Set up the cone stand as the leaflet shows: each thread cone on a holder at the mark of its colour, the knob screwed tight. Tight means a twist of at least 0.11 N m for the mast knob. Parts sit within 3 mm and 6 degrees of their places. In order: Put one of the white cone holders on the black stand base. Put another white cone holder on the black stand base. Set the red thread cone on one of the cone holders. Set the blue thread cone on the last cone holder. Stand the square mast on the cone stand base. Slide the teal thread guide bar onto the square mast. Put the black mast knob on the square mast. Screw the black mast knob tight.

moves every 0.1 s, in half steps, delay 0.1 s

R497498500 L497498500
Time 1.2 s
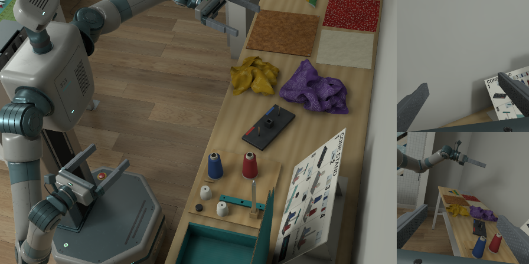C550 R409807493558508581581489442128e333877453 L522778602581507442441504419128e448813714

Le500490503
Le496474508
Le490462517
Le488458518
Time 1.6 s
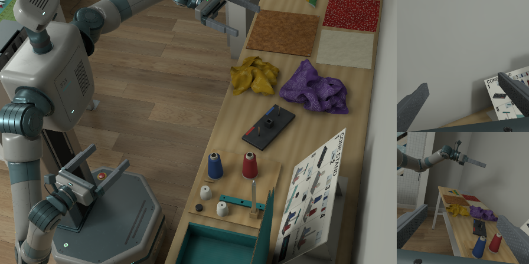C550 R409807493558508581581490442128e333877453 L522778602581507442441503419128e447811715

Le490460514
R498500501 Le491460511
Le491460511
Le491464511
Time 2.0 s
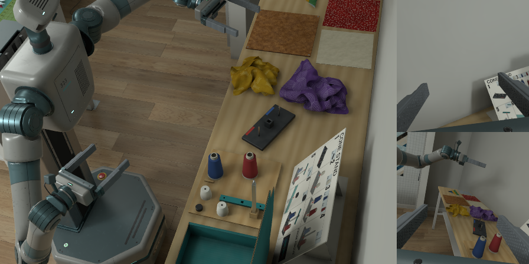C550 R409807493558508581581490442128e333877453 L522778602581507442441503419128e445804717

Le491464511
Le493466507
Re501498504 Le491466509
Le490468507
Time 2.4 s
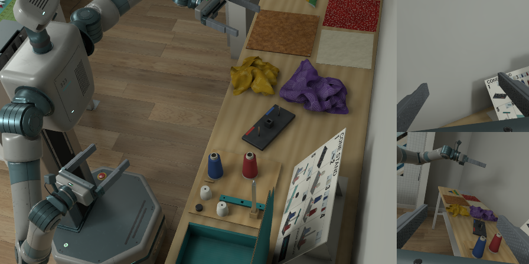C550 R409807493558508581581490442128e333877453 L522778602581507442441503419128e444797719

Le493472505
Le493470505
hold
hold
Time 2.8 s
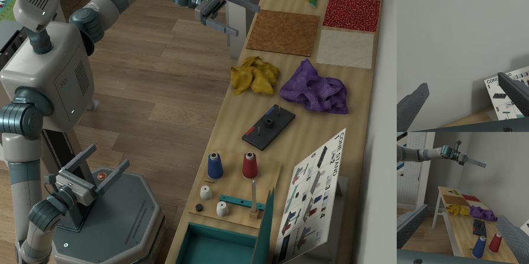C550 R410807493558508581581489442128e333877453 L522778602581507442441503419128e442792720

hold
hold
L490514485502502503500
L480530465506502505500
L468552437510504510500
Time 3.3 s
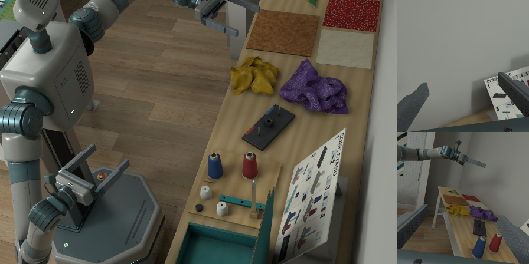C550 R409807493558508581581490442128e333877453 L522779602581508441441503419128e442791720

L460566418511506512500
L451578407513506515500
L449582404513506515500e571498428
L448584402514508517500e573498419
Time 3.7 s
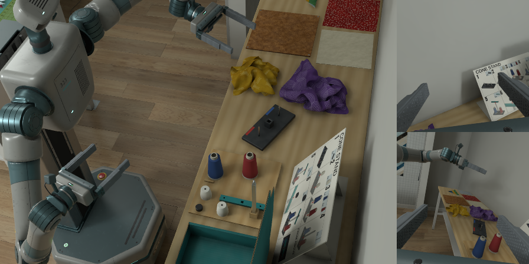C550 R410807493558508581581490442128e333877453 L516790589578517440439504421128e451791713

L448582402516508516500
L448584402514508517500
L446584403514508517460
L448584405514508517460
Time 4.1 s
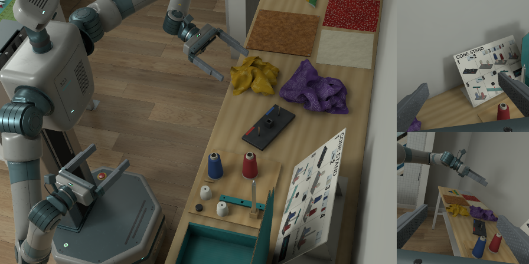C550 R409807493558508581581490442128e333877454 L508804572573529439435505424128e463791698

L448584405516506516460
L448582405516506516464
L448582405514508517500
L448584405514508517500
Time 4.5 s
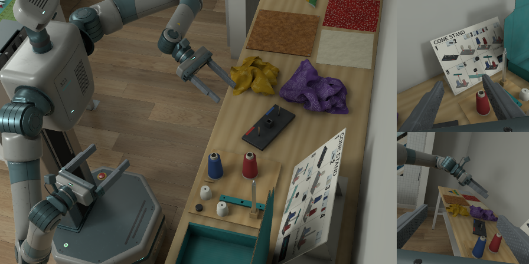C550 R409807493558508581581490442128e333877454 L499819555568541439431505427059e474794679

L448584405514508517500
L448582405513506515500e529520374
L448584405514506517500
L447582408514508517500
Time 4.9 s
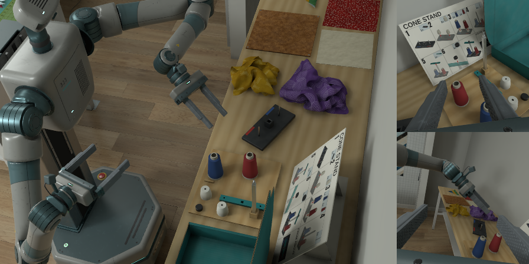C550 R409807493558508581581490442128e333877453 L491834539560553440428504431059e481798658

L447584408514508517500
L448586412515508518500
L450592415515508518500
L455594426514508517500
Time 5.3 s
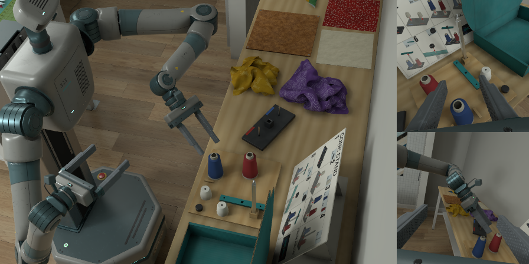C550 R409807493558508581581490442128e333877453 L482849522552564443425502434059e483803637

L462594439512508514500
L473582462510506510500
L485562482506504508500
L491536494503502505500
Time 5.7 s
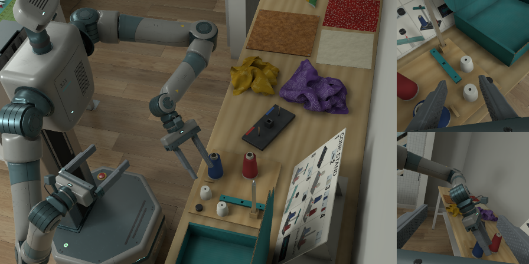C550 R409808492558508581581490442128e333877453 L475865510543573447422501438059e481809623

L497516500
hold
hold
hold
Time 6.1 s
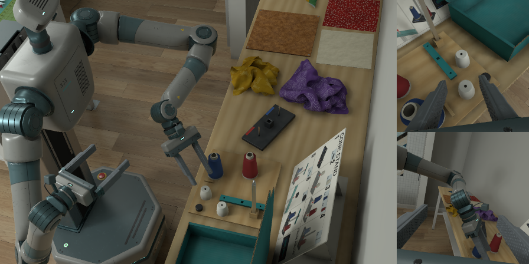C550 R409807493558508581581489442128e333877453 L475870509541574448421500438059e481812622

hold
hold
L498496504
L499494506
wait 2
L498498504
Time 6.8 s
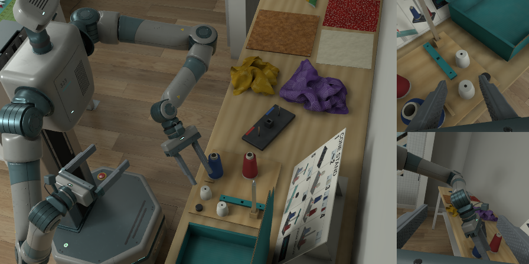C550 R409807493558507581581490442128e333877453 L475870509541574448421500438059e481812622

hold
hold
L502520496
L506544488
L511570480
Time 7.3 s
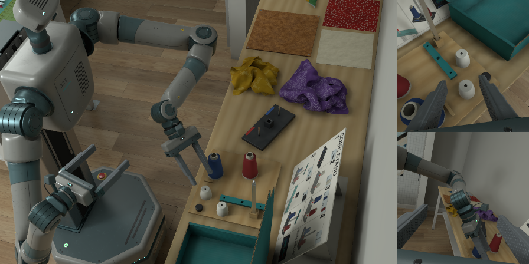C550 R409807493558507581581490442128e333877453 L475872509541574448421500438059e481812622

L514576478
L512566482
L509546489
L504528495
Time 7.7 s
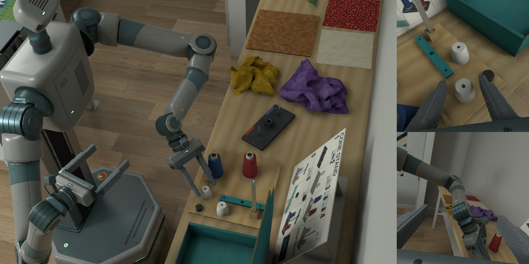C550 R409808492558508581581490442128e333877453 L477884505541575448421500438059e479820619

L503516498
hold
L500502500
hold
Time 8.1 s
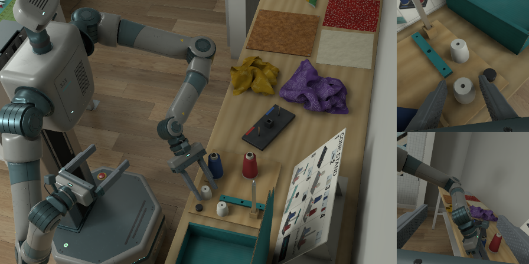C550 R409807493558508581581490442128e333877453 L478887505541574448421500438059e478822619

L498498501500500500475
hold
hold
hold
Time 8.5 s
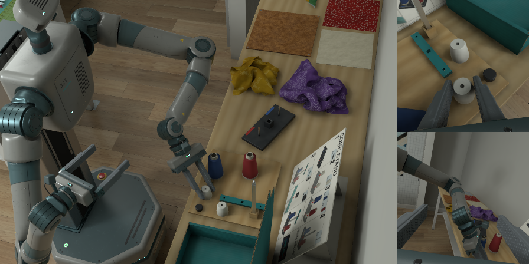C550 R409807493558507581581490442128e333877453 L478887504541575448421500438038e478822619

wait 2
L500474503
L500446503
L500412503500496500500
L501388504500492500500
L504374509500490500500
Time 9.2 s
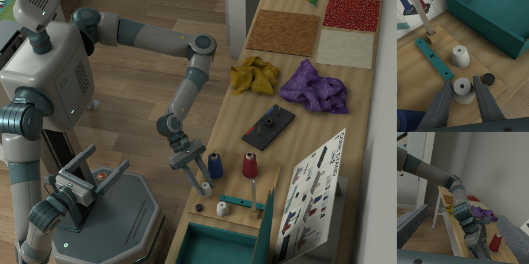C550 R409807493558507581581490442128e333877453 L478880504542574448422500438038e479818619

L511372519500488500500e511422502
L533390543500486500500e512438531
L554418570500486500500e512454562
L573454593500486500500e512468590
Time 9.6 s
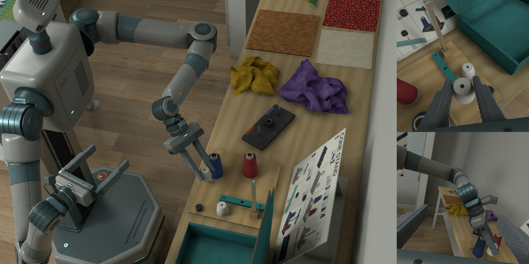C550 R409808492558507581581490442128e333877453 L480859507545574451426500433038e481805619

L582482606500486500500e507488600
L586504608500486500500e503504608
L585514606500488500500e497510607
L585520606500488500500e493508605
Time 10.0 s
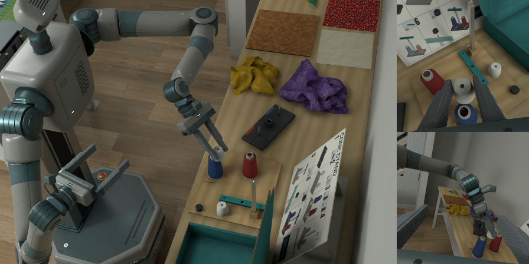C550 R409807493558508581581489442128e333877453 L494854524549574455432500427038e483801636

L583522608500488500500e489510606
L586522608502488499500
L586522608502488499500
L586522608502488499500
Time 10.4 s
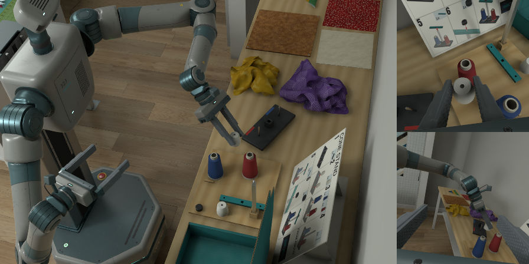C550 R409807493558507581581490442128e333877453 L509858542552575458437500422038e481803654

L583520608500488500500
L580520603500488500500
L573524593500490500500
L552532566
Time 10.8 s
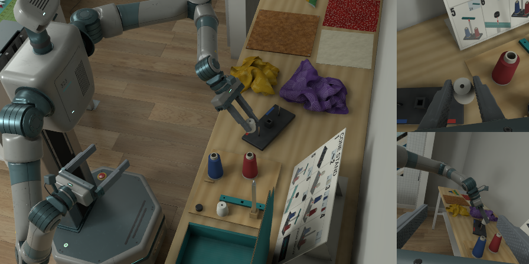C550 R409807493558508581581490442128e333877453 L523862560555575462443500418038e477804669

L529536541499496498500
L511528519
L503514508
hold
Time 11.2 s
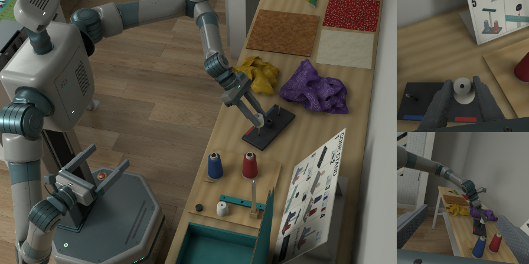C550 R409807493558508581581490442128e333877453 L530868569556575464445500416038e475807676

hold
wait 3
L497498500
hold
hold
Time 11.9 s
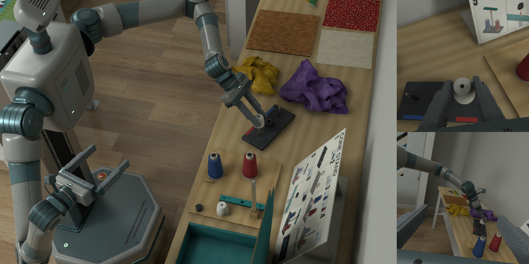C550 R409807493558508581581490442128e333877453 L531868569556574464445500416038e475807676

L498498501
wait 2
L498500501
L498504501
L500510503
L500512503
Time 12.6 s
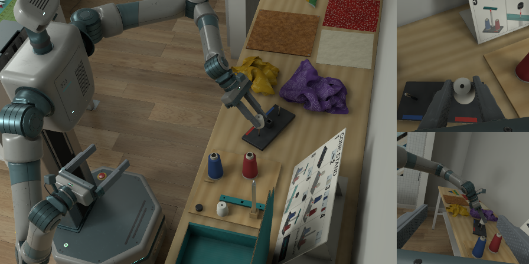C550 R409807493558508581581490442128e333877453 L531869568556574464445500416038e475807675

L500512503
L498512501
L498512501
L498512501
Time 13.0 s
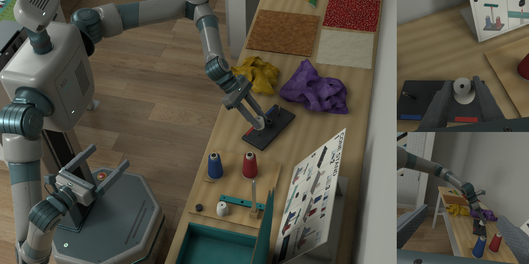C550 R409807493558508581581490442128e333877453 L531871569556574464445500416038e475809675

L498512501
L498512501
L498512501
L498510501
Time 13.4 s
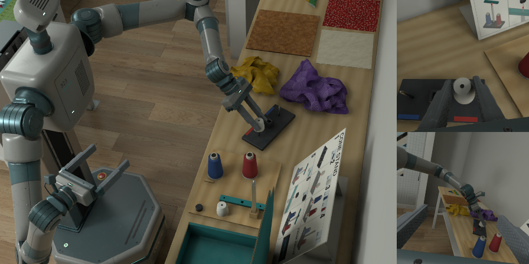C550 R409807493558508581581490442128e333877453 L531874568556574464445500416038e475810675

L498510501
L498510501
L498512501
L498512501
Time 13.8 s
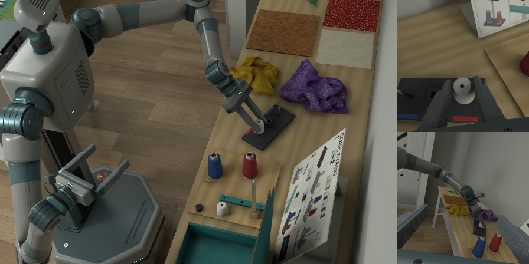C550 R409807493558508581581490442128e333877453 L531876568556574464445500416038e475811675

L498512501
L498512501
L498512501
L498510501
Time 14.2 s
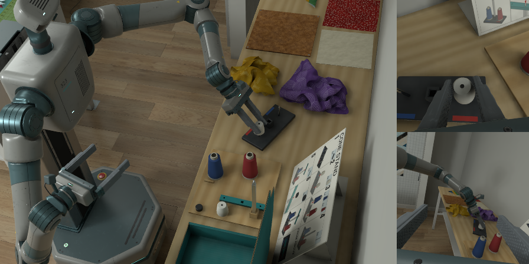C550 R409807493558508581581490442128e333877453 L531879569556574464445500416038e474813675

L498510501
L498510501
L497512502
L497512502
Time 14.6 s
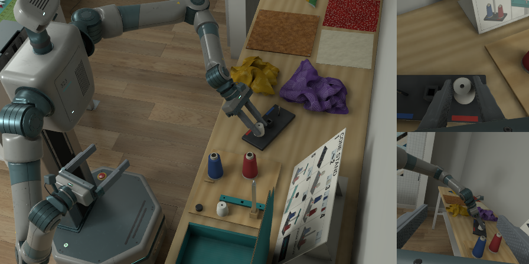C550 R409807493558508581581490442128e333877453 L531881568556574464445500416038e474814674

L498512501
L498512501
L498512501
L498512501
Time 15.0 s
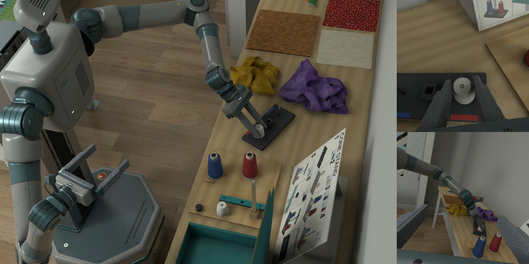C550 R409807493558508581581490442128e333877453 L531883569556574464445500416038e474816674

L498510501
L498510501
L498508501
hold
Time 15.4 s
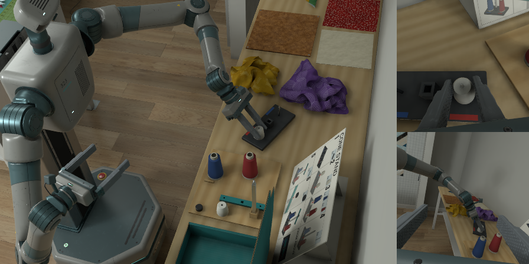C550 R409807493558508581581490442128e333877453 L531885569556574464445500416038e474817674

hold
hold
L498498501
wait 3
L498498501500500500515
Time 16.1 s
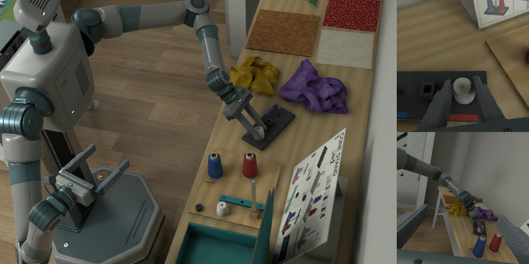C550 R409807493558508581581490442128e333878453 L531885568556574464445500416038e474817674

hold
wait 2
L497492502
L490470507
L484444509500502500500
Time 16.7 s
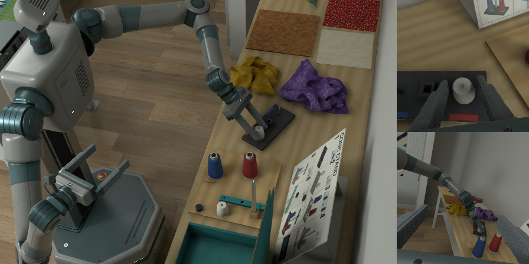C550 R409807493558508581581490442128e333877453 L531885568556574464445500416053e474817674

L480414502499506498500
L474402484499512498500
L463414448500518500500
L450436413500522500500
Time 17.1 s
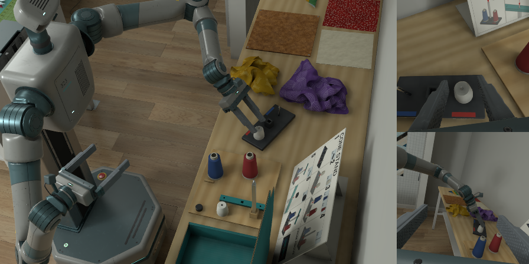C550 R409807493558508581581489442128e333877453 L527871568555574461442500419053e475808676

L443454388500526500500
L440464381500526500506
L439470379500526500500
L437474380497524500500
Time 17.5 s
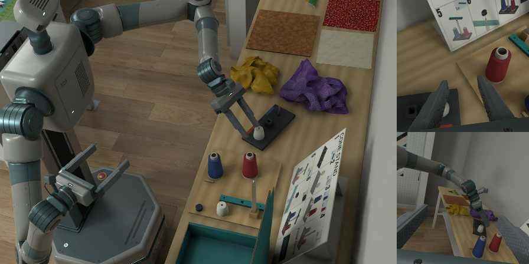C550 R410807493558508581581490442128e333877453 L519864551550574454432501427058e478806667

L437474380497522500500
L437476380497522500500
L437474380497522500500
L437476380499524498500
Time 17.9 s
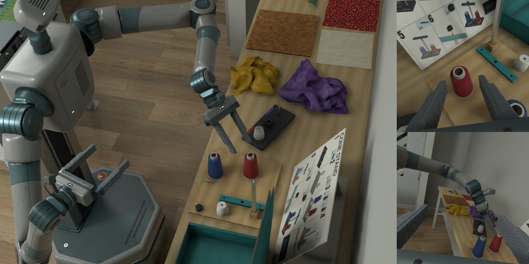C550 R409807493558508581581490442128e333877453 L509860530543573447422500437059e482804651

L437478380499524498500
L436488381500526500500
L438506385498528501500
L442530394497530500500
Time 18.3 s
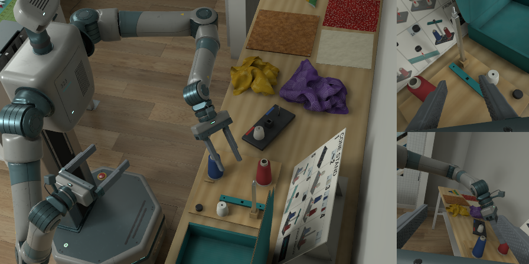C550 R409807493558508581581490442128e333877453 L498857509535573442414501449059e483802633

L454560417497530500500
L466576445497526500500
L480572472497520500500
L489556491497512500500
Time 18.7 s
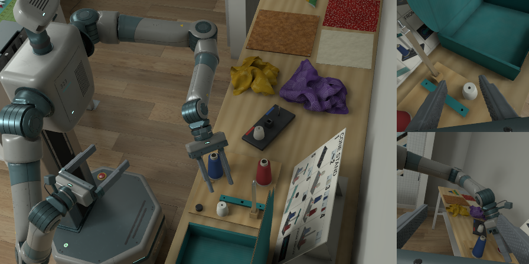C550 R409808492558507581581490442128e333877453 L490865493525573436407500464059e481807621

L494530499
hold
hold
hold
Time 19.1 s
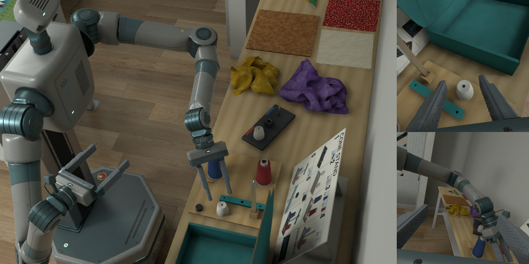C550 R409807493558508581581489442128e333877453 L489872491521572434405500469059e481812620

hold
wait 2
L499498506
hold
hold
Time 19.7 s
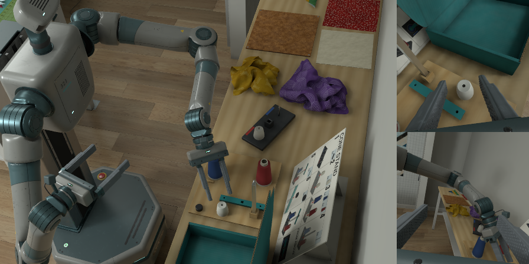C550 R409807493558507581581490442128e333877453 L489873492521572434405500469059e481812620

hold
L501518494
L504540485
L507558478
L508562477
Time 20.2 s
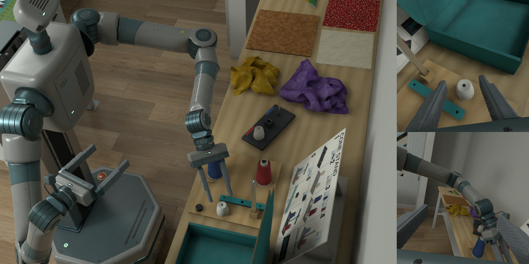C550 R409807493558507581581489442128e333877453 L489876491521572434405500469059e480814619

L506550481
L502538489
L501522494
L500514497
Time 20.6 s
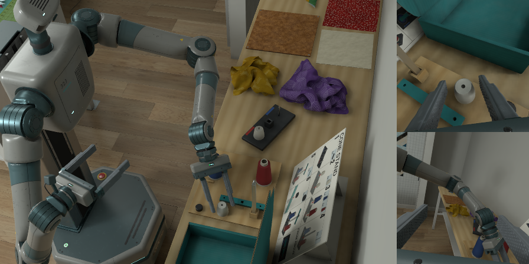C550 R409808492558508581581490442128e333877453 L491885487521572434405500469059e478820615

hold
hold
hold
L497498502500500500475
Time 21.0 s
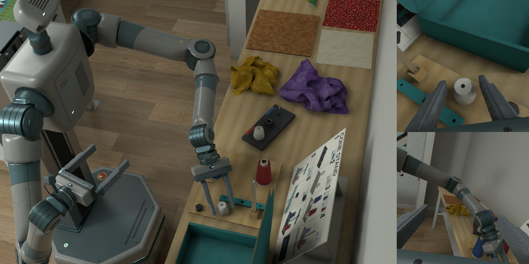C550 R409807493558507581581490442128e333877453 L491887486521572434405500469059e478821614

hold
hold
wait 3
L500474503
L500446503
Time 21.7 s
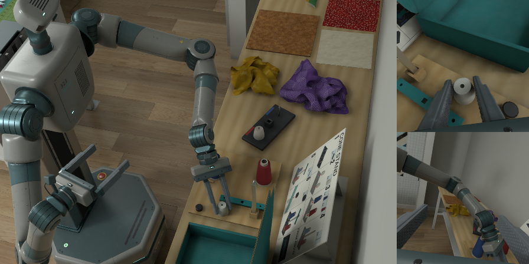C550 R409807493558507581581490442128e333877453 L491887486521572434405500469038e478821614

L501412502500494500500
L501392504500490500500
L501376509500486500500
L504374519500484500500
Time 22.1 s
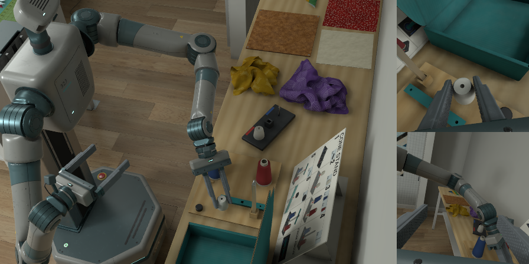C550 R409807493558507581581490442128e333877453 L491875486523572435406500467038e479814614

L512388548500480500500
L519410579500478500500
L525442608500478500500
L526470624500480500500
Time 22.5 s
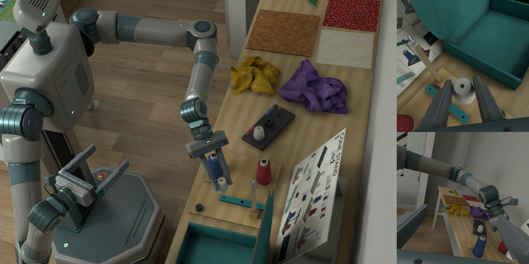C550 R409808492558507581581490442128e333877453 L493856493530572438410500456038e482802620

L527494632500482500500
L529508634500482500500
L530514633501484502500
L533516631501484502500
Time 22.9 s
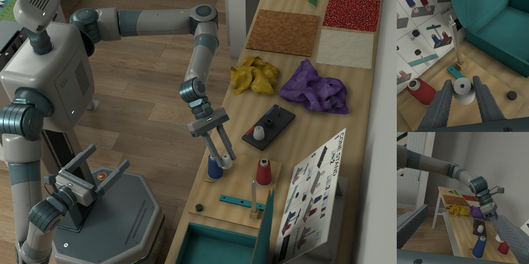C550 R409807493558507581581490442128e333877453 L498853514537572441416500446038e483800638

L540516629501484502500
L546518627500482500500
L554518626502482499500
L559516622502482499500
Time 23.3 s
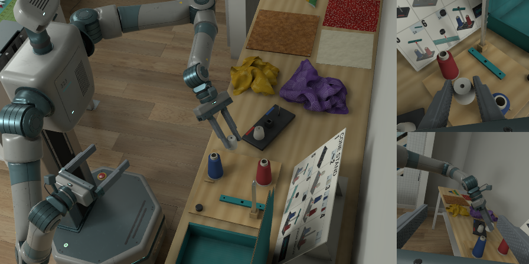C550 R409807493558507581581490442128e333877453 L504856536542572445421499438038e481802658

L567516616500484500500
L575516613500484500500
L582516609500482500500
L585516604500482500500
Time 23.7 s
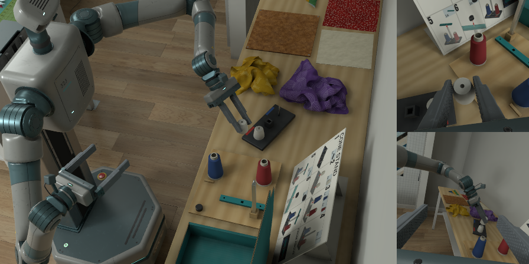C550 R409807493558507581581490442128e333877453 L516859557548572450428500431038e476803675

L592516599500482500500
L596516594502484499500
L597516593502484499500
L596514591500484500500
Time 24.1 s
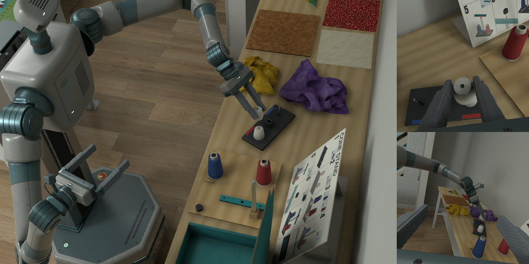C550 R409807493558508581581490442128e333877453 L532862574552573455435500424038e471803685

L593516586500484500500
L583518579499484498500
L559526556
L534532535
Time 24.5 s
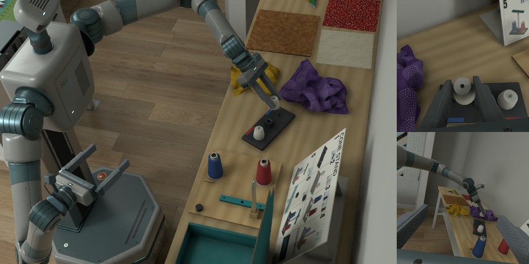C550 R409807493558508581581490442128e333877453 L548866588556573460443499418038e469804689

L515526514
L503514505502498499500
hold
hold
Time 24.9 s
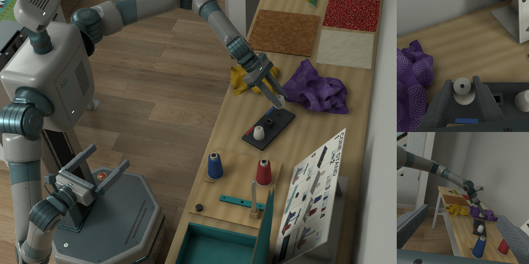C550 R409807493558508581581490442128e333877453 L553870593557572462445500417038e468806689

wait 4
L499496498
hold
hold
hold
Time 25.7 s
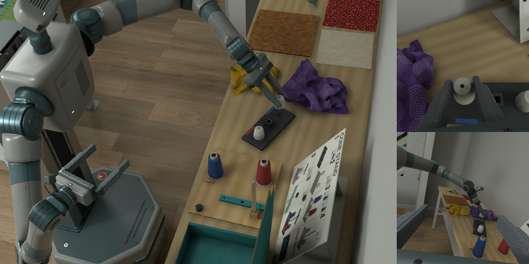C550 R409807493558508581581490442128e333877453 L553870592558573462445500416038e469806689

hold
L497500502
L497502502
L497506502
L497508500
L497510500
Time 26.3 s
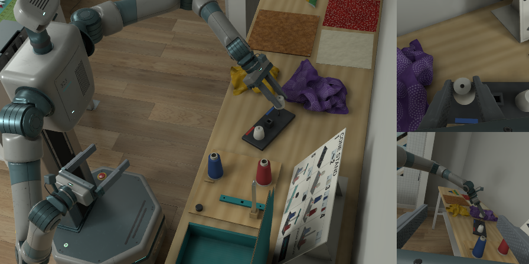C550 R409807493558508581581490442128e333877453 L553871593558573462445500416038e469806689

L497510500
L498512501
L498512501
L498512501
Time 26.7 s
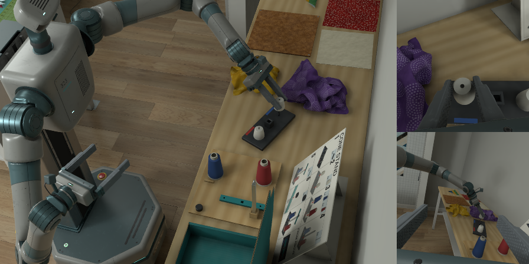C550 R409807493558508581581490442128e333877453 L553873592558573462445500416038e469807688

L498512501
L498512501
L498510501
L498510501
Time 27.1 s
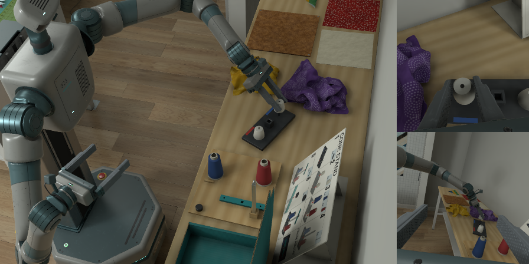C550 R409807493558508581581490442128e333877453 L553876593558573463445500416038e469809688

L498510501
L498512501
L498512501
L498512501
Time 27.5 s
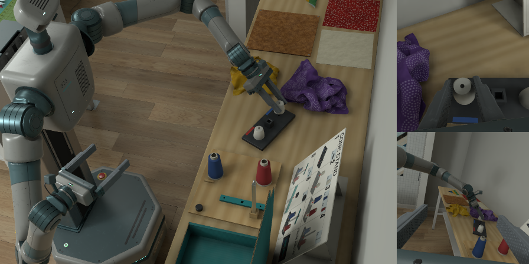C550 R409807493558508581581490442128e333877453 L553878593558573462445500416038e469810688

L498512501
L498510501
L498510501
L497510500
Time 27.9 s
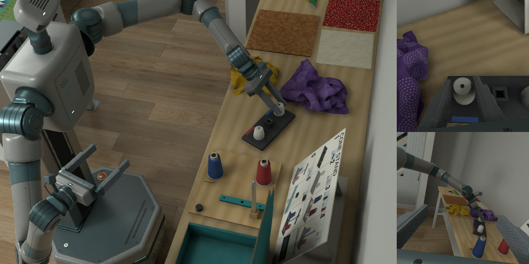C550 R409807493558508581581490442128e333877453 L553880593558573462445500416038e469811688

L497512500
L497512500
L498512501
L498512501
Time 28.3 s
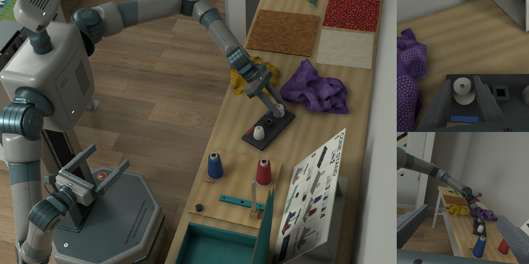C550 R409807493558508581581490442128e333877453 L553883593558573463445500416038e469812687

L498510501
L497510500
L497510500
hold
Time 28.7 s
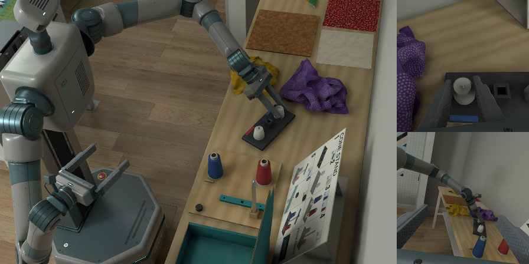C550 R409807493558508581581490442128e333877453 L553885592558573462445500416038e469814687

L498502501
hold
hold
R498498501 L498502501500500500515
hold
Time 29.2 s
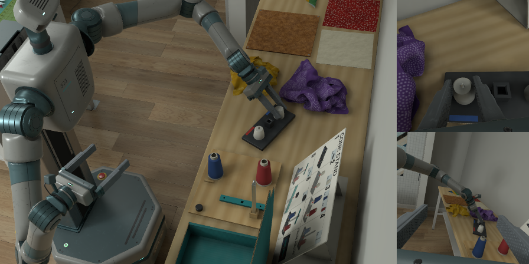C550 R409807493558508581581489442128e333877453 L553885592558572462445500416039e469814687

L498500501
hold
L493484505
L487460506
L482430505
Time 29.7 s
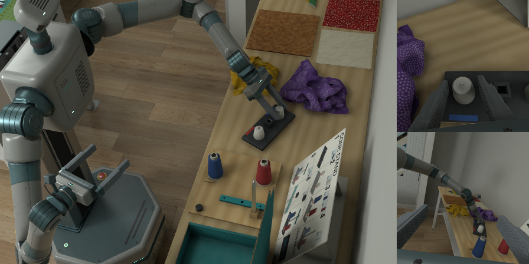C550 R409807493558508581581490442128e333877453 L552886593558572462445500416053e469814687

L478404496500504500500
L474404470500508500500
L466422428500512500500
L461448396500512500518
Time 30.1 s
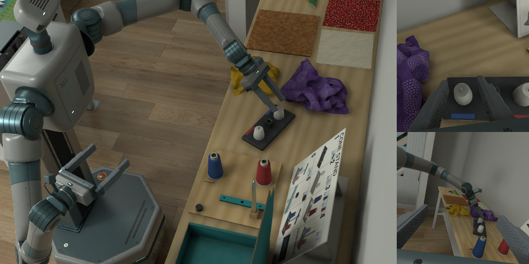C550 R409807493558508581581489442128e333877453 L549872592557572461444500417053e468808690

L457466376500512500500e539484426
L456472372500512500500e538490419
L453478371500512500500e537496413
L453480371500512500500e535498407
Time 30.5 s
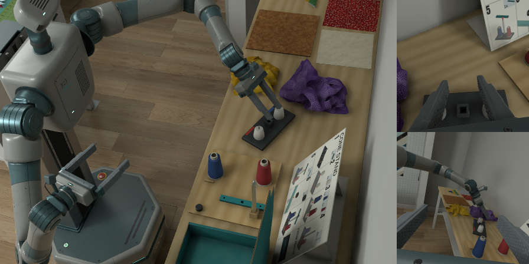C550 R410807493558508581581490442128e333877453 L543865572554572457438500422053e474805679

L452480370500512500500
L453480371500512500500
L453480371497512500500
L456482375497512500500
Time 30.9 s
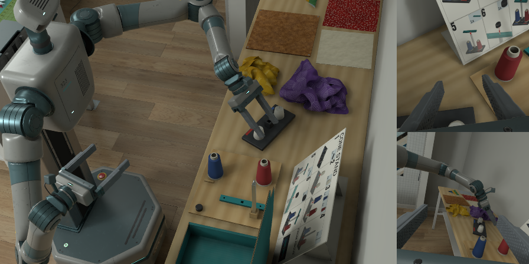C550 R409807493558508581581490442128e333877453 L535862550551572454432500426071e479804663

L456482379497510500500
L462484397500510500500
L470486423
L481490452500504500500
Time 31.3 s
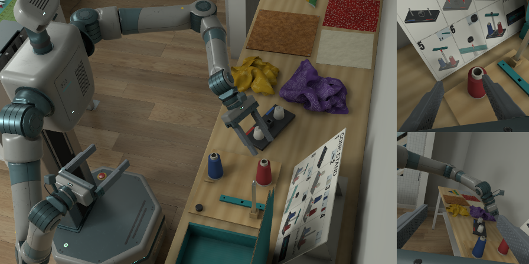C550 R409807493558508581581490442128e333877453 L528859529548572450428500431071e482803647

hold
hold
hold
L498498501
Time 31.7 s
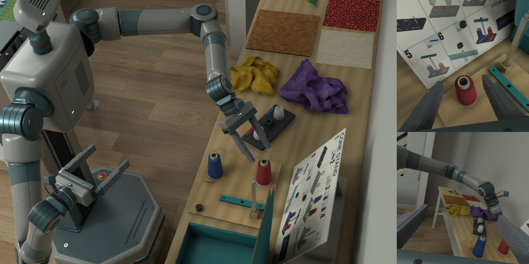C550 R409807493558507581581490442128e333877453 L526858522547572449427500432071e483803641

hold
L498500501
L503516498
L509536491
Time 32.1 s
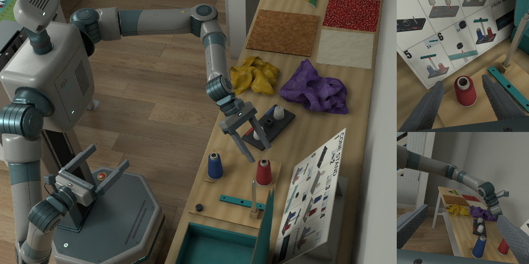C550 R409807493558507581581490442128e333877453 L526858522547572449427500432071e483803641

L516560484
L518574480
L519572482
L516562484499500498500
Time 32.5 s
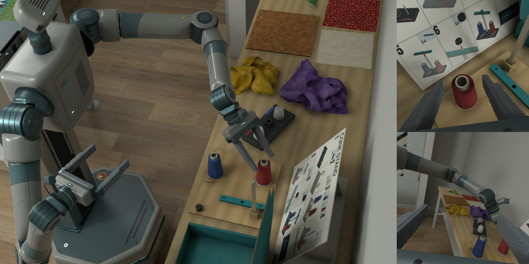C550 R409807493558508581581490442128e333877453 L528869519547572449427500432071e482808637

L512544489
L507530493
L502518496
L502510499
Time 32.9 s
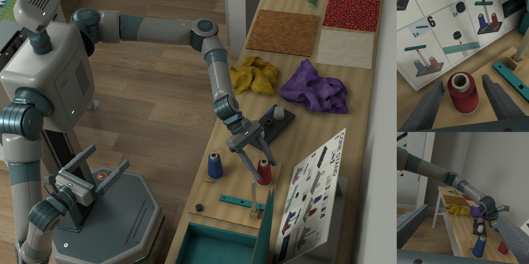C550 R409807493558508581581490442128e333877453 L530877517547572449427500432071e481814634

hold
hold
hold
L500498503500500500475
hold
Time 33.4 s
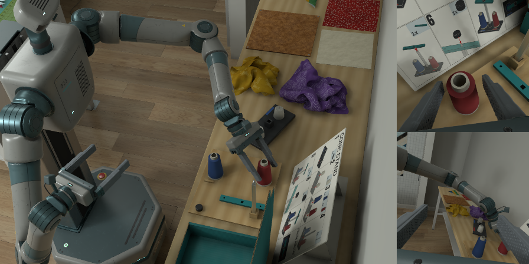C550 R409807493558507581581490442128e333877453 L531878516547572449427500432071e481815633

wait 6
L498498504
hold
hold
L499476513
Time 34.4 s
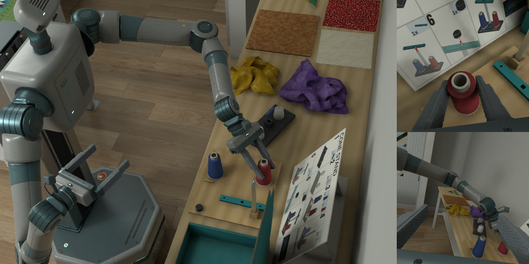C550 R409807493558507581581490442128e333877453 L531878517547572449427500432048e481815633

L498454528500498500500
L501442563500492500500
L500444600500486500500
L501450626500482500500
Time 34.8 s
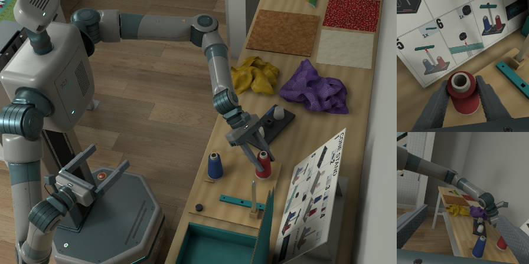C550 R409807492558507581581490442128e333877453 L531871523548572450428500430048e482812638

L502452638500482500500
L503454640500482500500
L502454641500482500500
L501456636500482500500
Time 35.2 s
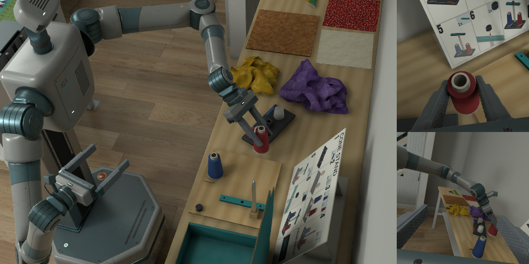C550 R409807493558507581581490442128e333877453 L531863546554572456436500423048e480807657

L501462626500482500500
L500486598500486500500
L501510563
L499518533501496502500
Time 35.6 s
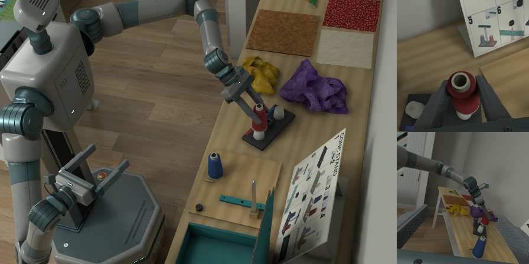C550 R409807493558507581581489442128e333877453 L532859566558571461444500417048e476804674

hold
L498500504500498500500
hold
hold
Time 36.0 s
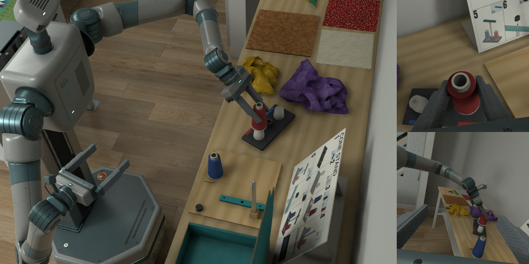C550 R409807493558508581581490442128e333877453 L532861568558572462445500416048e475805677

hold
L497516500
L497534500
L497548500
L498552501
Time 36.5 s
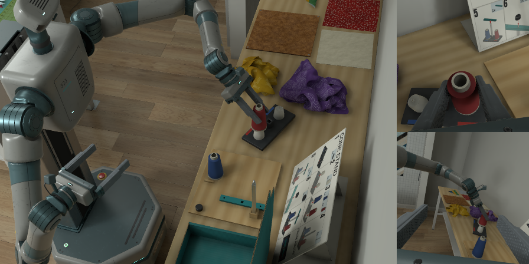C550 R409807493558508581581490442128e333877453 L532863568558572462445500416048e475806677

L498546501
L497540502
L497530502
L498524501
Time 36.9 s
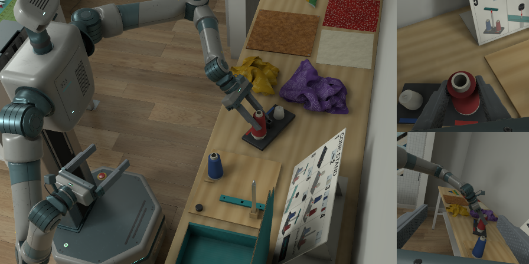C550 R409807493558508581581490442128e333877453 L532872568558572462445500416048e474811676

L498518501
L498512501
hold
hold
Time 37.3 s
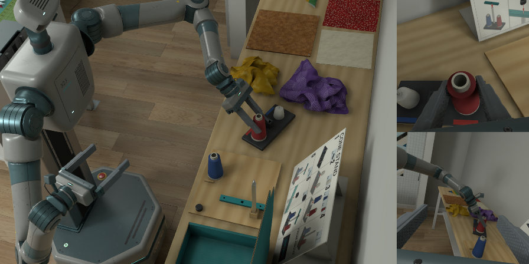C550 R409807493558508581581490442128e333877453 L532876568558572462445500416048e474813676

hold
hold
L498500501
hold
L498502501
hold
hold
L498498501
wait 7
L498498501500500500515
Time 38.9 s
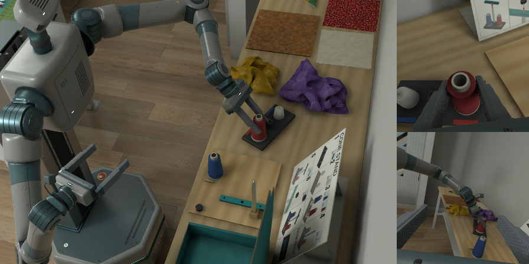C550 R409807493558508581581490442128e333877453 L532876568558572462445500416048e474814676

hold
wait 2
L497492502
L490476507
L484454512
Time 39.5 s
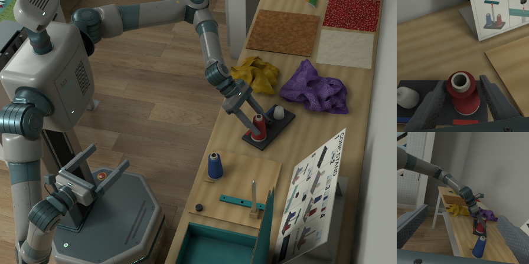C550 R409807493558508581581490442128e333877453 L532876568558572462445500416063e474814676

L476424515
L466408511500502500500
L445416488501508502500
L425438460501514502508
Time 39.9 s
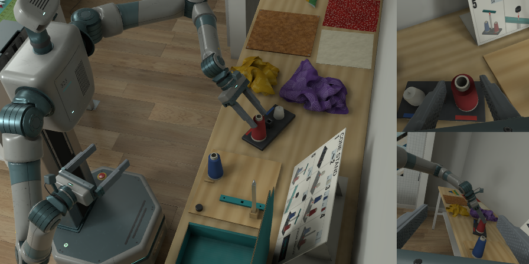C550 R409807493558508581581490442128e333877453 L528865570558572462445500416063e473808679

L408464433502520503500
L403484419502522503500
L399496412502524503500
L399500412502524503500
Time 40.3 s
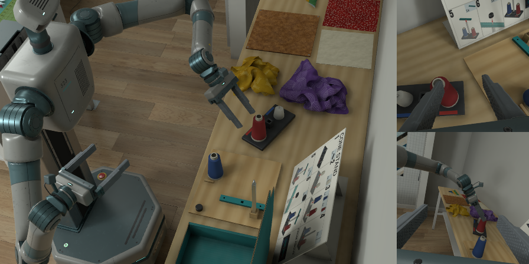C550 R409807493558508581581490442128e333877453 L514858560553573457437500422071e476804674

L397502413502524503500
L398502415502524503500
L403502419502524503500
L412500427501522502500
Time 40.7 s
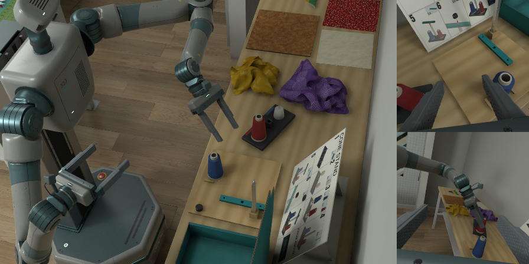C550 R409807493558508581581490442128e333877453 L497858545546574451427500432071e480804662

L431500444501518502500
L451500461501512502500
L472500481
hold
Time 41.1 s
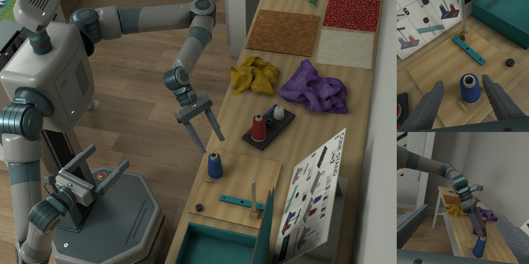C550 R409807493558507581581490442128e333877453 L485858534539575447420500440071e482805651

hold
L498498501
hold
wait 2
L503516498
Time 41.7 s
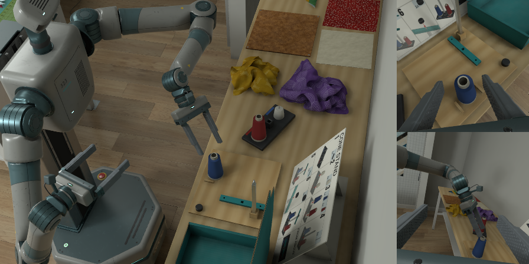C550 R409807493558507581581490442128e333877453 L483858533538576447419500441071e482805650

L506538491
L513562484
L517574478
L515572480
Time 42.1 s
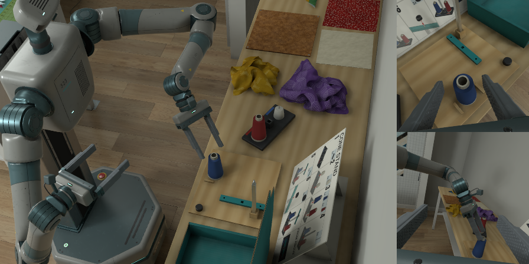C550 R409807493558507581581490442128e333877453 L484864531538576447419500441071e482808648

L512562482
L509544489
L505530494
L502516496
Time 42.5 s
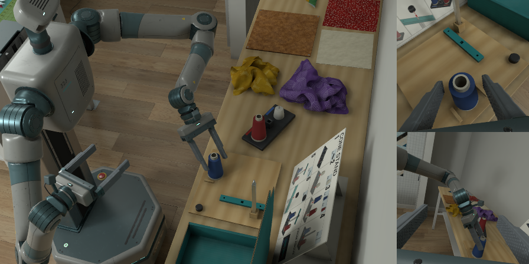C550 R409807493558508581581490442128e333877453 L487875527538576447419500441071e481816645

L502510499
hold
hold
hold
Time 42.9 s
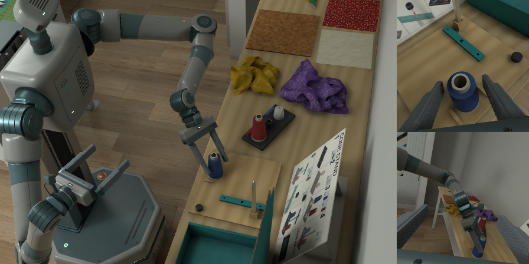C550 R409807493558508581581490442128e333877453 L487878527538576447419500441071e480818645

L498498501500500500475
hold
hold
hold
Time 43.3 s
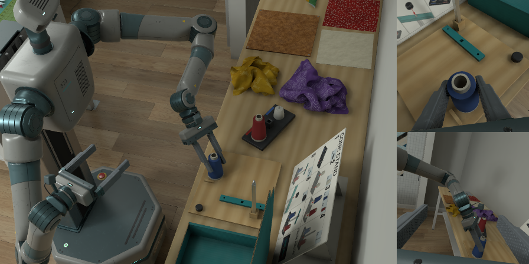C550 R409807493558507581581490442128e333877453 L487878527538576447419500441048e480818645

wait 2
L498478514
L498458528499498498500
L497452566499492498500
L493460601500486500500
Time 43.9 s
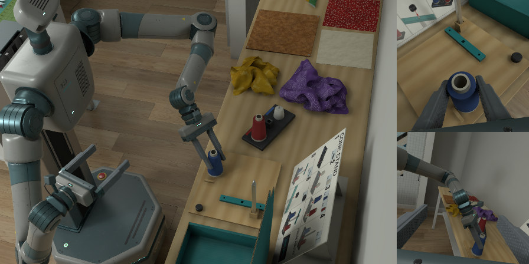C550 R409807492558507581581490442128e333877453 L487874529539575447419500441048e481816646

L492472628500484500500
L494476637500482500500
L503476640500482500500
L515474639500480500500
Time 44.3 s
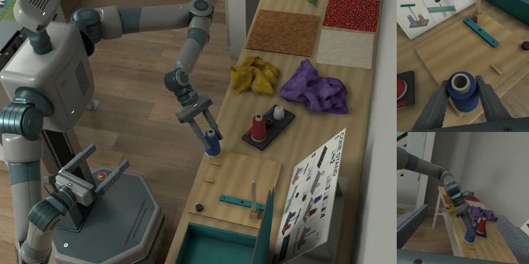C550 R409807493558507581581490442128e333877453 L486869550544575451425500433048e478812662

L537474633501480502500
L562474623501480502500
L588474604500478500500
L607476589500476500500
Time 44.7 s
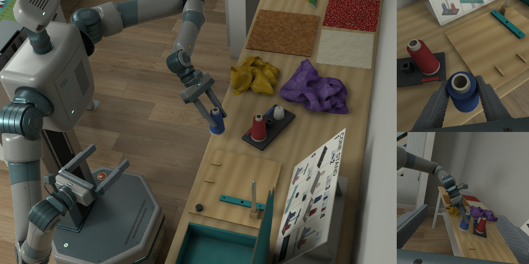C550 R409807493558507581581489442128e333877453 L496865574550576457435500424048e469807687

L620476569500476500500
L628476557500478500500
L632478544500480500500
L634480537502482499500
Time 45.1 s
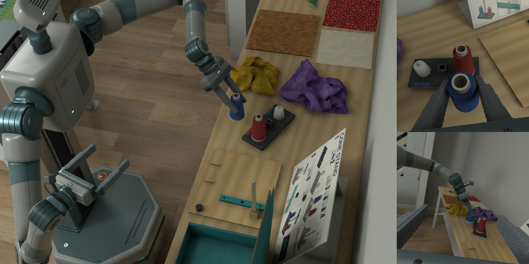C550 R409807493558508581581490442128e333877453 L515862584554576463444500417048e467804692

L634480533502482499500
L634480530500482497500
L628482529499482498500
L620486528499482498500
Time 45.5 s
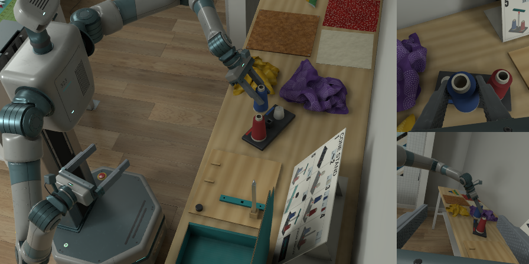C550 R409807493558508581581490442128e333877453 L538859590558576470454500411048e468802690

L588502521e517498468
L554520514500492497500
L523522505
L507512503
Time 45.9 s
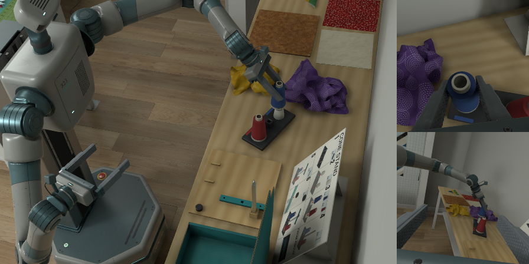C550 R410807493558508581581490442128e333877453 L553860593560576474460500408048e471801685

hold
hold
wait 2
L497516500
L497532500
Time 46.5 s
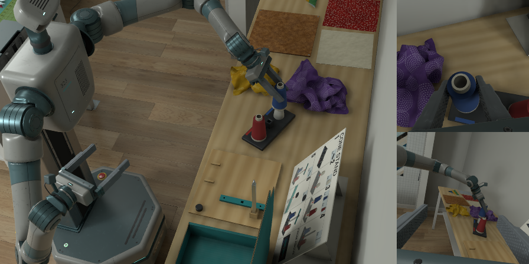C550 R409807493558508581581490442128e333877453 L554861593560575474460500408048e471802684

L497548500
L498552501
L497546502
L497540502
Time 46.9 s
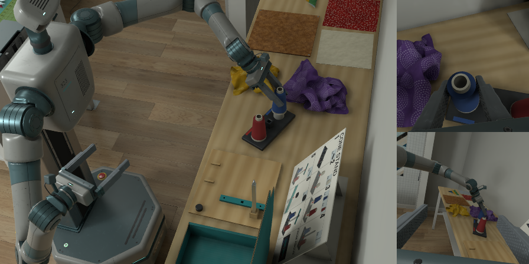C550 R409807493558508581581490442128e333877453 L554868593560576474460500408048e471806684

L498528501
L497522500
L497516500
L497512500
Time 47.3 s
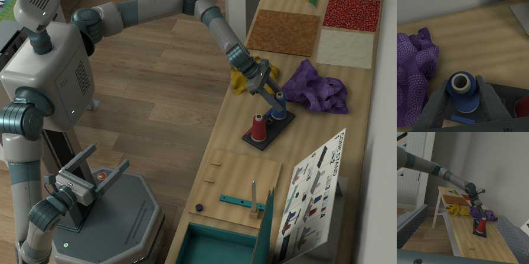C550 R409807493558508581581490442128e333877453 L554875593560575474460500408048e471809683

L498508501
hold
hold
L498500501500500500515
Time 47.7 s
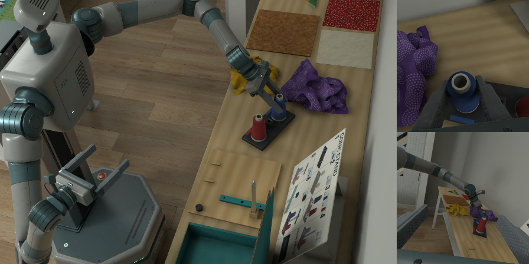C550 R409807493558508581581489442128e333877453 L554876593560575474460500408048e471810683

hold
hold
hold
L497494502
L491474504
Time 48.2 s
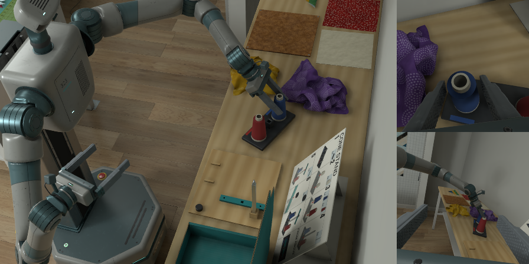C550 R409807493558508581581490442128e333877453 L554877593560575474460500408063e471810683

L485450506
L479418505
L479400498
L472406464500498500500
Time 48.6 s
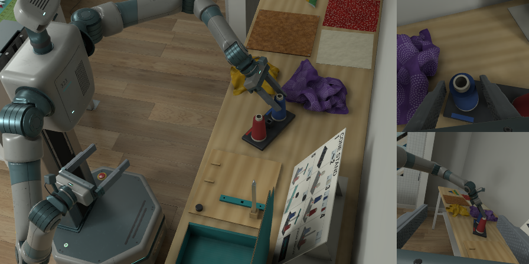C550 R409807493558508581581490442128e333877453 L552870593560575474460500408063e471807685

L464422425
L458444395499498498500e536476423
L454458383499496498500e539478409
L455466380
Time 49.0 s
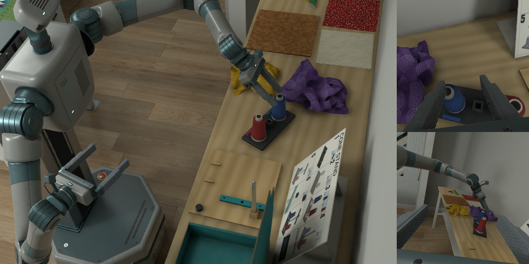C550 R409807493558508581581490442128e333877453 L546856583561575474461500408063e474801680

L453470379500498497471
L453470379500498497500
L451472378
L451472378499498498500
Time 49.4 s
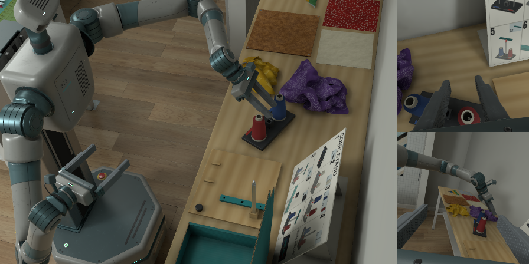C550 R409807493558508581581490442128e333877453 L539851562562574475463500407034e480798662

L452472380499498498500
L453472379499498498500
L453472379499498498500
L453474379499498498500
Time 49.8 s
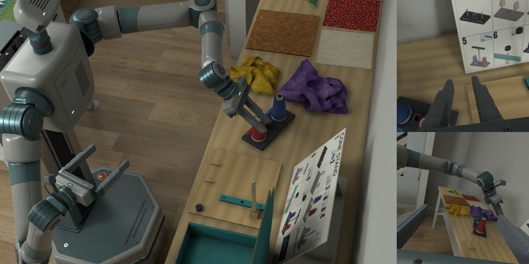C550 R409807493558508581581490442128e333877453 L531846541563574476464500407034e483796642

L452474380499498498500
L452472380499498498500
L452472380498498497500
L452472380498498497500
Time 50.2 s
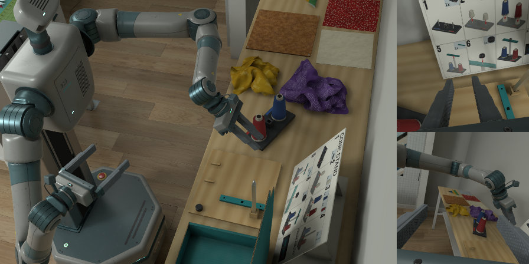C550 R409807493558508581581490442128e333877453 L523842519564573477465500406034e482794620

L452472380498498497500
L454472386499498498500
L458474395499498498500
L466480417499498498500
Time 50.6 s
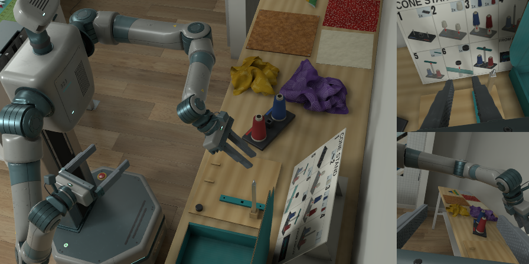C550 R409807493558508581581490442128e333877453 L515838498565573477467500406034e476791599

L476484441
L485490469
hold
hold
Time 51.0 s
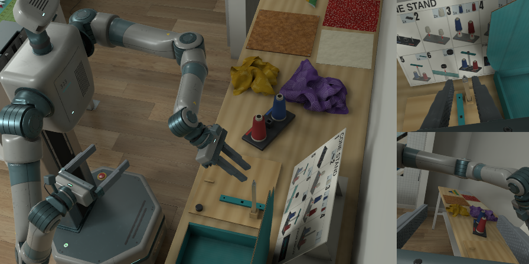C550 R409807492558507581581490442128e333877453 L511835486565572478468500405034e470790586

hold
hold
L507518500
L515542497
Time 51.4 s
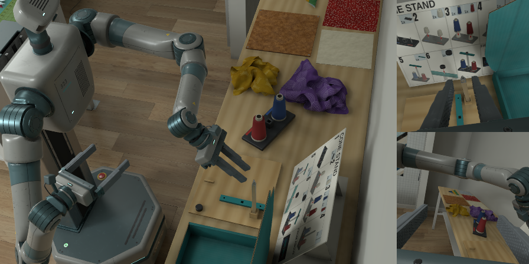C550 R409807493558507581581490442128e333877453 L510835486566572478468500405034e470790586

L527572493e496542491
L533590491e492552486
L535590490e490554483
L530580494e490548483
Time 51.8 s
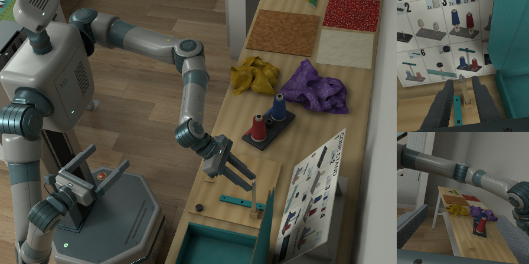C550 R409807493558508581581490442128e333877453 L515848484565572478468500405034e470796585

L522556497
L514538500
L507522500
L504512499
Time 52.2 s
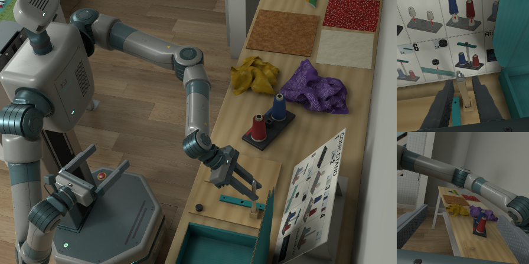C550 R409807493558508581581490442128e333877453 L519858483566572478468500405034e469802583

hold
L500500503
hold
L498498504500500500466
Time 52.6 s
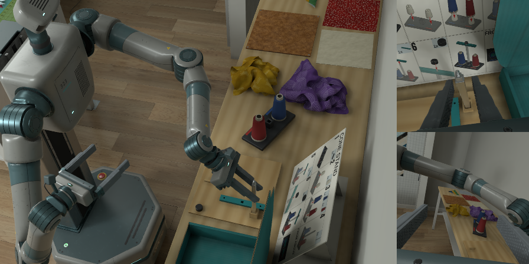C550 R409807493558507581581490442128e333877453 L520859482566572478468500405034e468804583

hold
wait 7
L498496504
hold
hold
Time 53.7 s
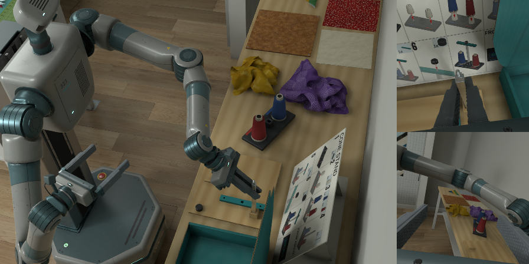C550 R409807493558507581581490442128e333877453 L520859483566572478468500405011e468804583

L500496503
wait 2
L497474502
L499452506
L506438515
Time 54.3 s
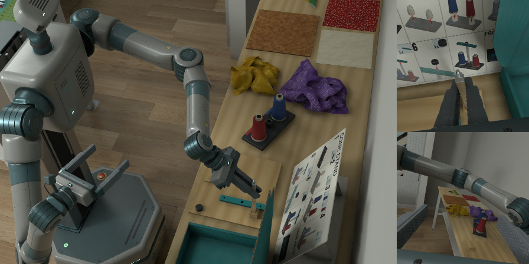C550 R409807493558507581581490442128e333877453 L520857483566572478468500405011e468803583

L516440530500504500500
L537456559500508500500
L553472585500512500500
L565486603500512500500
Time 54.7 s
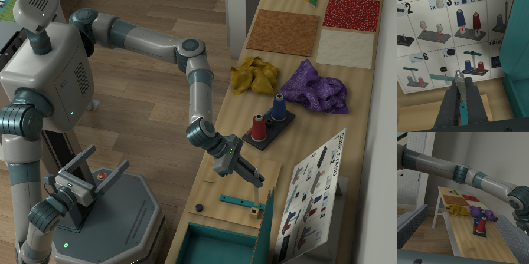C550 R409807492558507581581490442128e333877453 L524849488565572476465500406011e471798588

L567490609500514500500
L564492611500514500500
L556492614500514500500
L550492619500514500500
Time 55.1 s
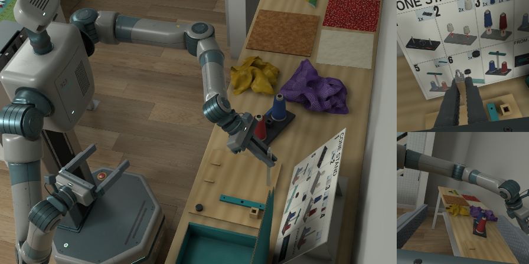C550 R409807493558507581581490442128e333877453 L535847507563572470457500410011e479797608

L540492623500514500500e518494629
L531492627500514500500
L522490629500514500500
L513492630501516502500
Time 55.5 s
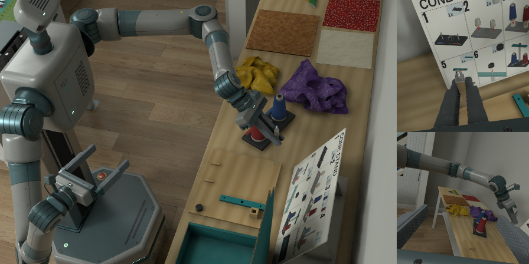C550 R409807493558507581581490442128e333877453 L542846528561572465450500414011e483797631

L506492630501516502500
L499494630500516503500
L495492631498514501500
L492492631500514500500
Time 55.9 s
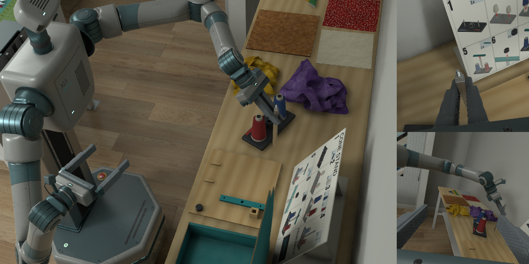C550 R409807493558507581581490442128e333877453 L544845550557572460442500419011e481796656

L491494629500514500500
L490496622501514502500
L491500612500512500500
L493514581500510500500
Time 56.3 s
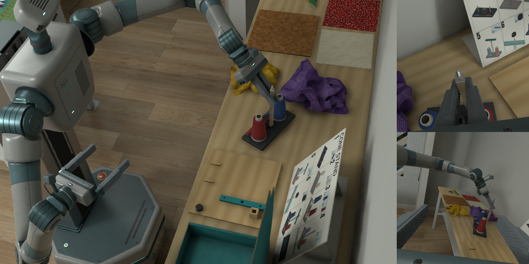C550 R409807493558507581581490442128e333877453 L542844572553572455435500424011e475797678

L494526551
L496524522
L497514507
hold
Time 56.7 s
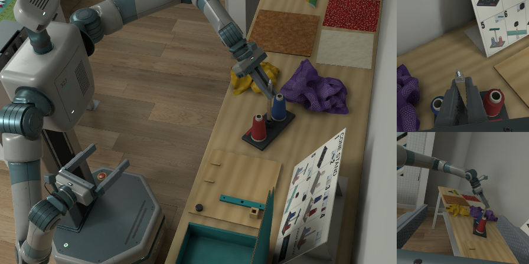C550 R409807493558508581581490442128e333877453 L542848580551572453433500426011e470798688

hold
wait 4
L499496498
hold
hold
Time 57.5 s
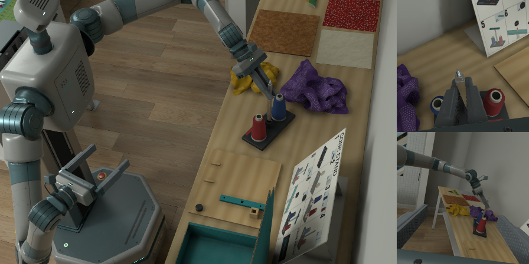C550 R409807493558508581581490442128e333877453 L542849580551572454433500426011e470799688

L498498501
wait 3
L497500502
L497502502
L497506502
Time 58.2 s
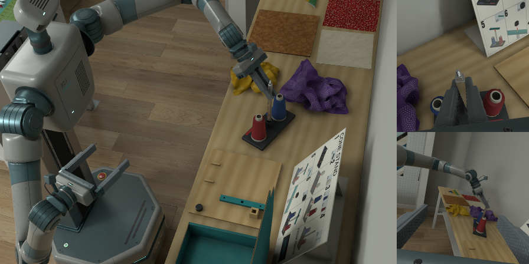C550 R409807493558508581581490442128e333877453 L542849580552572454433500426011e470799688

L498508501
L498510501
L498512501
L497512500
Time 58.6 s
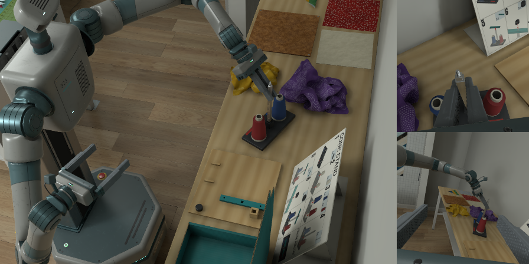C550 R409807493558508581581490442128e333877453 L542851580552572454433500426011e470800688

L497512500
L498510501
L498510501
L498510501
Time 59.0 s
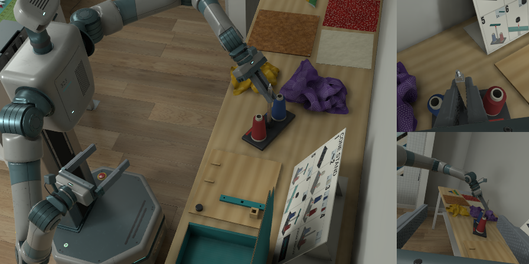C550 R409807493558508581581490442128e333877453 L542853580551572454433500426011e470801688

L498510501
L498510501
L497510502
L497512502
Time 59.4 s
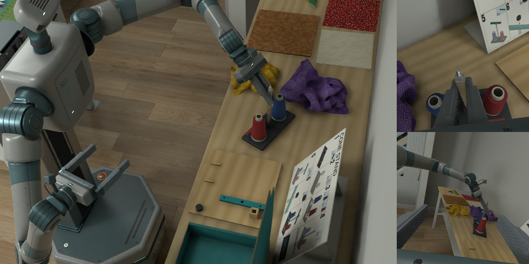C550 R409807493558508581581490442128e333877453 L542855580552572454433500426011e470802688

L497512502
L498512501
L498508501
hold
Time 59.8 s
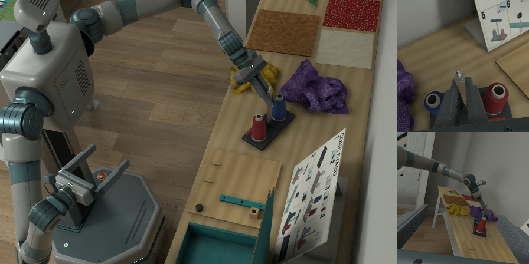C550 R409807493558508581581490442128e333877453 L542858580552572453433500426011e470803688

hold
L498502501500500500515
hold
hold
hold
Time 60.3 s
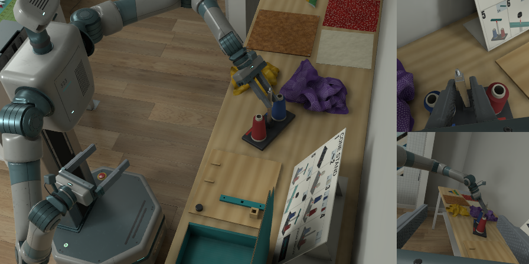C550 R409807493558508581581490442128e333877453 L542858580552572454433500426026e470804688

L492484506e500484503
L482462515e493478515
L473434524e487466526
L468410527501498502500
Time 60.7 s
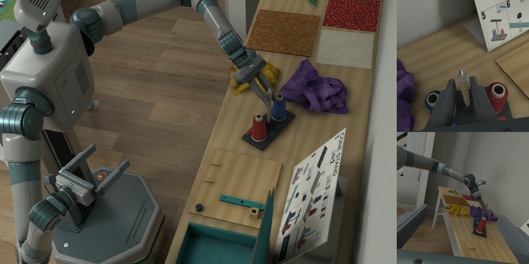C550 R410807493558508581581490442128e333877453 L541856581552572454433500426026e469802689

L470394516501494502500
L474390491502490503500
L472416454503486505500
L467464415503484505500
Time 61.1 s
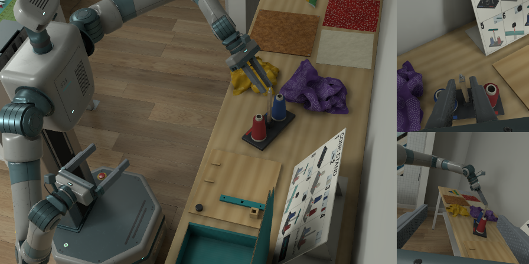C550 R409807493558508581581489442128e333877453 L536840584553572455435500424026e467794692

L460514391503482505518
L457544384503484505500e551504381
L455558385502486503500
L456560386502486503500
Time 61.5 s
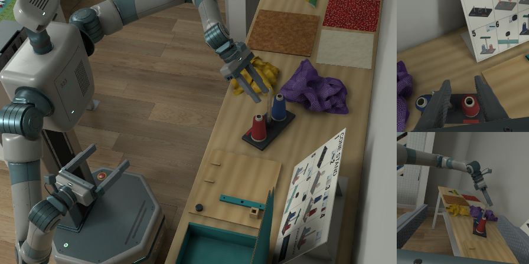C550 R410807493558508581581490442128e333877453 L530838567554575462443499418044e475791676

L456562386501486504500
L455564385501488504500
L455566385502488503500
L455566385502488503500
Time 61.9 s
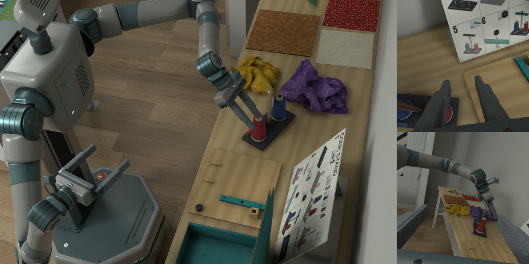C550 R409807493558508581581489442128e333877452 L523849547555577468450499413044e481796654

L456566386502488503500
L456564386501488502500
L455564387501488502500
L455562387501488502500
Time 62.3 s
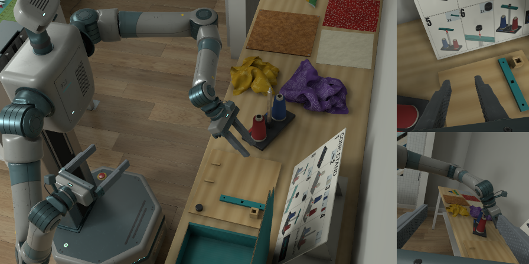C550 R409807493558508581581490442128e333877452 L516861527555579473456500410044e483802630

L456562389501488504500
L459560394501488504500
L463552409501490502500
L470540430501492502500
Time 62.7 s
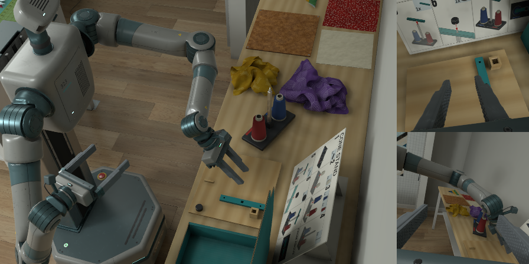C550 R409807493558508581581490442128e333877452 L509872507555581478463500407044e478810607

L480524455
hold
hold
hold
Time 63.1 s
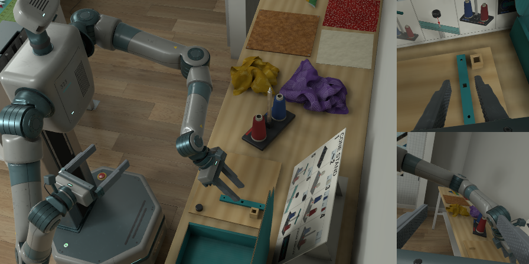C550 R409807493558507581581490442128e333877452 L505878497555581481467500406044e473813595

hold
hold
L504516499
L510534498
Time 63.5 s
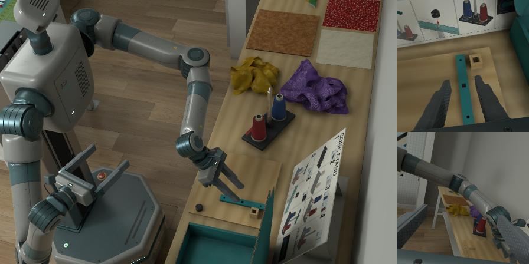C550 R409807493558507581581490442128e333877452 L505878497555581481467500406044e473813595

L513550498
L516548498
L512540499
L510530500499498498500
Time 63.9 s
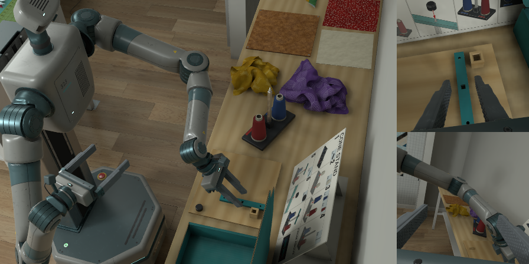C550 R409807493558507581581490442128e333877452 L508886496555581481467500406044e472817594

L506518501
L503512500
hold
hold
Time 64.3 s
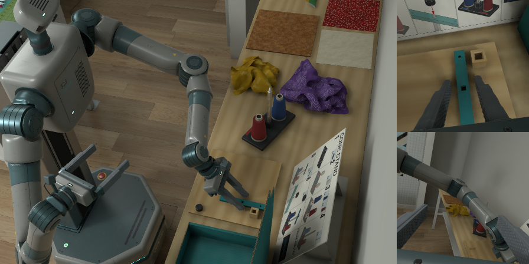C550 R409807493558507581581490442128e333877452 L509890496556581481468500405044e471820593

hold
L498496504500500500460
L498496504500500500460
L500496503500500500474
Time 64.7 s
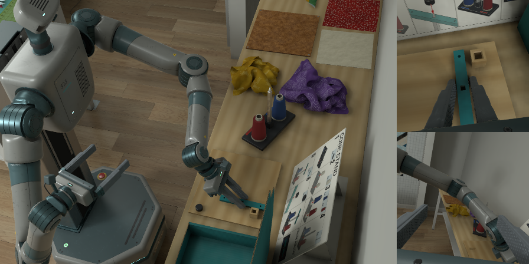C550 R409807493558507581581490442128e333877452 L509890496556581481468500405021e471820593

hold
L498498501
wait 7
L499496506
hold
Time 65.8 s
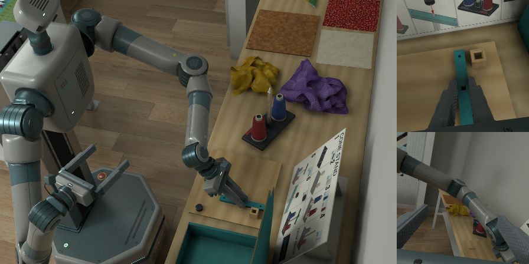C550 R409807493558507581581490442128e333877452 L509890496556581481468500405021e471820593

hold
L500498503
hold
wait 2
L500476507
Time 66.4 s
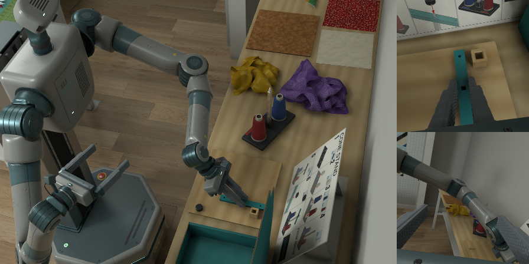C550 R409807493558507581581490442128e333877452 L509890496556581481468500405021e471820593

L504454517500496500500
L516434547500484500500
L528430578500470500500
L536428599500462500500e525456546
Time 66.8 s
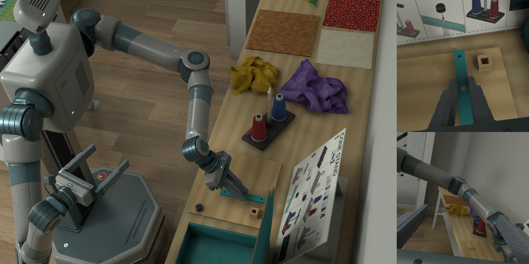C550 R409807493558507581581490442128e333877452 L511883500557581484472500404021e473817595

L540430609500458500500
L541428613500456500500
L542430615500456500500
L540428616501456502500
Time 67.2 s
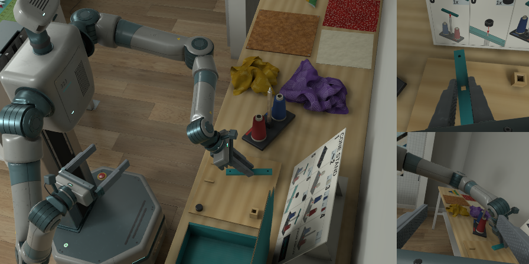C550 R409807493558507581581490442128e333877453 L518871518559581497496499400021e477810604

L540428616501456502500
L540426616500456500500
L539428614502456499500
L537428616502456499500
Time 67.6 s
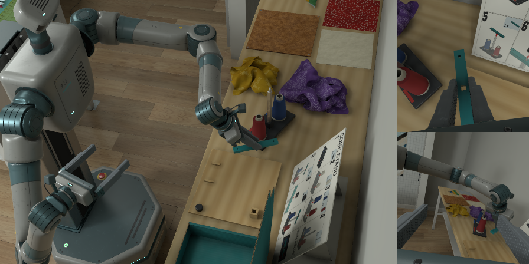C550 R409807493558507581581490442128e333877453 L525859538557581512522499402021e480804614

L537428616503456500500e510446542
L536428614501456502500e506418543
L536426614500456500500e502394540
L536428614500456500500e496394540
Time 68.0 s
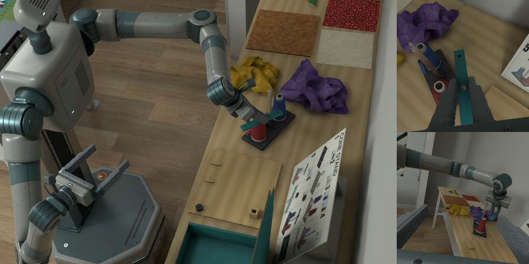C550 R409807493558507581581490442128e333877453 L531847557552581527546500411021e482795622

L535428612500456500500e493404535
L533432609500458500500e492424530
L530442599500462500500e490434524
L523470574500472500500e493460515
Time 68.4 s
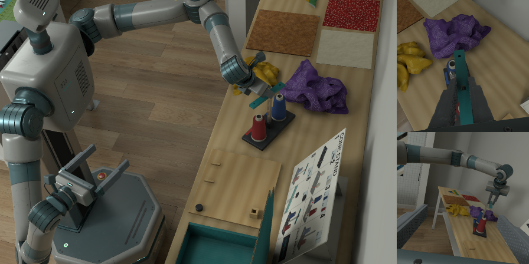C550 R409807493558507581581490442128e333877453 L538835576544581539567500426021e481778629

L513498547500482500500
L505512521
hold
hold
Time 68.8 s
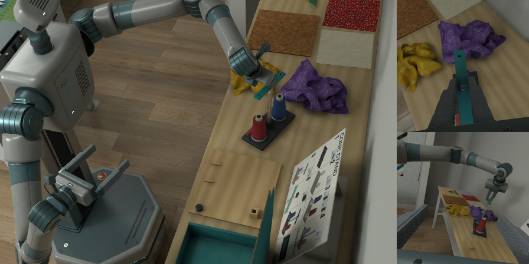C550 R409807493558507581581490442128e333877453 L540835583539581544575500433021e480773632

hold
hold
L498498504
L497498507
L497500507
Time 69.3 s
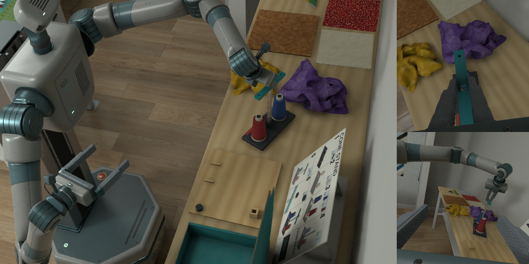C550 R409807493558507581581490442128e333877453 L540835583539581544575500433021e480773632

L499504506
L498508504
L500512503
L500512503
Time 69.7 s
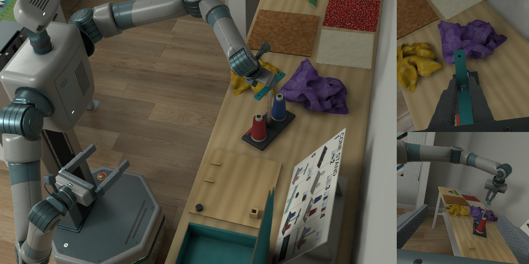C550 R409807493558507581581490442128e333877453 L540836584539581544575500433021e481774633

L498512504
L497510502
L497512502
L500512503
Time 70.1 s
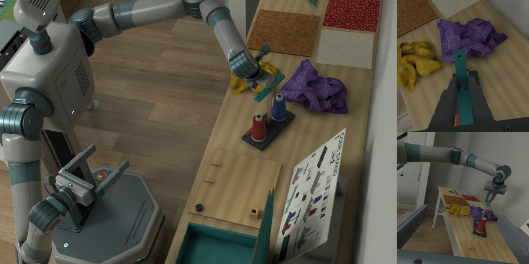C550 R409807493558507581581490442128e333877453 L540838584539581544575500433021e481775633

L500512503
L498510504
L497510502
L497508502
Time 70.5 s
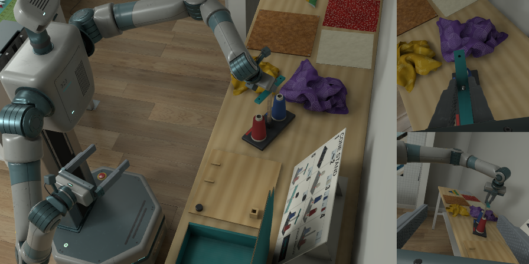C550 R409807493558507581581490442128e333877453 L540840584539581544575500433021e481776633

hold
hold
hold
L500502503500500500515
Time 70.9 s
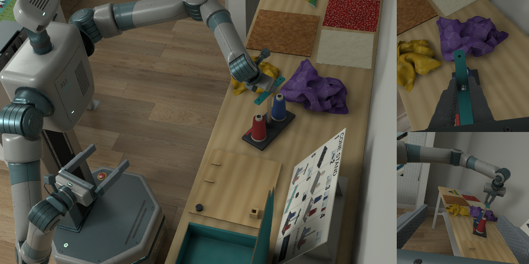C550 R409807493558507581581489442128e333877453 L540841584539581544575500433021e481777633

hold
hold
hold
L497492502
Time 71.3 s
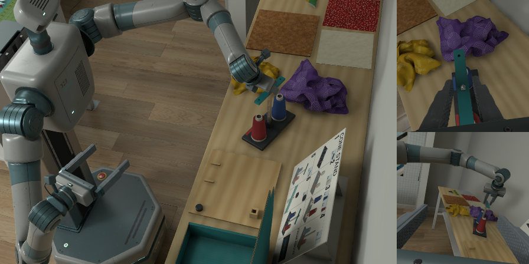C550 R409807493558507581581490442128e333877453 L540842584539581544575500433036e481777633

L493470500498502501500
L487446492500504503500
L475436476499514506500
L464444457498526511500
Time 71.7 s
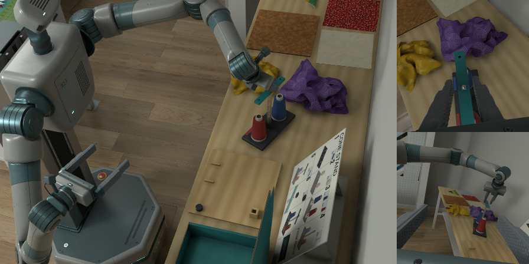C550 R409807493558507581581490442128e333877453 L540838583539581543574500433036e481775633

L455472443497534517500
L451500437498538518500e497492482
L445526429498542521500e502508474
L439540421498542521500e502518469
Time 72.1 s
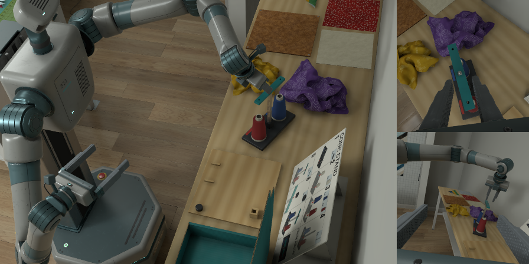C550 R409807493558507581581490442128e333877453 L533832574539585536561505421036e480771631

L431550412498542521500e502524462
L427554407498542521512
L424556402498544521500
L421560402498544521500
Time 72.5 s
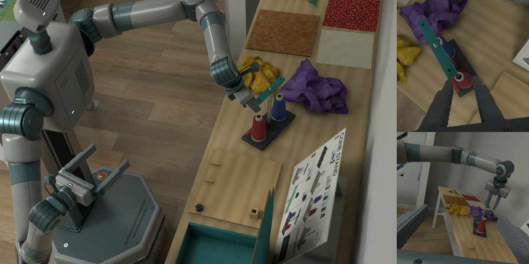C550 R409807493558507581581490442128e333877453 L522840559536590526538511408048e480774626

L421560402497542520500
L419558403495542521500
L420556404495542521500e493538439
L419558403496542522500e489536432
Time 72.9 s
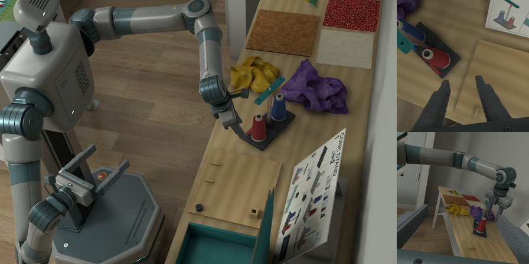C550 R409807493558508581581490442128e333877453 L509850542531594516512513402048e480781616

L419558403498542521500
L420558404498542521500
L420556404497544520500
L420556404495542521500
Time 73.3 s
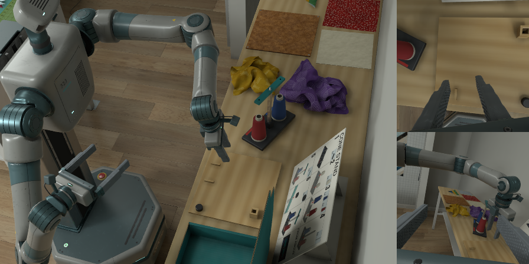C550 R409807493558508581581490442128e333877453 L495860525521597508485512402048e478787604

L419556403495542521500
L419556406497542520500
L421554409497540520500
L427550417497538517500e457540422
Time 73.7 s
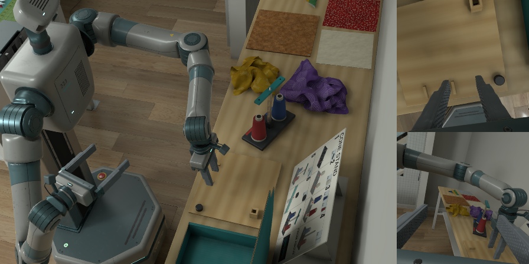C550 R409807493558508581581490442128e333877453 L481871508510599503459507409048e473796591

L441538434498530514500
L458528454497522510500
L477514475496512505500
hold
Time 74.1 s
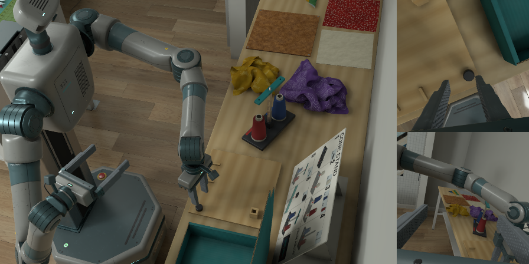C550 R409807492558507581581490442128e333877453 L471878495501600501442502418048e466802579

hold
hold
hold
L498516501500500500500
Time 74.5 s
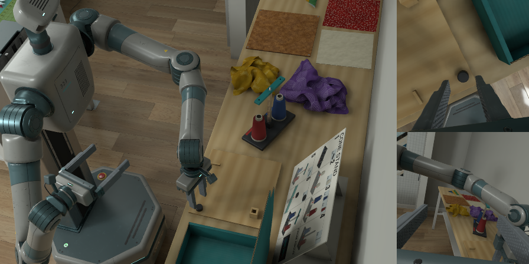C550 R409807493558508581581489442128e333877453 L470879493500600500440500420048e466803579

L498536501
L498550504
L500550503
L498542504
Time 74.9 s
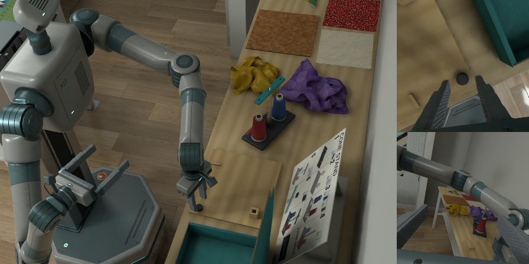C550 R409807493558507581581490442128e333877453 L469884493500600500440500420048e465806578

L500532503
L500520503
L500512503
hold
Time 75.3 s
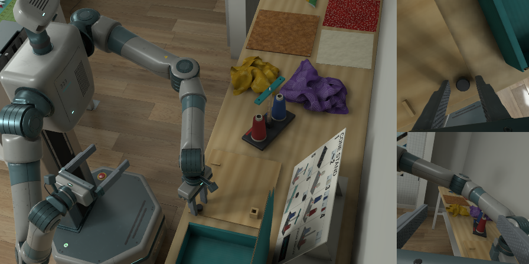C550 R409807493558507581581490442128e333877453 L470891493500600500440500420048e464811578

hold
hold
L498498501500500500472
hold
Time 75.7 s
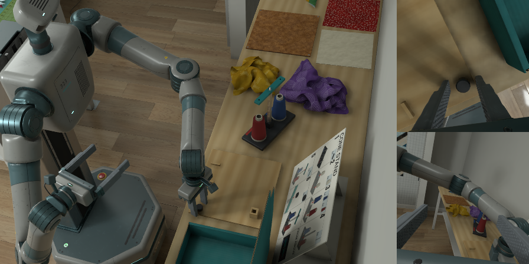C550 R409807493558507581581490442128e333877453 L470892493500600500440500420048e464811578

hold
hold
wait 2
L501474509500498500500
L510452517500494500500
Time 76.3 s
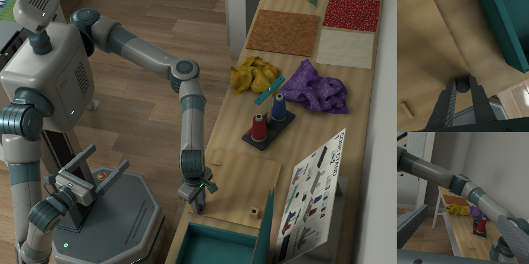C550 R409807493558507581581490442128e333877453 L470892493500600500440500420025e464811577

L529434541500482500500e528462539
L547432567500468500500e540460560
L563432585500460500500e547454580
L569430594498456501500
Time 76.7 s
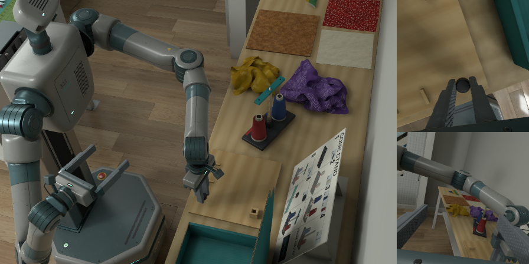C550 R409807493558507581581490442128e333877453 L475881500501600500451500413025e469806584

L572430596501454502500
L571430597501454502500
L571430597501454502500
L571430597500454500500
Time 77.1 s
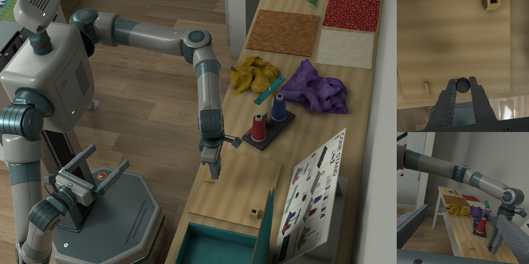C550 R409807493558507581581490442128e333877452 L488870517500600500476500403025e477798600

L571430597500454500500e521458578
L571430597500454500500
L571428597500456500500
L571430597501456502500
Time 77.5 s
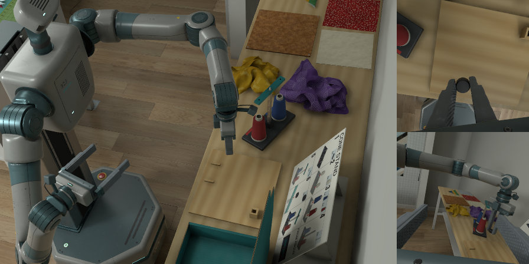C550 R409807493558507581581490442128e333877453 L500858533500600499504499400025e481791615

L572430596501454502500
L571430597503454500500e501460560
L570430595502454499500
L572430596502454499500
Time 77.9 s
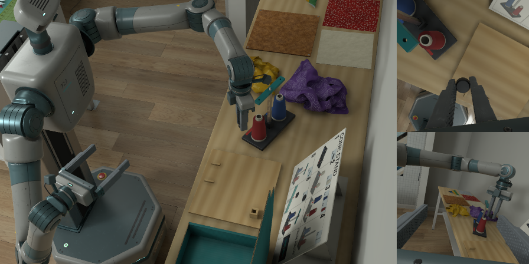C550 R409807493558507581581490442128e333877453 L513846549500600500530500405025e482786627

L571430597500454500500
L571432597500454500500
L567434592500454500500
L563442585502454499500e493466525
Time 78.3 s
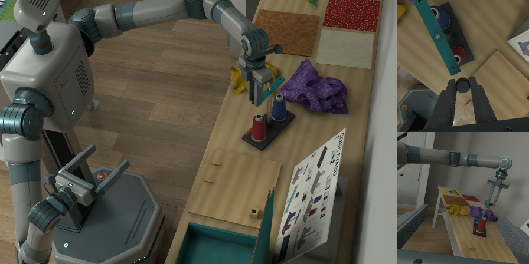C550 R409807493558507581581490442128e333877453 L526834565499600499555500417025e482779637

L557450577502454499500
L552464571500456497500
L542498559499460498500
L531532547500464500500
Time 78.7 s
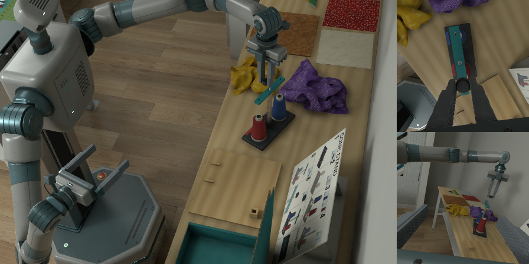C550 R409807493558507581581490442128e333877453 L536827578500600500576500435025e481774641

L518552529500476500500
L508554514502488499500
L501536504
hold
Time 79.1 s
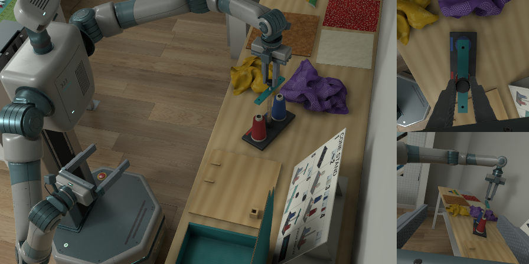C550 R410807493558508581581490442128e333877453 L539835583500600500584500445025e481778645

hold
hold
hold
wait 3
L498498501
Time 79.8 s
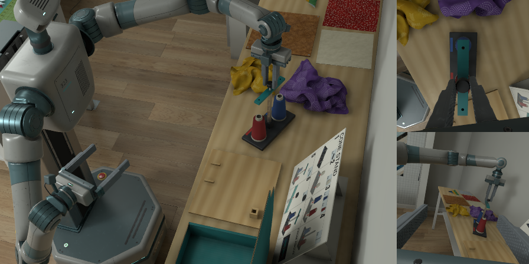C550 R409807493558508581581490442128e333877453 L539836583500600500584500445025e481780645

L500500503
L500506503
L500510503
L498512501
L498512501
L498512501
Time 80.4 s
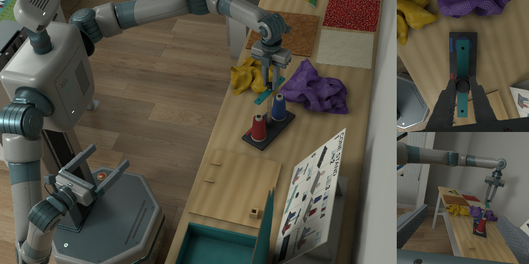C550 R409807493558508581581490442128e333877453 L539838583500600500584500445025e482781645

L498510504
hold
hold
hold
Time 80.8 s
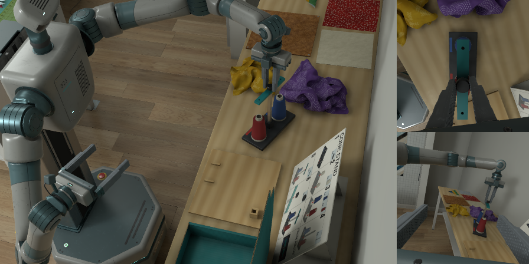C550 R409807493558507581581489442128e333877453 L539839582500600500584500445025e482782645

hold
L498502501500546500500e499500496
L498502501500592500500
L500502503500626500500
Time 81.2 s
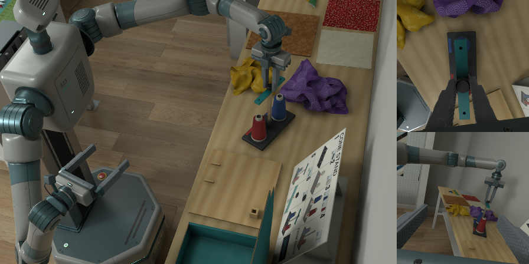C550 R409807493558507581581490442128e333877453 L539839582500600500576500435025e482781645

L500502503500636500500e501506494
L498502504500640500500
L497502502500640500500
L497502502500640500500e503504493
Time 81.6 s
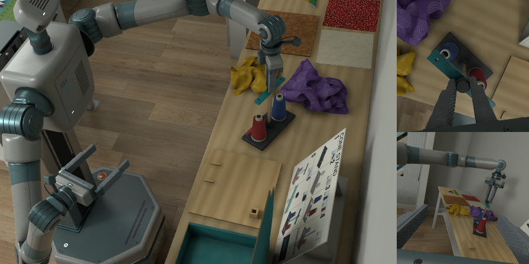C550 R409807493558507581581490442128e333877453 L539839582500600500506500400025e482782645

L498502504500632500500
L498502504500594500500
L498502504500550500500
hold
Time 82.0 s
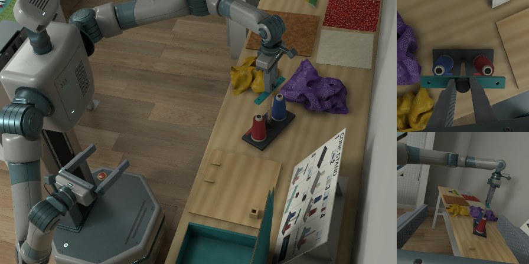C550 R409807493558507581581490442128e333877453 L539839582500600500442500419025e482782645

hold
hold
hold
L500502503500500500510
hold
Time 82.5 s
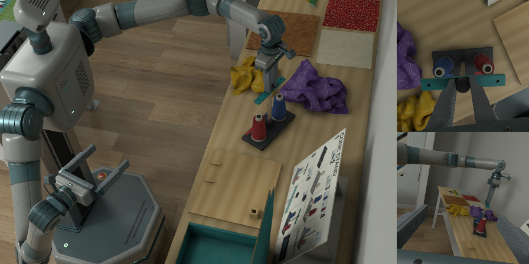C550 R409807493558507581581490442128e333877453 L539839582500600499438500421025e482783645

hold
hold
L497498502500476500500
L497498502500434500500
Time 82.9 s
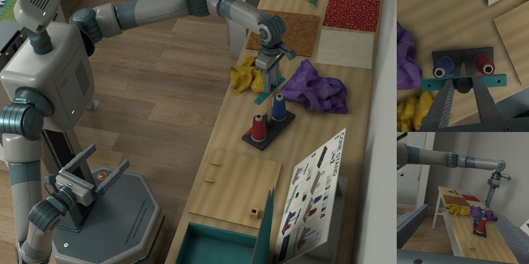C550 R409807493558508581581490442128e333877453 L539840583500600500439500421035e482783645

L497498502500396500500e501498492
L497498502500376500500
L498498501500368500500e498492494
L498498501500366500500
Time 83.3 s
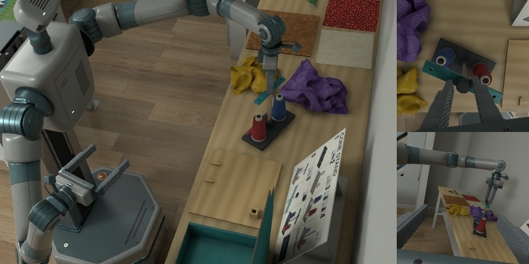C550 R409807493558508581581490442128e333877453 L539840583500600500494500400035e482783645

L498498501500366500500
L497498502500366500500
L497498502499366498500e500498497
L498498504499366498500
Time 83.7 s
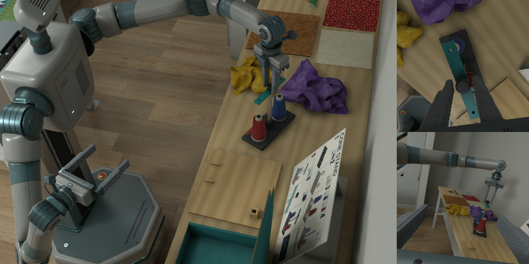C550 R409807493558507581581490442128e333877453 L539840582500600500567500426035e482782645

L498498504500366500500
L500498503500366500500e499492491
L498498501500366500500
L498496501500366500500
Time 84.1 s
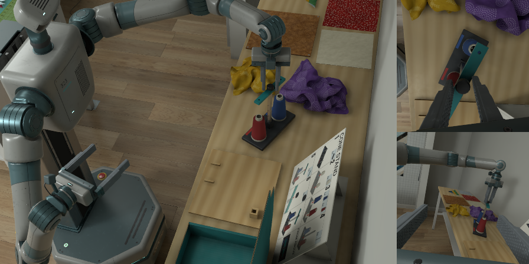C550 R409807493558508581581490442128e333877453 L539840583500600500600500497035e482781645

L497498502497366500500
L497498502497366500500e500496497
L497500502500366500500
L498498501500366500500
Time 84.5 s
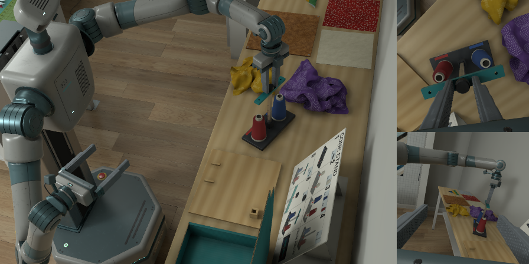C550 R409807493558508581581490442128e333877453 L539840583501600500572500570035e481780646

L498498501500366500500e499494491
L500498503499366498500
L498498504497366500500
L497498502497366500500
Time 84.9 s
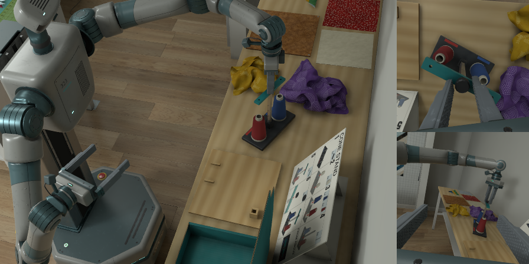C550 R409807493558507581581490442128e333877453 L539840582501600501500500600035e481779645

L497498502498366501500e500496493
L498498501500366500500
L498498501500390500500
L498498501500434500500
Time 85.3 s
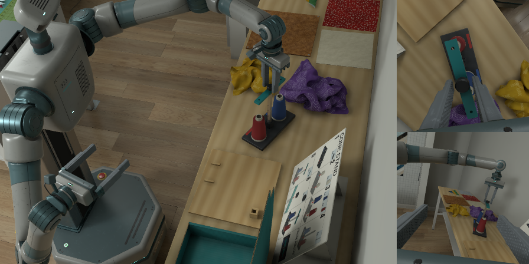C550 R409807493558508581581490442128e333877453 L539840583500600500428500570035e481778645

hold
L498498501499492498500
hold
hold
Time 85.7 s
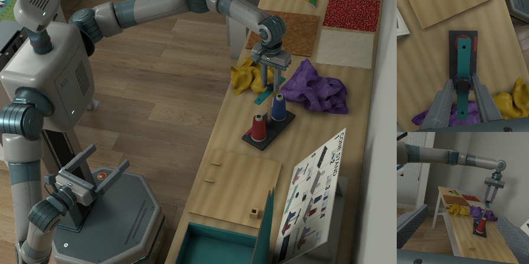C550 R409807493558508581581490442128e333877453 L539840582500600500416500554035e481778645

L498498504500500500485
hold
hold
hold
L497498502500524500500
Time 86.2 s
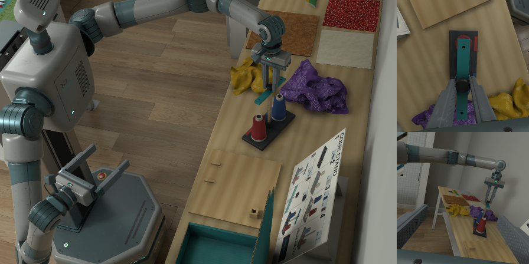C550 R409807493558508581581490442128e333877453 L539840582501600500416500554025e481778645

L497498502500568500500e503502490
L498498501500606500500
L500498503501626502500
L498498504501630502500e500506493
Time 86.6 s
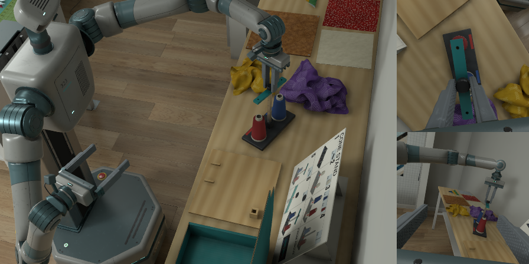C550 R409807493558508581581490442128e333877453 L539840582501600500437501578025e481778645

L498498504502632499500
L497498502502634499500
L498498504502634499500e503506490
L498498504503634500500
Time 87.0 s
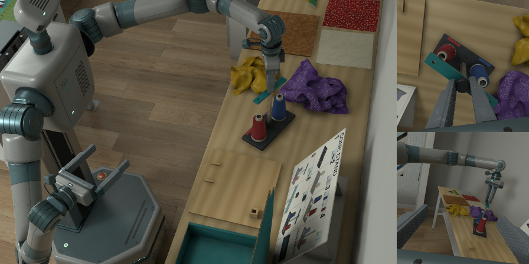C550 R409807493558507581581490442128e333877453 L539840582501600499510501599025e481780646

L498498504503634500500
L498498504502634499500e501504492
L498498504502634499500
L500498503502634499500
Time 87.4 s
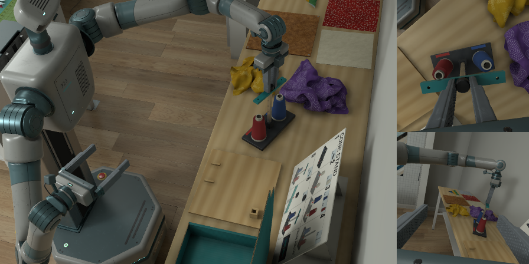C550 R409807493558508581581490442128e333877453 L539840582500600499579501562025e481781645

L500498503502634499500e500502490
L498498501502634499500
L498498501500634497500
L498498501500636497500
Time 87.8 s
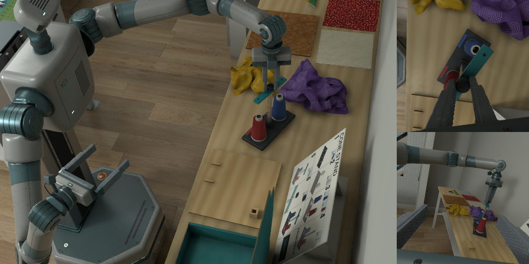C550 R409807493558508581581490442128e333877453 L539840582499600500599501487025e482781645

L498498504500636497500e502506499
L500498503499634498500
L500498503500634500500
L500498503500634500500e501502492
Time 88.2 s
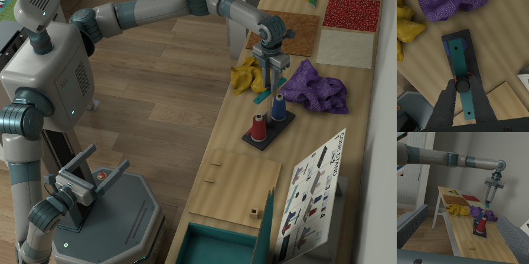C550 R409807493558508581581490442128e333877453 L539840582500600500559500419025e482782645

L498498501502634499500
L497498502502634499500
L497498502500634500500e499502496
L498498504500610500500
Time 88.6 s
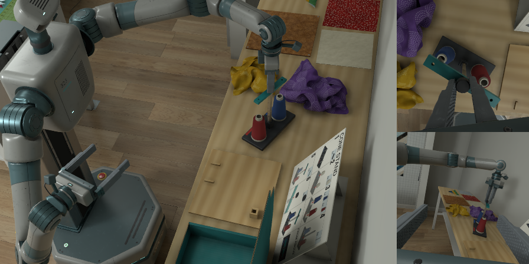C550 R409807493558507581581490442128e333877453 L539840582500600500483500401025e482783645

L498498504500568500500
hold
hold
hold
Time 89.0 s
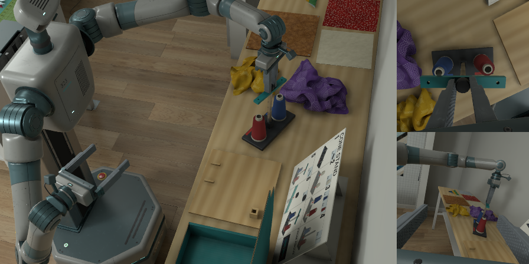C550 R409807493558507581581490442128e333877453 L539840582500600500438500421025e482783645

hold
L500498503502500499510
hold
hold
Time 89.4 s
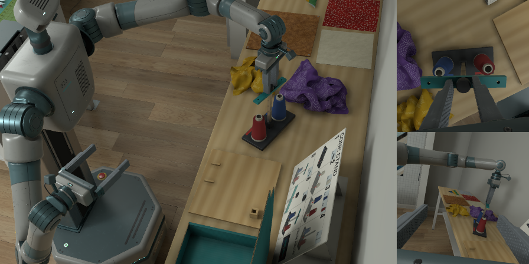C550 R409807493558508581581490442128e333877453 L539840583500600500438500422035e482783645

L497498502500500500500
L497498502500492500500
L497498502500456500500
L498500501500414500500
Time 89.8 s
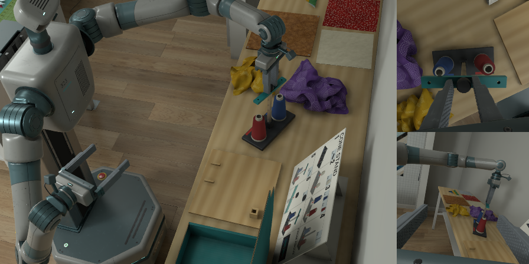C550 R409807493558508581581490442128e333877453 L539840583500600500440500420035e482782645

L498500501498382501500e500498493
L498500501499370498500
L498498501499366498500
L497496502500366500500
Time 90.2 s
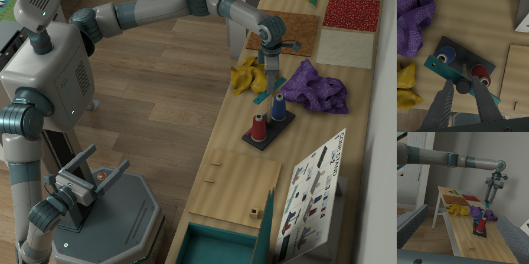C550 R409807493558508581581490442128e333877453 L539840582500600500503500400035e482782645

L498498504500366500500e500498493
L497498502500366500500
L498498501499366498500
L498498501499366498500e499494496
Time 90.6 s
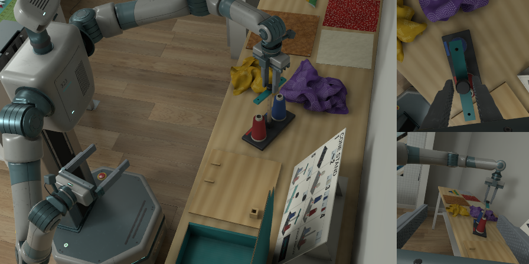C550 R409807493558508581581490442128e333877453 L539840582500600500574500433035e482782645

L498498504499366498500
L498498504498366501500
L497498502498366501500e500496493
L498498501498366501500
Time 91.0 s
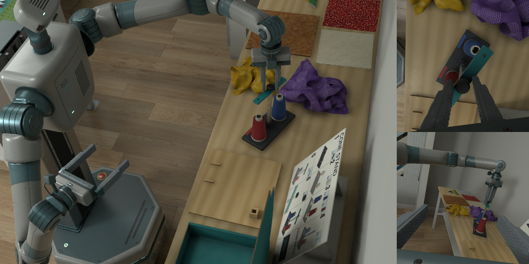C550 R409807493558508581581490442128e333877453 L539840583500600500600500507035e482781646

L498498501500366500500
L498498501500366500500
L497498502500366500500e500496493
L497498502500366500500
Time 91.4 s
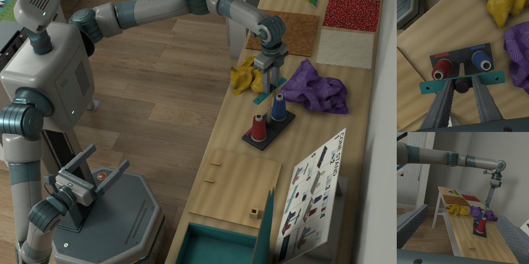C550 R409807493558507581581490442128e333877453 L539840582500600500565500576035e481781645

L498498501499366498500
L498498501499366498500e499494496
L500498503499366498500
L498498504498366501500
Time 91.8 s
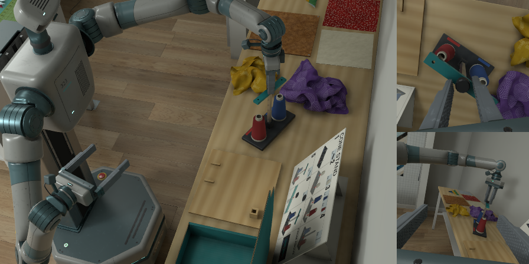C550 R409807493558508581581490442128e333877453 L539840582501600500490500600035e481780645

L497498502498366501500e498494494
L497498502498372501500
L498498501499410498500
L498498501
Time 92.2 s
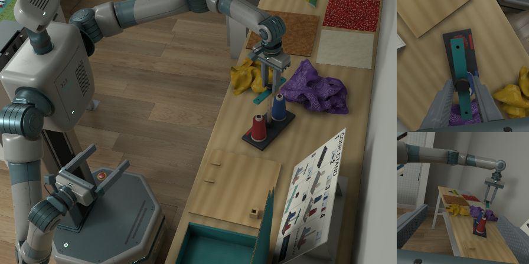C550 R409807493558508581581490442128e333877453 L539840583500600500423500564035e481778645

L497498502500484500500
L498498504500496500500
hold
L498498501500500500485
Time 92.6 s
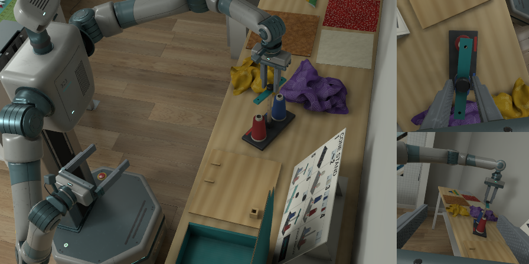C550 R409807493558508581581490442128e333877453 L539840583500600500416500554035e481778645

hold
hold
hold
L497498502500508500500
L497498502500546500500
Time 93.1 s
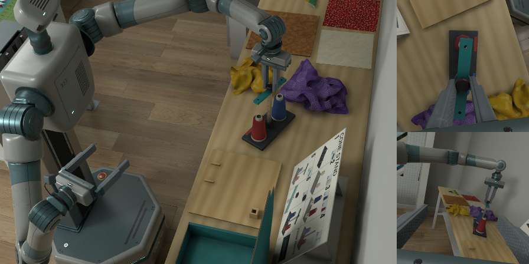C550 R409807493558508581581490442128e333877453 L539840583500600500416500554025e481778645

L497498502500588500500
L498498501500618500500e501506494
L500498503500630500500
L498498504500632500500
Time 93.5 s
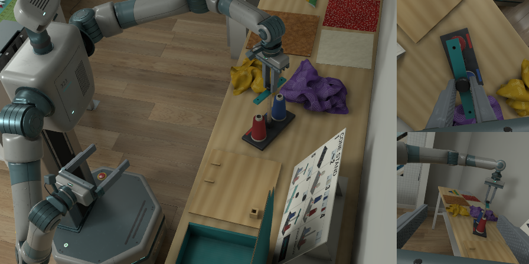C550 R409807493558508581581490442128e333877453 L539840582501600500444500583025e481779645

L498498504501634502500e501506492
L497498502501634502500
L497498502503634500500
L497498502502634499500
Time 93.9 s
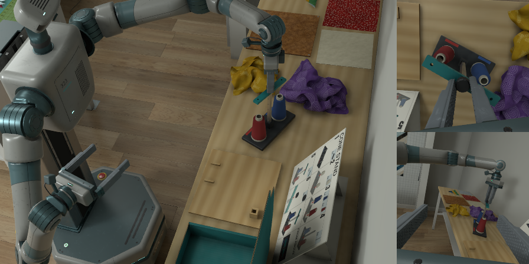C550 R409807493558508581581490442128e333877453 L539840582500600499521501598025e481780646

L498498504502634499500e501502492
L498498504502634499500
L498498504502634499500
L500498503502634499500
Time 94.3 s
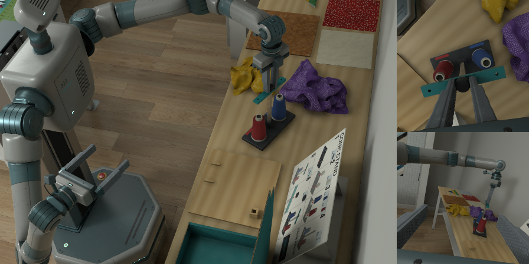C550 R409807493558507581581490442128e333877453 L539840582500600499585500553025e481780646

L500498503502634499500e501506492
L500498503502634499500
L500498503502634499500
L500498503502634499500e500504493
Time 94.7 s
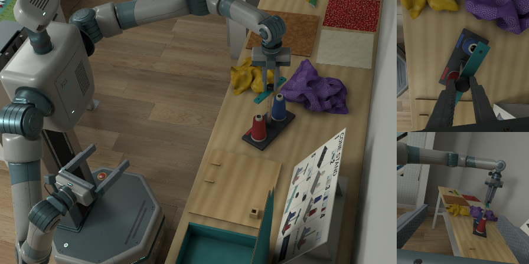C550 R409807493558508581581490442128e333877453 L539840582500600500597500477025e482782645

L500498503502634499500
L497498502500634497500
L497498502500634500500e499500496
L497498502500634500500
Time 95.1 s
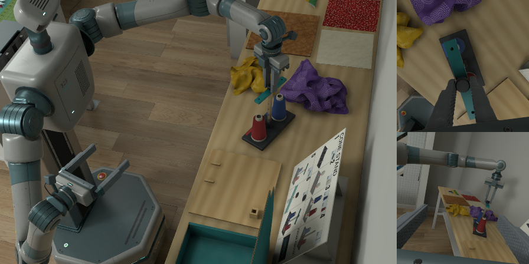C550 R409807493558507581581490442128e333877453 L539840582500600500551500414025e482782645

L498498504500634500500
L497498502500634500500
L498498504501628502500e500500490
L498498504503590500500
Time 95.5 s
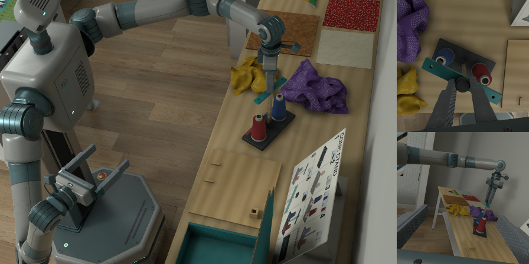C550 R409807493558507581581490442128e333877453 L539840582501600499473500404025e482783646

hold
L498498501502516499500
hold
hold
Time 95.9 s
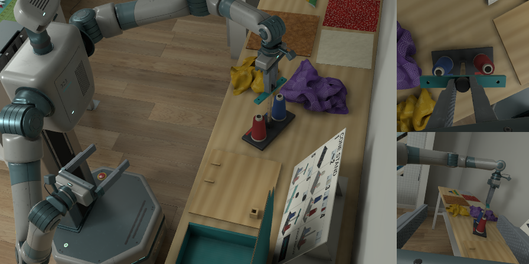C550 R409807493558507581581490442128e333877453 L539840582500600500438500421025e482782645

hold
L498498504500500500510
hold
hold
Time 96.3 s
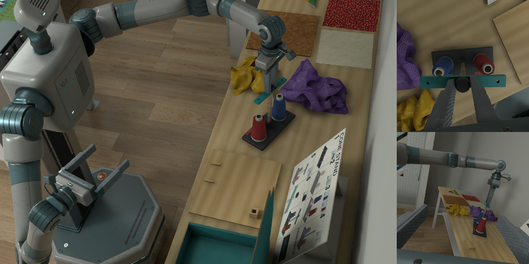C550 R409807493558508581581490442128e333877453 L539840582500600500438500422035e482782645

hold
L498498501500476500500
L498498501499434498500
L498498501499394498500
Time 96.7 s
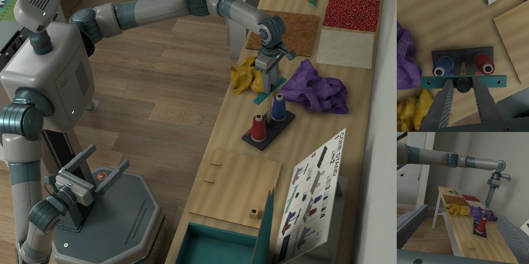C550 R409807493558508581581490442128e333877453 L539840583500600500440500420035e482782645

L498498501500374500500
L497498502500368500500e500496493
L497500502500366500500
L497498502500366500500
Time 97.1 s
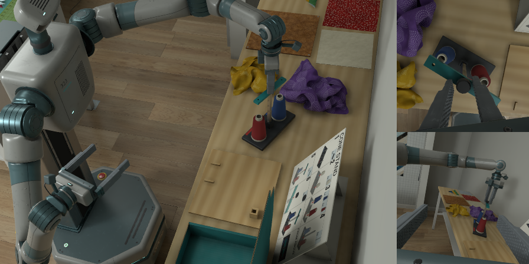C550 R409807493558508581581490442128e333877453 L539840583500600500504500400035e482783645

L500498503500366500500e498496494
L500498503500366500500
L500498503500366500500
L497498502499366498500e500496497
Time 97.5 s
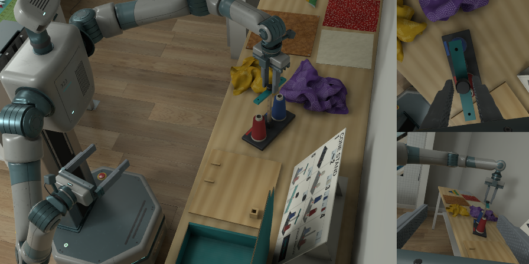C550 R409807493558508581581490442128e333877453 L539840583500600500574500433035e482782645

L497498502499366498500
L497498502499366498500
L498498501498366501500e500494490
L498498501498366501500
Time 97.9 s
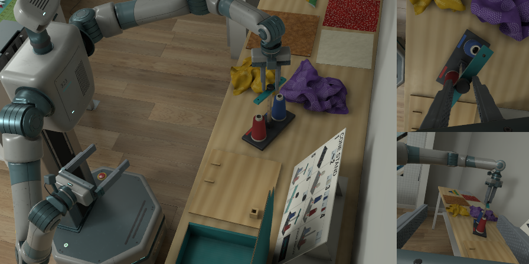C550 R409807493558507581581490442128e333877453 L539840583501600500600499507035e482781646

L498498501500366500500
L497498502500366500500
L497498502500366500500e500498493
L498498504498366501500
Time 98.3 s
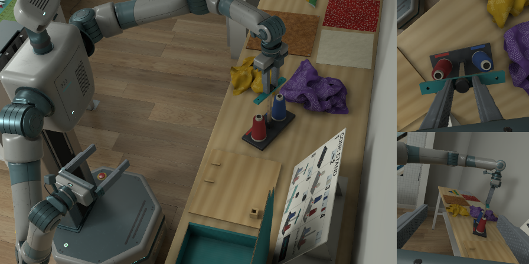C550 R409807493558507581581490442128e333877453 L539840582500600500564499576035e481780645

L500498503499366498500
L500498503499366498500e499496496
L498500501500366500500
L497498502498366501500
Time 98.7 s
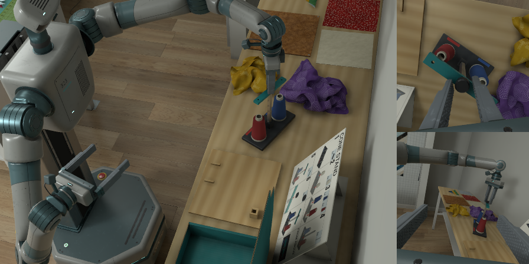C550 R409807493558508581581490442128e333877453 L539840583501600500490500599035e481780645

L497498502497366500500e501494494
L497498502499390498500
L498498501499432498500
L498498501
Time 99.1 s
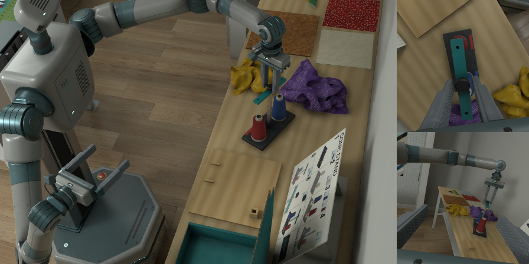C550 R409807493558508581581490442128e333878453 L539840583500600500423500564035e481778645

hold
hold
hold
L497498502500500500485
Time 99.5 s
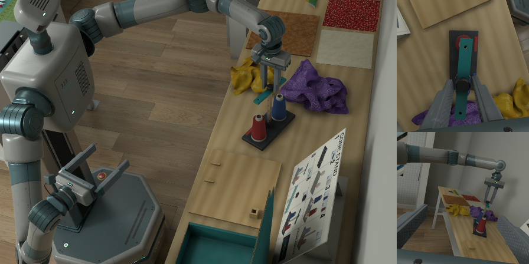C550 R409807493558508581581490442128e333878452 L539840582501600500416501554035e481778645

hold
hold
hold
L498498504500524500495
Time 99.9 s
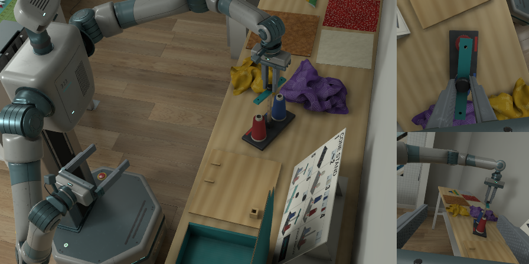C550 R409807493558508581581490442128e333878452 L539840582501600500416501554025e481778645

L498498504501566502500
L498498504501606502500e501506492
L497498502501626502500
L497498502503632500500
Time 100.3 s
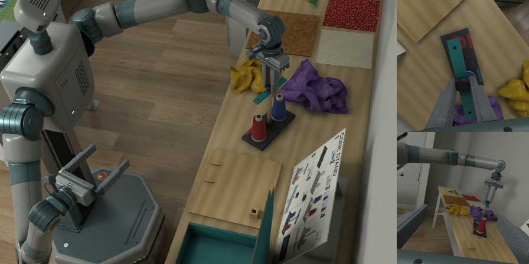C550 R409807493558508581581490442128e333877453 L539840582501600499444501583025e481779646

L497498502503634500500e500504490
L498498504503634500500
L498498504503634500500
L498498504503634500500
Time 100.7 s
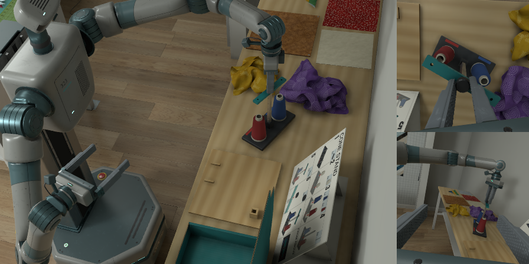C550 R409807493558507581581490442128e333877453 L539840582500600499520501598025e481780646

L498498504502634499500e503504490
L500498503502634499500
L500498503502634499500
L500498503502634499500
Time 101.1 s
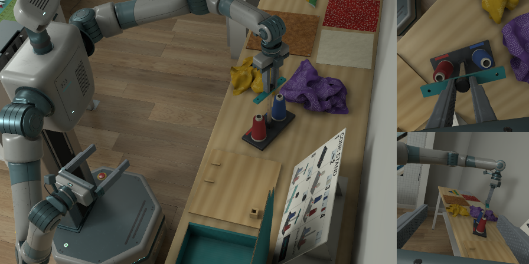C550 R409807493558507581581490442128e333877453 L539840582500600499584500553025e481781646

L500498503502634499500e500502493
L498498501502634499500
L497498502502634499500
L497498502500634497500
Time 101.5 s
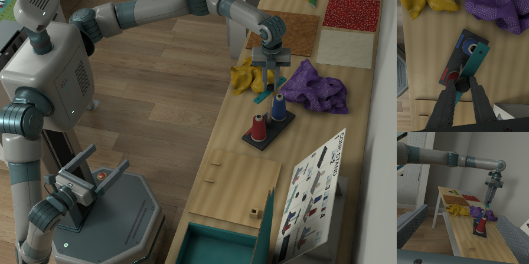C550 R409807493558508581581490442128e333877453 L539840582500600500594500467025e482782645

L498498504500634500500e501502494
L500498503500634500500
L500498503500634500500
L497498502502634499500
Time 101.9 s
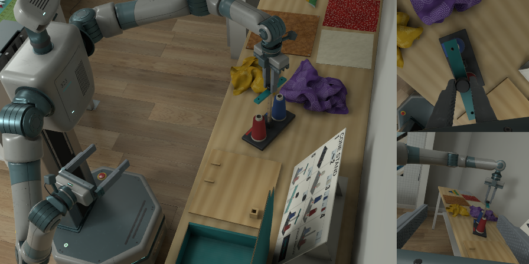C550 R409807493558508581581490442128e333877453 L539840582500600500551500414025e482782645

L497498502502634499500e499500496
L498498504502634499500
L498498504500634500500
L500498503500610500500
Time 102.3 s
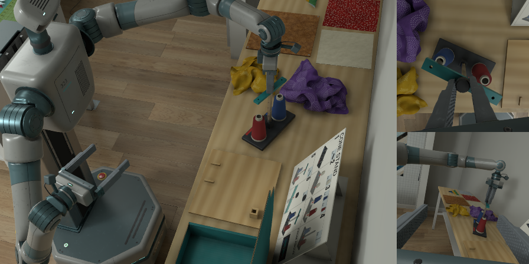C550 R409807493558507581581490442128e333877453 L539840582500600500473500404025e482783646

L500498503502568499500
hold
hold
hold
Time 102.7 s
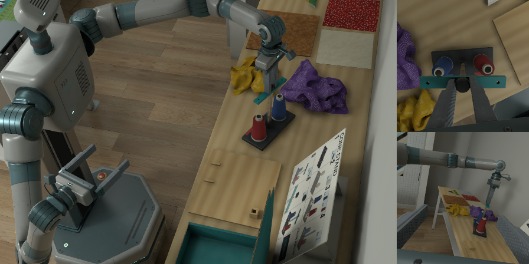C550 R409807493558508581581490442128e333877453 L539840582500600499438500421025e482784645

hold
L498498504502500499510
hold
hold
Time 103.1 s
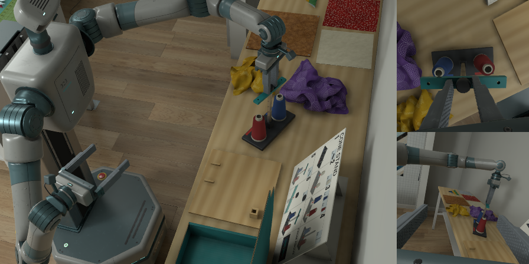C550 R409807493558508581581490442128e333877453 L539840582500600500438500421035e482784645

hold
L498498501500492500500
L498498501500456500500e500498493
L498498501500414500500
L498498501500382500500e498496494
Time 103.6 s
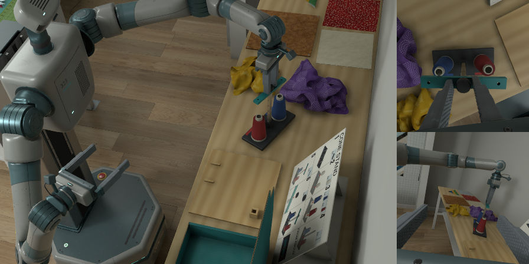C550 R409807493558507581581490442128e333877453 L539840582500600500444500417035e482783645

L497498502500370500500
L497498502499366498500
L497498502499366498500e501496494
L500500503497366500500
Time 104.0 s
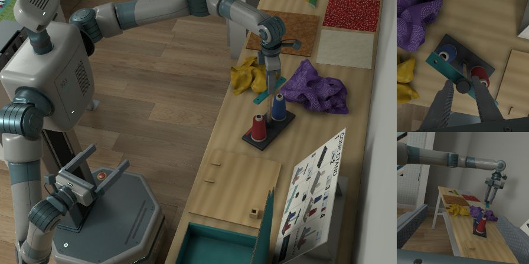C550 R409807493558508581581490442128e333877453 L539840582500600500514500401035e482783645

L500498503498366501500
L498498504498366501500e501494492
L497498502500366500500
L497498502500366500500
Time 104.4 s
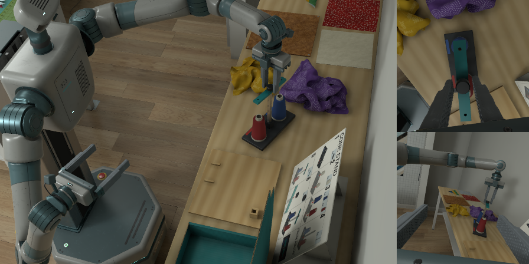C550 R409807493558508581581490442128e333877453 L539840583500600500586500449035e482782645

L498498501500366500500
L498498501500366500500e498498494
L498498501500366500500
L498496501499366498500
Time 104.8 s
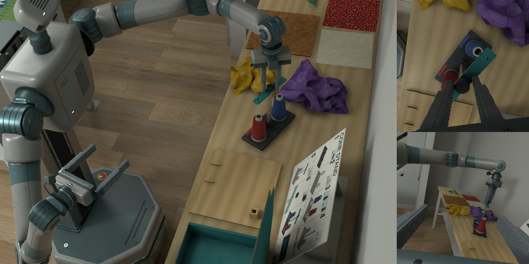C550 R409807493558508581581490442128e333877453 L539840583500600500599500517035e482782645

L497498502499366498500e501494494
L497498502500366500500
L498498504498366501500
L498498501498366501500e498496494
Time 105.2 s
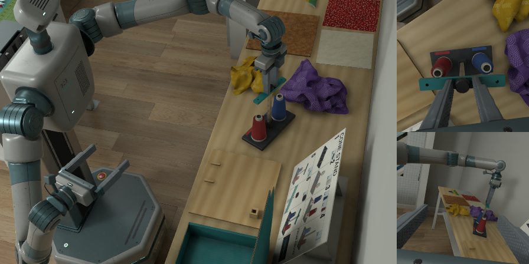C550 R409807493558507581581490442128e333877453 L539840582501600500556499583035e481780645

L500500503499366498500
L497498502500366500500
L497498502500368500500e500498493
L498498501497368500500
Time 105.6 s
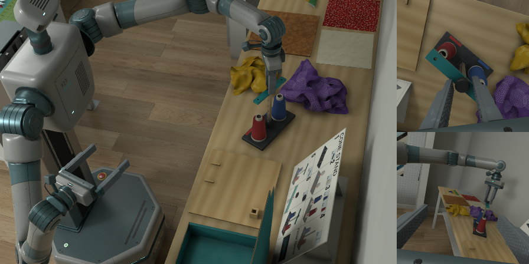C550 R409807493558508581581490442128e333877453 L539840583500600500480500598035e481779645

L498498501499374498500e498490497
L497498502499410498500
L498496504500452500500
hold
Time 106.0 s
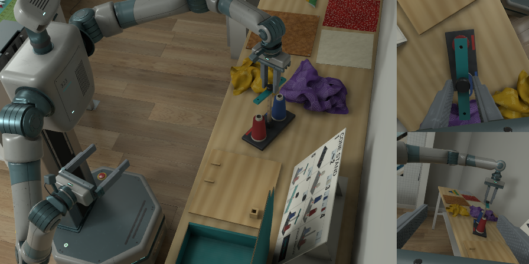C550 R409807493558508581581490442128e333877453 L539840582501600500420500560035e481778645

hold
L498500501
L498500501500500500485
hold
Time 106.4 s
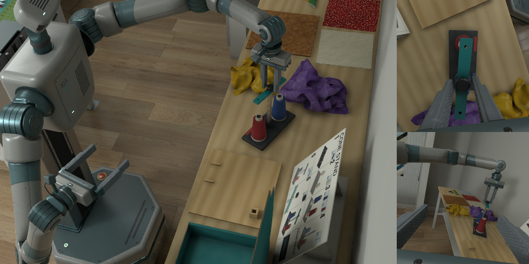C550 R409807493558508581581490442128e333877453 L539840583500600500416500554035e481778645

hold
hold
L497498502500508500495
L497498502500546500500
L497498502500588500500
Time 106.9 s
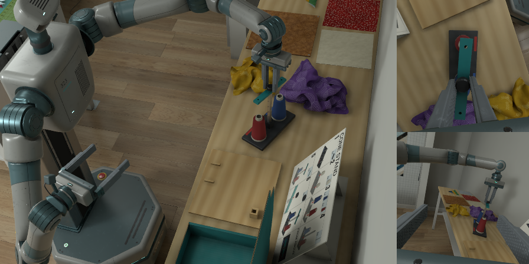C550 R409807493558508581581490442128e333877453 L539840583500600500416500555025e481778645

L498498501500618500500
L498498501500630500500e503510493
L498498504501632502500
L498498504501634502500e500504493
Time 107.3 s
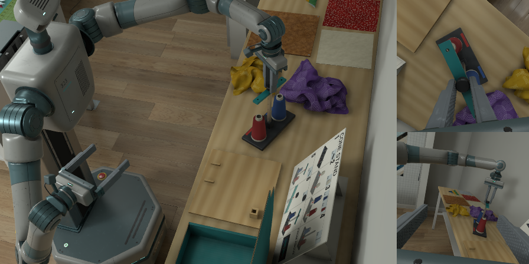C550 R409807493558508581581490442128e333877453 L539840582501600500462500592025e481780645

L498498504501634502500
L498498504503634500500
L497498502502634499500e501504492
L497498502502634499500
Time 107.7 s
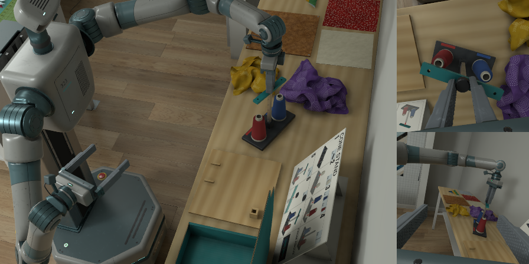C550 R409807493558508581581490442128e333877453 L539840582500600499540501592025e481780645

L498498504502634499500
L498498504502634499500
L500498503502634499500e501504492
L500498503502634499500
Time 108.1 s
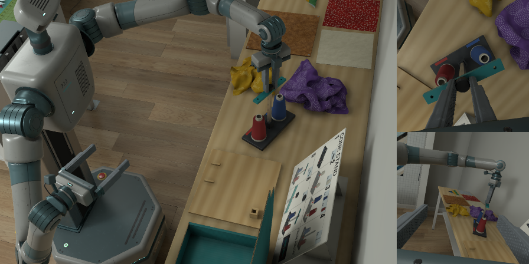C550 R409807493558508581581490442128e333877453 L539840582500600499594500535025e482782646

L500498503502634499500
L498498501502634499500e500502493
L498498501502634499500
L498498504502634499500
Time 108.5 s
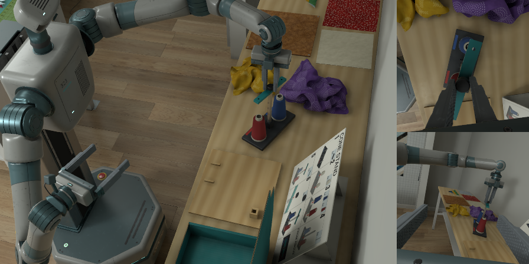C550 R409807493558508581581490442128e333877453 L539840582500600500591500457025e482782645

L498498504500634500500e501504494
L498498504500634500500
L498498504500634500500
L498498504502634499500e503502490
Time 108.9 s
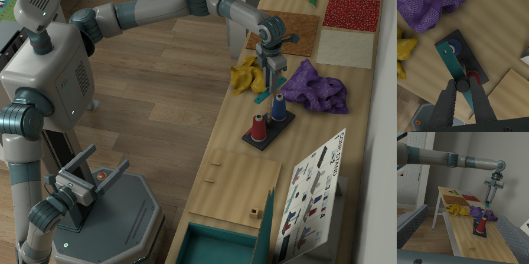C550 R409807493558507581581490442128e333877453 L539840582500600500532500405025e482782645

L498498504502634499500
L498498504502628499500
L498498504502590499500
L500498503502548499500
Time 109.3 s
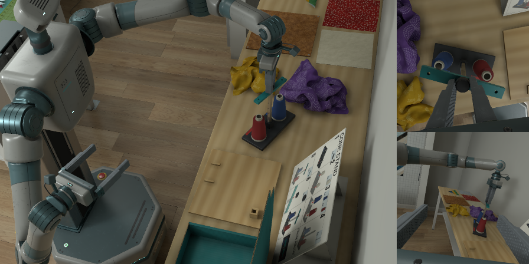C550 R409807493558507581581490442128e333877453 L539840582500600499455499411025e482783646

hold
hold
hold
hold
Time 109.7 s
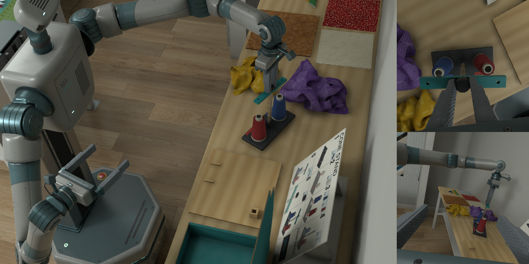C550 R409807493558507581581490442128e333877453 L539840582500600499438499422025e482784645

L498498504502500499510
hold
hold
L498498501
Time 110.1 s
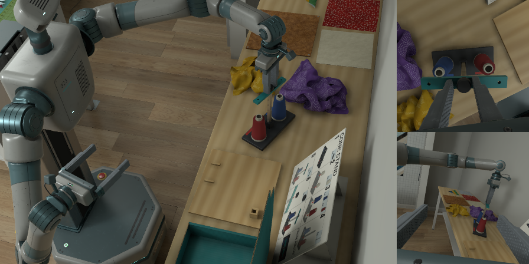C550 R409807493558508581581490442128e333877453 L539840583500600500438500422035e482784645

L498498501500476500500
L498498501500434500500e498494494
L498498501500394500500
L498498501499374498500
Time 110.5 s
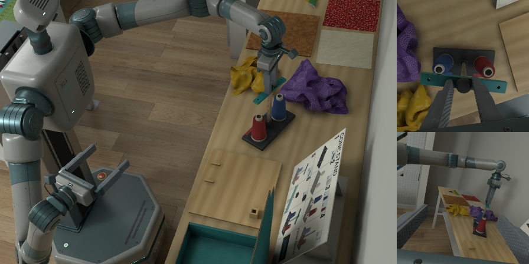C550 R409807493558508581581490442128e333877453 L539840583500600500456500410035e482783645

L496498501499368498500
L497500502499366498500e500500497
L498498504498366501500
L500498503498366501500e498492494
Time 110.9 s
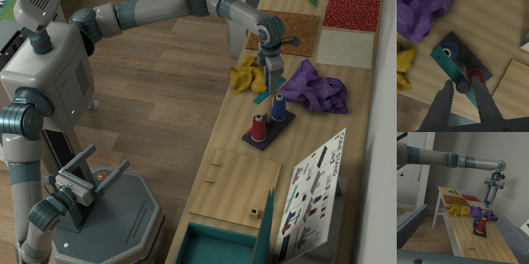C550 R409807493558508581581490442128e333877453 L539840582501600500533500406035e482783645

L497498502498366501500
L497498502500366500500
L498498501500366500500
L498498501500366500500e498494494
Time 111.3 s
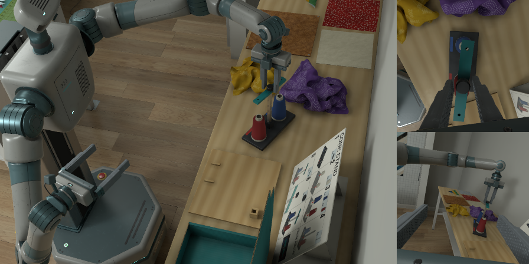C550 R409807493558508581581490442128e333877453 L539840583500600500591500458035e482782645

L498498501500366500500
L497498502500366500500
L497498502500366500500
L497498502500366500500e500498493
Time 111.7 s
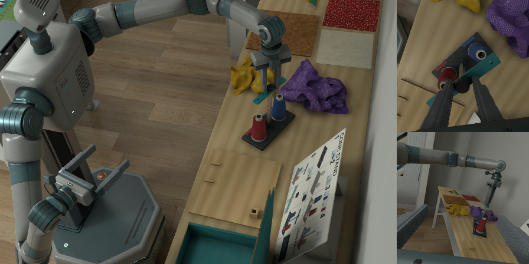C550 R409807493558508581581490442128e333877453 L539840582500600500593500536035e482781645

L500498503499366498500
L498498501499366498500
L498498501497366500500e501494494
L497498502498366501500
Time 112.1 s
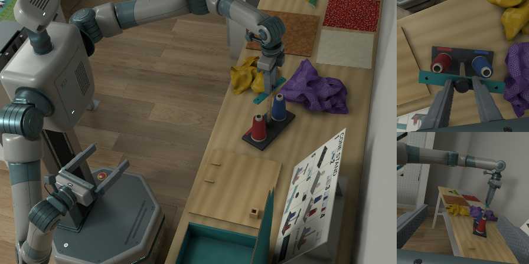C550 R409807493558507581581490442128e333877453 L539840582501600500539499592035e481781645

L498498504498366501500
L498500504500366500500
L498498501500366500500e499492491
L498498501500366500500
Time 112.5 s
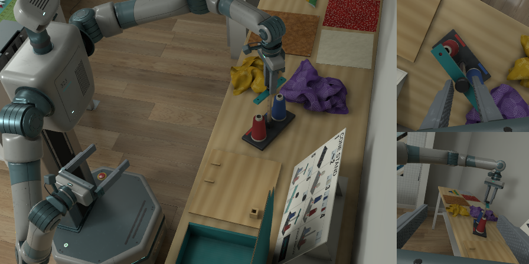C550 R409807493558508581581490442128e333877453 L539840583500600500461500592035e481780645

L498496501499390498500
L497498502499432498500
hold
hold
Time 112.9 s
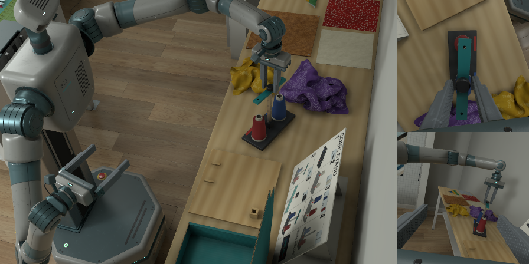C550 R409807493558507581581490442128e333877453 L539840582500600500417500555035e481778645

hold
hold
L500498503500500500485
hold
hold
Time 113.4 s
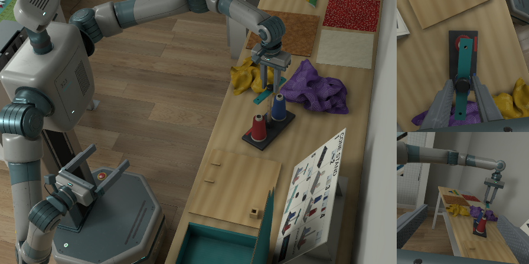C550 R409807493558508581581490442128e333877453 L539840583500600500416500554030e481778645

hold
L498498501500524500500
L498498501500564500500
L497498502500602500500e501504494
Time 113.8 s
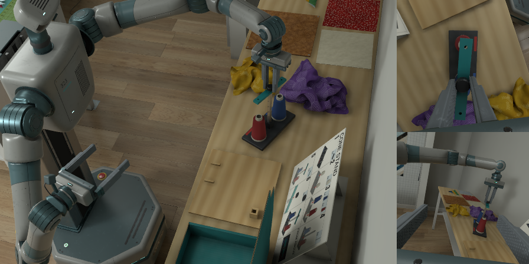C550 R409807493558508581581490442128e333877453 L539840583500600500418500557025e481779645

L497498502500622500500
L497498502500628500500
L497498502501630502500
L498498504501630502500e500504493
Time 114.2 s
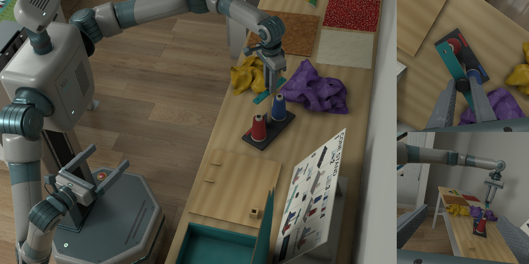C550 R409807493558508581581490442128e333877453 L539840582501600500469501595025e481780646

L498498504503630500500
L498498504502630499500
L498498504502630499500
L498498504502630499500e504502488
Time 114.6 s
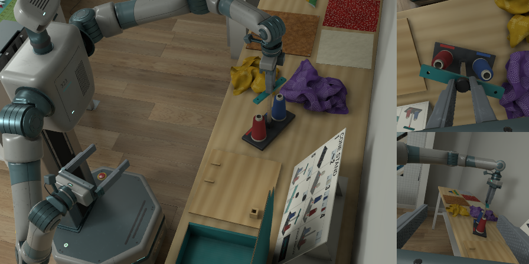C550 R409807493558507581581490442128e333877453 L539840582500600499545501589025e481780646

L498498504503630500500
L498498504503630498500
L498498504503630498500
L500498503502630499500e500504493
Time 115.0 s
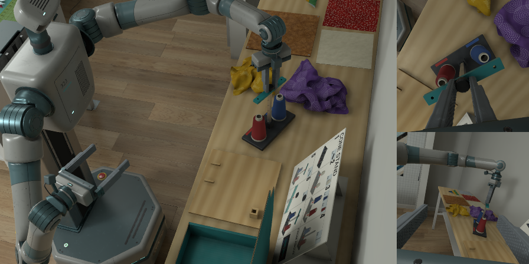C550 R409807493558508581581490442128e333877453 L539840582500600499595500532025e482781645

L500498503502630499500
L500498503502630499500
L498498501502632499500e500502493
L498498501502632499500
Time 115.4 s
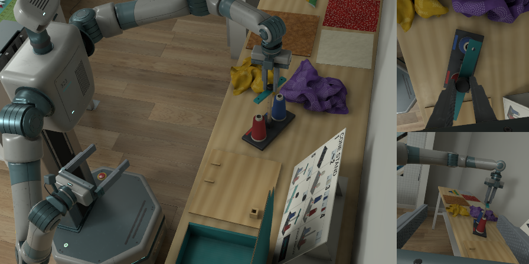C550 R409807493558508581581490442128e333877453 L539840583500600500590500457025e482782645

L497498502500630500500
L498498504500630500500
L498498504500630500500e501502494
L498498504500622500500
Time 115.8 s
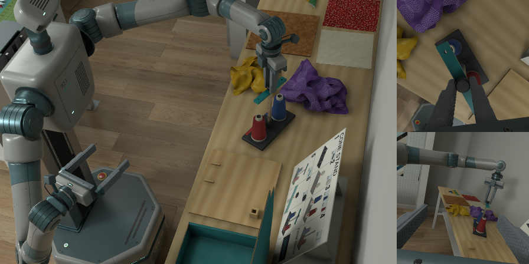C550 R409807493558507581581490442128e333877453 L539840582500600500533500406025e482783645

L497498502502608499500
L498498504502592499500
L500498503502576499500
L500498503502562499500
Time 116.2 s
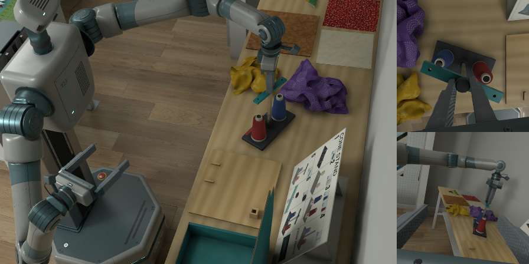C550 R409807493558507581581490442128e333877453 L539840582500600500468500405025e482783646

L500498503502546499500
L500498503502532499500e502496489
hold
hold
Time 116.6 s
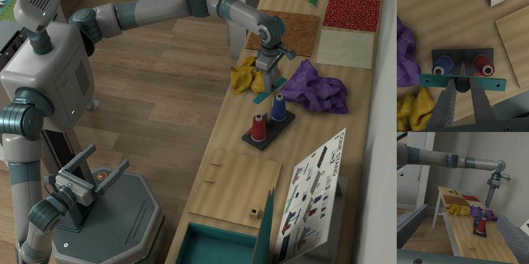C550 R409807493558508581581489442128e333877453 L539840582500600499441500419025e482784645

hold
hold
L498498504500490500500
L498498504500480500500
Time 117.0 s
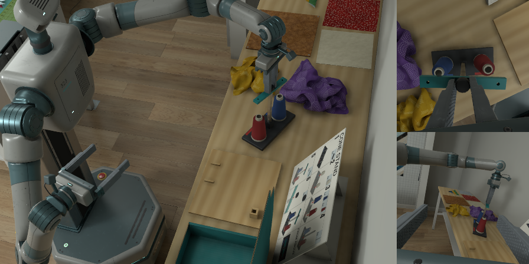C550 R409807493558507581581490442128e333877453 L539840582500600500439500421025e482783645

L498498504500482500500
L497498502502490499539
hold
L498498501
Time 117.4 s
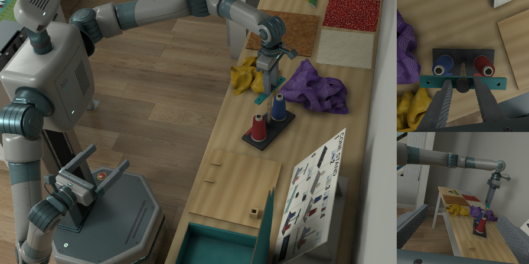C550 R409807493558508581581490442128e333877453 L539840583500600500446500416055e482783645

hold
L498494501
L495474503
L485448506
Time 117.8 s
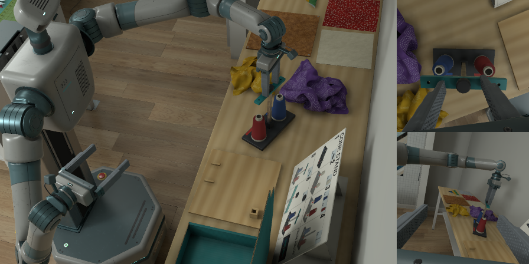C550 R409807493558508581581490442128e333877453 L539840583500600500446501416064e482783645

L459424514
L431414524e485456552
L410416532e483456566
L405426535e481462567
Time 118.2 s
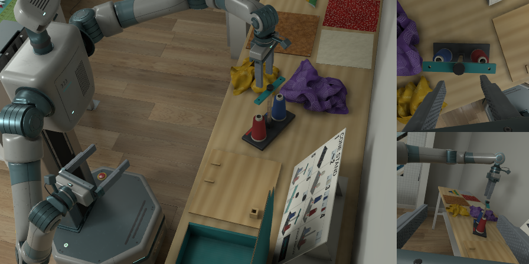C550 R409807493558507581581490442128e333877453 L532828585501600500446501416064e481778650

L419444530
L437460522
L463478514
hold
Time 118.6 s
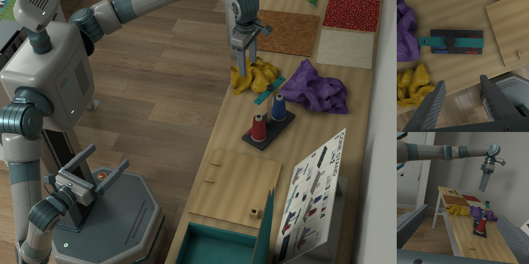C550 R409807493558507581581489442128e333877453 L519819589502600500446501416064e478772660

L492496503
hold
hold
hold
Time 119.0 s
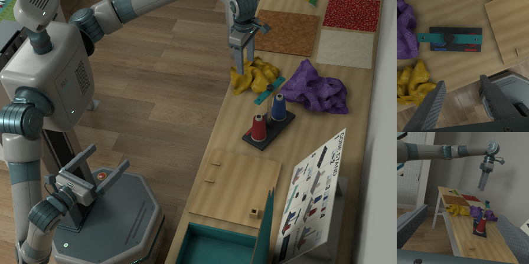C550 R409807493558508581581490442128e333877453 L518818590501600500446501416064e477772662

hold
hold
hold
hold
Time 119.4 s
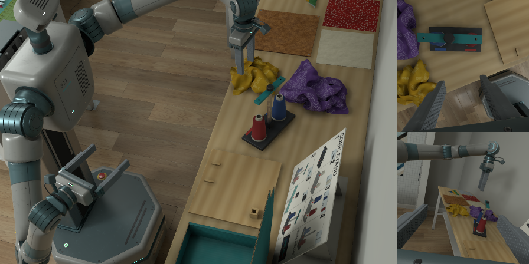C550 R409807493558508581581490442128e333877453 L518818590500600500446500416064e477772661

hold
hold
hold
hold
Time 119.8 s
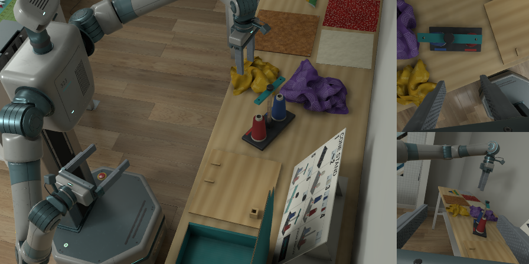C550 R409807493558508581581490442128e333877453 L518818590500600500446500416064e477772661

done
